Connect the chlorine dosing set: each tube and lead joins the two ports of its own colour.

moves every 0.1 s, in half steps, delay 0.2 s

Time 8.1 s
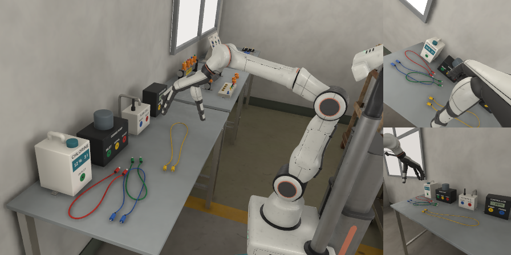C527 R504629534500600499402500517136t521485675i530648677m506649678r482650673l460647646e626584485

hold
Ri499500500m500498500
Ri497500500m500473498r500485502l500497502
Ri494500500m501437479r501441491l502469509
Ri493500499m502423446r502416458l509424494
Rm503444439r503429424l511414454
Rm502477456r501467434l507445436
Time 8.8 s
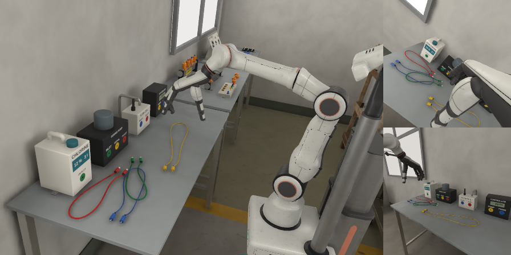C527 R504630534500600499402500517110t521484675i524647677m507585655r483589661l464609655e626584485

Rm501495483r501494465l501486451
R500500500m500498491l500502478
Ri499501500m500500494r501501497l501501492
R497502497t500506501i499496500l501500495
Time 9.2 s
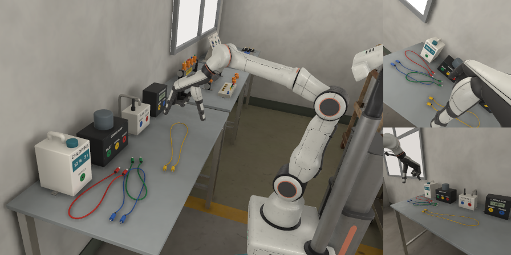C527 R504630534500600500402500517097t521484675i522643678m509562610r485556596l469556590e626584485

R492508491t500511501i500490500
R485516484497500500500t500513501i500488500
R481522479493500501500t500513500i500489500
R476526476493500501500t500512500i500488500
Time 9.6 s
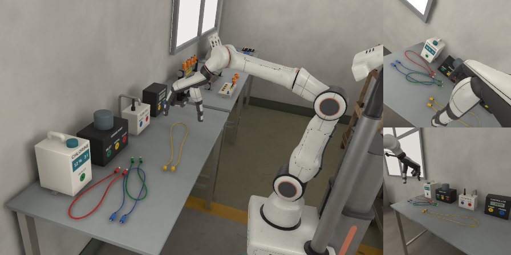C527 R502631532500600499402500517081t522495677i521633678m509562606r486557594l469556585e626584485

R469530471490500501500t500513500i500488500
R465536464490500501500t500513500i500489500
R464540465490502501500t500512500i500488495
R463540461490502501500t500510499i500488489
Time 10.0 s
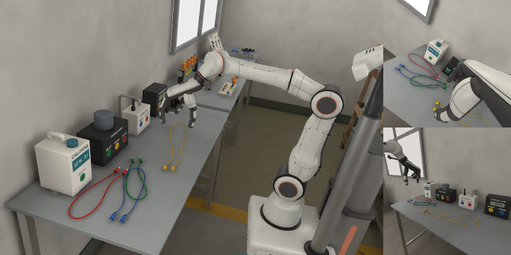C527 R495638526500600492402502517058t522511677i521619678m509562606r486557594l469556585e623584487

R463540461490500504500t500509494i501488482
R464540462490500504500t500510486i502489484
R464542462489502502500t500508484i502490490
R463542461490502501500t500503491i502490496
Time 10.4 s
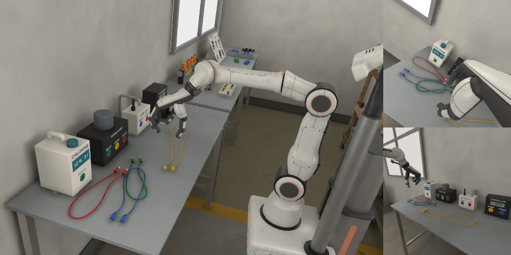C527 R487647517500599485402503518036t522525670i523601660m509562606r486557594l469556585e618583490

R463542461491500502500t501505491
R464542462490500504500t502510494i501494500
R463542461489502502500t502511495i500497500
R464542462489502502500t502509498
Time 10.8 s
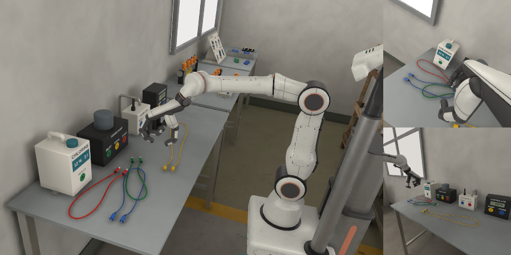C527 R479656508500598478402504518023t523533656i525592657m509562606r486557594l469556585e611584492

R463544461490500504500t501505500
R465544464491500502500t500502500
R465542464491502502500t500502500
R465542464490502504500t500499499i501497499m500500499
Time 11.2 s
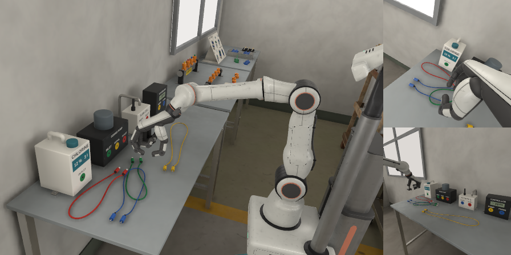C527 R471666499500596471402505518013t525542655i525591657m509562606r486557594l470556585e603584494

R467544463489502502500t500504498i501493498m500500496r500500497l501500497
R467544463490502501500t500501499i500498499m500500499r500499500l501500500
R467544463491500502500t500501501i499502501m500500501r500500501
R467546463490500504500t500499501i499504501m500500503
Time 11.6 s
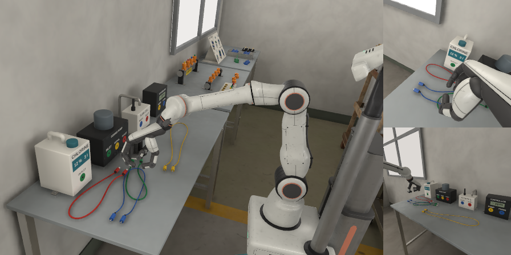C527 R463676490500593464402507519008t524544653i525586655m509562603r486557592l470556583e595586495

R468546464490502504500
R468546464491502502500
R469544466491502502500
R473542470491502502500
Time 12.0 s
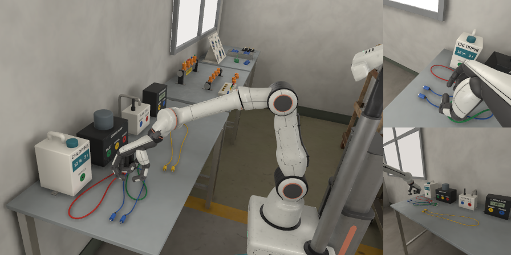C527 R456686481499591458402508518011t524543654i525590657m509562606r486557594l470555585e585589495

R479540473491502502500
R483534478493502504500
R487530482494500502500
R492526485496500501500
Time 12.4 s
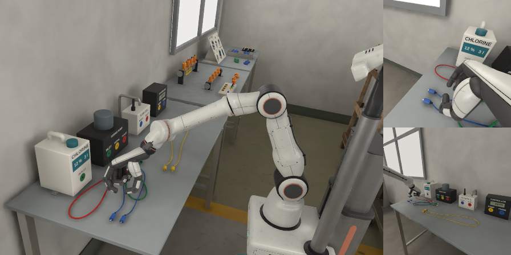C527 R450695475498588453402508519011t524543654i525590657m509562606r486557594l470555585e577592495

R495522488
R498514494
hold
hold
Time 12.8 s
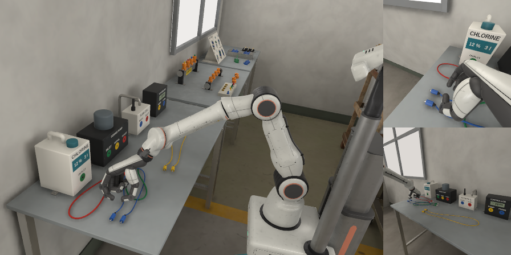C527 R449700472498587451402508518011t524543654i525590657m509562606r486557594l470555585e574594495

hold
R503498500
hold
hold
R503496500
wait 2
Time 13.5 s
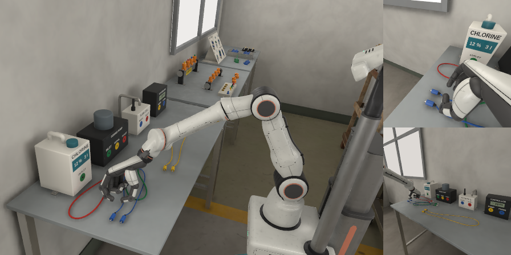C527 R449700472498587451402508518011t524543654i525590657m509562606r486557594l470555585e574594494

R503498500
R499502490
R497506479
R496512469
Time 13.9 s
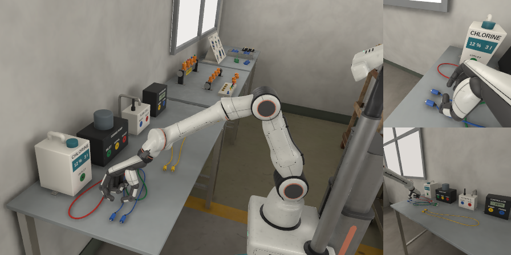C527 R449700471498587451402508518011t524543654i525590657m509562606r486557594l470555585e574594494

R496516466
R495520467
R496520474
R497518484
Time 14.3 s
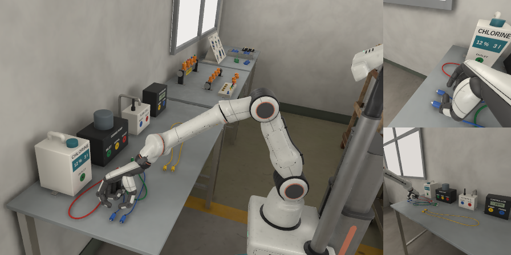C527 R447704464498587452402508518011t524543654i525590657m509562606r486557594l470555585e571595492

R499516493
R501512499
R501506501
R493500504
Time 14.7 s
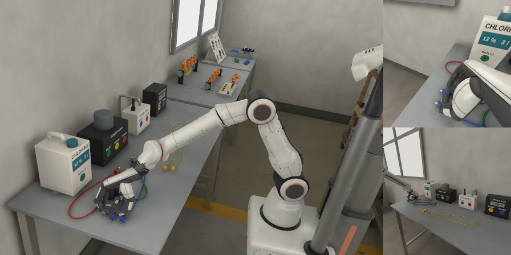C527 R447708462498587451402508518011t524543654i525590657m509562606r486557594l470555585e569597491

R483500505
R476498506
R476500506
R477500507
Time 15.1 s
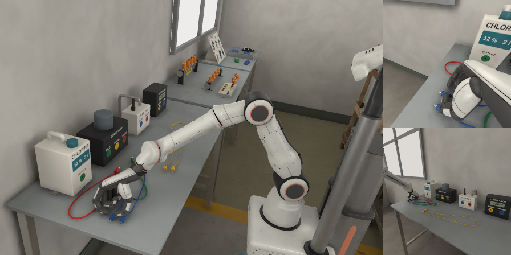C527 R443709462498587451402508518011t524543654i525590657m509562606r486557594l470555585e566598491

R478502506
R480504507
R483506505
R491504502
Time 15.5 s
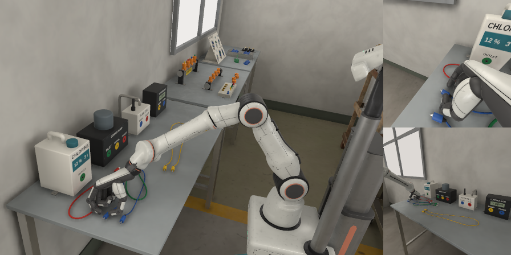C527 R438710463499587451402508518011t524543654i525590657m509562606r486557594l470555585e562601492

hold
hold
hold
hold
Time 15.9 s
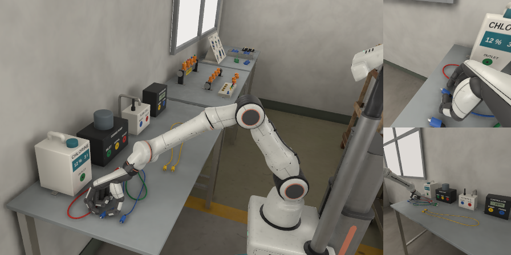C527 R437710463498587451402508518011t524543654i525590656m509562606r486557594l470555585e561602492

R504500502
R507502505
R507502505
R504502502t500504500i500497500
Rt500506500i500495500
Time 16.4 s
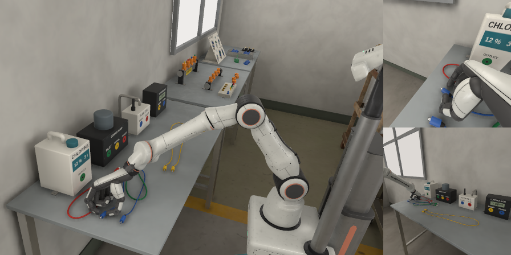C527 R437711464498587451402508518011t524543654i525590656m509562606r486557594l470555585e561602492

hold
Ri501495500
Ri501495500
Rt500501500i501495500
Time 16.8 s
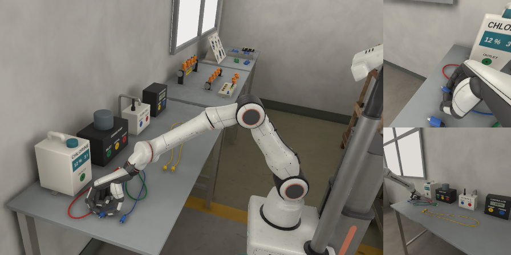C527 R437711464498587452402507518004t525549654i525587657m509562605r486557594l470555585e561602492

Rt500502500i500494499
Rt500498500i500498499
R504504499t500504498i500494497m500500498r500500498l500500499
Rt501510495i502489494m500500495r500500496l500500496
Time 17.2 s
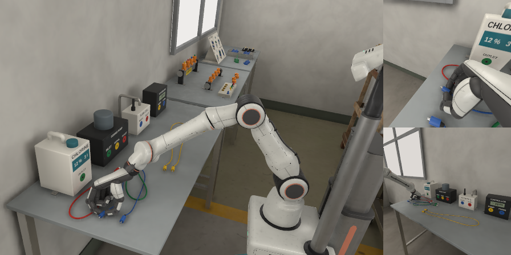C527 R437711464498587452402508519002t524549655i526583657m509562605r486557594l470555585e561602492

Rt502515493i503485492r500500496l501500496
R504504502i503487493m500500495r500500496l501501496
Rm500500496r500500496l501501496
Rm500500496r500500496
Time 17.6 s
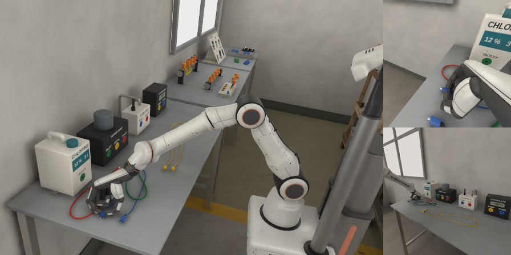C527 R437711464497588452402507519000t524551653i527581656m509562600r486557589l470556581e561602492

R503504497m500500496r500501496l500501497
Rt502513495i501487494m500500496r500501496l500501497
Rm500500496r500501496l500501497
Rt502513494m500500496r500501496l500501497
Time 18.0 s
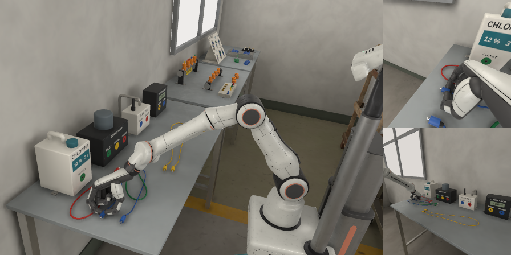C527 R437711464497587452402508519000t524551653i527581656m509562595r486558584l470557576e561602492

hold
Rt503514494i503486493m500501497r499502498l500501498
Rt502513494i502487493m500501499l500501499
Rt501507497i501493496m500500504r500499502l501499502
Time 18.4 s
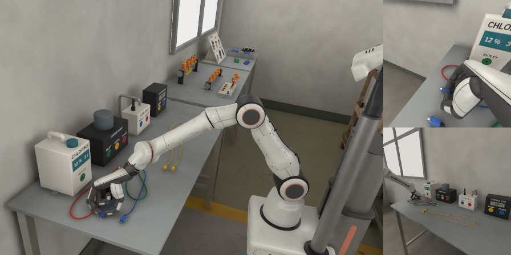C527 R437711464497588452402507518000t524551654i526581656m509562591r486559581l469559573e561602492

R504504499t501497499i500503499m500499508r500499506l501497508
Rt501492501i499509500m500499508r500498511l501497510
Rt500491501i498510501r500499509
Ri498510502m500500503r500499506l501499505
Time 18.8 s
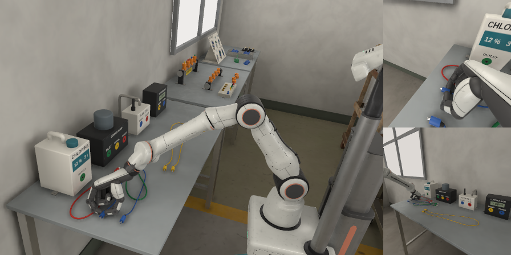C527 R437711464498588452402508518002t525548653i526583654m509561597r486558587l470556580e561602492

Rt500498500i499508502m500500503r500500503
Ri499507502m500500503r500500502l500500501
Rt500501500m500500503
Ri499504502m500501504
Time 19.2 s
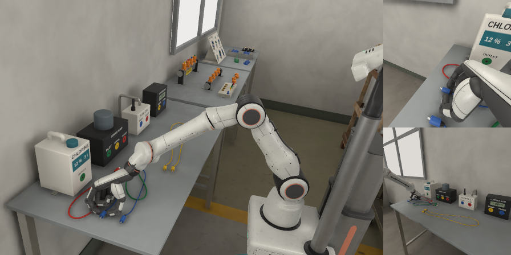C527 R437711464497588452402507519012t524543654i525591656m509561601r486557593l470555585e561602492

R501504499
Ri499502502
R503504500499500499500t500504500i500498501
Ri500496500
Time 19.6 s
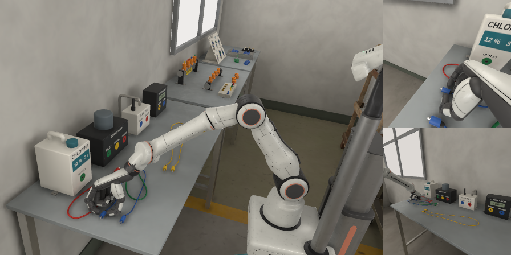C527 R437711464497588452402507519012t524543654i525592656m509562605r486557594l470555584e561602492

Ri500495500
R504504499t500502501i500495500
Ri501495500
Rt500502500i501494499
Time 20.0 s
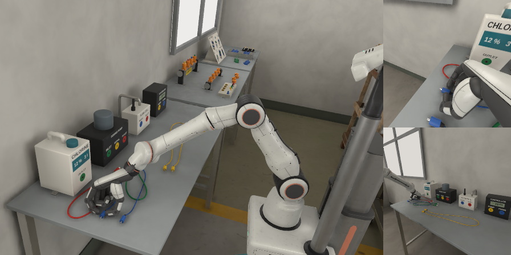C527 R437711464497587452402507519007t524547655i525589657m509562605r486557594l470555584e561602492

Rt500503499i501494499
Rt500503500i500494500
Rt500503500i500495500
Rt500499500i500499500
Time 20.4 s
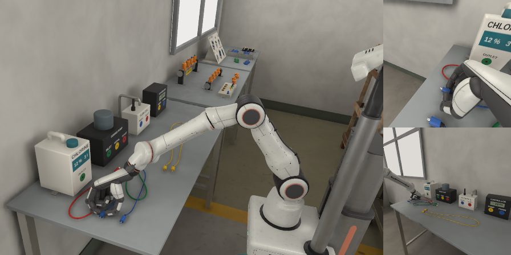C527 R437711464497587451402507519002t524550655i526584657m509562605r486557594l470555584e561602492

Rt500505497i501493496m500500498r500500498l501500498
Rt501511494i502488493m500500495r500500496l501501496
Rt502515493i503485492r500500496
Rm500500495r500500496l501501496
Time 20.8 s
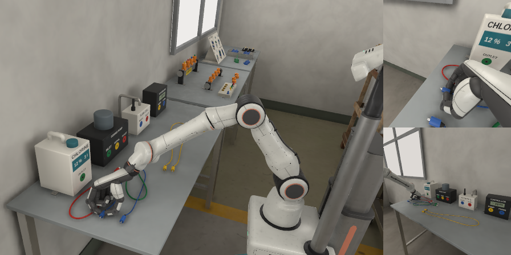C527 R437711464497587451402507519000t524551654i526581656m509562603r486557592l470556583e561602492

R504504499m500500496r500500496l501501497
Rm500500496r500500496l501501497
Rm500500496r500501496l500501497
R506498500t503518491i503482490m500500496r500501496l500500497
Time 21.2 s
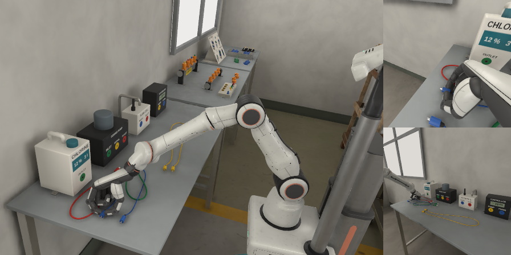C527 R437711464497587451402507519000t524552654i527581656m509562597r486557587l470557578e561602492

R509484510t504526486i505475485m500500496r500501496l500501497
R515468529499502499500i505475484m500501496r499501497l500501497
R522456558500512500500m500501497r499501497
R531456580500518500500t503522488i504478487m500501497r499502498l500501498
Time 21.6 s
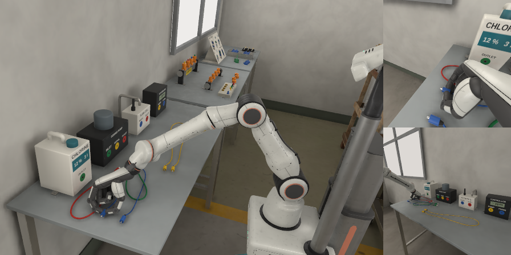C527 R438708467497587451402508520000t524552654i526581656m509563592r486558582l470558574e564600493

R538462594500522500500m500501498r500502498l500501498
R541470603500526500500t504525487i505476485r500502499
R543474606501526499500t504527485i504474483r500502499
R545478608500524497500
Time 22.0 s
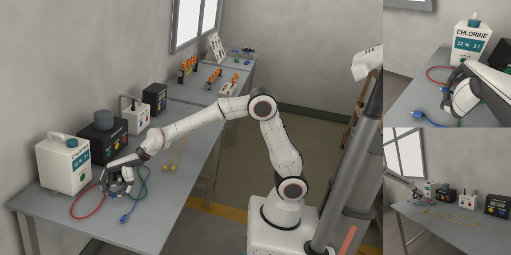C527 R445700486488587452407507536000t524552654i528581657m509564589r486560580l469560572e575594497

R543482609501524499500
R543484609501526499500
R544484610501526499500
R544486610501524499500
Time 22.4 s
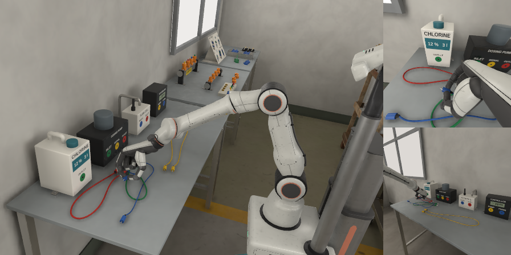C527 R453696509480587455415508552000t524552654i526580656m509564589r486561579l469560572e584590500

R544488610501524499500
R543488609501526499500
R543488609501526499500
R544490610501524499500
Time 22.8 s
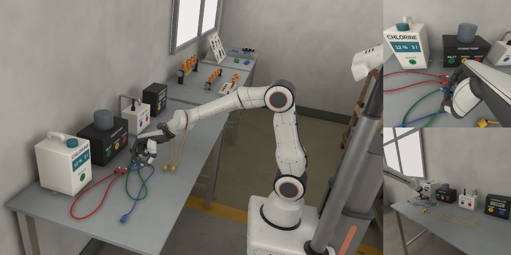C527 R461693533472587459426508567000t524552654i526580656m509564589r486561579l469560572e590588503

R543492609501524499500
R542492607501526499500
R543492609503526497500
R543494609503526497500
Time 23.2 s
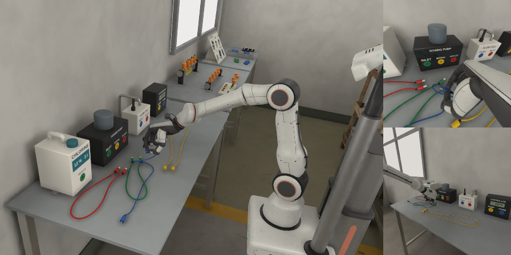C527 R469691557465587464440509580000t524552654i526580656m509564589r486561579l469560572e593588506

R543494609501526499500
R542496607503526500500
R543494609503526500500
R543496609501526499500
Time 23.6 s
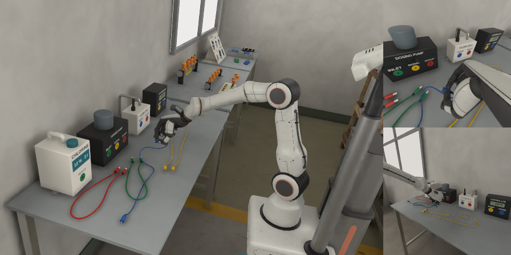C527 R477690580460587471456509589000t524552654i526580656m509564589r486561579l469560572e593589510

R542496607501526499500
R542496607501526499500
R543498609503526500500
R543498609504528499500
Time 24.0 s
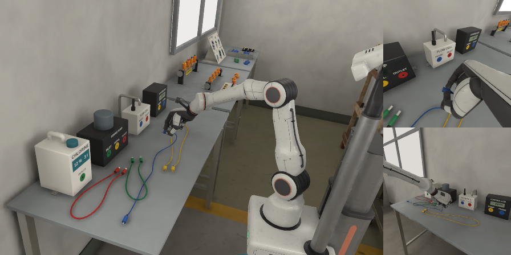C527 R486690604455587479473510596000t524552654i526580656m509564589r486561579l469560572e592591517

R540498606503528497500
R540498606501528499500
R540500606503528500500
R542500607503528500500
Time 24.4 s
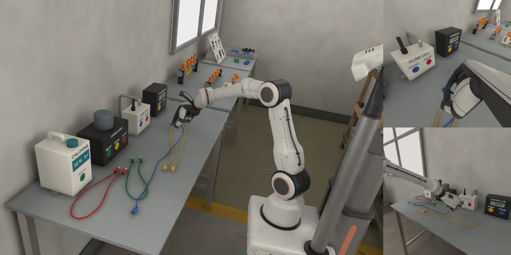C527 R494690627453587488493510599000t524552654i526580656m509564589r486561579l469560572e590595526

R539502604503528500500
R539504602501530499500
R534504587503528497500
R529506575504524499500
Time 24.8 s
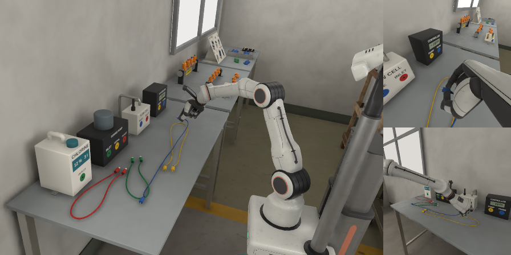C527 R502691651451587498513510599000t524552654i526580656m509564589r486561579l469560572e587601536

R521510557503518500500
R516510539503514500500
R506504516t505526485i505475484
Rt505524487i505477486
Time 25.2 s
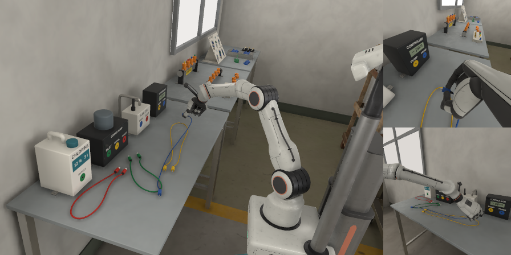C527 R507693665452587505527510596000t524552654i526581656m509564589r486561579l469560572e585607543

R500498497501502499500t504520490i504481489m500500499r499501499
R501498499t503515492i502485491m500501498r499502498l500501499
Rt503512494i503488494r499501498
Ri502488494m499500500r500500499
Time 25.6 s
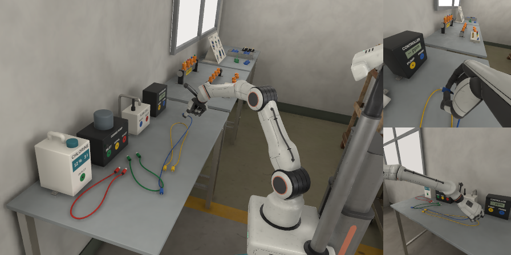C527 R507693665452588506528509596000t524552654i526581656m509564588r485562579l469560571e584607543

Rm500499501l501499501
B503494500
B508482500
Rt502515493i503486492m500500501r500500501 B514467500
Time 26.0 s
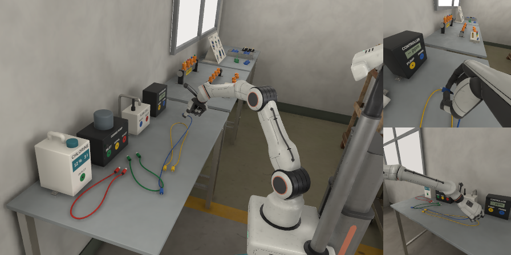C527 R507693666452588507528508596000t525552654i526581657m509564588r486561578l469560571e584607544

Rt502516492i503484491 B518456500
Rt502517492 B521449501
B523446501
B522447500
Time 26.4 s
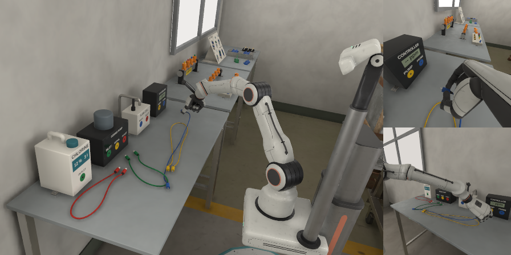C527 R503693684452587507528508596000t525552654i526581657m509564589r486561579l469560572e580607562

B520453500
B516463500
B511475500
B505488500
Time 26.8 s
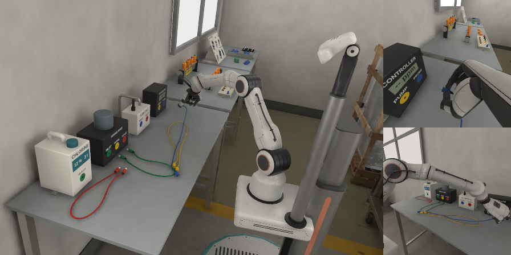C527 R497694706452588506528509596000t525552654i526581657m509564589r486561579l469560572e575607584

hold
hold
hold
hold
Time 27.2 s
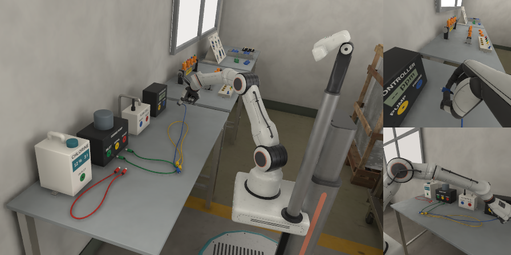C527 R497693709452588506528508596000t525552654i526581657m509564589r486561579l469560572e575607587

hold
hold
hold
hold
hold
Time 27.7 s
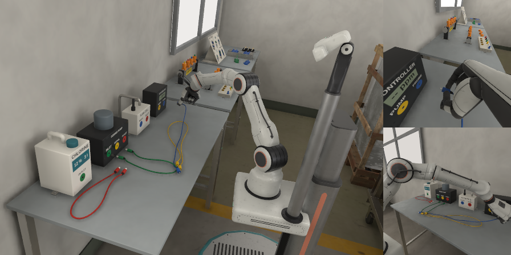C527 R497693709452588506528508596000t525552654i526581657m509564589r486561579l469560572e574607587

R484504503
R468512509
R454520514
R452520516t503520490i504481489
R460516512t503522488i504478487
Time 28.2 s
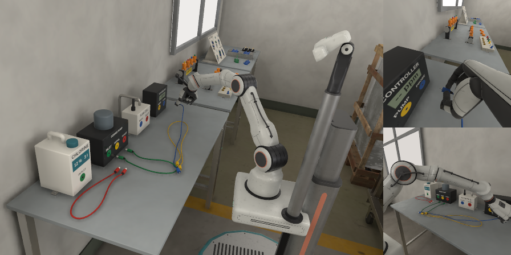C527 R491696711452588506528509596000t525552654i526581657m509564589r486561579l469560572e571612590

R471512507t504525486i505476485
R487504503503502503500t504527484i505474483
R496500501t503523487i503478486r499500499
Rt503519490i503481489m500501498r499501498l500501499
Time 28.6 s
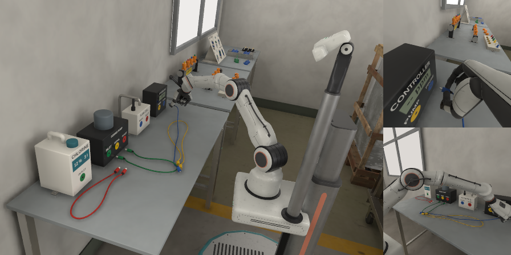C527 R484699713452587507529509595000t524552654i527580657m509564589r486561579l469560572e566618593

R500498497t502515493i502485492m500501497r499501497l500501498
Rt502512494i502488493m500501498r500501499l500500499
Rm500500501l501499501
hold
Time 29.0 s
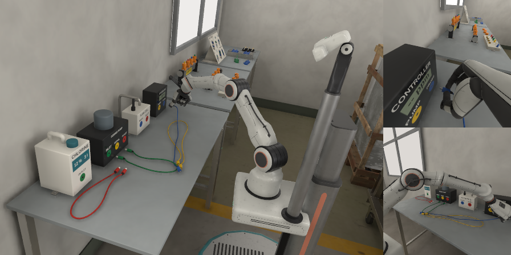C527 R483700713451587507529508595000t524552654i526580657m509565586r485562577l468561570e566618593

hold
Rm500499501r500500501
hold
R502496496
hold
R500496497
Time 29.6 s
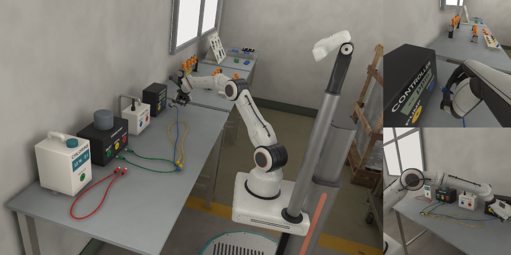C527 R483700713451587507529508595000t524552654i526580657m509564588r486562579l468560572e566618593

hold
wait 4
R491496502499498496500
R481496506499498493500
R474498507499498493500
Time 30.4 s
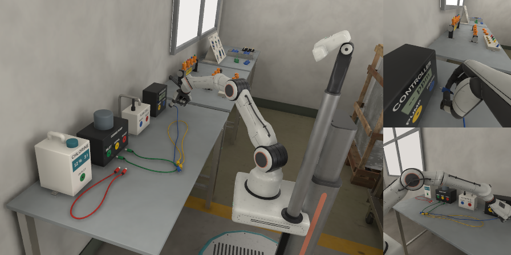C527 R483699713452587507529508595000t524552654i526580657m509564588r486562579l468560572e566619593

R477496507498498494500t502515492i502485492
R484496506499498496500t503518491i503483490l501500501
R489496502t503521489i504480488
R492496499t504522488
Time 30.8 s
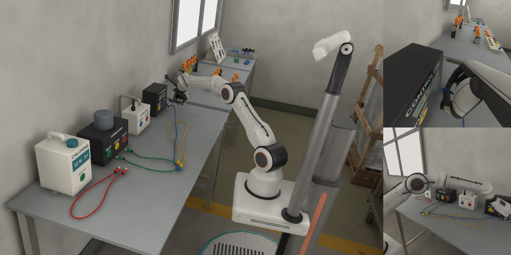C527 R478699715456590505527508596000t524552654i526580657m509564588r486562579l468560572e562626596

R494496500t503520489i503481488
R497498500t503516492i502484491m500501499r500500498l500500499
R496496498t503515492i501485491r500500499
R495494497t503518491i501482490
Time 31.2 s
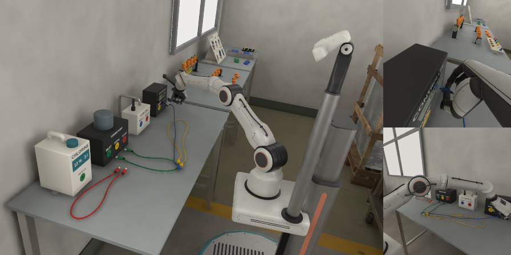C527 R477700716457590505527508596000t525552654i529581657m509564588r486562579l469560572e561627597

Rt503521489i502480488m500499501l501500501
Rt504523487i503478486
Rt505526485i501475483
Rt506527484i503474483
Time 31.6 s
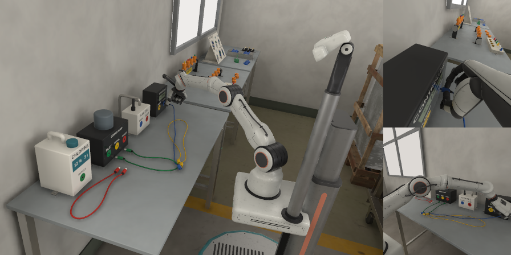C527 R476700716457590505528508596000t524552654i530581657m509564588r486562579l468560572e561628597

hold
hold
hold
R497496500
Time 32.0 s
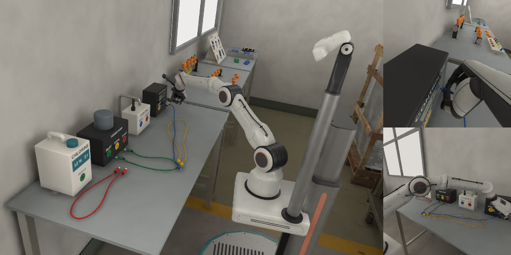C527 R476700716457590505527508596000t524552654i526580657m509564589r486562579l468560572e560628597

R494494502501502501500
R493494504
R490492504500504500500
R489494502
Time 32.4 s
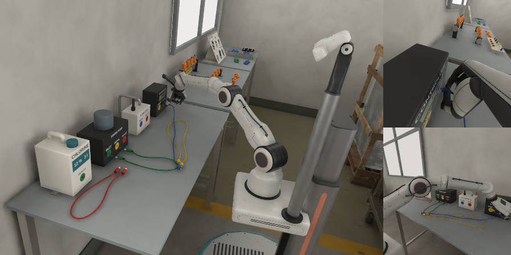C527 R476700716457590505528508596000t523552654i527580657m509564589r486562579l468560572e560629597

R487494503501502501500
R486494505501502501500
R484494503t507527485
R484494503501502499500
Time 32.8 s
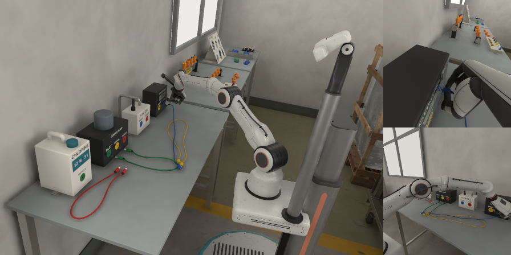C527 R475699716456590506530509595000t521552654i527580657m509564589r486562579l468560572e559630598

hold
R489496502
hold
hold
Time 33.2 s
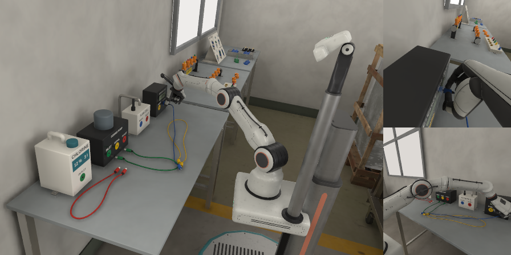C527 R474699717457590506531508595000t518552654i527580657m509564589r486562579l468560572e558631598

hold
R491496502
hold
R493494501
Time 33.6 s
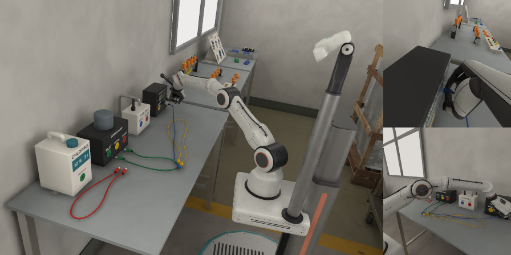C527 R474699717457590507531508595000t519552654i527580657m509564589r486562579l468560572e558631598

R490492498
R489490496
R486488496
hold
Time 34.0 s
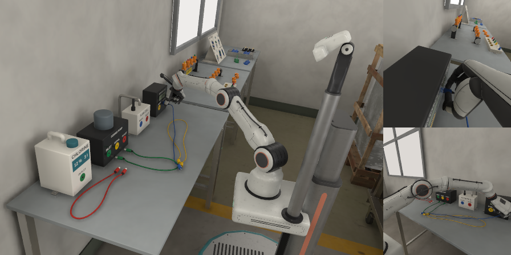C527 R474699717457590507531508595000t519552654i527580657m509564589r486562579l468560572e558631598

R486490499
R487492501
hold
hold
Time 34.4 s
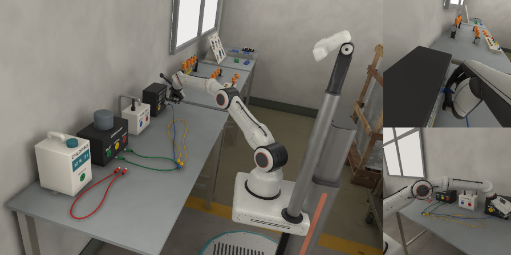C527 R473699717457590506532508595000t519552654i526580657m509564589r486562579l468560572e558632598

R486488496
R483486493
R482484492
R482484489
R482486492
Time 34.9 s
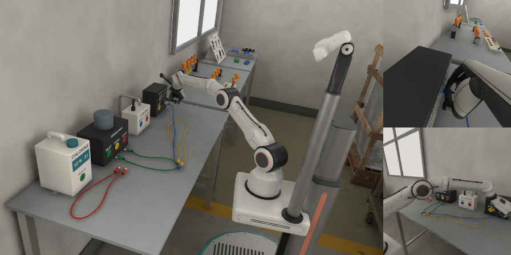C527 R473699716457590507532508594000t519553654i526581657m509564589r486562579l468560572e558632598

R483486496
hold
hold
R489490494501496501500
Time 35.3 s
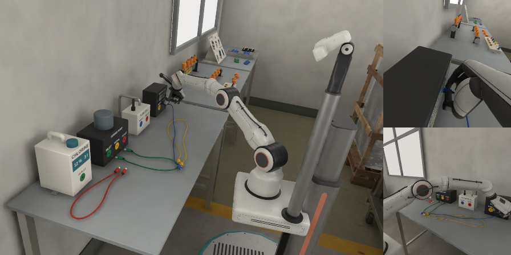C527 R473699716458590506532508594000t519553654i526581658m509564589r486562579l468560572e558632598

R498492491501494501500
R501492492
R503492492501496501500
hold
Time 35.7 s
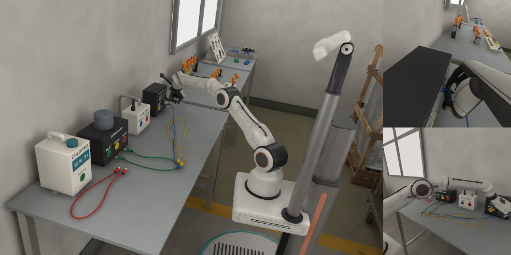C527 R473699716457590506530508595000t521553654i526582658m509564589r486562579l468560572e558630597

Ri505473481
hold
hold
R499492493500498500500t503513493i502485491
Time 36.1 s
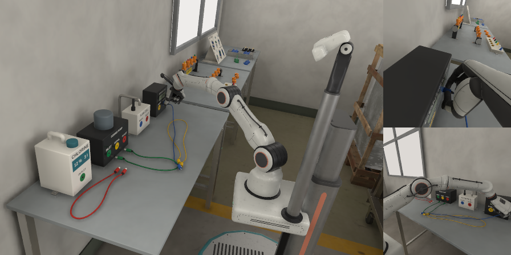C527 R473699716457590506529508595000t521553654i526582658m509564589r486562579l468560572e559629597

Rt500501500i500499500
R499492493t500499500i501501500
R500492494t500498500i501501500
R502494496t500497500i501500499
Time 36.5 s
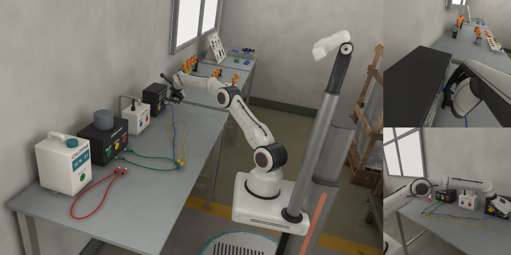C527 R473698716457590505529508595000t521553654i525583659m509564589r486562579l468560572e559629597

R503492495t500496500i500501499
R508480485t501492500i499507498m500498506r500498505l501498504
R512466471t502493500i498507497m500497510r500499506l500499505
R510456445503500500500t502495500m500499512r500497510l501497508
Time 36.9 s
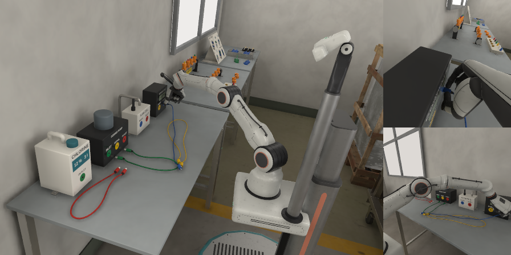C527 R474697715457590505529508595004t521550654i526587659m509564589r486562579l468560572e560627596

R506458420i500500499m500500509r500499506l500499505
R498464398503498500500t501499500i500498500m500501506r500500503l500500504
R493472386r500500503l501500502
R490482380m500500502l501500502
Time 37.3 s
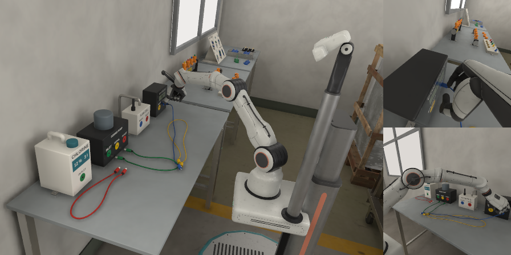C527 R475689702456589507529507596012t523543654i525592656m509562602r486559589l469557580e565611584

R489488379500498500500l501500502
R489494382501498499500m500500501r500499502l500499502
R486498379501498499500
R483500381500498500500r500499502l501499501
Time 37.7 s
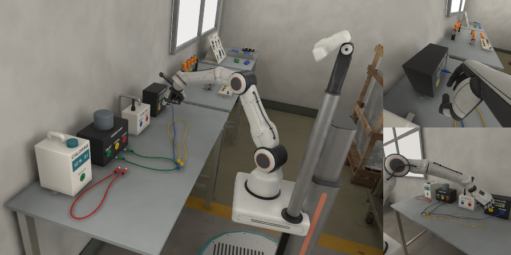C527 R473686677455589508528505596012t524543654i525591656m509562604r486559591l469557583e570598568

R482502383500498500500l501499501
R482506383500498500500r500499501
R482510383500498500500
R480514384500498500500
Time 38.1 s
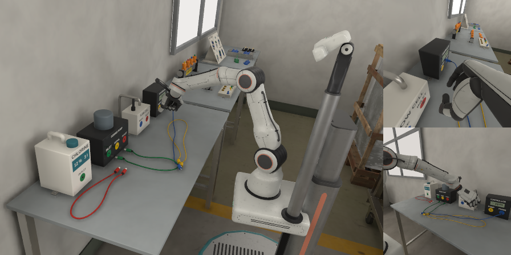C527 R470686652455589510527503596012t524543654i525591656m509562605r486558593l470555584e574592556

R479516385500498500500
R477520387500498500500
R477524392500498500500
R477532405500498500500
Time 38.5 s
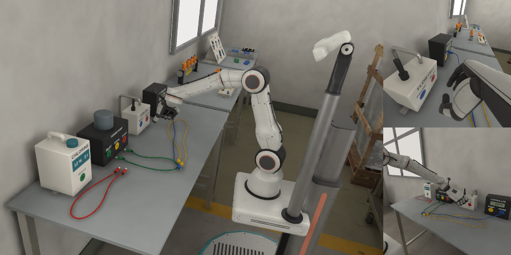C527 R466689627454588511526501596012t524543654i525591656m509562605r486557594l470555585e576589547

R477534419500498500500
R479538443500498500500
R483534469
R492522488
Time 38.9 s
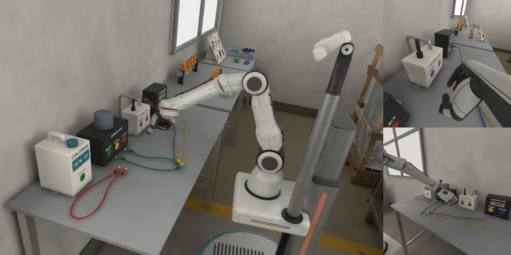C527 R461696607454588513526500597012t524543654i525591656m509562605r486557594l470555585e572590543

hold
hold
R503496500
hold
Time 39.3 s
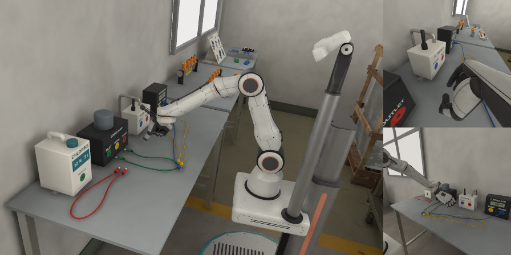C527 R459700605454588512525500597012t524543654i525591656m509562605r486557594l470555585e570591543

hold
hold
R501498501
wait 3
B500504500
B501516500
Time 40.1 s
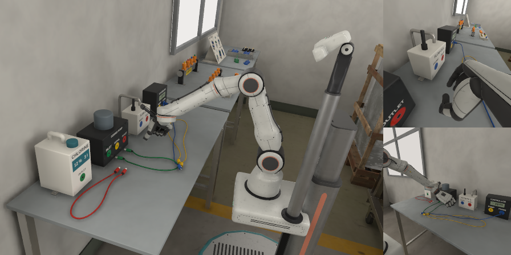C527 R459700605454588512525500597012t524543654i525591656m509562605r486557594l470555585e570591543

B502532500
R500498494 B503545500
B503552500
B503552500
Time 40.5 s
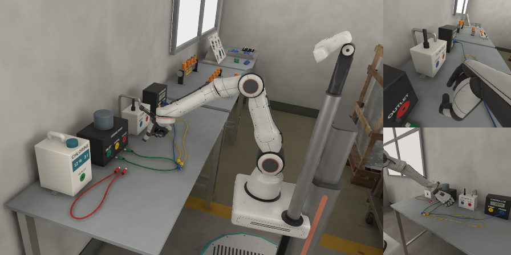C527 R457700596454588511525501597012t524543654i525591656m509562605r486557594l470555585e568591532

B503544500
B502530500
B501513500
hold
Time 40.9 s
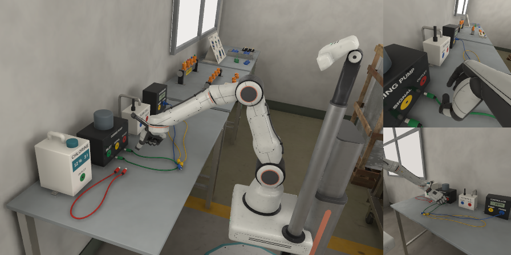C527 R452700575454588512525500597012t524543654i525591656m509562605r486557594l470555585e563591514

hold
hold
hold
hold
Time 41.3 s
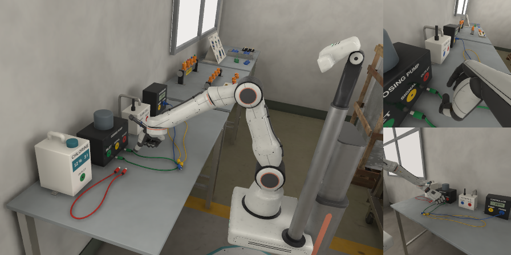C527 R452700575454588512525500597012t524543654i525591656m509562605r486557594l470555585e563591513

hold
hold
R488504505
R475510511
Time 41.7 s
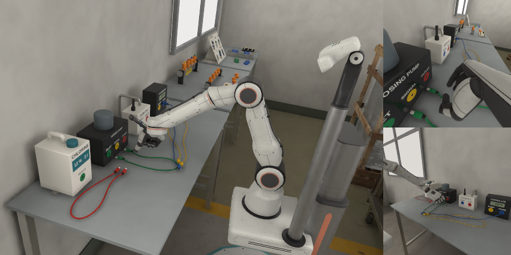C527 R452700575454588512525500597012t524543654i525591656m509562605r486557594l470555585e563591513

R467520514
R462526515
R465528512
R472528511
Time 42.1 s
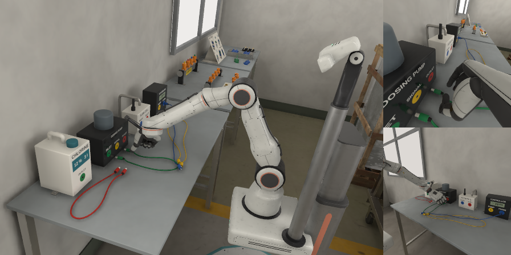C527 R445704577454588512525500597012t524543654i525591656m509562605r486557594l470555585e555595515

R483526507
R493522504
R499518501
R501512501500500503500
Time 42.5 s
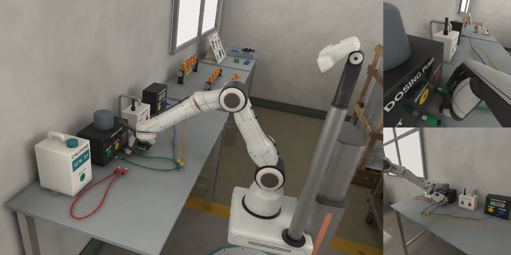C527 R440710579454588512525500597012t524543654i525591656m509562605r486557594l470555585e549599517

R503504500
hold
R501502499
Rt500502501i500498501
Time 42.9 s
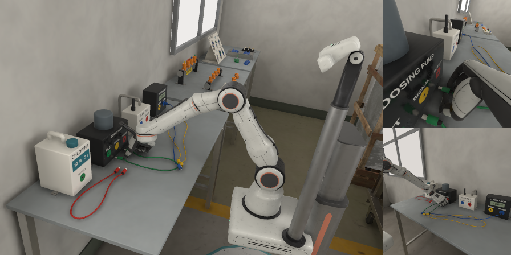C527 R440712579453588512525501597011t524543654i525590656m509562605r486557594l470555585e549599517

Rt500504501i500496501
hold
Rt500503500i501495500
Rt500503500i501495500
Ri500495500
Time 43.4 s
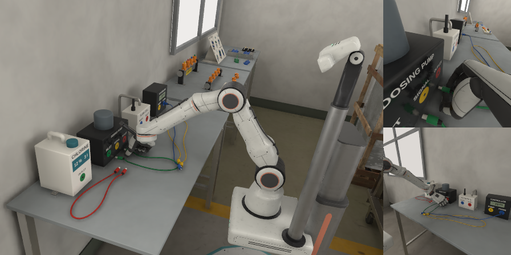C527 R440712579453588512525501597006t525547655i525586657m509562605r486557594l470555585e549599517

Rt499503500i500495500
Rt499500499i500498499
Rt500506497i501494497m500500497r500501497l500501497
Rt501511494i502489493m500500495r500500496l501501496
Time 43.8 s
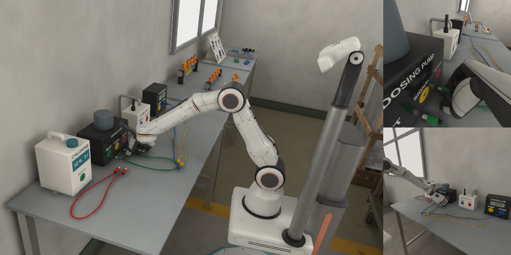C527 R440712579453588512525501597002t525549655i526582657m509562605r486557594l470555585e549599517

R503500500t501513494i502488493r500500496
Rt501514495i502487494m500500495r500500496l501501496
Rt501512496i502489496m500500496r500500496
Rt500507498i501493498m500500496r500500496l501501497
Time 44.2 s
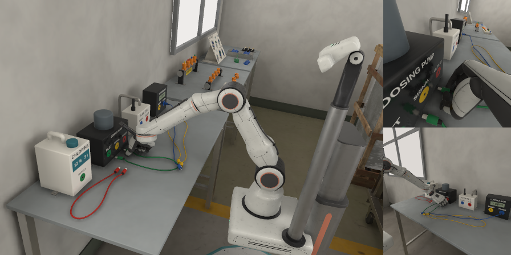C527 R440712579453588512525501597000t525550653i526580655m509562599r486557589l470556580e549600517

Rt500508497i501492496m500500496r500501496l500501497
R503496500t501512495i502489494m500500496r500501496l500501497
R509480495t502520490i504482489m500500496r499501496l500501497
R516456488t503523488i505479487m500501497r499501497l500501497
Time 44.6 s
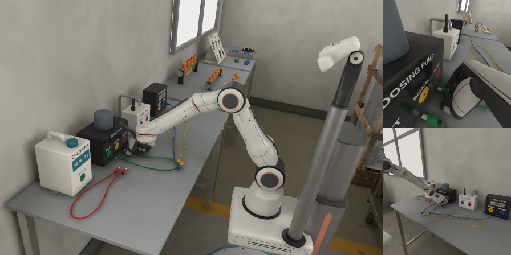C527 R440712579453588512525501597000t525550654i526581656m510562594r486558584l470558576e549599517

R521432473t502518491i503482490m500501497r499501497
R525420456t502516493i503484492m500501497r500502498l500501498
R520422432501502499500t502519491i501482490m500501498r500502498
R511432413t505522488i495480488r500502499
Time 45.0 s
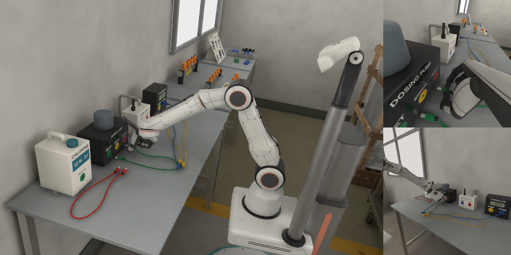C527 R444699573453587512525500597000t523551654i535579656m510563590r486559580l469559573e558594513

R498452398t506524487i504477485
R491468390t507527485i506475483
R483484387499502499500
R476492385
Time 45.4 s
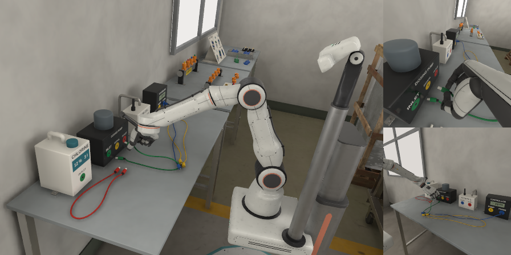C527 R445688553453587513526499596000t523551654i526580657m510564589r486561580l469559572e564590506

R470502385
R468510389
R464516390497500500500
R460522391
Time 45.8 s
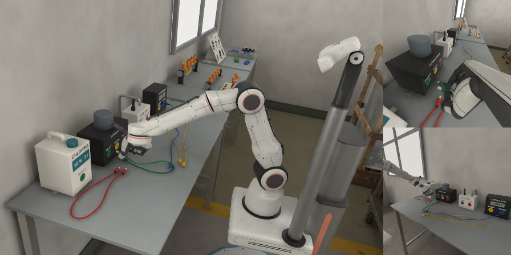C527 R439688528454588514528499596000t523551654i526580657m510564589r486561580l469559572e558593499

R456528400499500501500
R455532407499500501500
R454532424
R457530442497500500500
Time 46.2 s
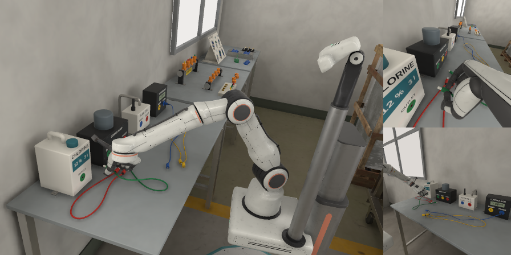C527 R430694506454588515529499596000t523551654i526580657m510564589r486561580l469559572e547601490

R464524465
R474518486
R485510498
R494502502t507525486i505476484
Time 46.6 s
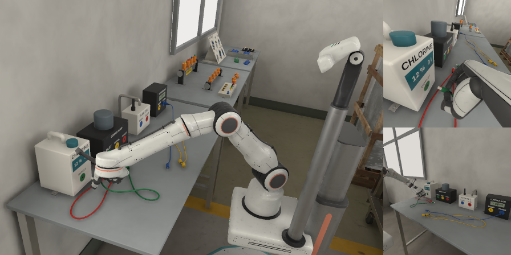C527 R422700497455588514529500596000t523551654i526580657m510564589r486561580l469559572e538610485

R500498503t507521489i505480487m500501498r499502498l500501499
R501498501t506517492i503483490m500501497r499501497l500501498
Rt506513494i503488493r499502497
Rt505512494m499500500r500501499
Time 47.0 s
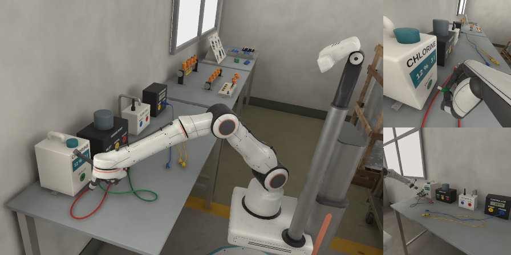C527 R421700497455588514529500596000t524551654i526580657m510565587r485562578l468560571e538610485

Ri502488493m500500502r500500501l501499501
hold
hold
hold
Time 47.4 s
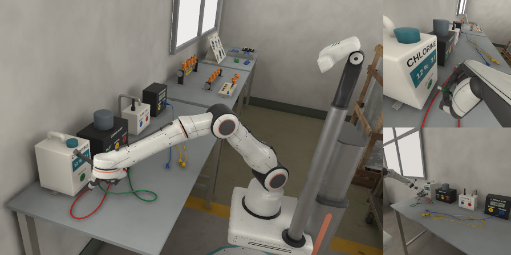C527 R421700497454588513529500596000t526551654i526580657m509565588r486562578l468560571e538610485

R501498504
hold
R503498503
hold
hold
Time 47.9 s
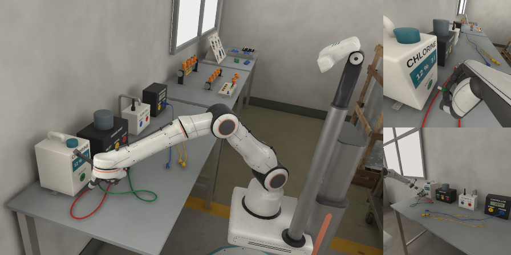C527 R421700497454588513529500596000t526551654i526580657m510565588r486561578l468560571e537610485

hold
R491494508496498490500
R481490512494496478500
R475488514493494474500t502514494i503487493m500499501r500500501l501500501
R477490510493494477500t501512494i502488493
R482494510497498487500t502514494i503487493
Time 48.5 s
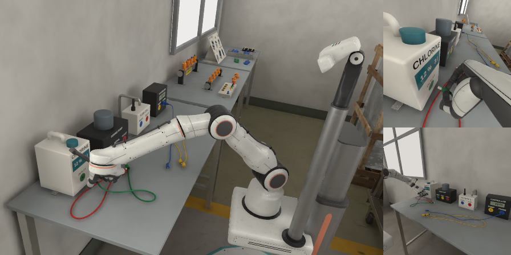C527 R419700498464593510527500596000t526551654i526580657m510565588r486561578l468560571e533615486

R490498506t502517492i503484491
R496498504499500501500t502514494i503487493r500500499
R496496504t502512494i502488493
hold
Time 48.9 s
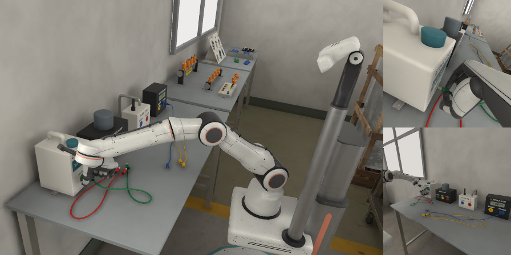C527 R415699499472596508525500597000t526551655i526580657m510564589r486561580l469560572e529620487

R500498503
hold
hold
R500498503
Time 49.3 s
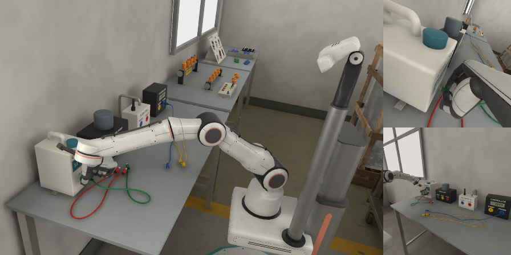C527 R415699500471596507525501597000t526551655i527580657m510564589r486561579l469560572e528620487

hold
R500496503t502514493i502487492
Rt502516492i503484491
Rt502519490i503482488
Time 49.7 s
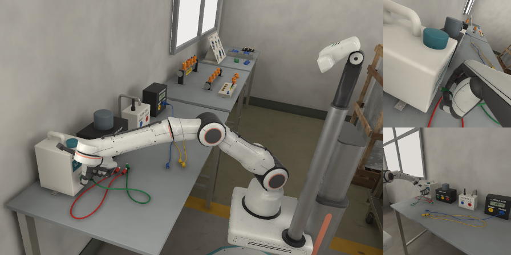C527 R414699500471596507525501597000t526551655i526580657m510564589r486561579l469560572e528620487

Rt503522488i503479486
Rt503524486i501476483
Rt505527484i502474481
Rt505524486i504476484
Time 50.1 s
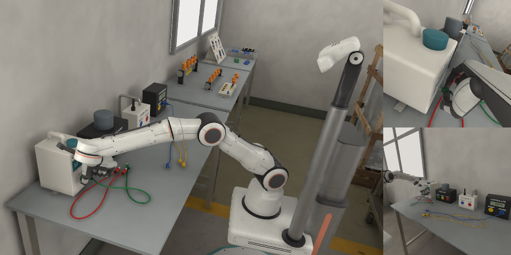C527 R414699500471596507525501597000t525551655i527580657m510564589r486561579l469560572e528620487

R501498501t505520489i504480487m500501498r499501498l500501498
R500498503t504516492i503484491m500501497r499501497
R496498504t503512494i502488493
R494496505t504513493i503487492m499500500r500501500l501499501
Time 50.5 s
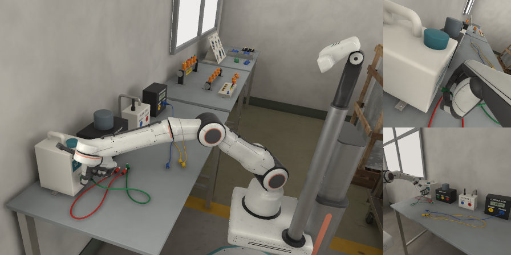C527 R414699500471596507525501597000t525551655i526580657m510565587r485562578l468561570e528621487

R494496505500502500500t504516492i504484491m500500502r500500501
R491496505501504501500t504519490i504482489r500500502
R488496505501506501500t504522488i503479486
R489494502t505524487i501476484m500499501
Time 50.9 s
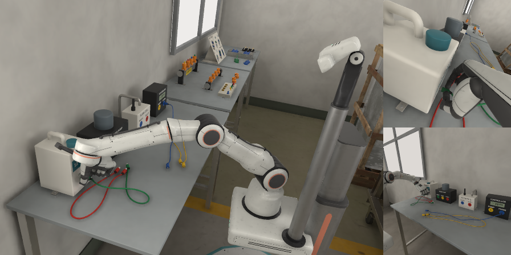C527 R413699500471596508527500596000t525551655i530580657m509565588r486562578l468560571e526623487

R490496506500504500500t507527485i506475483l501500501
R488496508499504501500
R487494509499506501500
R487494509t505526485i506474483
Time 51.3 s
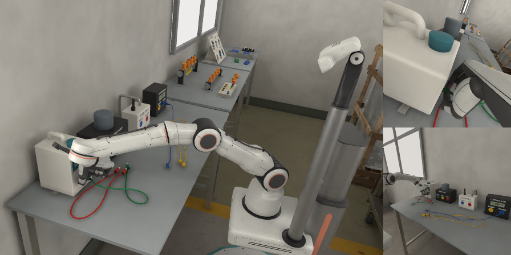C527 R411699500472596508530501595000t523551654i526580657m509564589r486562579l469560572e524627487

R485494510501504501500
R485494510501504501500
R485492510500504500500
hold
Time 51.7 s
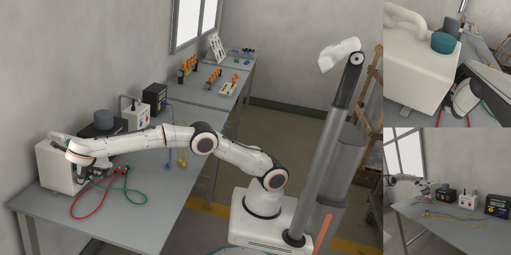C527 R410699501472595510534501594000t521552654i526580657m509564589r486562579l469560572e522631486

R490492509
hold
hold
R498494507501496501500
R504494504
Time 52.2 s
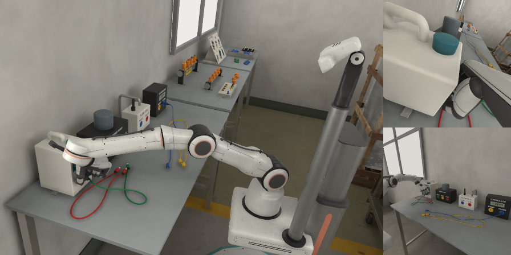C527 R410699501472596509535501594000t520552654i526581658m509564589r486562579l469560572e521633486

R508494503500496500500
R510494502
R508494503
hold
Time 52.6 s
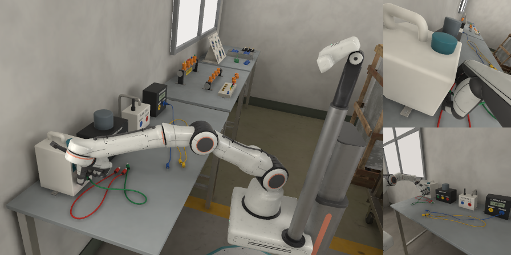C527 R410699501471595509532500595000t521551654i526580658m509564589r486562579l469560572e523628486

hold
Rt503514493i503486492
R505494503500500500500t499500500i500499500l500500501
Rt500499500i500501500l500500501
R504494502t500498500i499502500l501500500
R504494502t500498500i499503500l501500500
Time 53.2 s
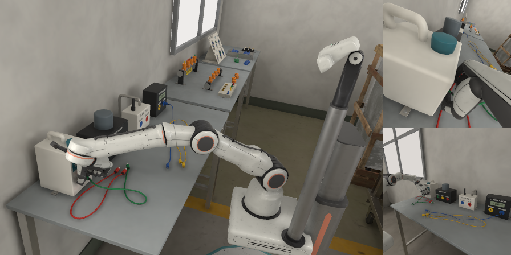C527 R410699501471595509532500595000t521550655i526580658m509564589r486562579l468560572e523628487

R506492500t500498500i500503500
R514482498500502500500t501493499i499509499m500499506r500497504l501497503
R527470495500506500500t502495500m500499508r500498504l500498504
R552462492503518503500m500499508r500497509l501497508
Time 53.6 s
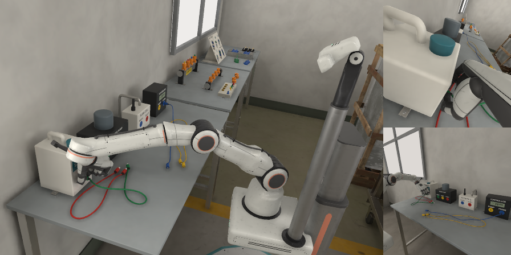C527 R411697501472595509532500595004t522548655i525583658m509564589r486562579l469560572e524627487

R574460490505532506500m499500509r500499505l501499505
R594470489507544507500t501500500m499500508
R607486488509552508500m500500503r500500503l501500502
R610504491509558508500i500499500m500500503l501500502
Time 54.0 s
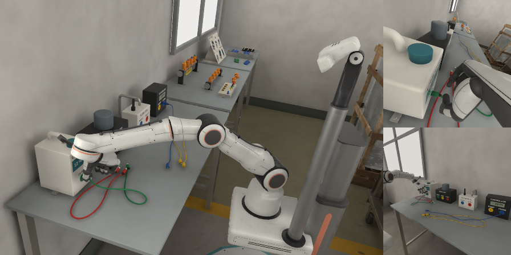C527 R423690499470594516548500588012t523543655i524591657m509562600r486558588l469556580e531617485

R605518492509558508500r500500503l501500502
R588530500510554505500r500500503l500500503
R573540504508548503500
R548544509505534503500m500500501r500499502
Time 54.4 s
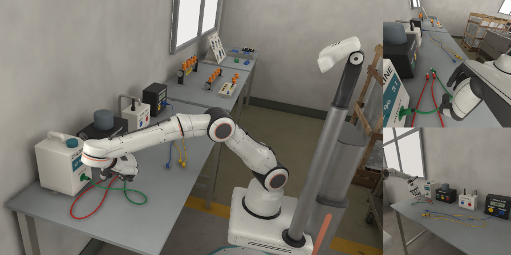C527 R446691498473590534578500562012t524543655i525591657m509562604r486558591l470556582e535613484

R526540509503520500500l501500501
R511522506r500499501
R505506503499504499500
hold
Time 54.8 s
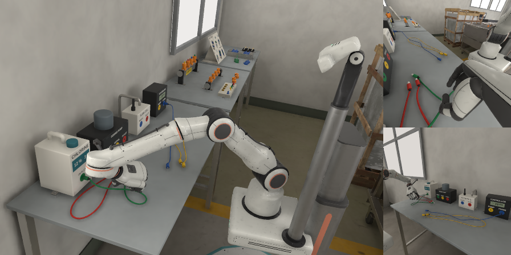C527 R454700500479588543590500544012t524543655i525591657m509562605r486558593l470556584e533615484

R501498501
R500500503
R495504512
R490510525499500501500
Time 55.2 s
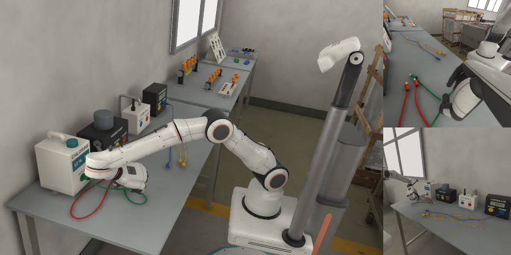C527 R454700500480588543590500543012t524543655i525591657m509562605r486557594l470556585e533615484

R485518532
R482524534
R485528532
R487530528
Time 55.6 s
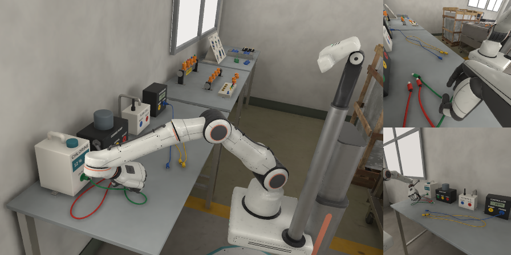C527 R451703505480588542590500543012t524543655i525590657m509562605r486557594l470556585e530618486

R492528518
R498522510
R501516504
R503510503
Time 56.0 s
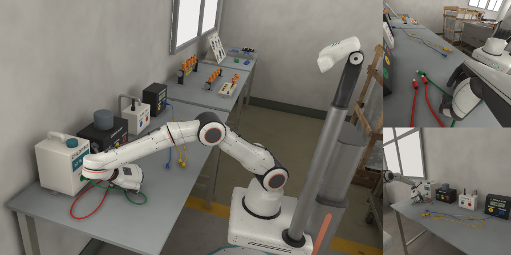C527 R448710510480588542590500543012t524543655i525590657m509562605r486557594l470556585e528621488

R501504501
R503502500
Rt500502500i500497500
Rt500504500i500495500
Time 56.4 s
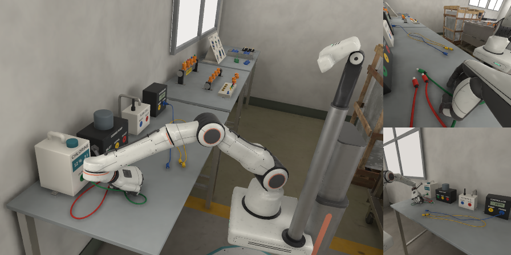C527 R448712510480588543590500543011t524543654i525590656m509562605r486557594l470556585e527621488

hold
Rt500503500i501495500
Rt499503500i500495500
hold
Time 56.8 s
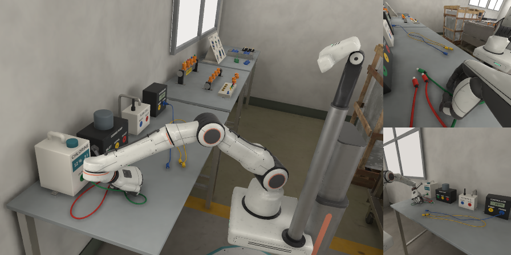C527 R448712510480588542590500543005t525547654i525585656m509562605r486557594l470556585e527621488

Rt499503500i500495500
Rt500503500i501495500
Rt500503500
Rt500504500i501495500
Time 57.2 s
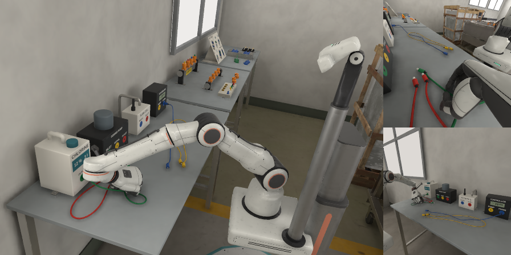C527 R448712510479588542590500543000t525550654i526580657m509562605r486557594l470556585e527621488

Ri500495500
Rt499504501i500495500
Rt499504500i500495499
Rt499504500
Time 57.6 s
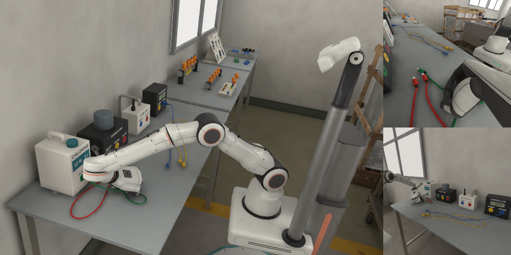C527 R448712510479588542590500543000t525553654i526575657m509562605r486557594l470556585e527621488

Rt500505500
Rt500503499
Rt501508496i502491495m500500496r500500497l500500497
Rt501514493i503486491r500500496l501500496
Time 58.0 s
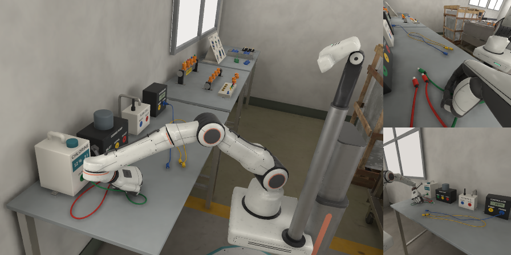C527 R448712510479588542590500543000t525555655i526574658m509562605r486557594l470556585e527621488

Rt501515492i503485490m500500495r500500496
Ri503485490m500500495r500500496l501501496
Rt501515492r500500496
Rm500500496r500501496l501501497
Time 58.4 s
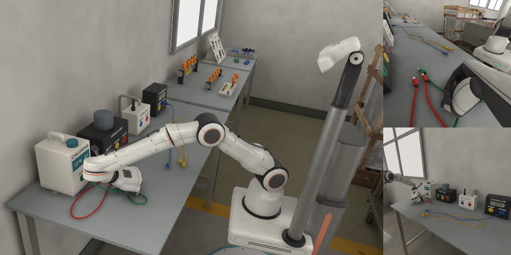C527 R448712510479588542590500543000t525555655i527574657m509562599r486557589l470556580e527621488

Rm500500496r500501496l500501497
Rm500500496r500501496l500501497
R514500498m500500496r500501496l500501497
R524496494m500500496r499501496l500501497
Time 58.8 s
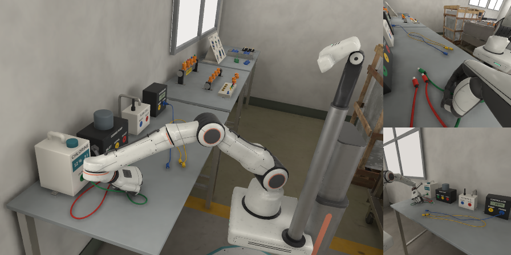C527 R448712510479588542590500543000t525555655i526574657m509562594r486558584l470558576e527621488

R535494491m500501497r499501497l500501497
R537492491t501513493i503486491m500501497r499502498l500501498
R543492488t501509496i502490494m500502498
R548494487t501507497i502492496r500502499
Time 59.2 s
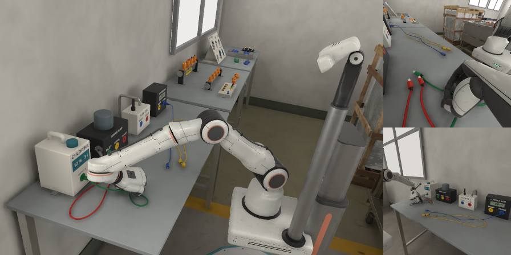C527 R454711509479588542590500543000t525555655i526574657m509563590r486559580l469559573e532616487

R551498485500500500500r500502499
R551498485i502492495
R549498486t500508496i501491494
R549498489
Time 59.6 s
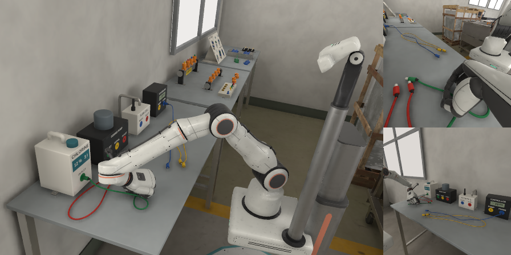C527 R464711505479588543590501543000t525555655i527574658m509564588r486561579l469559572e538609487

R545498490i501492495
R542500490
R532502491i502491495
R526504493i502492495
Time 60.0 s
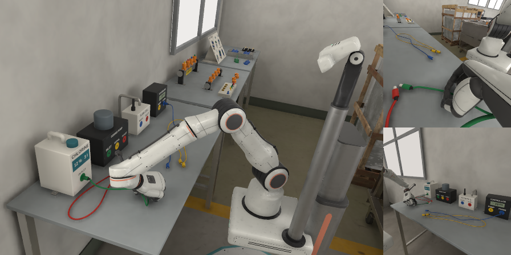C527 R474711503479588543590501543000t525555655i526574658m509564588r486561579l469559572e544604486

R517504498
hold
Ri501491494
Rt500510495i501490493
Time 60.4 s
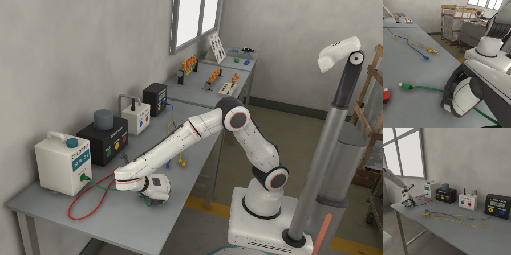C527 R477712502479588543590501543000t525555655i527574658m509564588r486561579l469559572e545603486

Rt501511495i502489493
Rt501512494i503488492
R501498501t501509495i502492494m500499502r500499502l501499502
R501496501t500499498i499503497m500499508r500500505
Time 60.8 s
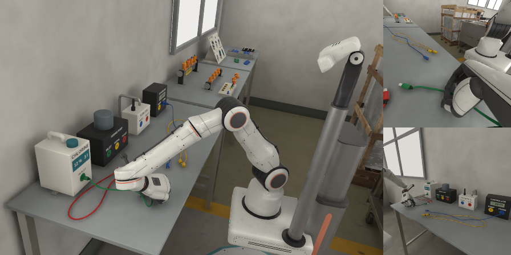C527 R477712502479588542590500543000t526555655i528574658m509564588r486561579l469559572e545603486

R501490501t497490500i496513499m500496512r500499508l501498506
R503482500t499488501i497516500m499499510r500497511l501497510
R506470492t499489501m499500504
R513460478t500495500m500501506l500499506
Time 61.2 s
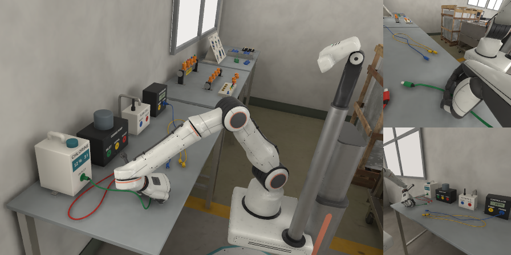C527 R477710502479588542590500543004t524548654i526585656m509561600r486559588l470557579e546603486

R517460468t500499500i499501500m500500503r500500502
R519466464m500500503r500500502
R517476468m500500502
R516486475
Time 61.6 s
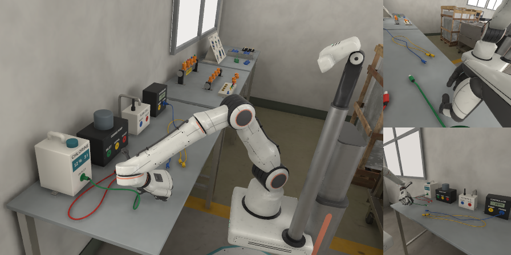C527 R480702495479588542590501543012t524543655i524591657m509562604r486558593l469556585e550600485

R509494486
hold
hold
hold
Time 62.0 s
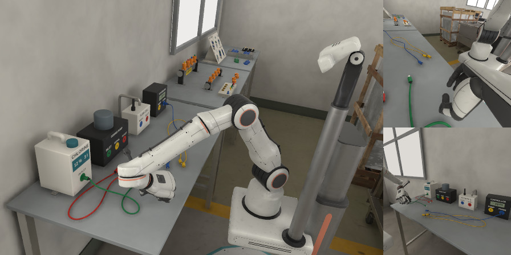C527 R482700492479588543590500543011t524543655i524591657m509561606r486557594l469556585e551599484

R503478503
R498458507500502500500
R475450523500508503500
R445456541500514506500
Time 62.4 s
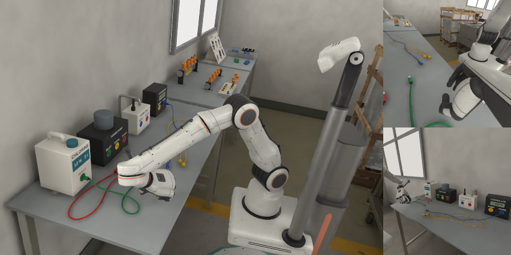C527 R482696492479588542590500543011t524543655i524591657m509561606r486557594l469556585e553598485

R422472556500518506500
R408492562500518506500
R404510566500518506500
R408518565500516506500
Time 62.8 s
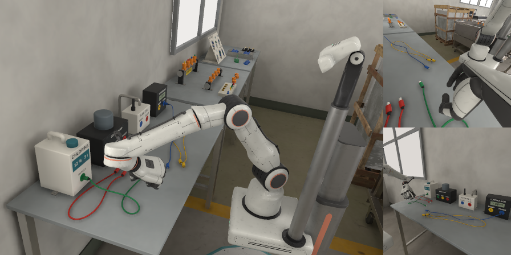C527 R466690502482588544595504532011t524543655i524591657m509561606r486557594l469556585e543605488

R420528560500514506500
R439534552501510507500
R461536537501506507500
R476534527
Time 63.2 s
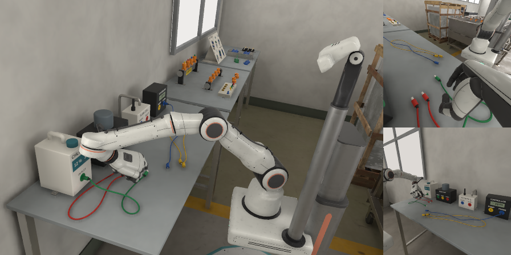C527 R449696514485588545598506520011t524543655i524591657m509561606r486557594l469556585e527620492

R488520513500500503500
R497506505
hold
hold
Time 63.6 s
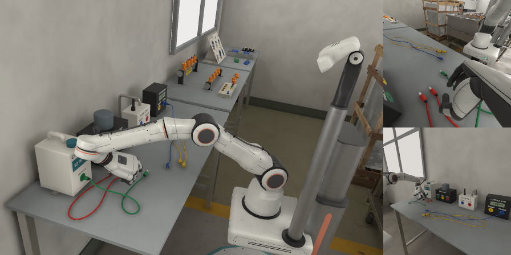C527 R446700517484588545598508519011t524543655i524591657m509561606r486557594l469556585e524624493

R499504514
R498510528
R495520539
R493524541
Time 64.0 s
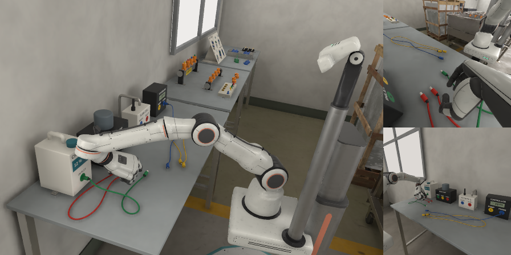C527 R445702520484588545598508519011t524543655i524591657m509561606r486557594l469556585e524625494

R495528539
R497526532
R499526520
R501522510
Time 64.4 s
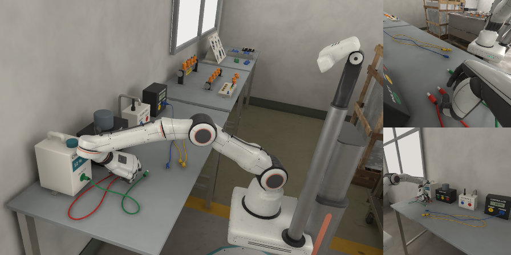C527 R443708528484588545598508519011t524543655i524591657m509561606r486557594l469556585e522627498

R501516504
R501510504
R501506501
hold
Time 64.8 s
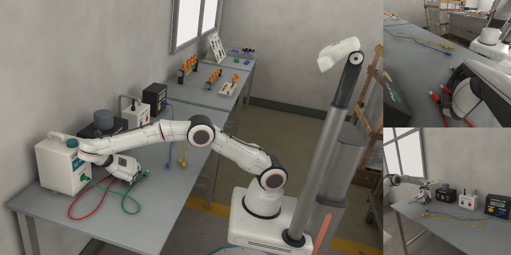C527 R443711529484588546598508519011t524543655i525590656m509561606r486557594l469556585e521628498

Rt500504500i500496501
hold
Rt500504500
Rt500503500i500496501
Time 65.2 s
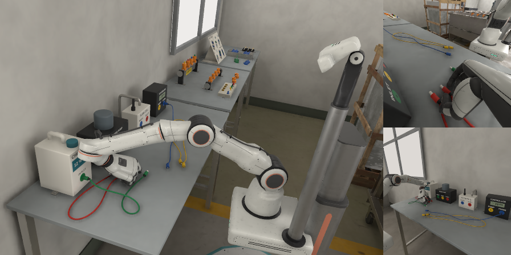C527 R443711529484588545598508519007t524546655i525587656m509561606r486557594l469556585e521629498

Ri500496501
Rt500498500i500500501
Rt501503497i501497498m500500498r500500498l501500499
Rt501509495i501492496m500500495r500500496l501501496
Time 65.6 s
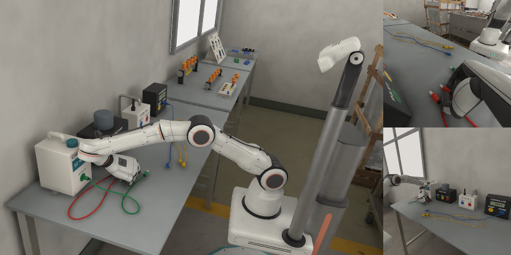C527 R443711529484588545598508519004t524548655i525584656m509561606r486557594l469556585e521629498

Rt501514493i502488494r500500496
Rt501511496m500500495r500500496l501501496
Rt502511497i502489496m500500495r500500496l501501497
Rt502511497r500500496l501501497
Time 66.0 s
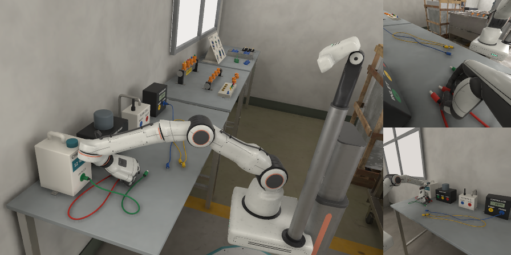C527 R443712529484588545598508519000t524551652i526582654m509561600r486557590l470557581e521629498

Ri502489495m500500496r500501496l500501497
Rt502512495i502488494m500500496r500501496l500500497
Rm500500496r500501496l500501497
R510492502t503519491i504481490m500501496r499501496l500501497
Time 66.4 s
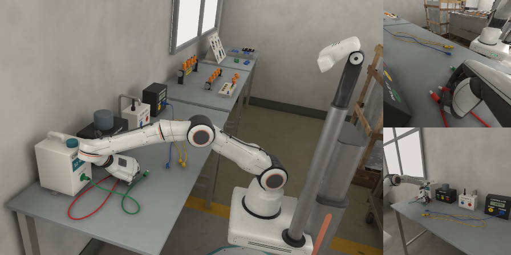C527 R443712529484588545598508519000t524552653i526582655m509562595r486558585l470558577e521629498

R522476507t504524488i505476486l500501497
R535458525500494503500t504523489i505478487m500501497r499502498
R547448550499484501500t504520491i504481489m500501497r500502498l500501498
R551450575500478500500t504522489i504479487m500502498
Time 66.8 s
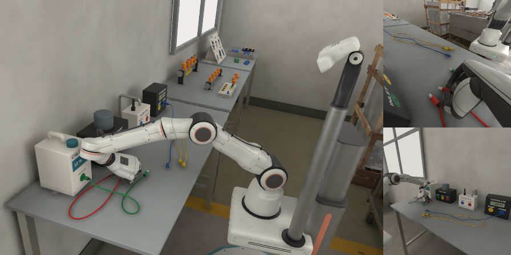C527 R446708531482587545597509521000t524552653i526581656m509563590r486559581l469559573e525622499

R548460594500474500500t505524487i505476485r500502499
R546468606500472497500t505525487i505475484
R543474612500472497500t505525486
R539480613501472499500
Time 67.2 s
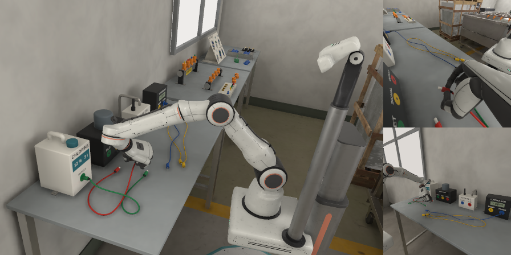C527 R456699550473588540591509540000t523552653i527581656m509564588r486561579l469560572e541605506

R536484613501472499500
R533488615501472499500
R530490618503472500500
R530492618503472500500
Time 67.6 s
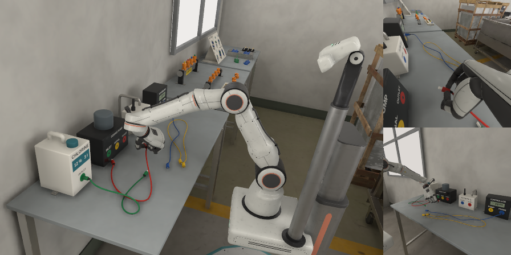C527 R462696575466588533581509559000t523552653i526581656m509565588r486562579l469560572e553596513

R527494618501472499500
R524496618503472500500
R522498622503472500500
R521498620501472501500
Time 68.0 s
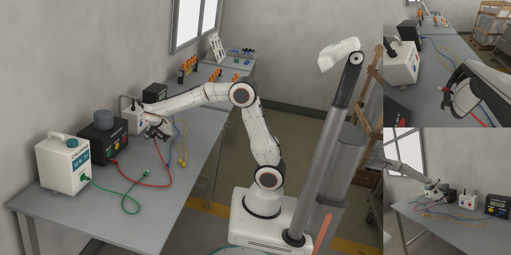C527 R467695600459588525566509575000t523552653i526581656m509565588r486562579l469560572e560593520

R518502620501472501500
R515504623503470500500
R510506620503470500500
R503508609504472502500
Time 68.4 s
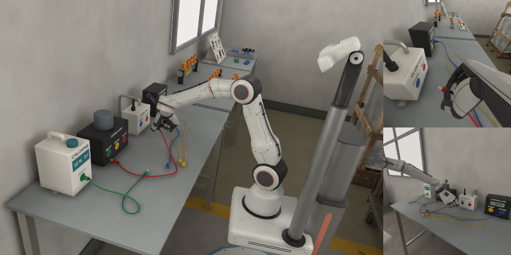C527 R470696625454588515548510587000t523552653i526581656m509565588r486562579l469560572e563595530

R497510596504476502500
R493510573504482502500
R489510547503488500500t506525487
R489508526
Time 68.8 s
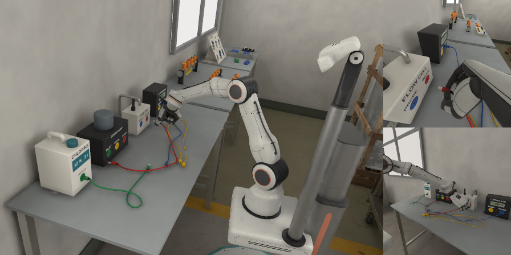C527 R468699645452587507531510595000t523552653i526581656m509565588r486562579l469560572e561600541

R492502512
R497500503t506523488i505476484
R500498500501500501500t505519491i504480487m500500499r499501498l500500499
Rt504515494i503484490m500501497r499501497l500501498
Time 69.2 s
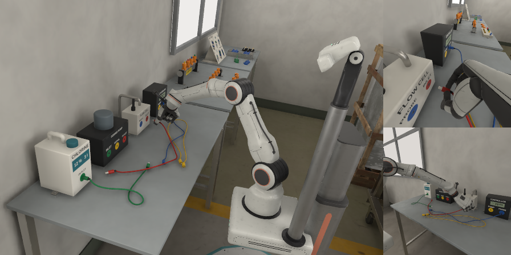C527 R466701648452587506529509595000t524552654i526581656m509565588r486562579l469560572e559603544

Rt503511496i501487493
Rt503510496i501488493m500500499r500500499l501500500
Rm500499502r500500501l501499501
hold
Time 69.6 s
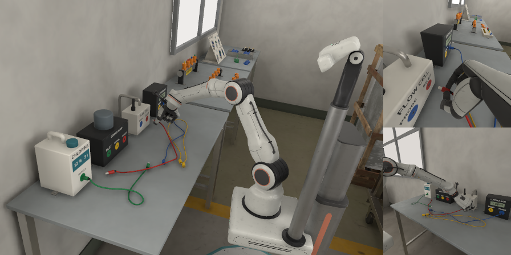C527 R466701648451587506529509595000t525551654i526581656m509565586r485562577l468561570e559603544

hold
hold
R500496494
hold
hold
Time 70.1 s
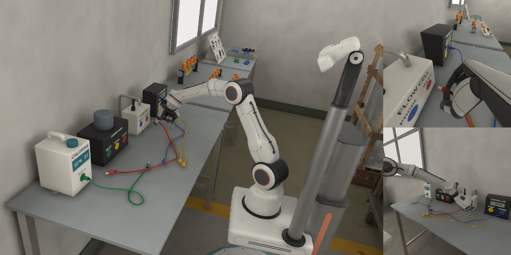C527 R466701648451587506529509595000t525551654i526581656m509564588r485562578l468560571e559603544

hold
R490496504499496496500
R478492506498494491500
R473490505498492489500
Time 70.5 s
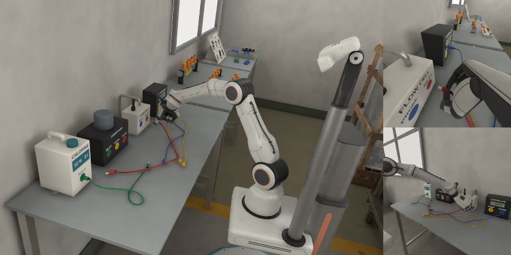C527 R466701648452587506529509595000t525551654i526581656m509564588r485562578l468560571e559603544

R476492506499492490500t503514494i503485491m500500501r500499501l501499501
R480492504t503517493i503483489
R486496502499498499500t503519491i504481487
R493496501i504481488
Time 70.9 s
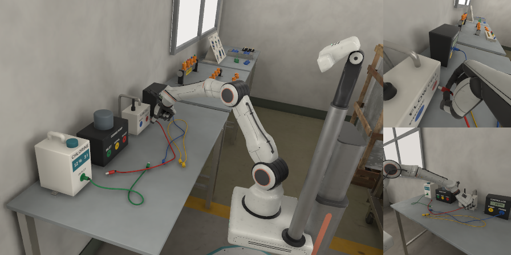C527 R461700649458591503524508597000t525551654i526581656m509564588r486561579l468559571e555607547

R496498501
Rt504518492r500501499l500501500
R499496499t504514494i502484490m500500498r500501498l500501499
Rt504510496i501487492
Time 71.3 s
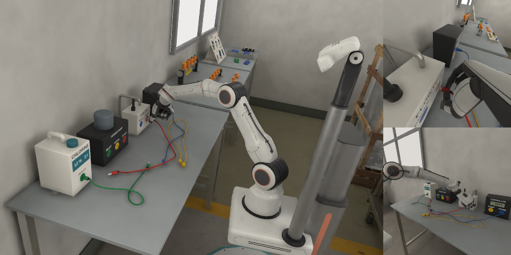C527 R459699650459591502524509597000t524552654i528581656m509564589r486561579l469559572e554608547

Rt504512496i501486492m500500499r500500499l501500500
Rt504515494i501484490m500500501r500500501
R500498500t505518492i503481488
Rt505522489i503478485l501500501
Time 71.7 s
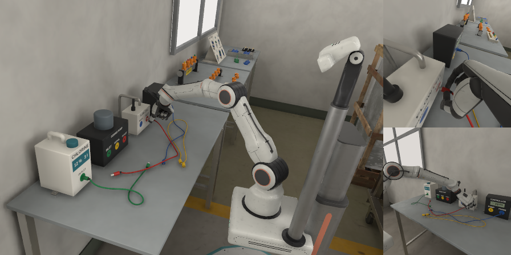C527 R459699650458591502524509597000t524552654i527581656m509564587r486562578l468560571e554608547

R501498501t506524488i505476484
R501498504t505521490i505478486
R501498504t505524488i505476484
R503500503t504520490i505479486r499500499
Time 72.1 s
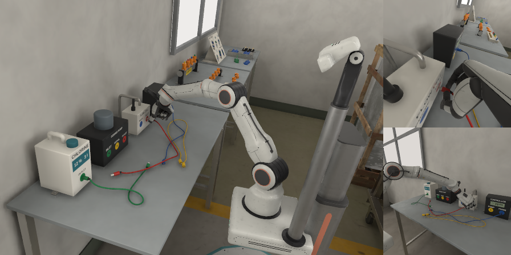C527 R458699650458591502523509597000t525552654i526581656m509564588r486562579l469560572e553609548

R504498502t504516493i504483489m500500499r499501498l500500499
hold
Rt504519492i504481488r500500499
Rt504521490i503478485m500500501r500500501l501500501
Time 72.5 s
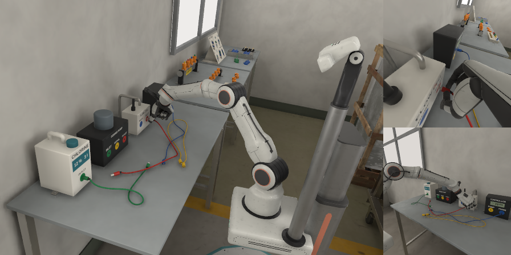C527 R458700651458591502523509597000t525552654i527581656m509564588r485562578l468560571e553609548

Rt504518492i503481488m499500500r500500499l501500500
Rt504516493i503483489r500501500
R500496497t505519491i504481487m500500501r500500499l501500500
R493496495t505521490i505478486r500500501l501500501
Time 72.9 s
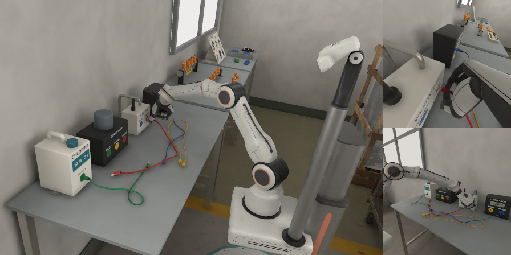C527 R458700651458591502523509597000t524552654i526580656m509564588r485562578l468560571e553609548

R489494494t505524488i504476483
R490496495500502500500t505525487i506475482
R490496498501504501500
R489496499501504501500
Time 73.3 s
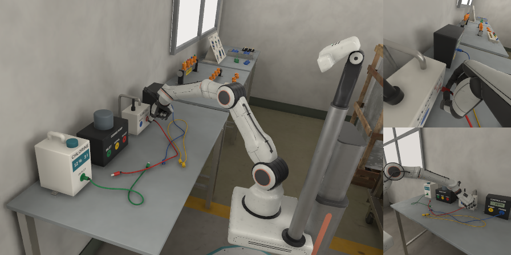C527 R458700651458591502524509597000t525552654i526581656m509564589r486562579l469560572e553610548

R489496499500504500500
R486494499500504500500
R484494500500504500500
R483494499500504500500
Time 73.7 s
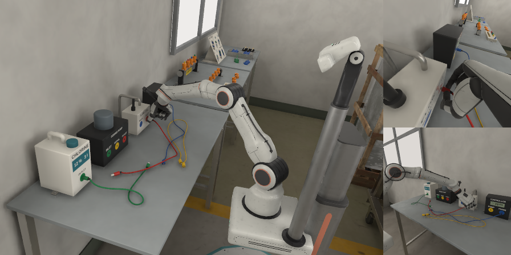C527 R456700651458591503528509596000t524552654i526581656m509564589r486562579l469560572e551611548

R482494500503504500500
R480494502503504500500t505526485i505476484
R482492500500504500500
R480492502
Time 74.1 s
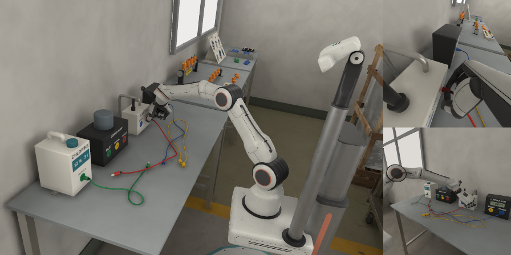C527 R455700651459591505531509595000t523552654i526581656m509565589r486562579l469560572e549612548

R479492503
hold
hold
R484494500
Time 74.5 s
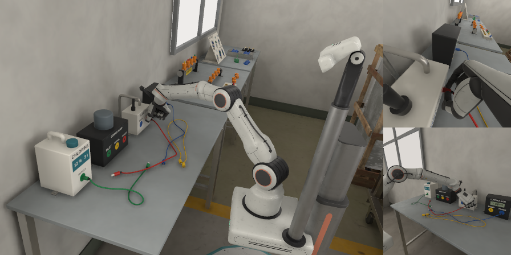C527 R454699651459591506534510594000t520553653i526581656m509565589r486562579l469560572e549613549

R490494498
R498496494501496499500
R502496493501494499500
R505496493500494500500
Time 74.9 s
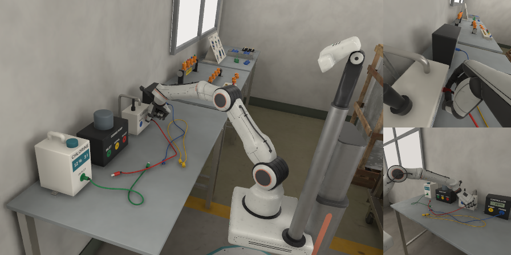C527 R454699651458591506533509594000t521553653i526581656m509565589r486562579l469560572e549613548

hold
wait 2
R502494493
R503496492
hold
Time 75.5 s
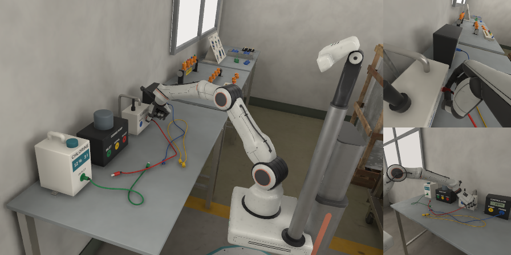C527 R455699651458591505531509595000t522553653i527582656m509565589r486562579l469560572e550612548

hold
R503496495t503519490i503480488
Rt501507497i501493497
R500494494t500499500i499500500
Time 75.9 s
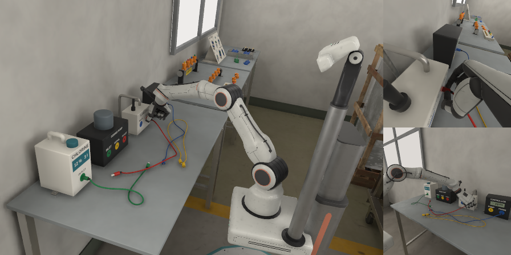C527 R455699651458591505531509595000t523553654i527582657m509565589r486562579l469560572e550612548

R500494494t500498500i499501500
R502494496t500498500i500501500
R503492495t500497500i500501499
R508482485t500494500i499505499m500499503r500499502l500499502
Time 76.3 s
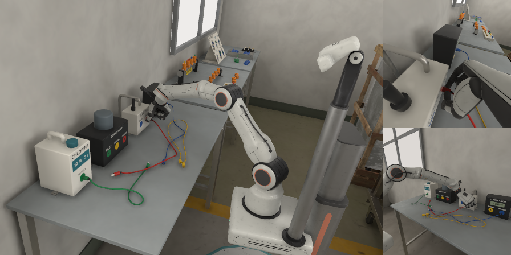C527 R455699651458591505531509595001t523552654i526584658m509565589r486562579l469560572e550611548

R513470472500498500500t501493500i498507498m500499508r500500505l501496504
R512460447501490501500t501494501i498505498m500499508r500498506l500498506
R509458423503482500500t501497501i499502499m500500509r500497509l501498508
R504464403503476500500i500499501m500499508r500497507l501499506
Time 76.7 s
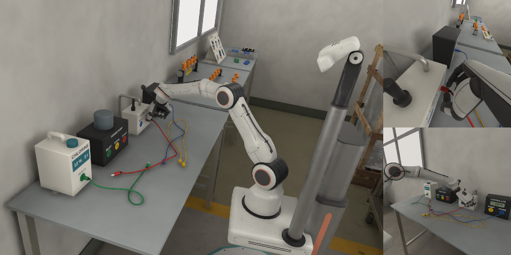C527 R456695647458591504529509595010t523545654i525590656m509563594r486561583l469557575e554606543

R499474394501474501500t501500500m500499507r500500504l501500504
R497482388500474503500r500500503l501500502
R494486385500474503500l501500502
R493492386500474503500m500500501
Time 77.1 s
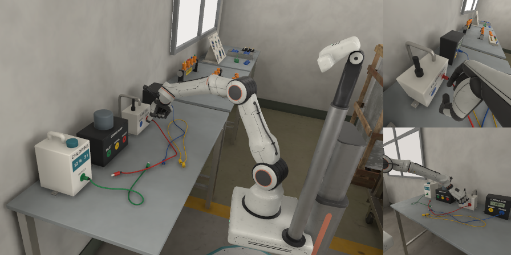C527 R457688626456590499512507599012t524543655i525591657m509562604r486559591l469556582e564595531

R491496388501474501500r500499502l500499502
R490498386501472501500
R488500387499472501500
R488504390499474501500l501500500
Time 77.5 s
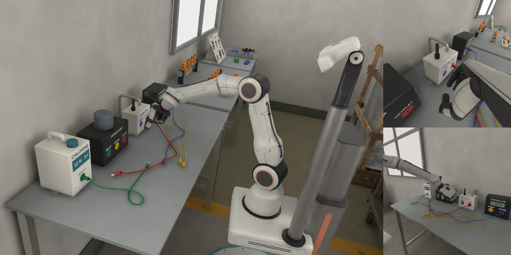C527 R455686601456589493493505600011t524544655i525590657m509562605r486558593l469555584e572589520

R487508386500474503500
R486510387500472503500
R484512386500472503500
R484516389500472503500
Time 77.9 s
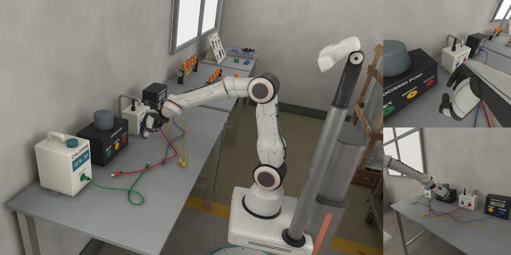C527 R453688576456589486474503597011t524544655i525590657m509562605r486557594l470555585e578586514

R484520389500472503500
R481526391500472503500
R481530397500474503500
R483534414500478503500
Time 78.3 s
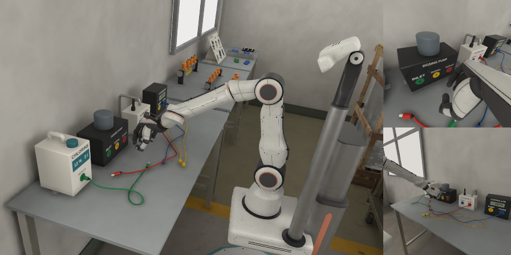C527 R450691552458588478456501590011t524544654i525590657m509562605r486557594l470555585e581585510

R484536437499482501500
R488532462499488501500
R493524480
R499510493
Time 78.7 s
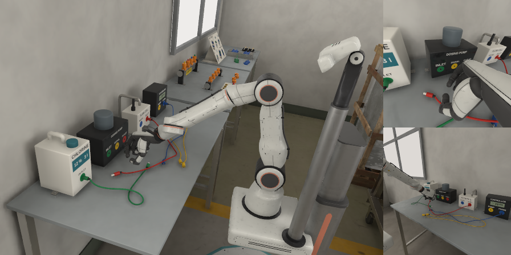C527 R446698535461588473443500582011t524544655i525590657m509562605r486557594l470555585e577586509

hold
hold
hold
hold
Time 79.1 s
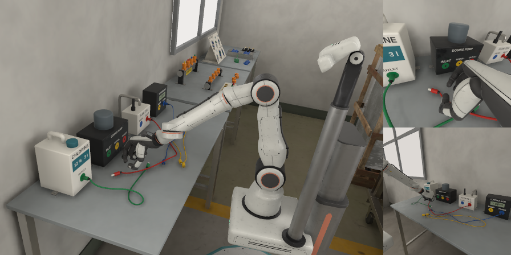C527 R446700534461588472442500581011t524544655i525590657m509562605r486557594l470555585e576586509

hold
R500500503
hold
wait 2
R492504494500498500500
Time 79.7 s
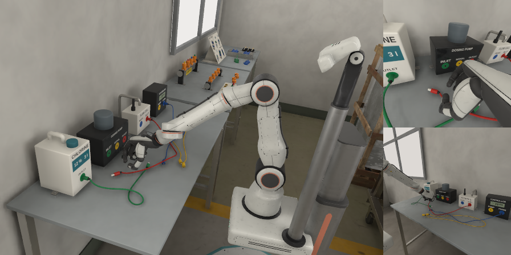C527 R446701534461588472442500581011t524544655i525590657m509562605r486557594l470555585e576586509

R481510488
R471518483500496500500
R467522481
R470526484500498500500
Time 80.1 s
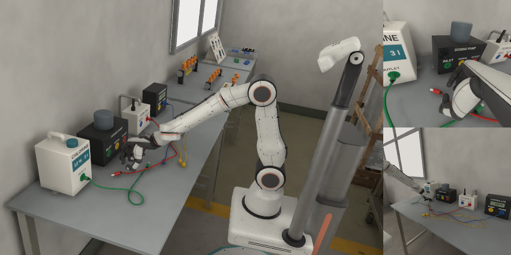C527 R442703532462588472440500580011t524544655i525590657m509562605r486557594l470555585e571588510

R474524486499498501500
R485524492
R493520495
R499512499
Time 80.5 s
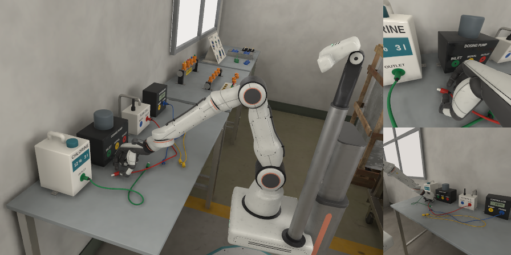C527 R436709529462588471439500579011t524544655i525590657m509562605r486557594l470555585e564591510

R501508499
R503504500
hold
Rt500499500
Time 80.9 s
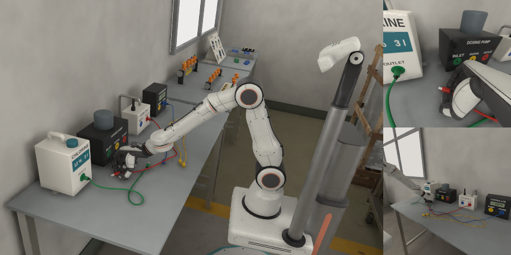C527 R436711528462587471439500579011t525544654i525590656m509562605r486557594l470555585e562591511

Rt500502500i500497500
Rt500504500i501495500
hold
Ri500496500
Rt499502501i500496501
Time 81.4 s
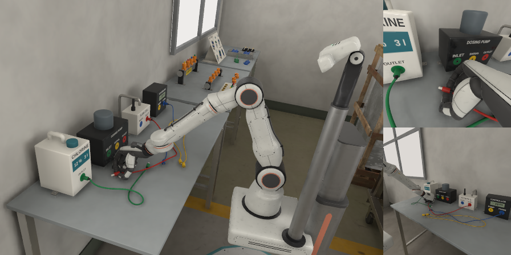C527 R436711528462588471439500579006t525546654i526586656m509562605r486557594l470555585e562591511

Rt499502501i500496501
Rt499503500i500496500
Rt499501499i500498499
Rt500507497i501493496m500500497r500500497l500501497
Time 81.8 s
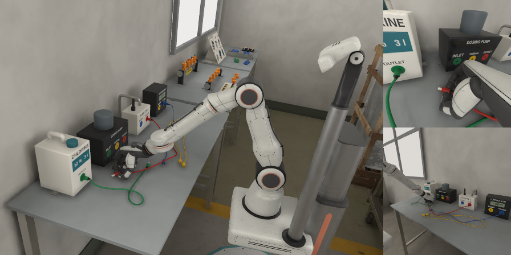C527 R436711528462587471439500579003t525548655i526582657m509562605r486557594l470555585e562591511

Rt500512495i502489494m500499495r500500496l501500496
Rt501513494i503487493r500500496l501501496
Rt501514495i503487494m500500495r500500496l501501496
Rm500500495r500500496l501501496
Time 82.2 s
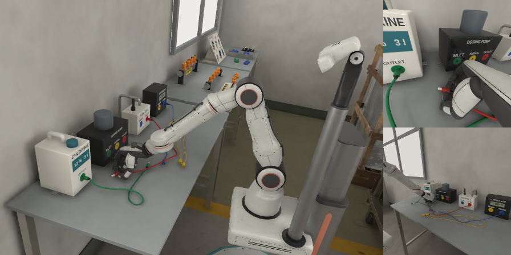C527 R436712528462588471439500579000t525550653i526580656m509561601r486557590l470556581e562591511

Rr500501496
Ri501487493m500500496r500501496l500501497
Rm500500496r500501496l500501497
hold
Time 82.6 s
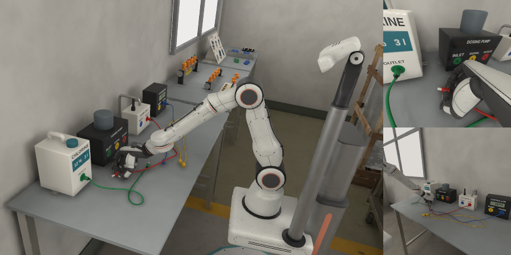C527 R436712528462588470439500579000t526550654i527580656m509561595r486558585l470557577e562591511

Rm500501496r499501496l500501497
R504494502t502521490i504480488
R510486499t503525487i505476485m500502498r499502498l500501498
R518468503500502500500t503524488m500502499r500502499l500501499
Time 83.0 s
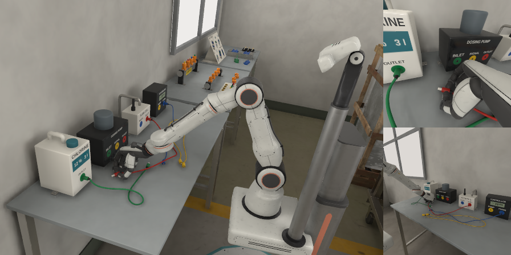C527 R436711528462588471439500579000t525550654i526580656m509562590r486559581l469559573e563591511

R528456510500506500500t503520491i504480489m500502498r500502498l500501498
R539446532500518500500t502516493i503484491m500501497r500501497
R549444555500534500500r499502498
R548452575500544500500t503519491i504481489m499500500
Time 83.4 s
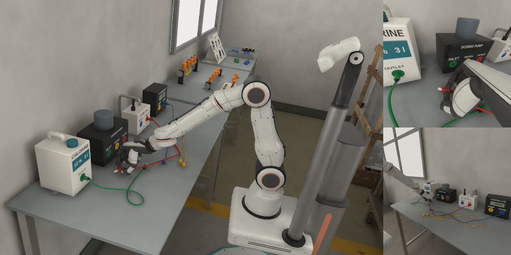C527 R441703532460587473445500583000t525551654i526580656m509565588r486561579l469560571e571588509

R544466592501550499500t503521489i505479487m500500501r500501501l500500501
R532480600500552497500t503524487i505476485r500500501
R525488606501554499500t504526486i506474483m500500501
R516498606501552499500
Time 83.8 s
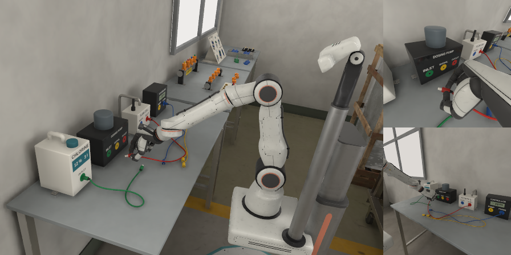C527 R450695551453587488477501597000t525551654i526580656m509565588r486562579l468560571e577586509

R508506605501552499500
R496512595501548499500
R485518577503540500500
R482518556503530500500
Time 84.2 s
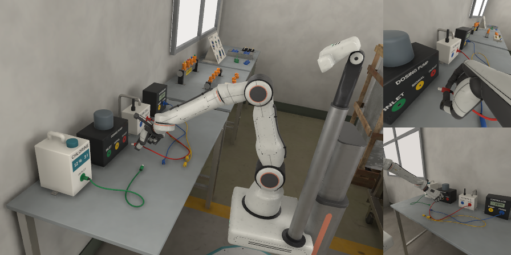C527 R451696573453588505513501599000t525551654i526580656m509565589r486561579l468560572e568589513

R481516533503518500500
R485510516503508500500
R491504508t503524487i505476485
R496500504501502501500t503520490i504480488m500500499r500501498l501500499
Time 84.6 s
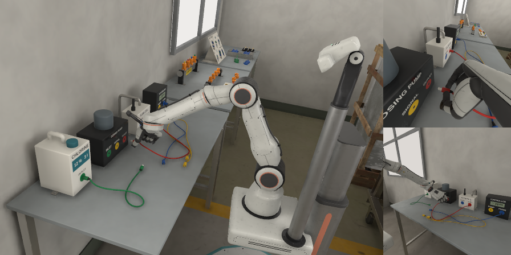C527 R447700582454588513528500596000t525551654i526580656m509565589r486561579l468560572e558594516

Rt502516493i503484491m500501497r500501497l500501498
Rt502512495i502487493m500501498l500501499
Rr499500500l501500500
Rm500499502l501499502
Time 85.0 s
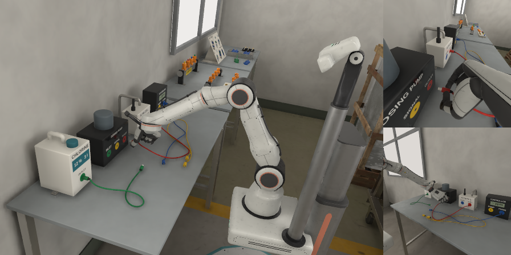C527 R446700583454588514529500596001t525550654i526580656m509565586r486562577l468561570e557594516

Rr500500502
Rr500500501
R496498501
R484496506500504500500
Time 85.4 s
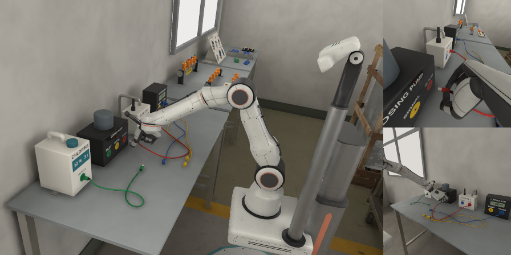C527 R446700583454588514529500596001t525550654i526580656m509564588r486562579l468560572e557594516

R477496507500506500500
R475496508500506500500
R480498507500504500500t502514494m500500501
R486496505
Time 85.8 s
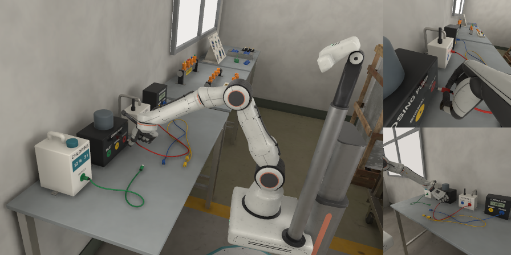C527 R442700584455588515532500595001t525550654i526580656m509564588r486562579l468560572e553597517

R491498502t502512495
R494496502
hold
R499498501
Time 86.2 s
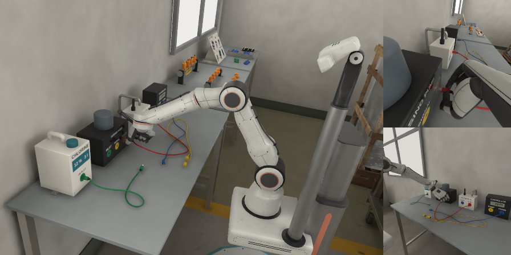C527 R439700585455588515533500595001t525550654i526580656m509564589r486562579l468560572e550599518

hold
hold
hold
R497498500
R494498502
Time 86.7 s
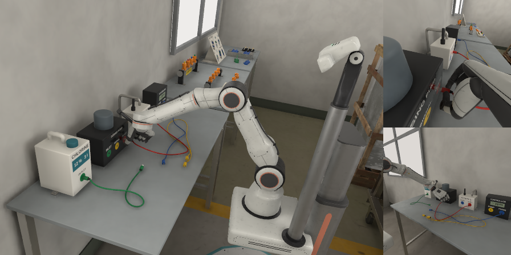C527 R439700585455588515533500595001t525550654i526580656m509564589r486562579l468560572e550599518

R491498502500502500500t502514494
R491498502t502517493i503484491
R490498501500504500500t503519491i504481489
R489496502500506500500t504522489i505479487
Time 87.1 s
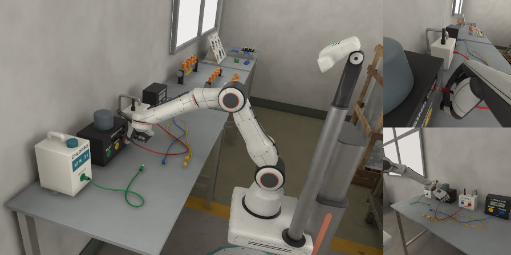C527 R438700585455588516534500594001t525550654i526580656m509564589r486562579l468560572e549600518

R489496502t504524487i505476485
R487496503500504500500t506527486i506474483
R486496505501504501500
R483496505501504501500
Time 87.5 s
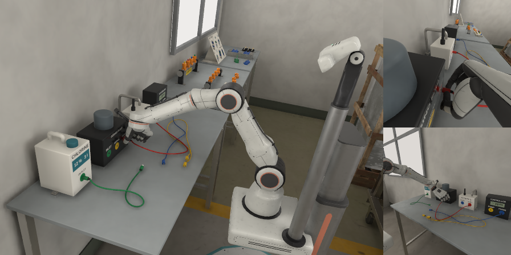C527 R437700586456588517537500593000t523551654i526580656m509564589r486562579l468560572e547601518

R481496506500504500500t506526486
R478496506500504500500
R477496507501504499500
R480494504501504499500
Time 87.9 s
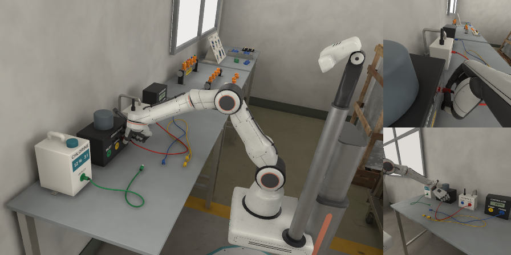C527 R435700586456588519540501591000t521551654i526580656m509564589r486562579l468560572e545603518

R481494506
hold
hold
R491494502500496500500
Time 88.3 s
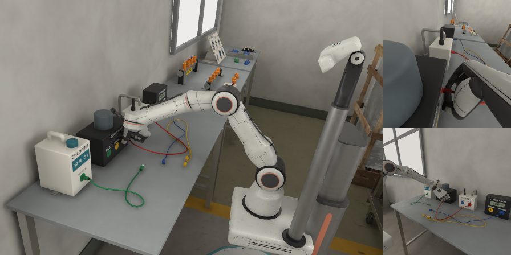C527 R434700586457588521543500590000t519551653i526580656m509564589r486562579l468560572e543604518

R499496499500494500500
R503496497
R506496498499496499500
R506496498
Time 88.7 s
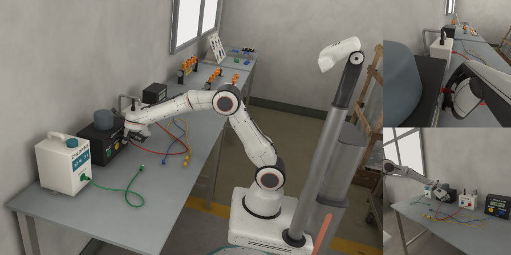C527 R435700586456587520541500591000t520551654i526580656m509564589r486562579l468560572e545603518

hold
Rt506526485
hold
R503496497t505520490i504480489
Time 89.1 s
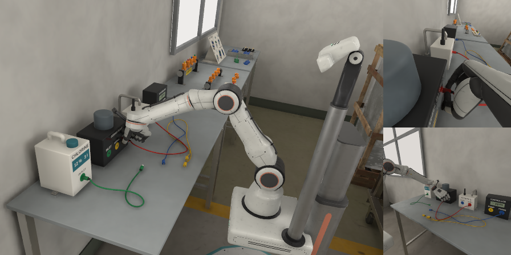C527 R435700586456588519539500592000t521551654i526580656m509564589r486562579l468560572e545602518

Rt502507497i502493497
R501496499t500499500i500501500
R501496499t500499500
R501496499t500498499i499501499
R503496497t500498499i499501499
R504492496t501494500i499506499m500499502r500499502l500499502
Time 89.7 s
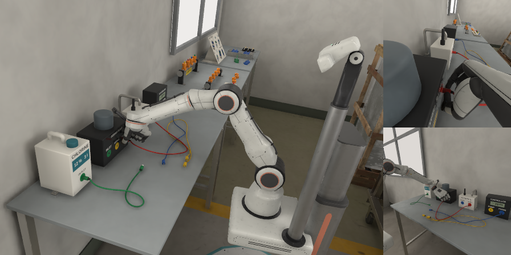C527 R435699586456588519539500592002t521549654i526582657m509564589r486562579l468560572e546602518

R510482494t502494501i499509500m500499508l502496504
R518468484500504500500t502496501m500499508r500497508l501499505
R528456465500518500500t502499500i500503500m500500509r500498505l501498507
R533454441500532500500m500499508r500498509l501499505
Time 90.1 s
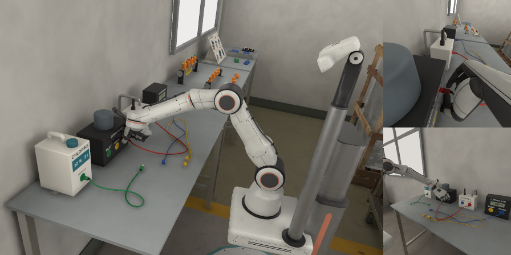C527 R436697585456588519540500592011t523544654i525589656m509563594r486561581l469557574e548600517

R534462421500542500500t501500500i500499500m500499507r500499507l501499503
R537472409500550500500m500500503r500499506l501500502
R534484403500556497500m500500502l500500502
R533494399500558497500l500500502
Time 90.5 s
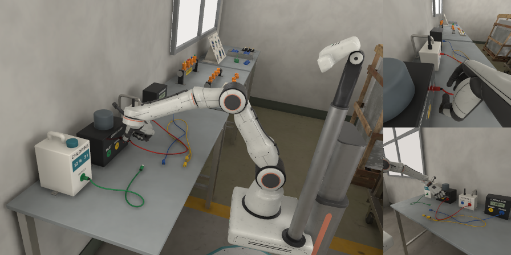C527 R444688572461587529561501579012t524543654i525591656m509562604r486558591l469556580e548599510

R533504399499560499500r500500501l500500502
R533512399499562499500m500500501l501500502
R530520404499562499500
R527530407499562499500l501499501
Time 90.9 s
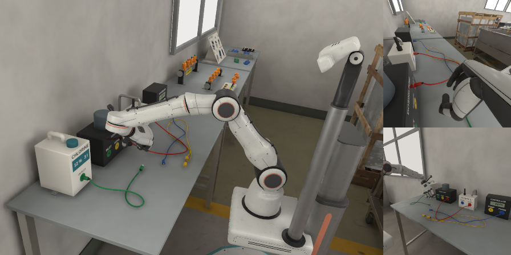C527 R452687551477587543589500546012t524543655i525591656m509562605r486557594l469556583e538607504

R525538422497556500500
R522546440497548500500
R516546467500534500500
R511540488500520500500
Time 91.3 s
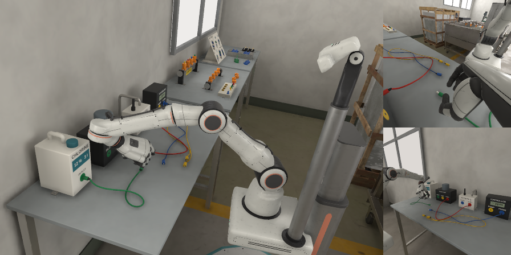C527 R459693533497588548600500505012t524543655i525591656m509562605r486557594l470555584e528618501

R507522499497510500500
R504506502
hold
hold
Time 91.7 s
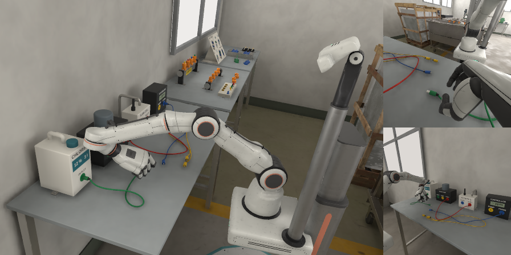C527 R461700530504588548600500491012t524543655i525591656m509562605r486557594l470555584e525622502

R502504514
R503512527
R505520539499498501500
R505524541
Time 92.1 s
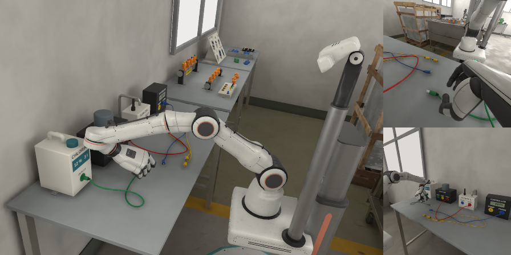C527 R461701531504588548600500491012t524543655i525591656m509562605r486557594l470555584e525622503

R505528539
R505530530
R503526521500498500500
R501522510
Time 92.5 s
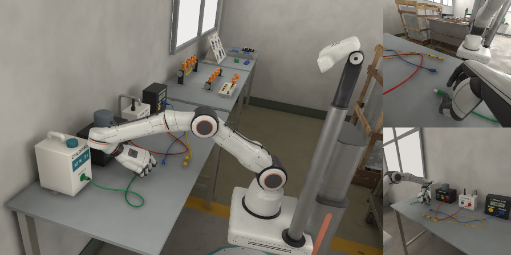C527 R461707539504588547600500492012t524543655i525591656m509562605r486557594l470555584e524623506

R503516503
R503512500
R503506500499500501500
hold
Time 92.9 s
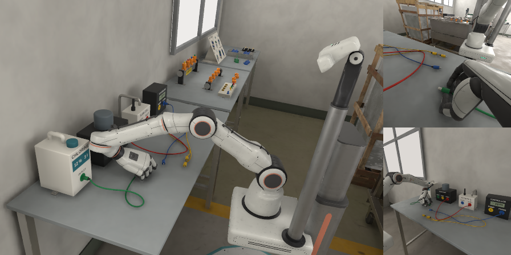C527 R461712541503588547600500493012t524543654i525591656m509562605r486557594l470555584e523624507

hold
Rt500504499i500496499m500500498r500500498l500501499
Rt500510497i501491497m500499495r500500496l501501497
Rt501514495i502487495r500500496l501501496
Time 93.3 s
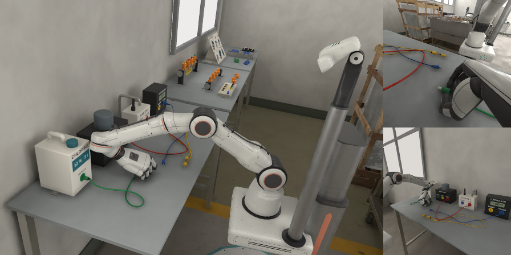C527 R461712541503588547600501493011t525544654i525590655m509562605r486557594l470555584e524624507

Rt501512496i502489496m500500495r500500496l501501496
Rt500509497i501491497m500500495r500500496l501501497
Rt500509497r500500496l501501497
Rt500510497i502490497m500500496r500501496l500501497
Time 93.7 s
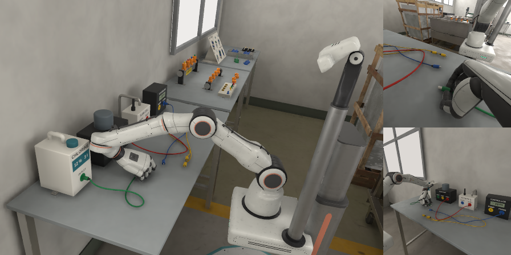C527 R461712541503588547600500493000t526552652i526583654m509561598r486557588l470557579e523624507

Rt501511496i502489496m500500496r500501496l500501497
Ri502488495m500500496r500501496l500501497
R501490501t501518492i503482491m500501497r500501496l500501497
R501472501500498500500t503524488i505477487m500502498
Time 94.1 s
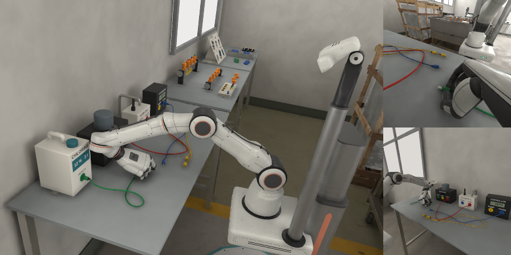C527 R461712541503588547600500493000t526552653i526582655m509561593r486558583l470558575e523624507

R497452503500486500500t503522489i505479488m500502498r499502498l500501498
R493438501500468500500t503520491i504481490m500501497r499501497l500501498
R489438502501452501500t502515493i503485493m500501496r499501497l500501497
R484450503501442501500t502514494i503487494m500501497r500502498l500501498
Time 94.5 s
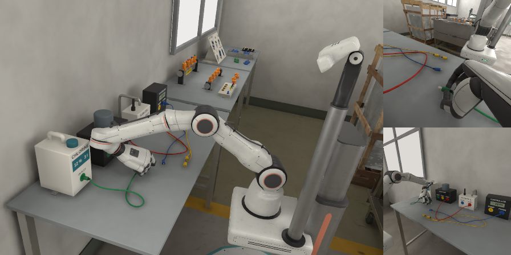C527 R460703542498588547600500505000t525553653i526582655m509563590r486560580l469560572e527619505

R480464504501436499500t502516492i503484491m500501499
R476476506501432499500t502519490i503481489m500500501l500499501
R473486508501434501500t503522488i504479487l501499501
R471492510501434501500t503524487i502477486r499500501
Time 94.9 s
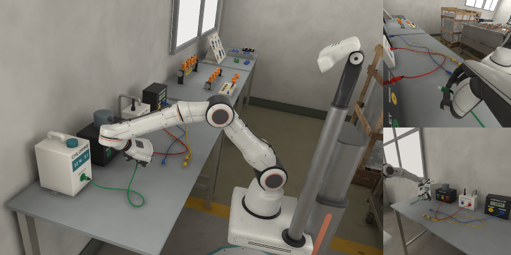C527 R454696542477588541587500549000t525553654i528582656m509564587r486561578l468560571e539606501

R468500512500434500500t505526485i498477486m500500501l501500501
R465506512500438500500i503476485
R462512515501444501500
R462514515501452501500
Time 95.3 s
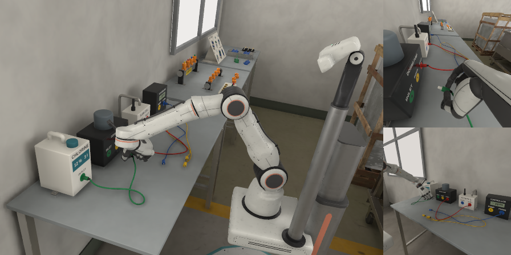C527 R446696544460588525554500584000t524553654i526581655m509564588r485561579l469560572e550597502

R467516514500464503500
R475512511500480503500
R483510507500490500500
R490506504500496500500t506524487i505478487
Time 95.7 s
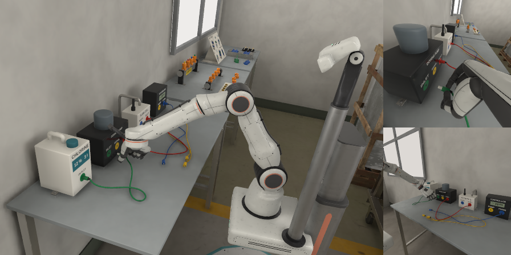C527 R438699546454588514530500595000t524553654i526581655m509564589r485561579l469560572e552596504

R497500503t505520489i504481489m500501499r500501498l500500499
Rt504516492i503485492m500501497r500501497l500501498
Rt503512495i502489495
Rt503511495i502490495m500500499r500501499l501500500
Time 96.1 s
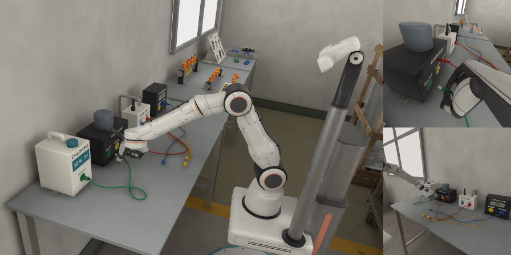C527 R436700546454588514529500596000t525553654i526581655m509565587r485562578l468560571e551597505

Rm500500502r500500501l501499501
hold
hold
hold
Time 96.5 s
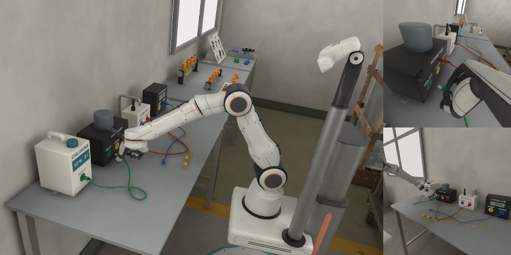C527 R436700546454588514529500596000t526552654i526582656m509565588r486562578l468560571e551597505

hold
R490498506496496490500
R478496511493494480500
R474494513492492475500t502513494i502488494m500499501r500500501l501500501
R477494510493492477500t503516492i503486492
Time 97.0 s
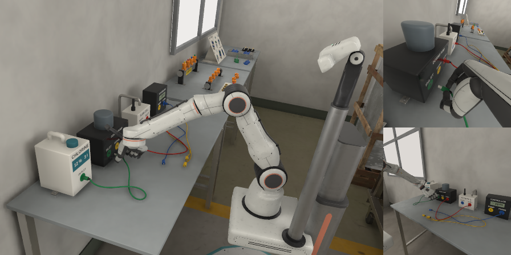C527 R434700547461591511527500596000t526552654i526582656m509565588r486562578l468560571e548599506

R483496507t503518490i504483490
R487498506499498496500t503521489i504481489
R493498504t504523487i503478486
R494496502t503520490i500481489m500500499r500500499
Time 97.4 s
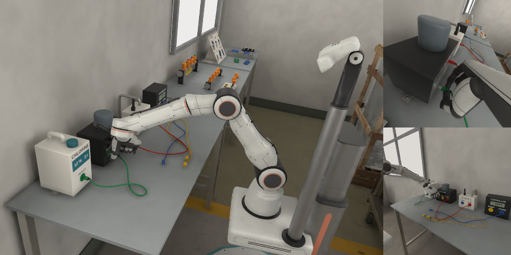C527 R430700548471596506523501597000t526553654i529582656m509564589r486562579l469560572e542603507

Rt503515492i503486492l500500499
R500498503t502511495i500489494m500501499
Rt504513493i495485491
R500498500i500486492l501500500
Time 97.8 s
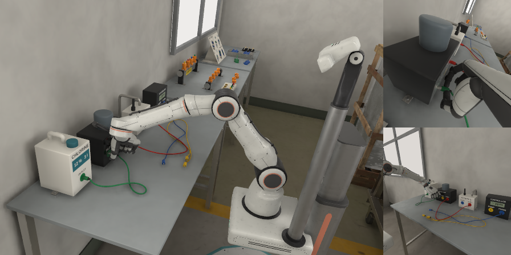C527 R429700549471595506523501597000t525553654i528582656m509564588r486561579l468560571e542604507

Rt504511495i501489494
Rm500499501l501500501
hold
hold
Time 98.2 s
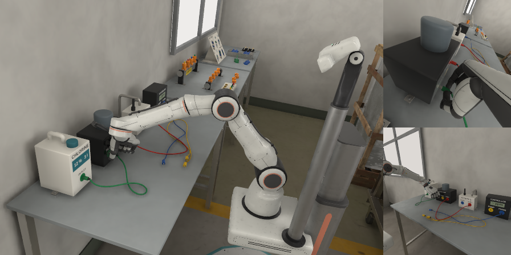C527 R429700548471595506523501597000t525552654i526582656m509564589r486561579l469560572e542604507

R500498503
Rt503513494i502488494
Rt504516492i503486492
Rt504518490i503483490
Rt505521489i504481488
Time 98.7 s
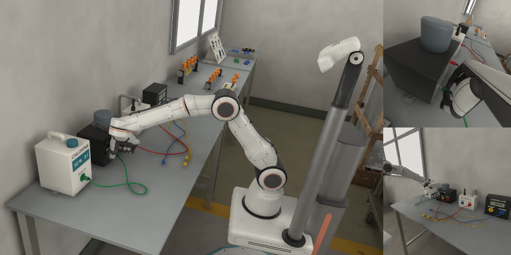C527 R429700548471595506523501597000t525552654i526581656m509564589r486561579l469560572e542604507

Rt505525487i505478486
R500498500t505526486i505476485
R499498499t505527485i505475484
Rt506527485
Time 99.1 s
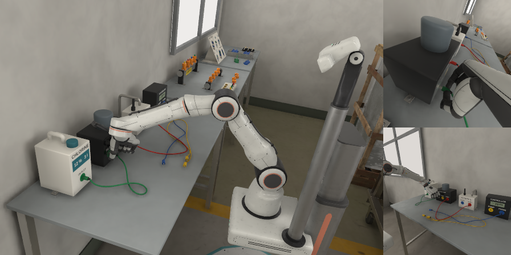C527 R429700548471595506523501597000t525553654i526582656m509564589r486561579l469560572e542604507

Rt505523488i504478487m500500499
Rt505521489i504479488
Rt505524487i504477486
Rt505525486
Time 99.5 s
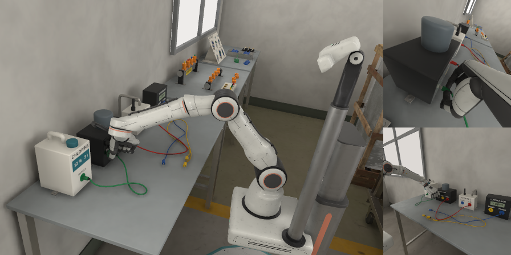C527 R428700548471595506523501597000t525553654i526582656m509564588r486561579l469560572e541604507

R498498504t505521489i504480488m500501499r499501499l500500499
R494498505t504517491i503483490
R491496505500502500500t505520489i503480488m500500501l501500500
R488496505501504501500t505523488i503477486
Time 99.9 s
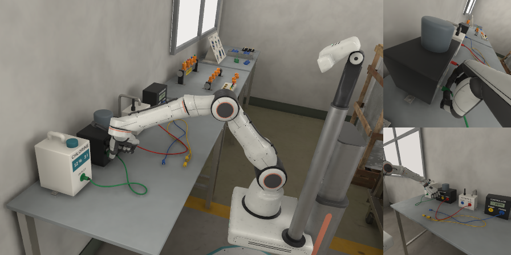C527 R428700549471595506523501597000t525553654i528582656m509565587r485562578l468560571e541604507

R487496503501506501500t507525486i504475484r500500501
R488498505500506500500t507527485
R487496506500506500500
R485496508
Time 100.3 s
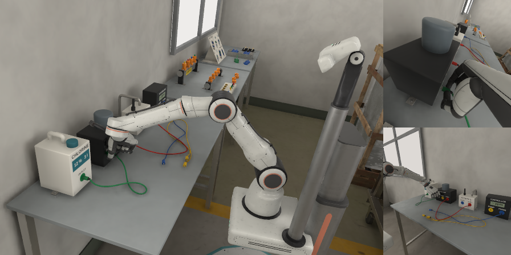C527 R427700549471595508527500596000t524553654i526582656m509564588r485562579l469560571e539606507

R484496509499504501500t505526485
R481496509499506501500
R478496509500504500500
R478496509500502500500
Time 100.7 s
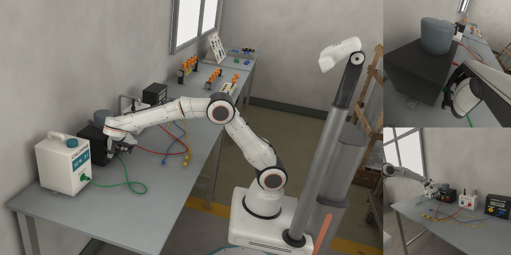C527 R425699549471595509532501595000t520554653i526582656m509564588r485562579l469560572e537608507

R484496509
R487496509500500500500
hold
hold
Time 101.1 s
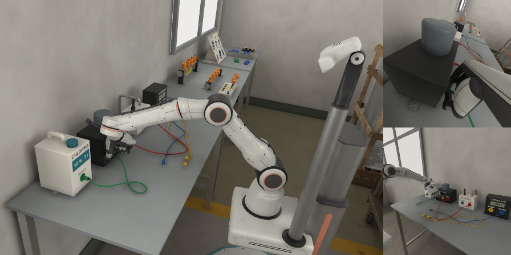C527 R424699549471595509533501594000t519554653i526582656m509564588r485562579l469560572e535610507

R494496505500496500500
R501496501500494500500
R506496500
R506496500499496499500
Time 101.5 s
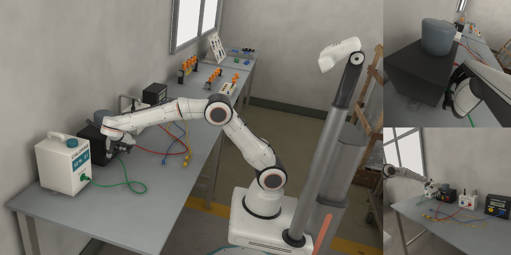C527 R425699549470595509532501595000t520554653i526582656m509564588r485562579l469560572e536609507

R506496500
hold
R506496500500500500500
hold
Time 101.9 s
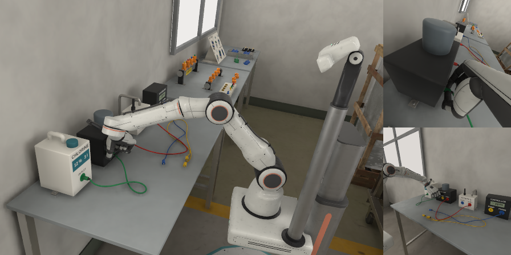C527 R425699549471595508530501595000t521554654i526582656m509564588r485562579l469560572e537608507

Rt505520489i504480488
R503498500t501507497i501493497
Rt499499500i499500500l500500501
R501496501t499498500i499501500l500500501
R503496500t500498500i499502500l500500499
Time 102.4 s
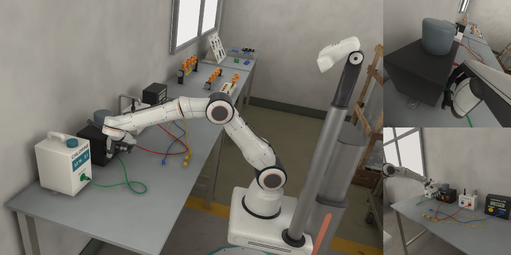C527 R425699549471595508530501595000t521553654i526582657m509564588r485562579l469560572e537608507

R503496500t501498499i500502499l500500499
R506492500t501494500i499505499m500499503r500499502l501499501
R514480501500498500500t502493500i499506499m500499508r500500505l501499504
R527466503500494500500i499505500m500499508r500498506l502497508
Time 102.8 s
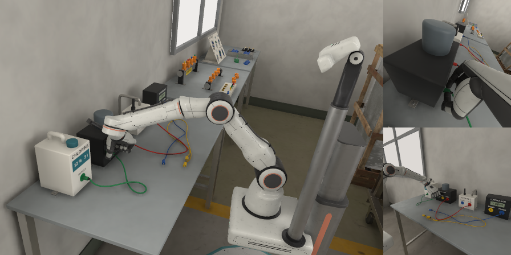C527 R425699549471595508530501595004t522549654i525586656m509564589r485562580l468560572e537607507

R543458510499476501500t502497501m500500509r500497509l501498505
R556460518497458503500m500500508r500498505l502496505
R567464524495448507500m500499507l501498504
R573472529495442507500m500500503r500500503
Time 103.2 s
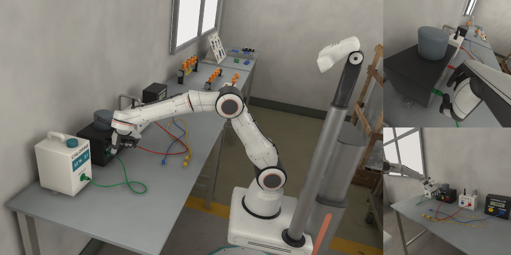C527 R433691551469595502513502599012t524543655i525591656m509563600r486559589l469556579e551597508

R569482530494442505500m500500502l501500503
R561488526496446504500i500499500l501500502
R551492524497456503500m499500502r500499502l500501502
R541494519498464504500
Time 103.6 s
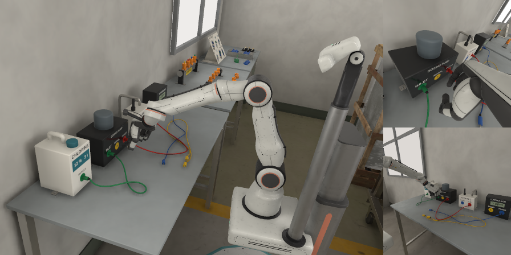C527 R447687556468593485471505596012t524543655i525591656m509562604r486559592l470554583e574587511

R533496516498470504500m500500501
R529496514497476503500r500499501
R525498513499478501500
R525500513499478501500
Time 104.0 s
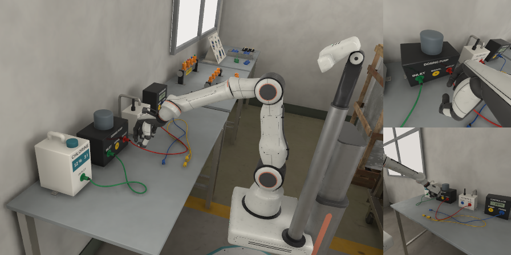C527 R454686559470592476449506586012t524543655i525590656m509562605r486557593l469555584e582585511

R525500513497478503500
R525500513497478503500
R523502511499478501500
R522502510499478501500
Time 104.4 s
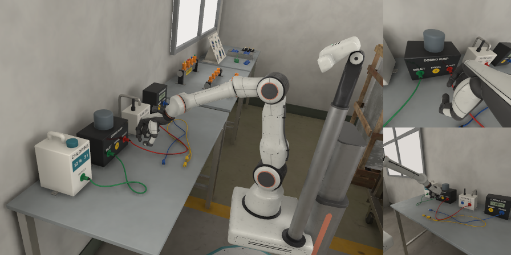C527 R459687562473592470436506577012t524543655i525590656m509562605r486557594l469555584e584585512

R522504510499478501500
R523504511497476503500
R528504513497472503500
R535506515497466503500
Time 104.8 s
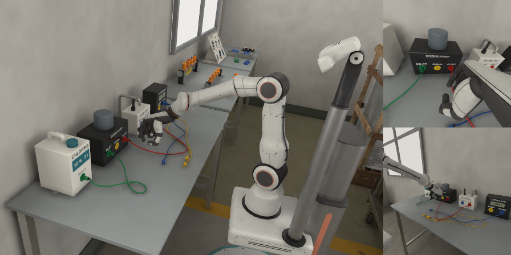C527 R464687564477591465424506564012t524543655i525590656m509562605r486557594l469555584e584585515

R540508518498460504500
R541512519497456505500
R544516520496450504500
R547524520496446504500
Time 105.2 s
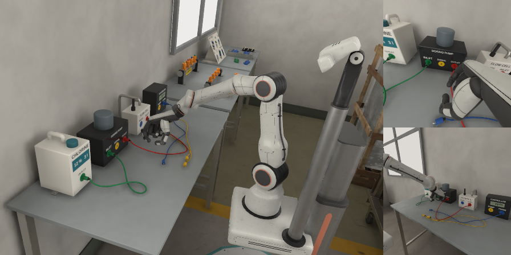C527 R472689567485590459409503540012t524543655i525590656m509562605r486557594l469555584e581587521

R546528518494446505500
R540534512494450502500
R531538505496460501500
R520536496497474500500
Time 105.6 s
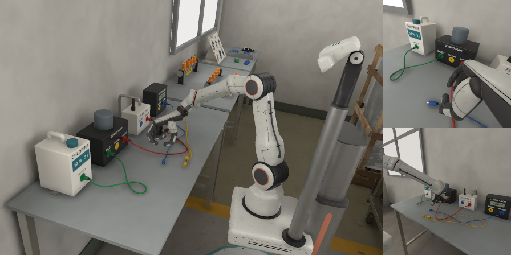C527 R482695571499588453400500503012t524543655i525590656m509562605r486557594l469555584e574592534

R512522495497486500500
hold
R501500499
hold
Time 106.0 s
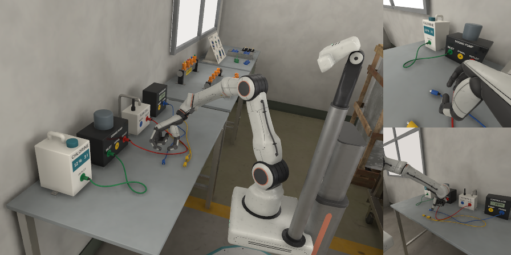C527 R485700571504588452400499490012t524543655i525590656m509562605r486557594l469555584e571595539

hold
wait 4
R501504486
R502512475
R502520463501498499500
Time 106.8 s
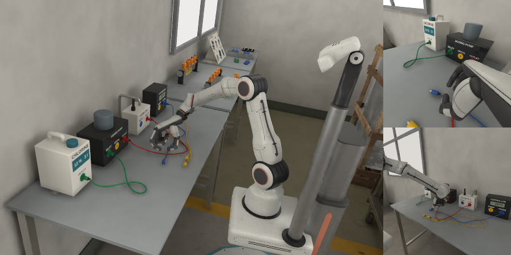C527 R484700570504588452400499490012t524543655i525590656m509562605r486557594l469555584e571595539

R502524463
R501528465500498500500
R502528472
R501528480
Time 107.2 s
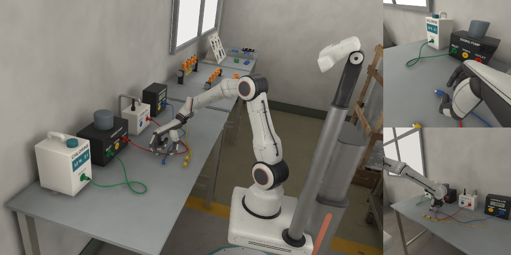C527 R485705563505588453401500489012t524543655i525590656m509562605r486557594l469555584e570594537

R502524490
R503518495
R501512499501500501500
hold
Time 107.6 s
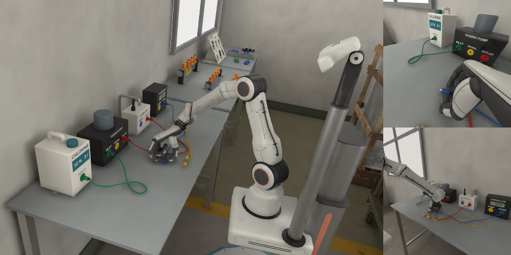C527 R485711560506588452401500489012t524543655i525590656m509562605r486557594l469555584e569595537

hold
Rt499504500i500496501
hold
Ri500496500
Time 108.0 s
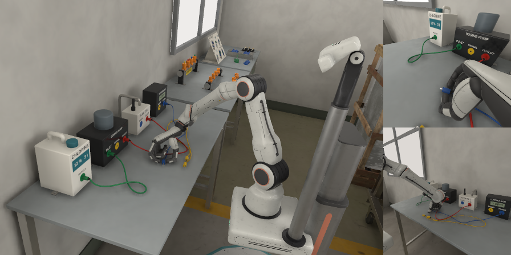C527 R485711560505588453401500489011t525544654i525589656m509562605r486557594l469555584e569595537

Rt499503500i500496500
Ri500496500
Ri500496501
Rt499503501i500496501
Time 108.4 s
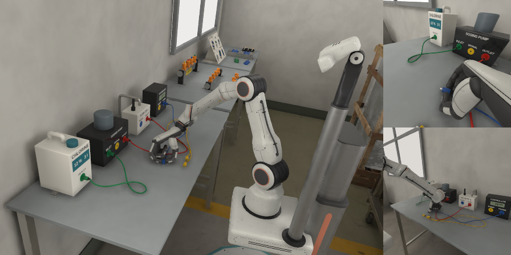C527 R485711560505588453401500489004t525548654i525584656m509562605r486557594l469555584e569595537

Rt499499500i500501500
Rt500505498i501495498m500500498r500500498l501500499
Rt500511496i502490495m500499495r500500496l501501496
Rt501515494i503486493r500500496
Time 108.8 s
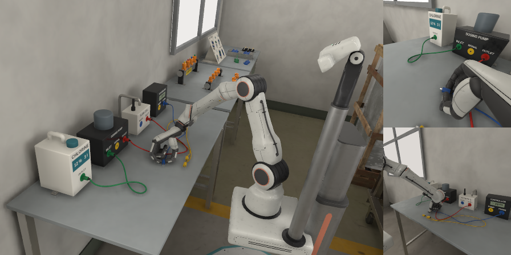C527 R485711560505588453401500489002t525548654i526582656m509562605r486557593l470555584e569595537

Rm500500495r500500496l501501496
Ri502487494m500500495r500500496l501501497
Rr500501496l501501497
Rm500500496r500501496l500501497
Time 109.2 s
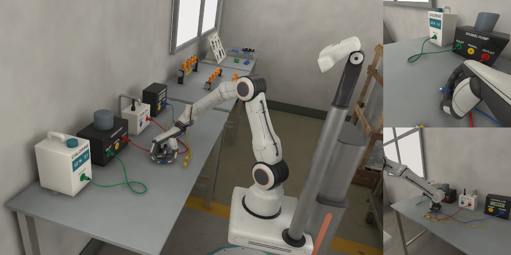C527 R485712560505588453401500489000t526550653i527580656m509562598r486557588l470557579e569595537

Rt501514494m500500496r500501496l500501497
hold
R512496495t502521490i504480489m500501496r500501497l500501497
R532484491500504500500t503526487i505476485r499501497
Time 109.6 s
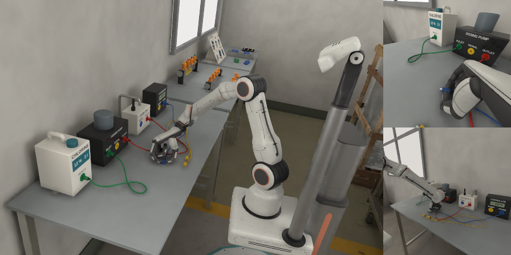C527 R485711560505588453401500489000t525550653i526580656m509561593r486558583l470558575e569595537

R556468488500510500500t503525487m500501497r499501497l500501497
R577454488500514500500t502521490i504480489m500501497r499501497
R590446493503522495500t502518492i504483491r500502498l500501498
R595444501504530483500t502520490i504480489m500501499
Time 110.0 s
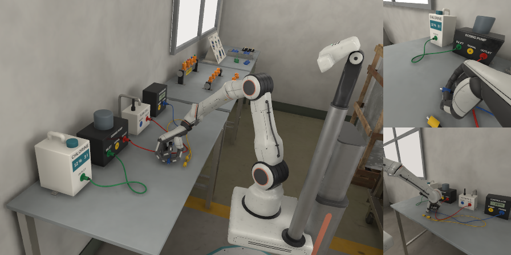C527 R495706558502588453400499495000t525551654i526580656m509563589r486559580l469559572e579589530

R597442513504538475500t503523487i501478486r500502499
R593444527505546469500t506527484i496478486l500499501
R583452539506550468500t508528484i503476484
R568460547506552468500r500501500
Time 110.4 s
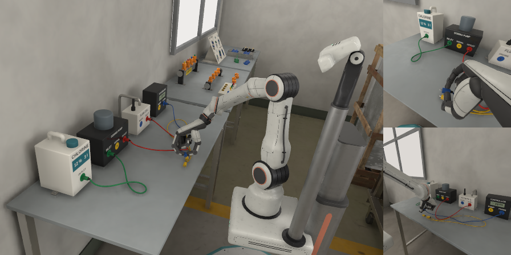C527 R516694561501590456404513525000t522551655i527579656m509564588r486561579l468560571e595584509

R555466553506554471500l501500500
R543470558507554472500
R535476560509552476500
R527480561511552479500
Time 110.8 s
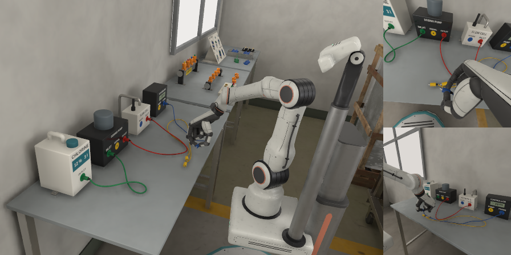C527 R528687572501591458426529560000t523551654i526579656m509564588r486561579l469559572e602584498

R520484562511552482500
R512488562514550485500
R505492563515548490500
R496492562515546492500
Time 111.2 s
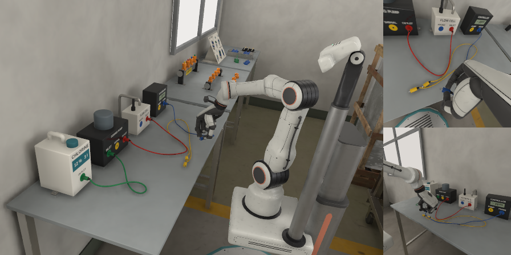C527 R532684585497593464459532585000t523551654i526579656m509564588r486561579l469559572e603584497

R489496560517544495500
R482498564520544498500
R476502561518540503500
R467504562518538505500
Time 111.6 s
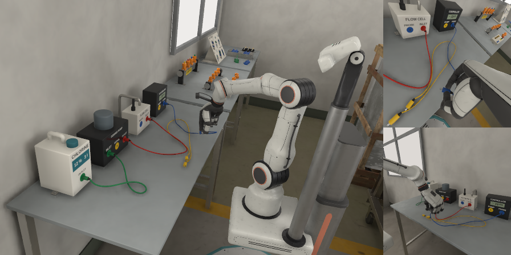C527 R530684599490597476490523597000t524551654i526579656m509564588r486561579l469559572e601584501

R457506563519536507500
R448510559519532510500
R434514558520528514500
R422518556520526517500
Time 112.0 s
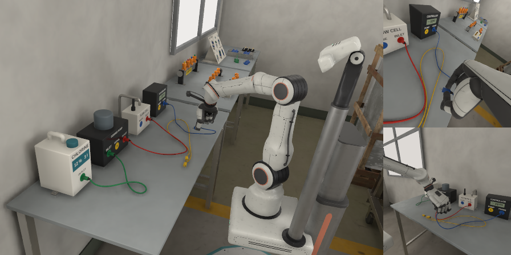C527 R521686613480598492516512598000t524551654i526579656m509564588r486561579l469559572e594584509

R411522550519522518500
R401526545516516518500
R394526538513510518500
R392526529512506519500
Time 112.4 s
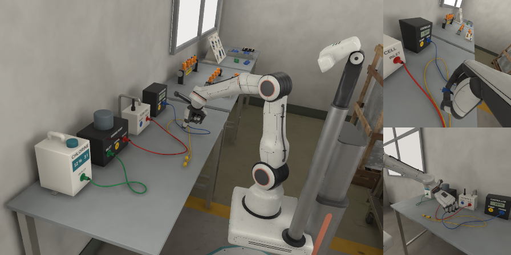C527 R502690624469595507531503595000t524551654i526579656m509564588r486561579l469559572e583586520

R391524519510502518500
R392524513508500515500
R396522509506498513500
R406520503505496509500
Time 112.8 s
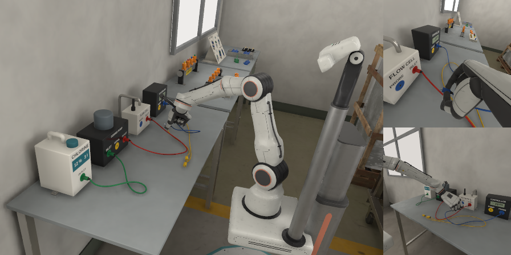C527 R479696629459590513533501594000t524551654i526579656m509564588r486561579l469559572e569592529

R426514498504494507500
R446508500
R465504499503496503500
R480500499t507526485i505477486
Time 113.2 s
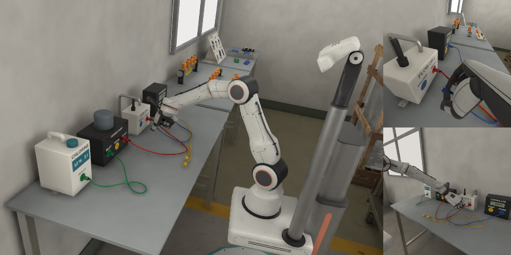C527 R462700629455588513530501595000t524551654i526579656m509564588r486561579l469559572e560598533

R489498499t506524487i504480488r499500500
R496498498t505520490i503484491m500501498r499501498l500501499
R499500499t504515493i503487493l500501498
Rt503513494i502489494m500501499r500501499l500501499
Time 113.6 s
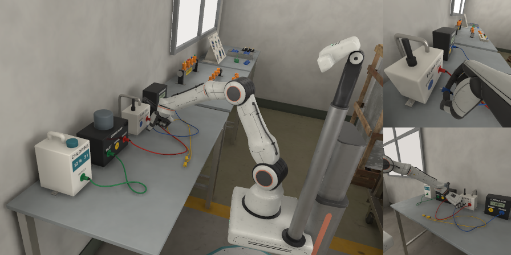C527 R459700629454588514529500596000t525551654i526579657m509564588r485561579l468560572e558599534

Rm500500501l501500500
hold
Rr500499501l501499501
R496496501500498500500
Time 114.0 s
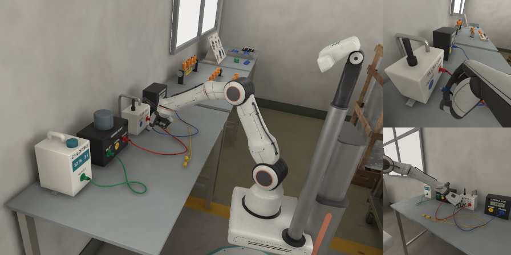C527 R459701629454588514529500596000t526551654i526580657m509565588r486562578l468560571e558599534

R486492505499496496500
R477490510498496494500
R474490510498496491500
R478494509t503514493i503487492m500499501
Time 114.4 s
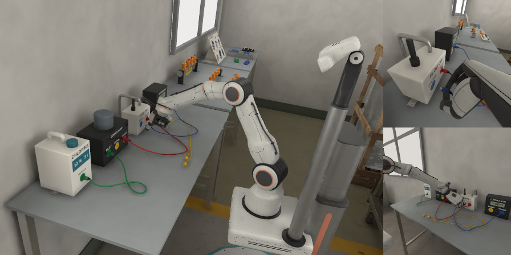C527 R456700630456589512527500596000t526551654i526580657m509565588r486561579l468560572e556600535

R483494505t502513494i502488493
R491496502t502514493i502487492
R494496500t502513494i502488493
R496498501
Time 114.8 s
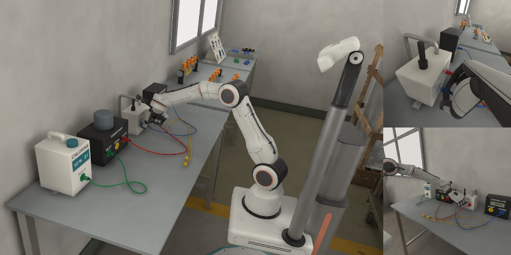C527 R452699632459590511526500597000t526551654i526580657m509564589r486561579l468560572e553603537

R496498501
hold
Rt502514494i503487493
Rt502517492i503484491
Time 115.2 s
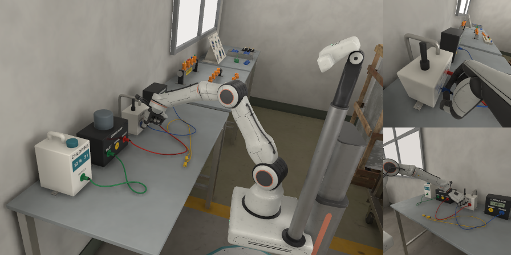C527 R451699632458590511526500597000t526551654i526580657m509564589r486561579l468560572e552604537

Rt503519491i504481489
Rt503522489i504479487
R499496499t504526486i505476484
R496496501t504527485i505474483
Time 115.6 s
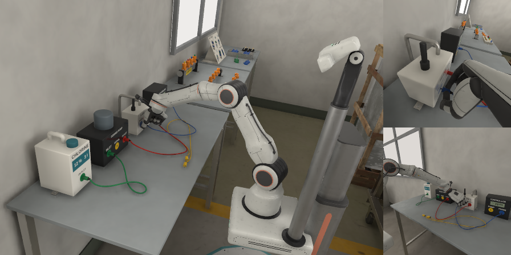C527 R451699632458590511526500597000t525551654i526580657m509564589r486561579l468560572e552604537

R493496501500502500500i505474482
R492496499
R490494501500502500500
R489494502500502500500
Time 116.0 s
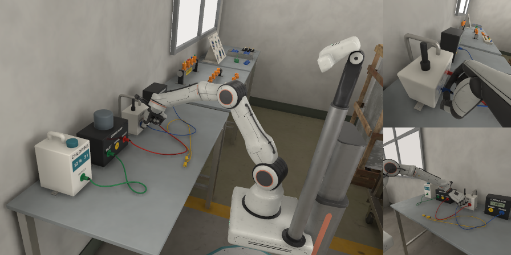C527 R450699632459590511527501596000t524552654i526580657m509564589r486561579l468560572e551604537

R487494501501502501500
R486494502501504501500
hold
hold
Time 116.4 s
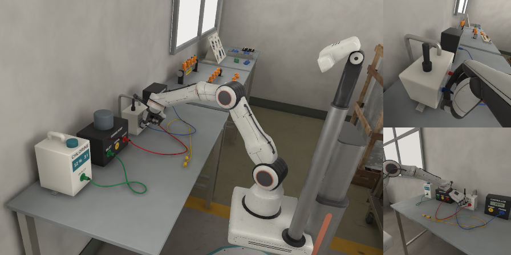C527 R449699633459590512529501596000t523552654i526580657m509564589r486561579l468560572e550606538

R497496500500498500500
R500496497500496500500
R503496497
R506496498t504526485
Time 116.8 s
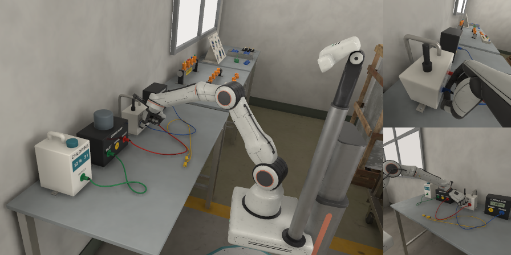C527 R449699633459590512529501596000t524552654i526580657m509564589r486561579l468560572e550605538

hold
R504496496
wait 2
R503496497t502514493i503486492
Rt499500500i500499500
R503494497t500499500i500501500
Rt500498500i500501500
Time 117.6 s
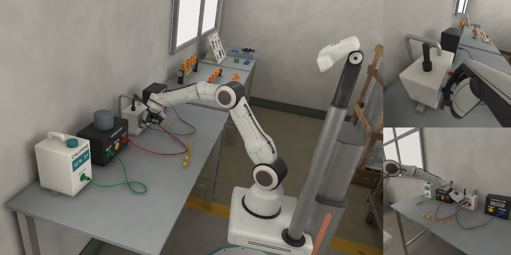C527 R449699633459590512528501596000t525551654i526580657m509564589r486561579l468560572e550605537

R503494497t500498499i500501499
R504492496500498500500t500497499i500502499
R515480492t500493500i499509499m500499506r500498505l501498505
R526468485500494500500t500495500m500499508l501498504
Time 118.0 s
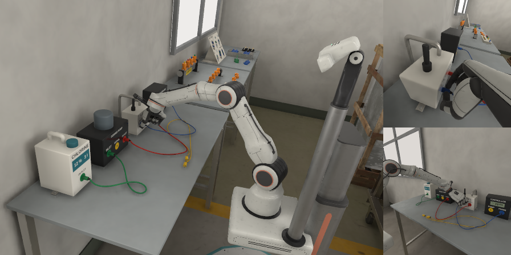C527 R450699632459590511528501596003t524549654i526583657m509564589r486561579l468560572e551604537

R547458469500478500500t500497501i499505500m499501510r500497510l501497508
R562456456499462501500m499500509r500499505l501499504
R565464450499456501500m500499507
R561476451499458501500m500499505r500500503l501500502
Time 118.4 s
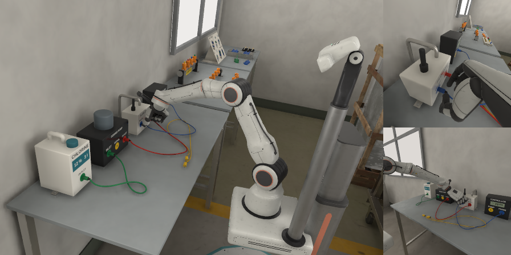C527 R457692627458590507517501598012t524543654i525591657m509563598r486558587l469556578e563596532

R551486458499464501500
R543490464499468501500m500500502l500500502
R536494471499474501500r500500503l500500502
R528494478499480501500l500500503
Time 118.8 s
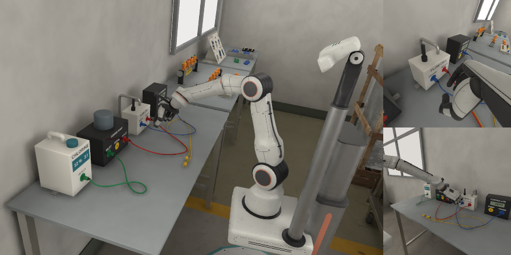C527 R468687617456590494488501599012t524544655i524591657m509562604r486558590l470556581e576589525

R525496477497482500500
R527498476497480500500r500499501
R527498476499478501500r500499501l501499501
R528498475500478500500
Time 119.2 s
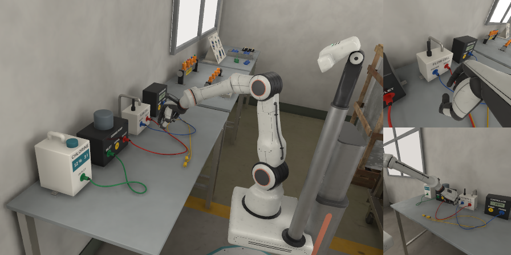C527 R475687612457589487473501596011t524544655i524591657m509562605r486558593l469556584e581587522

R530498473500478500500
R530498471497476500500
R533500468497474500500
R535500467499470501500
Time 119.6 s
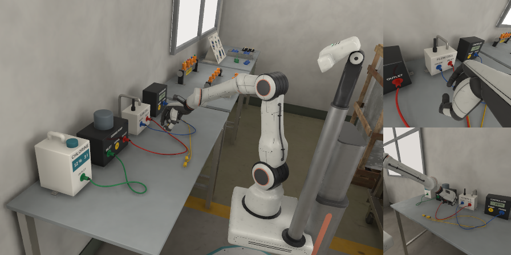C527 R481687606460589480458501591011t524544655i524591657m509562605r486557594l470555585e586586520

R542504460499464501500
R550504453499458501500
R556508442499452501500
R561514436496446501500
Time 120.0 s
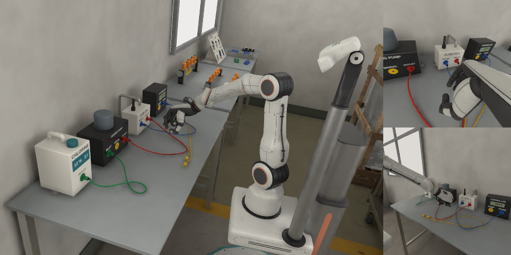C527 R489687598465589471438501578011t524544655i524591657m509562605r486557594l470555585e589585518

R567522428496438501500
R568528423496434501500
R563534426496438501500
R549538438496448498500
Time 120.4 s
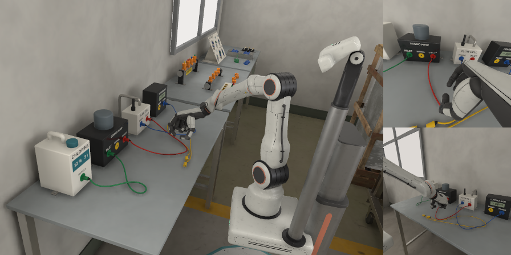C527 R503690583478589460412499547011t524544655i524591657m509562605r486557594l470555585e591585519

R532538455496462498500
R517536468496476498500
R510524481496486498500
hold
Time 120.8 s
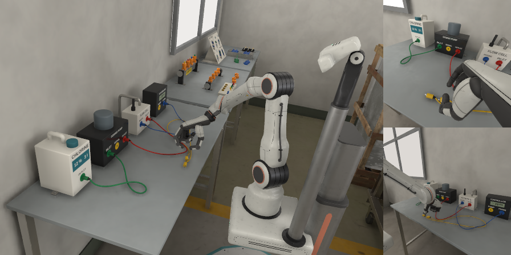C527 R513698572491588454401498516011t524544655i524591657m509562605r486557594l470555585e589586524

R501500499
hold
R500500497
R499506487
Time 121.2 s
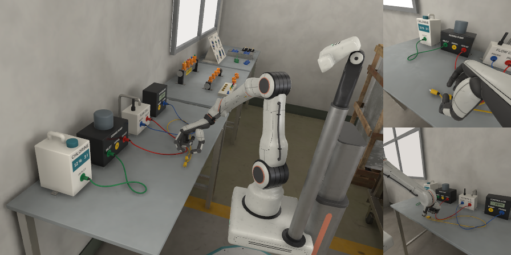C527 R514700570493588453401499512011t524544655i524591657m509562605r486557594l470555585e588587526

R497512476
R494518466500500497500
R492524461
R494530463
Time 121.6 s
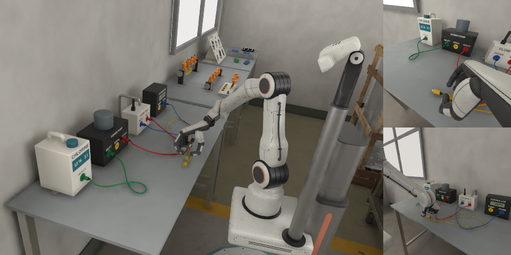C527 R513702566494588452401500512011t524544655i524591657m509562605r486557594l470555585e588586524

R496530471
R497528481
R499524490
R499518496
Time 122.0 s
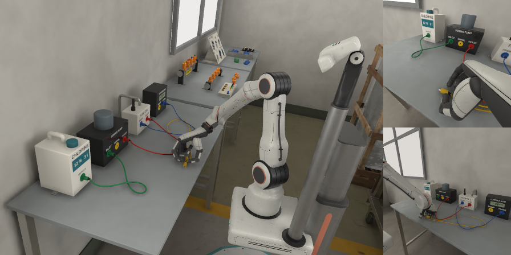C527 R512709559495588452401500512011t524544655i524591657m509562605r486557594l470555585e587586524

R501512499
hold
Rt500502500i500497500
Rt500504500i501495500
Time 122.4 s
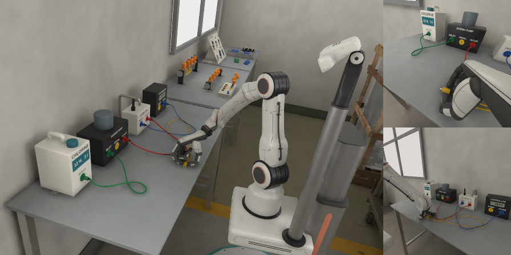C527 R512711559494588453401500512011t524544655i525591656m509562605r486557592l470555585e587586525

hold
Rt500503500i501495500
Rt499502500i500495500
Rt499502500i500495500
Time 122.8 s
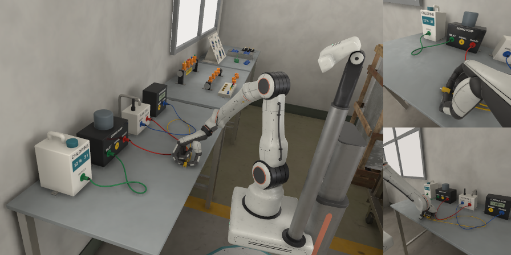C527 R512711559494589454401500512005t525547655i526586656m509562605r486557592l470555585e587586524

Rt499503500i500495500
Rt500501499i500498499
Rt500506497i501493496m500500497r500501498l500501497
Rt501511494i502489493m500500495r500500496l501500496
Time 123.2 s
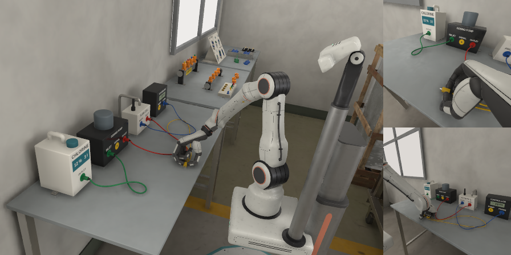C527 R512711559495588454401500512002t525549655i526582657m509562605r486557592l470555585e587586524

R501506499t501513494i502487493r500500496l501501496
Rt501514495i502487494m500500495r500500496l501501496
Rt501513495m500500496r500501496l501501496
Rm500500496r499501496
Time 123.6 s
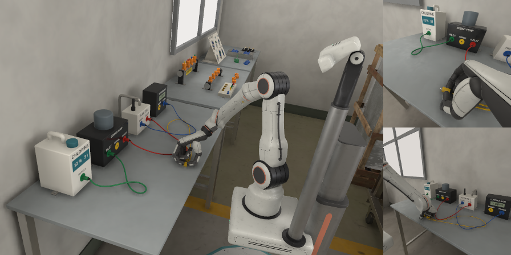C527 R512712559495588453401500512000t525550653i526580655m509562600r486557588l470556580e586587525

Rm500500496r499501496l500501497
R501500499t501516493i503485492m500500496r499501496l500501497
R500484506504502502500t503525487i505477486m500500496l500501497
R498462515510504502500t503526486i505476485m500501496r500502498l500501497
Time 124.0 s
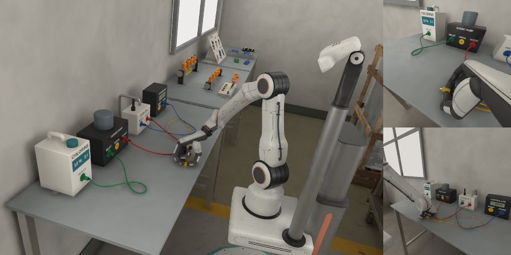C527 R512711559495588453401500512000t525550653i526580656m509562594r486558583l470558576e586587525

R489448536510510494500t503523489i504479488r500502498
R482448556507518481500t502518492i503482491m500501497r500502498l500501497
R477454574506526473500t502519491m500502498r499502498l500501498
R477462582506534473500t503522488i500480488l500501499
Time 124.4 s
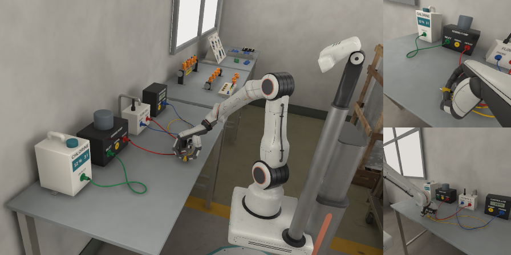C527 R510703567496591458402505520000t525551654i530580656m509563590r486560580l469559572e589585519

R476468585507538475500t506525485i494481488
R476472588509542476500t509528484i496479486
R476476588510546481500i502477484l501500501
R478480589511548485500m500499500
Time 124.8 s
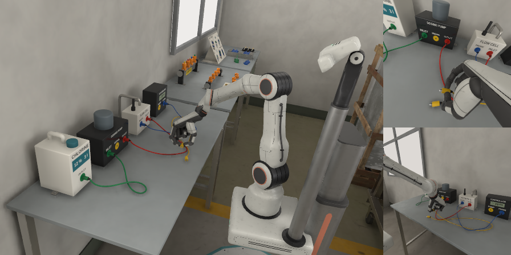C527 R505696585503592461414522546000t522551655i527579656m509565588r485561579l468560571e587586522

R479484585512548489500i505476484
R479486585513548491500
R479486585514550495500
R479488585516550500500
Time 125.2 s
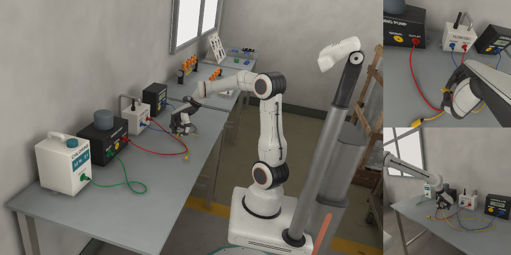C527 R500692604499594467438526574000t523551655i526579656m509564588r485561579l469560572e582588526

R481490584515548502500
R482492583515548505500
R484496581516546509500
R485498580516544512500
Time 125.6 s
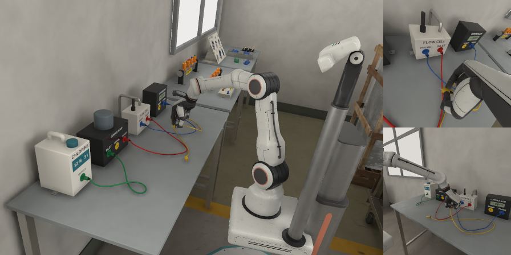C527 R494690623487597478470517594000t523551655i526579656m509564588r485561579l469560572e578590531

R484500578516542515500
R484502578516542518500
R484504576516540521500t507528484i505477485
R486506571514536522500
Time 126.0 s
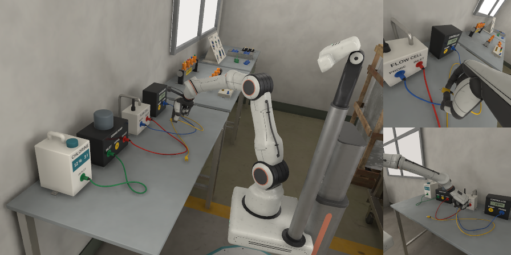C527 R489690642472596494500507600000t523551655i526579656m509564588r485561579l469560572e573593536

R489510560511532522500
R491512550509526519500
R494514535508520515500
R497514524505514512500
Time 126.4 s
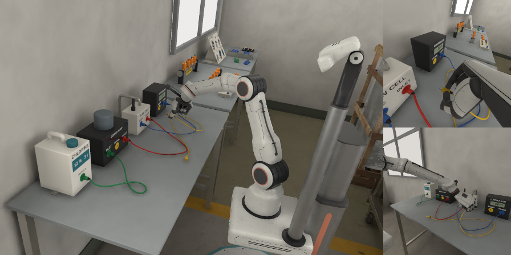C527 R485691656457590508523502597000t524551654i526579656m509564588r485561579l469560572e569597542

R501510510
Rt507526485i505478486
Rt506522488i504482489m500501499r500501498l500500499
Rt505518491i503486492m500501497r500502497l500501498
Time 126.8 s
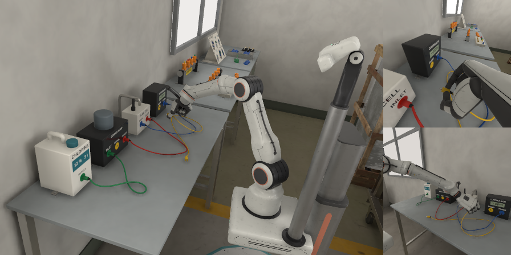C527 R485693660453588513528501596000t525551654i526579656m509564588r485561579l469560572e568599544

Rt503514493i502490494m500501498
Rt503513494i502490495r500501500l501500500 B500499500
Rm500500502r500499501l501499501 B499491500
B498476500
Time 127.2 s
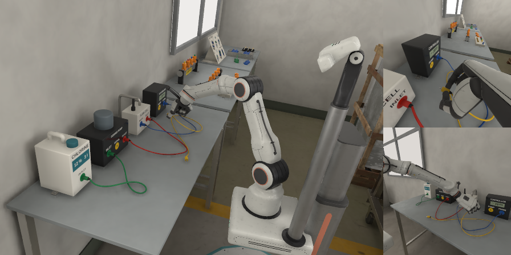C527 R485693660454588513528501596001t527551654i526580657m509565586r486562577l468561570e568599544

B496460500
Rt502516493i503486492m500499501r500500501l501500501 B495450500
Rt501513494i502489494 B495447500
B496452500
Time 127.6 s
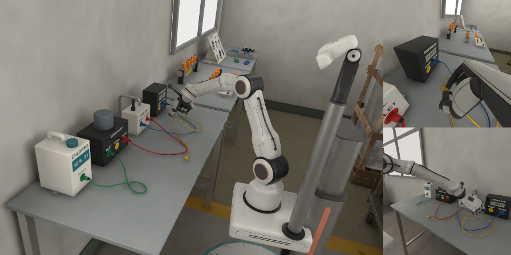C527 R489693674454588513529500596000t527551654i526580657m509565588r486561578l468560571e572599558

B496463500
B498479500
Rt502514494i503487493
Rt501512494i502488493
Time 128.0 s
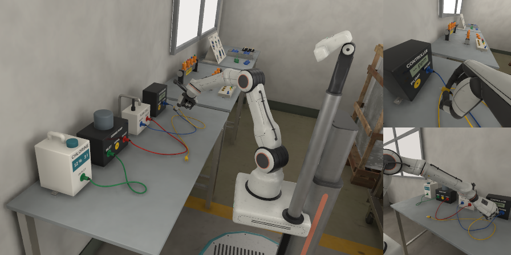C527 R494694691453588512528501596000t527551654i526581657m509564589r486561579l469560572e577598574

R500498497
hold
hold
hold
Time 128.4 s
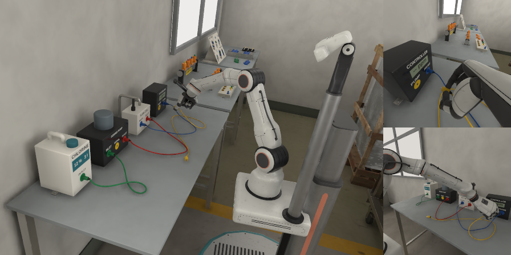C527 R493694690454588513528501596000t527551654i526580657m509564589r486561579l469560572e576599574

hold
R484504503
R464512508
R448520511
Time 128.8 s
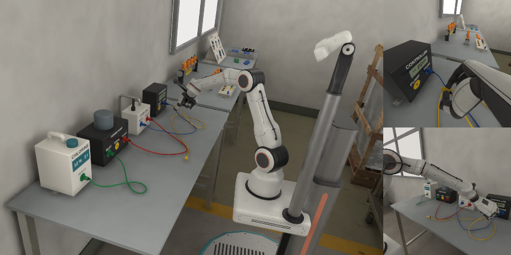C527 R492694691453588513528501596000t527551654i526580657m509564589r486561579l469560572e576599575

R444520512503500500500
R457516512t501514494i502487493
R470510508t501516492i503484491
R484502503t502519491i504482489
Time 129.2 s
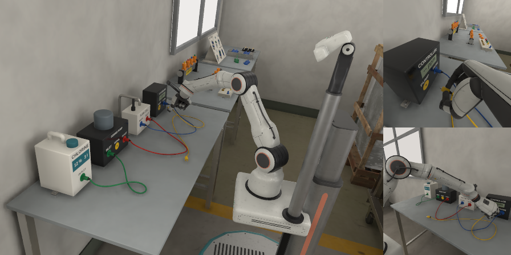C527 R481699693454588513528500596000t526551654i526580657m509564589r486561579l469560572e568606579

R494500500t502515493i503485492m500501499r499500499
Rt501512495i502488494
R501498499
Rm500500501
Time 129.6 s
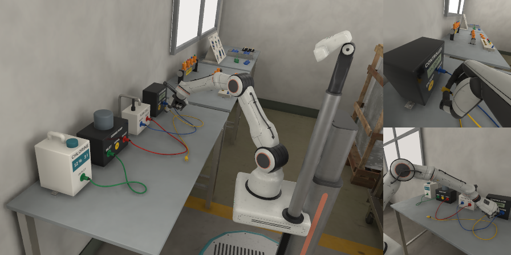C527 R478700694454588514528500596000t526551654i526580657m509565588r485561579l469560572e567607580

hold
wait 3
R502496496
hold
hold
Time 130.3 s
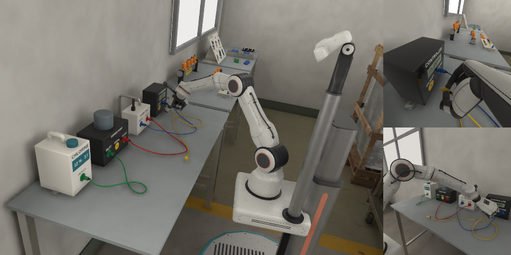C527 R478700694454588514528500596000t526551654i526580657m509565589r485561579l469560572e567607580

hold
R490496504499498496500
R480494507498494491500
R474496510496494490500
R477496507498494491500t502513494i503486492
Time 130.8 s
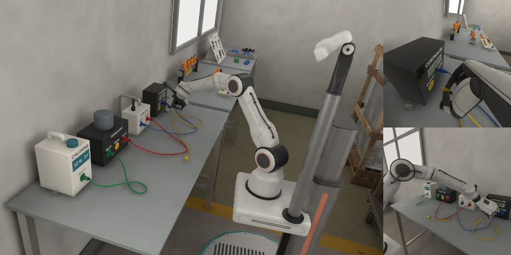C527 R477699695455589513527500596000t526551654i526580657m509565589r485561579l469560572e565609581

R481496503
R487496503
R491496502t501512495i502488493
R496498501
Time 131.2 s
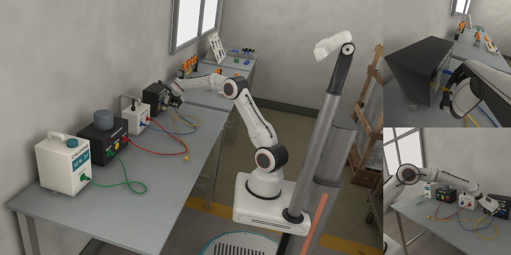C527 R472699696460591510524500597000t526551654i526580657m509565589r485561579l469560572e562613584

R497496500
hold
R499496499
Rt502514493i503485491
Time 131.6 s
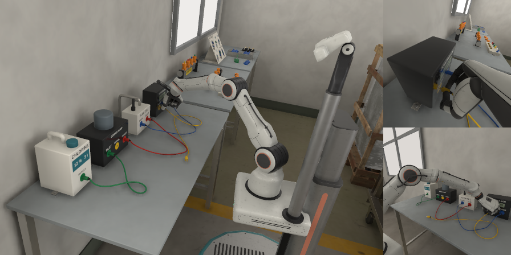C527 R471699697460591510524500597000t525551654i526580657m509565589r485561579l469560572e561614584

Rt503517492i504482489
Rt503520490i504480487
Rt504524488i505477485
R496496498t504526486i506475483
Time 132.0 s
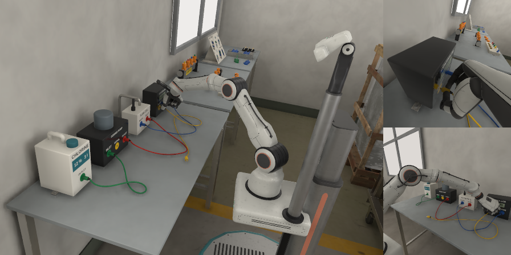C527 R471700697460591510524500597000t525551654i526580656m509565589r485561579l469560572e561614584

R493494498500502500500
R492494499t505527485i506473482
R490494501500502500500
R489494499500502500500
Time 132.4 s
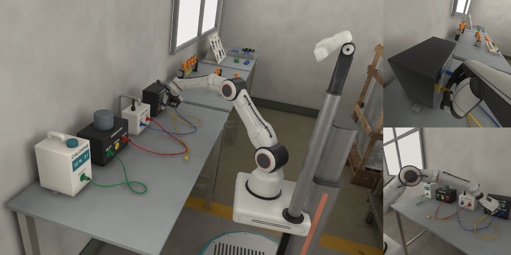C527 R470699697460591510525501597000t524552654i526580656m509565589r485561579l469560572e561615584

R487494501501502499500
R484494500503502500500
R484494500501502501500
Rt506527485i506474483
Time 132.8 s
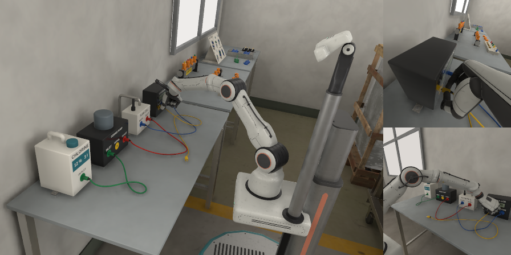C527 R470699697461591511527500596000t523552654i526580656m509565589r485561579l469560572e560616585

hold
hold
R485496498
R483498496
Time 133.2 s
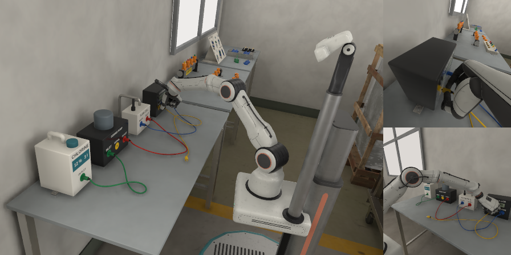C527 R469699697460591511528501596000t522552654i526580656m509565589r485561579l469560572e559616585

R480500496
R482500495
hold
R482498497
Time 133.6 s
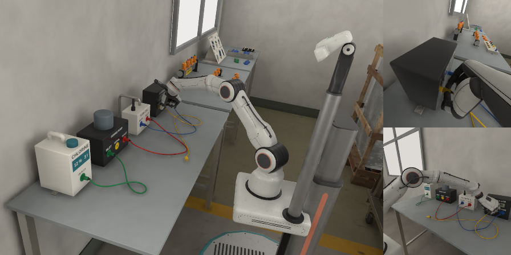C527 R469700697460591511528500596000t522552654i526580656m509565589r485561579l469560572e559617585

R483498499
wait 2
R482498495
R481500490
R479500489
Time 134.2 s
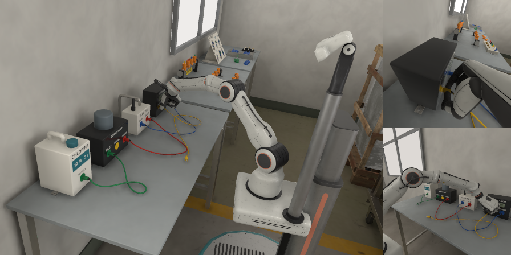C527 R468700697460591511528501596000t522552654i526580656m509565589r485561579l469560572e559617585

R478502487
hold
R479500492
R481500493
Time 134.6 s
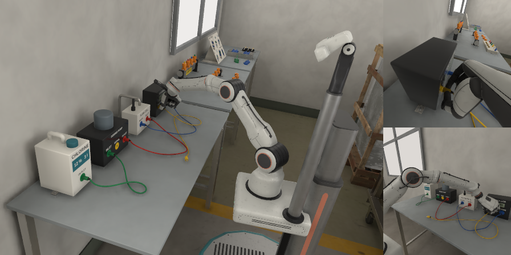C527 R468700697460591512529500596000t523553654i526581656m509565589r485561579l469560572e559617585

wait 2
R488500492
R493500493501494499500
R498498491
R501498492499494499500
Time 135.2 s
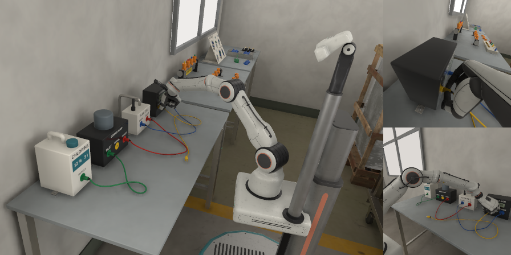C527 R468700697460591512528500596000t523553654i526581657m509565589r485561579l469560572e559616584

R499498490
hold
hold
R499500490
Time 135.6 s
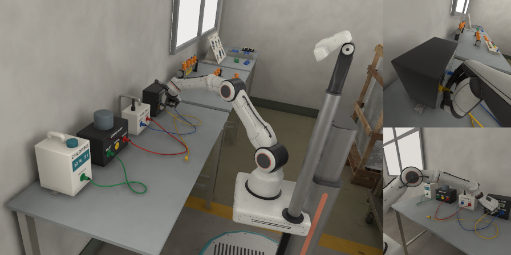C527 R469699697460591510526501597000t524553654i526581657m509565589r485561579l469560572e560616585

R502500490
hold
hold
R501500492t502520489i505478487
R499498493t500507497i501492497
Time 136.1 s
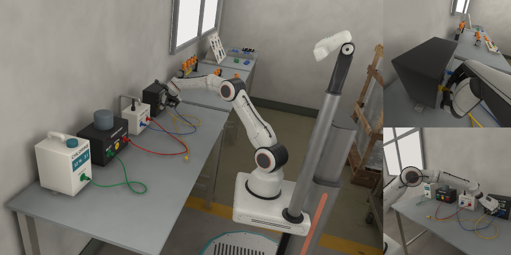C527 R469700697460591510526501597000t525553654i526581657m509565589r485561579l469560572e560616584

Rt500499500i500500501l500500501
R499498493t500499500i500501500l500500501
R500498494t500498500i500501499l501500500
R502496493t500497500i500501499l501500500
R511484485t500494500i500504499m500499503r500499502l501499501
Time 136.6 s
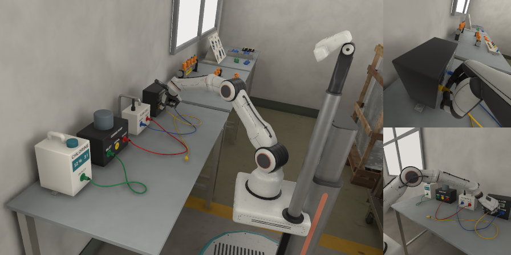C527 R469699696460591510525501597002t525551655i525584658m509565589r485561579l468560572e560615584

R520470474500498497500t500493500i499507498m500499508l501497506
R528458456496488490500m500499508r501497509l501498505
R532458437491476484500m500500509r500498505l501498508
R536464423487466479500i500499500m499499507r500498509l501500505
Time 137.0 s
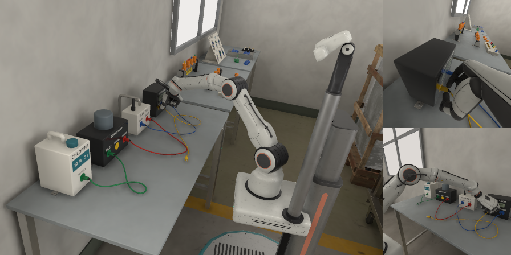C527 R471695693461592509524500597010t525545654i525590656m509563594r485560581l469557575e563610580

R537470412484460476500m499499507r500499507l500500504
R537478409483456478500r500499506l501500502
R534484406481454479500l501500502
R536488404481452482500i500499500
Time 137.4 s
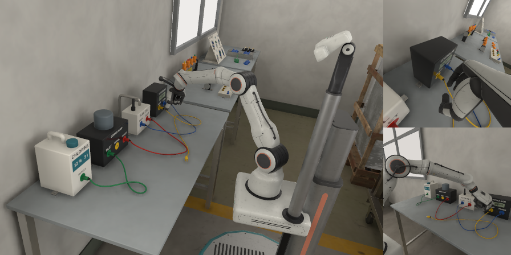C527 R479689675475597494499507600012t525543654i525591656m509562603r486557592l469557582e571600572

R534492406482450486500m500500501r500500501l500499502
R534496406481448490500
R534498403479448492500l501499501
R533500404482448495500
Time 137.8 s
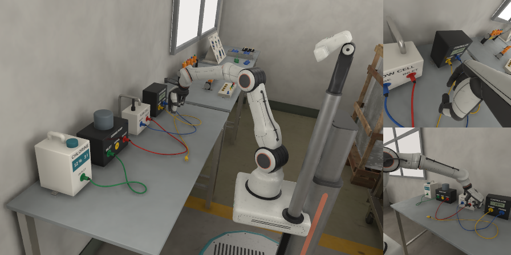C527 R488687654493597477466519592012t525543654i525591657m509562605r486557594l469556584e578594566

R533502401483444499500
R533504401483446505500
R533508401483446507500
R531510403482446510500
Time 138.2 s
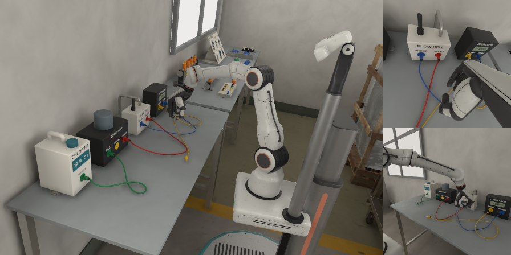C527 R496687633507594467434529569012t525543654i525591657m509562605r486557594l470556584e585590560

R531512403484448515500
R534514403485448519500
R534516403485450522500
R533520404486454526500
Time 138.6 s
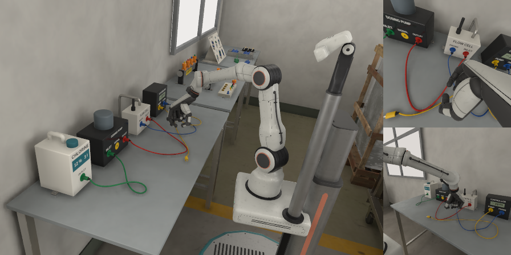C527 R503690612513591462411528535012t525543654i525591657m509562605r486557594l470556584e590587555

R532522410487460528500
R527526422487468528500
R522530435487474525500
R517530453488482516500
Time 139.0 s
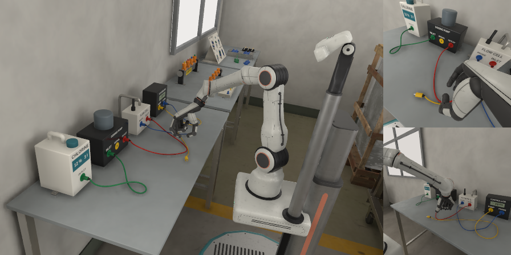C527 R510694592509591459401511502012t525543654i525591657m509562605r486557594l470556584e594586551

R510528469488490508500
R505518485
R502506496497498500500
R500498500
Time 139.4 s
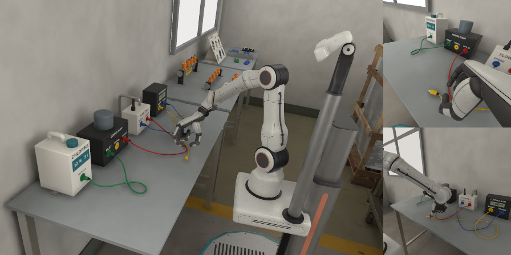C527 R513700583505588453400500490012t525543654i525591657m509562605r486557594l470556584e593587553

hold
hold
hold
R500500500
hold
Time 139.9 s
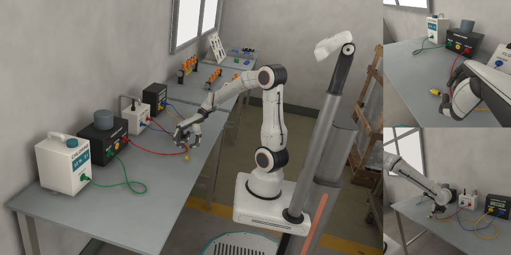C527 R512701583505588453401500490012t525543654i525591657m509562605r486557594l470556584e592587554

R500500500
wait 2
R501504489
R502510475
R502518466500500503500
R502524463
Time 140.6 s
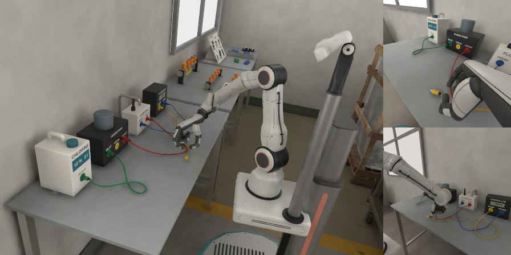C527 R512702580505588453401500490012t525543654i525591657m509562605r486557594l470556584e593587553

R502528466
R502526472
R503524482
R502522490
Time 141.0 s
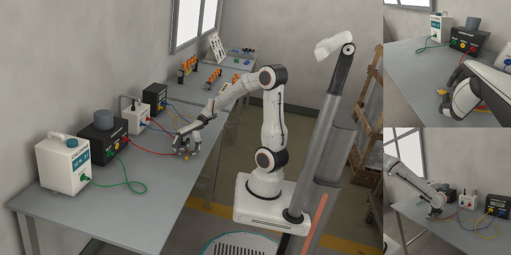C527 R513708573504588452401499490012t525543654i525591657m509562605r486557594l470556584e592586552

R502516496
R500512500
hold
hold
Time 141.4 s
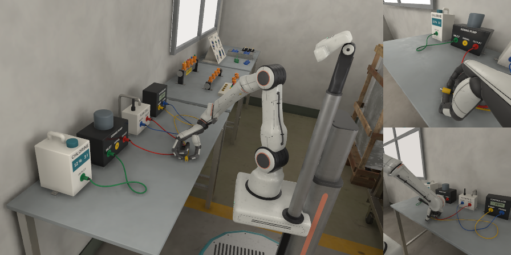C527 R513711572504588452401499490011t525543654i525590656m509562605r486557594l470556584e591587553

Rt499504501i500496501
hold
R501504499t499504500i500496500
Rt499503500i501495500
hold
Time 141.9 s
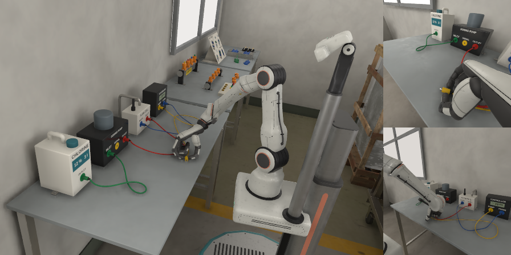C527 R513711572504588452401499490007t526546655i525587656m509562605r486557594l470556584e591587553

Ri500496500
Rt499503500i500496500
Ri499500500
Rt499501499i500498499r500500499
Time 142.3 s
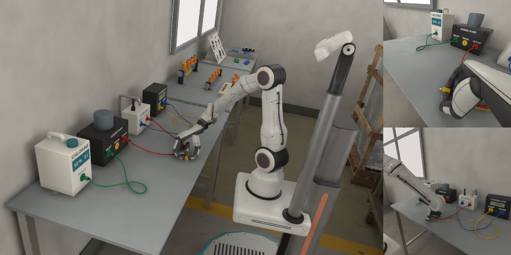C527 R513711572504588453401499490003t526548654i526583656m509562605r486557594l470556584e591587553

Rt499506497i501493496m500500496r500500496l500500497
Rt500511495i502487494l501500496
Rt500512495i502487494m500500495r500500496
Rt500513495i502488494m500500495r500500496l501501496
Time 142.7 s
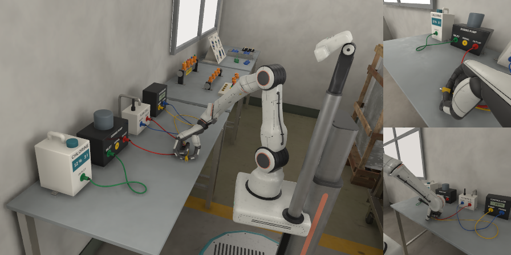C527 R513712572504588453401499490001t526549653i526581655m509562603r486557592l470556583e591587553

Rt500514495r500500496
Rm500500496r500501496l501501497
Rm500500496r500501496l500501497
hold
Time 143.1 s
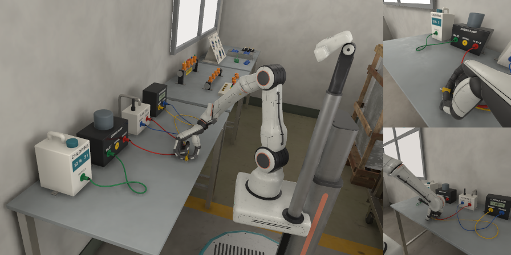C527 R513711572504588453401499490000t526550653i526580655m509562597r486557587l470557578e591587553

R499492499501498501500t502521490i504481490m500500496r500501496l500501497
R495472497505498503500t503526487i505477486m500501497l500501497
R483458496504500496500t503524487m500501497r499501497
R473456497498506483500t502521490i504480489m500501497r499501497l500501498
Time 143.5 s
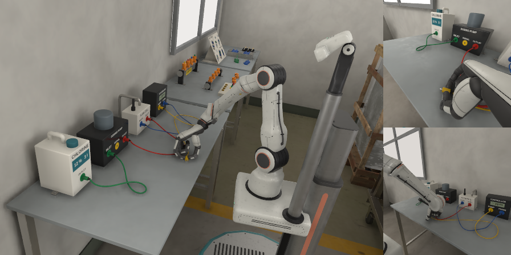C527 R513710572504588453401499489000t525551654i526580656m509562592r486558583l470558575e592586551

R463462498496510471500t502517491i504483491m500501497r499502498l500501498
R456470496496514466500t502520490i504480489m500501498
R454476496497520463500t503523487i501478486r500502499
R454480496499524463500t505526485i496478486r500502499
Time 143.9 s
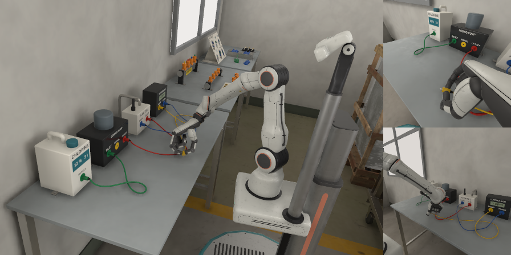C527 R507702571515587452401514494000t525551655i534579656m509563588r486559579l469559572e591586549

R452482494504526465500t507527484i503475484m500500501r500502500l500500501
R454486493509530468500
R455488494512532471500
R454488493513536472500
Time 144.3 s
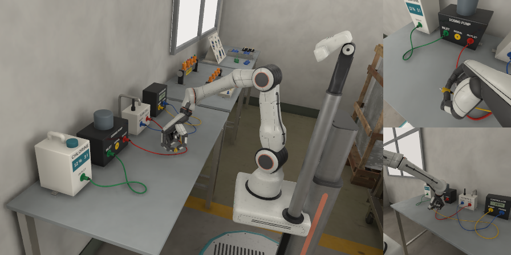C527 R497698570530581449409540511000t524551654i526579656m509564588r486561579l468560572e585588550

R456490493516538475500
R456490493518540478500
R455492492521542484500
R455494492523544487500
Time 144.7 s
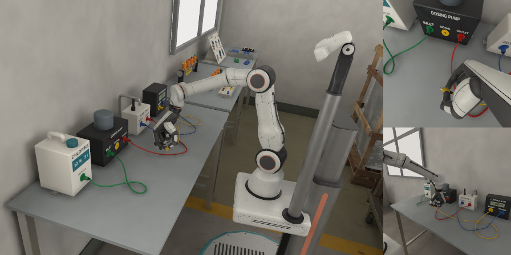C527 R487696568532580449426555539000t524551654i526579656m509564589r486561579l468560572e579589548

R458492492523544490500
R459492490524544494500
R457494490524544500500
R458498489525544504500
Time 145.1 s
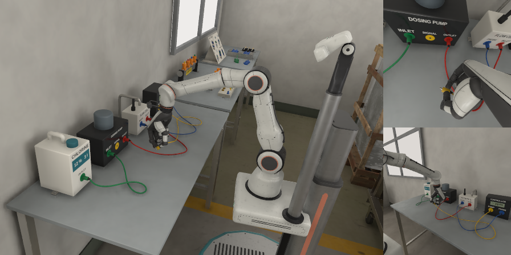C527 R477695567524585453450552569000t524551654i526579656m509564589r486561579l468560572e575590545

R459498490528544507500
R459498490528542510500
R458500489526542514500
R458502489524540518500
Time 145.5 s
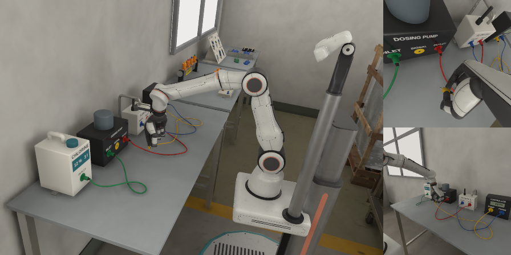C527 R467695566507594465475535590000t524551654i526579656m509564589r486561579l468560572e572591541

R458504489526540523500
R458504489525538526500
R458508489524534530500
R457510490524532533500
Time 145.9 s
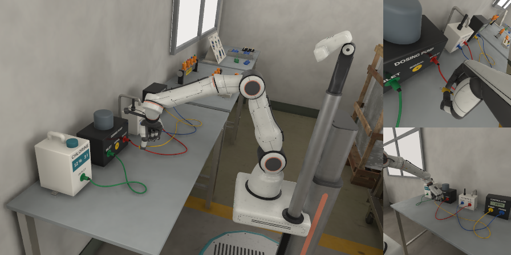C527 R456696564485598485500516599000t524551654i526579656m509564589r486561579l468560572e567593536

R462514493519528531500
R465514496515524529500
R472512498510518523500t507526486i505477486l501500500
R477510501506512516500t506522489i504481489m500501499r500500499l501500499
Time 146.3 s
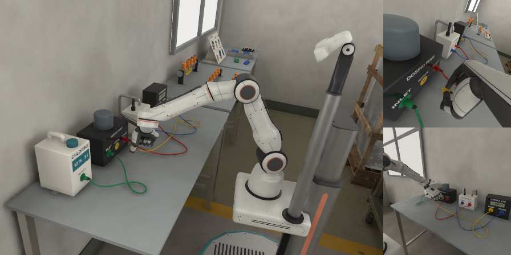C527 R446698563463593505521503598000t524551654i526579656m509564589r486561579l468560572e561596532

R484506503504506510500t506520490i504482490
R493504504t504516492i503486492m500501498r499501498l500501499
R499500501t503512494i502489494m500500499
R501500501l501500500
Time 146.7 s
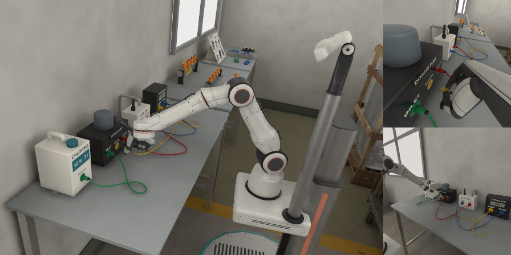C527 R440700564454588513528501596000t526551654i526580657m509565588r486561579l469560571e557599531

Rm500499501r500500501l501499501
hold
hold
hold
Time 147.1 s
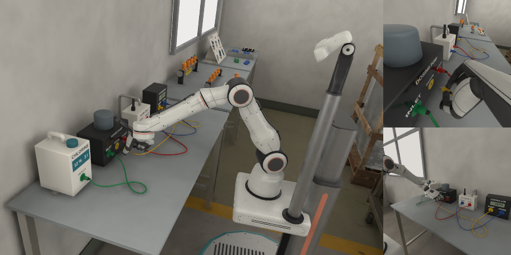C527 R440700564454588513528501596000t526551654i526580657m509564588r485562579l468560572e557599531

hold
R503496503
hold
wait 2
R491498505498498494500
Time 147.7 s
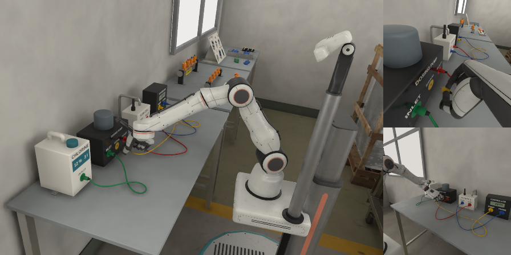C527 R440700564454588513528501596000t526551654i526580657m509564588r485562579l468560572e557599531

R479496513496496490500
R474494515497494487500t503514494i503487493m500500501
R477494513496492490500t502512495i502488494
R482494510i502488493
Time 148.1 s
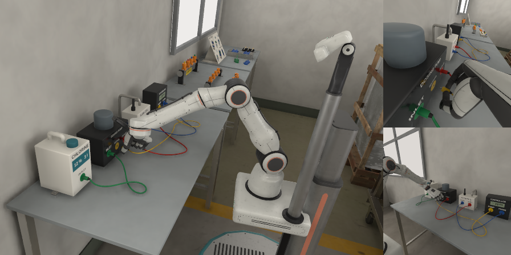C527 R437700566459591510525501597000t526551654i526580657m509564588r485562579l468560572e553601532

R487496509
R493498504
R496498501
R497498500
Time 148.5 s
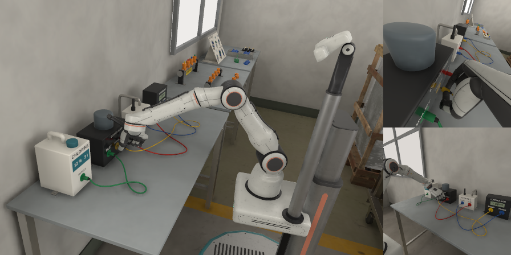C527 R433700567461592508523501597000t526551654i526580657m509564589r485562579l468560572e551603533

R499498501
R499498501
Rt503515493i503486492
Rt504518491i504483490
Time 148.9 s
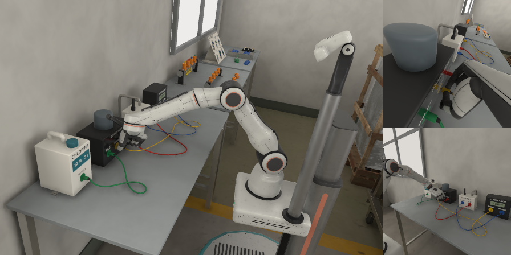C527 R433700567461592508523501597000t526551654i526580657m509564589r485562579l468560572e551603533

Rt504520490i504481488
Rt504523488i502477485
Rt505525486i498473481
hold
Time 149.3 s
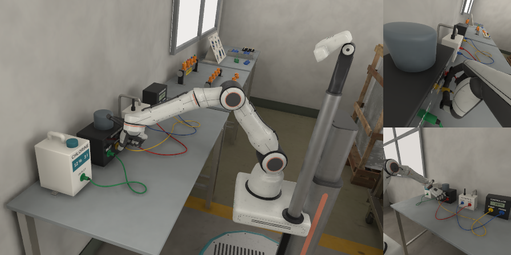C527 R432700568461592508523502597000t525552654i528580657m509564589r485562579l468560572e550603533

Rt506523488i505478486
R503500503t505519490i504481488m500501498r500501498l500500499
R504502504t505515493i503485491l500501499
R502504506t505517492i503483490m500500499r500500499l501500500
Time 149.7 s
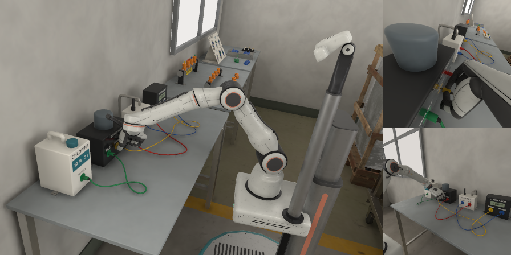C527 R432700567461592508523501597000t525552654i526580657m509564589r486562579l468560572e550603533

R502504506t505520490i504481488
R504504507t506523488i505479487m500499501r500499501
R504506507t506526486i505476485m500500501
Rt507527485i506475484
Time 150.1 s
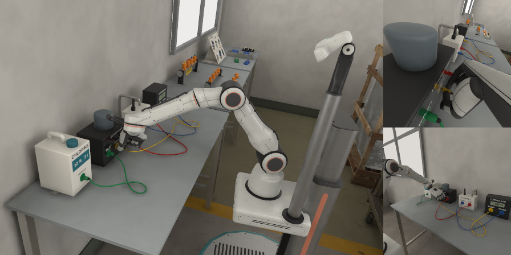C527 R432700568460591508523501597000t525551654i526580656m509564588r486562578l469560571e550603533

Rt506527485
hold
hold
hold
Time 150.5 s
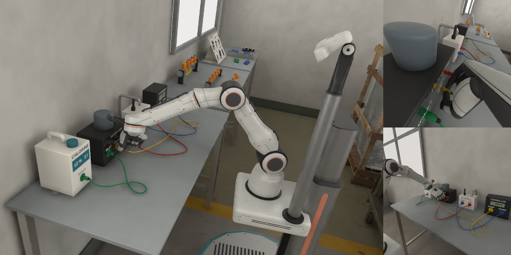C527 R433700568460591508523501597000t525551654i526579656m509564588r486561579l469560572e551603533

R498498504
R494492500499504499500
R490490501
R490492504500504500500
R490492504500504500500
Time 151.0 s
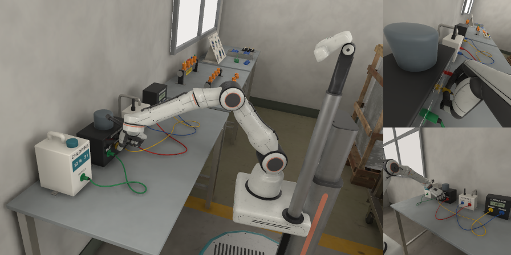C527 R432700568461592508524501597000t525551654i526580657m509564588r486561579l469560572e549604533

R490492504500504500500
R488492505
R487494506501502501500
hold
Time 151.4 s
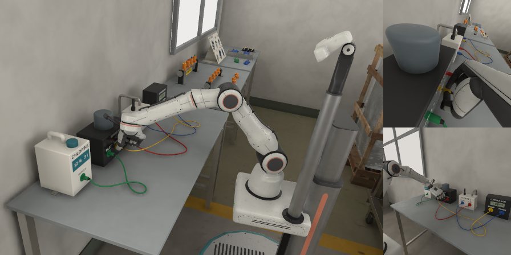C527 R431700568462592509527501596000t523552654i526580657m509564588r486561579l469560572e548606533

R488494505t505526485i506475483
hold
hold
R499494501
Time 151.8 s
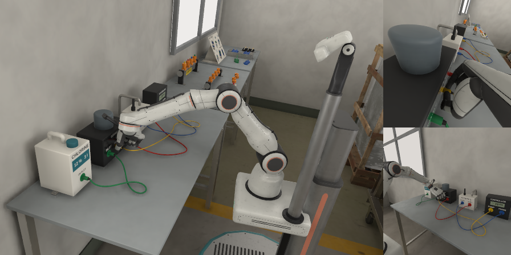C527 R430700568462592510527501596000t523552654i526580657m509564588r486561579l469560572e547606532

R503494500
R506494500499498501500
R507494499
R507496499500498500500
hold
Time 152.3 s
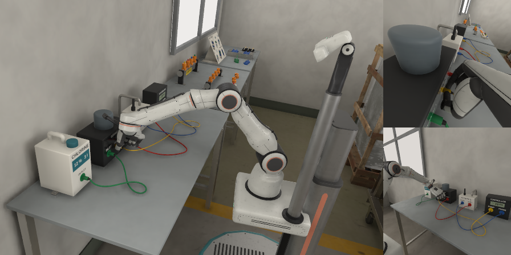C527 R430699568461592509527501596000t523552654i526580657m509564588r486561579l469560572e548606533

hold
R504496499t502514493i503486492
R503496500t499500500i500499500
R503494500t500499500i500501500
Rt500498500i500502500
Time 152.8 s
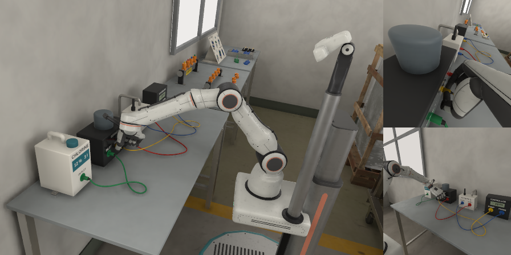C527 R430699568462592509526501597000t524551654i526580657m509564588r486561579l469560572e548606533

R503496500t500498499i500502499
R506492500t500497499i500502499
R511482498t501492500i499509499m500498506r500498505l501498505
R520468496t500488501i498513500m500497510l500498504
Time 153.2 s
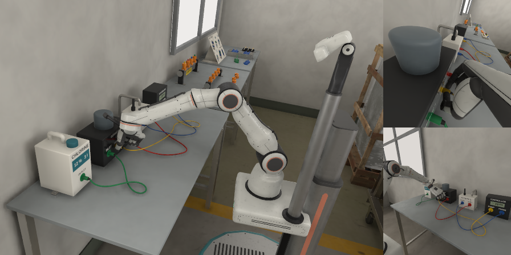C527 R430699568461592509526501597003t523549654i526583657m509564588r486561579l469560572e549605533

R532450491t500491501m500498512r500497510l501497508
R545436487i499505500m500500509r500499506l501499504
R559428482m500501506r500500505
R571428480m500500504r500500503l500500502
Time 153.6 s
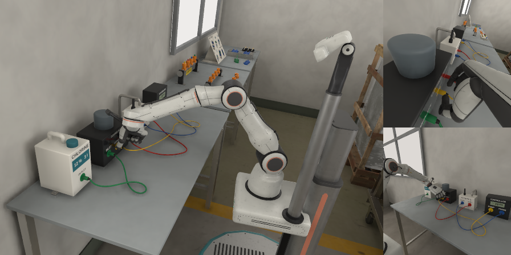C527 R435691566461592509526501597019t524538655i524595657m509561600r486558587l469556578e556599532

R576432478r500500503
R578438476r500500503l500500502
R574448478r500499502l501500502
R563460481r500499502l501500502
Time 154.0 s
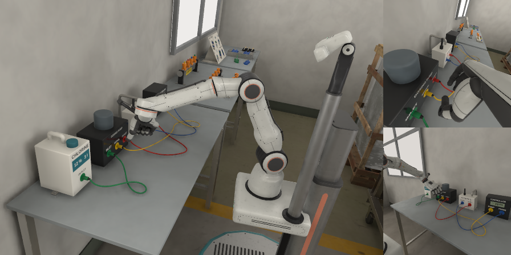C527 R450676562461591509526501597020t524537655i524596656m509561605r486558591l469556581e573590531

R549470486l501500502
R537476491l500499502
R521488497
hold
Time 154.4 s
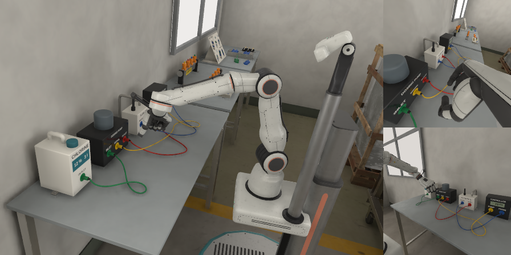C527 R463668558461591509526501597020t524537655i524596656m509561605r486557594l470556583e584586532

R503500500l501500500
hold
hold
hold
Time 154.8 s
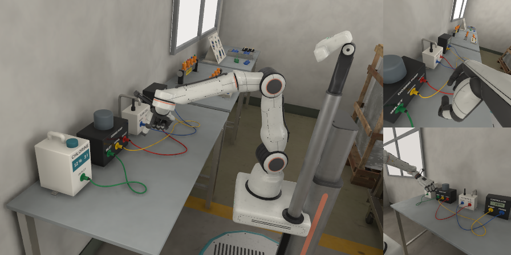C527 R464667558461592509526501597020t524537655i524596656m509561605r486557594l470555584e585586532

hold
hold
hold
hold
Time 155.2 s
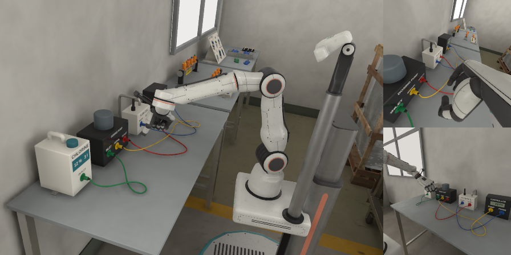C527 R464667558461592509526501597020t524537655i524596656m509561605r486557594l470555584e585586532

hold
hold
hold
hold
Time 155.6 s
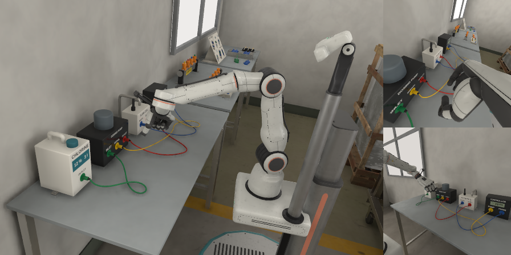C527 R464667558461592509526501597020t524537655i524596656m509561605r486557594l470555584e585586532

done
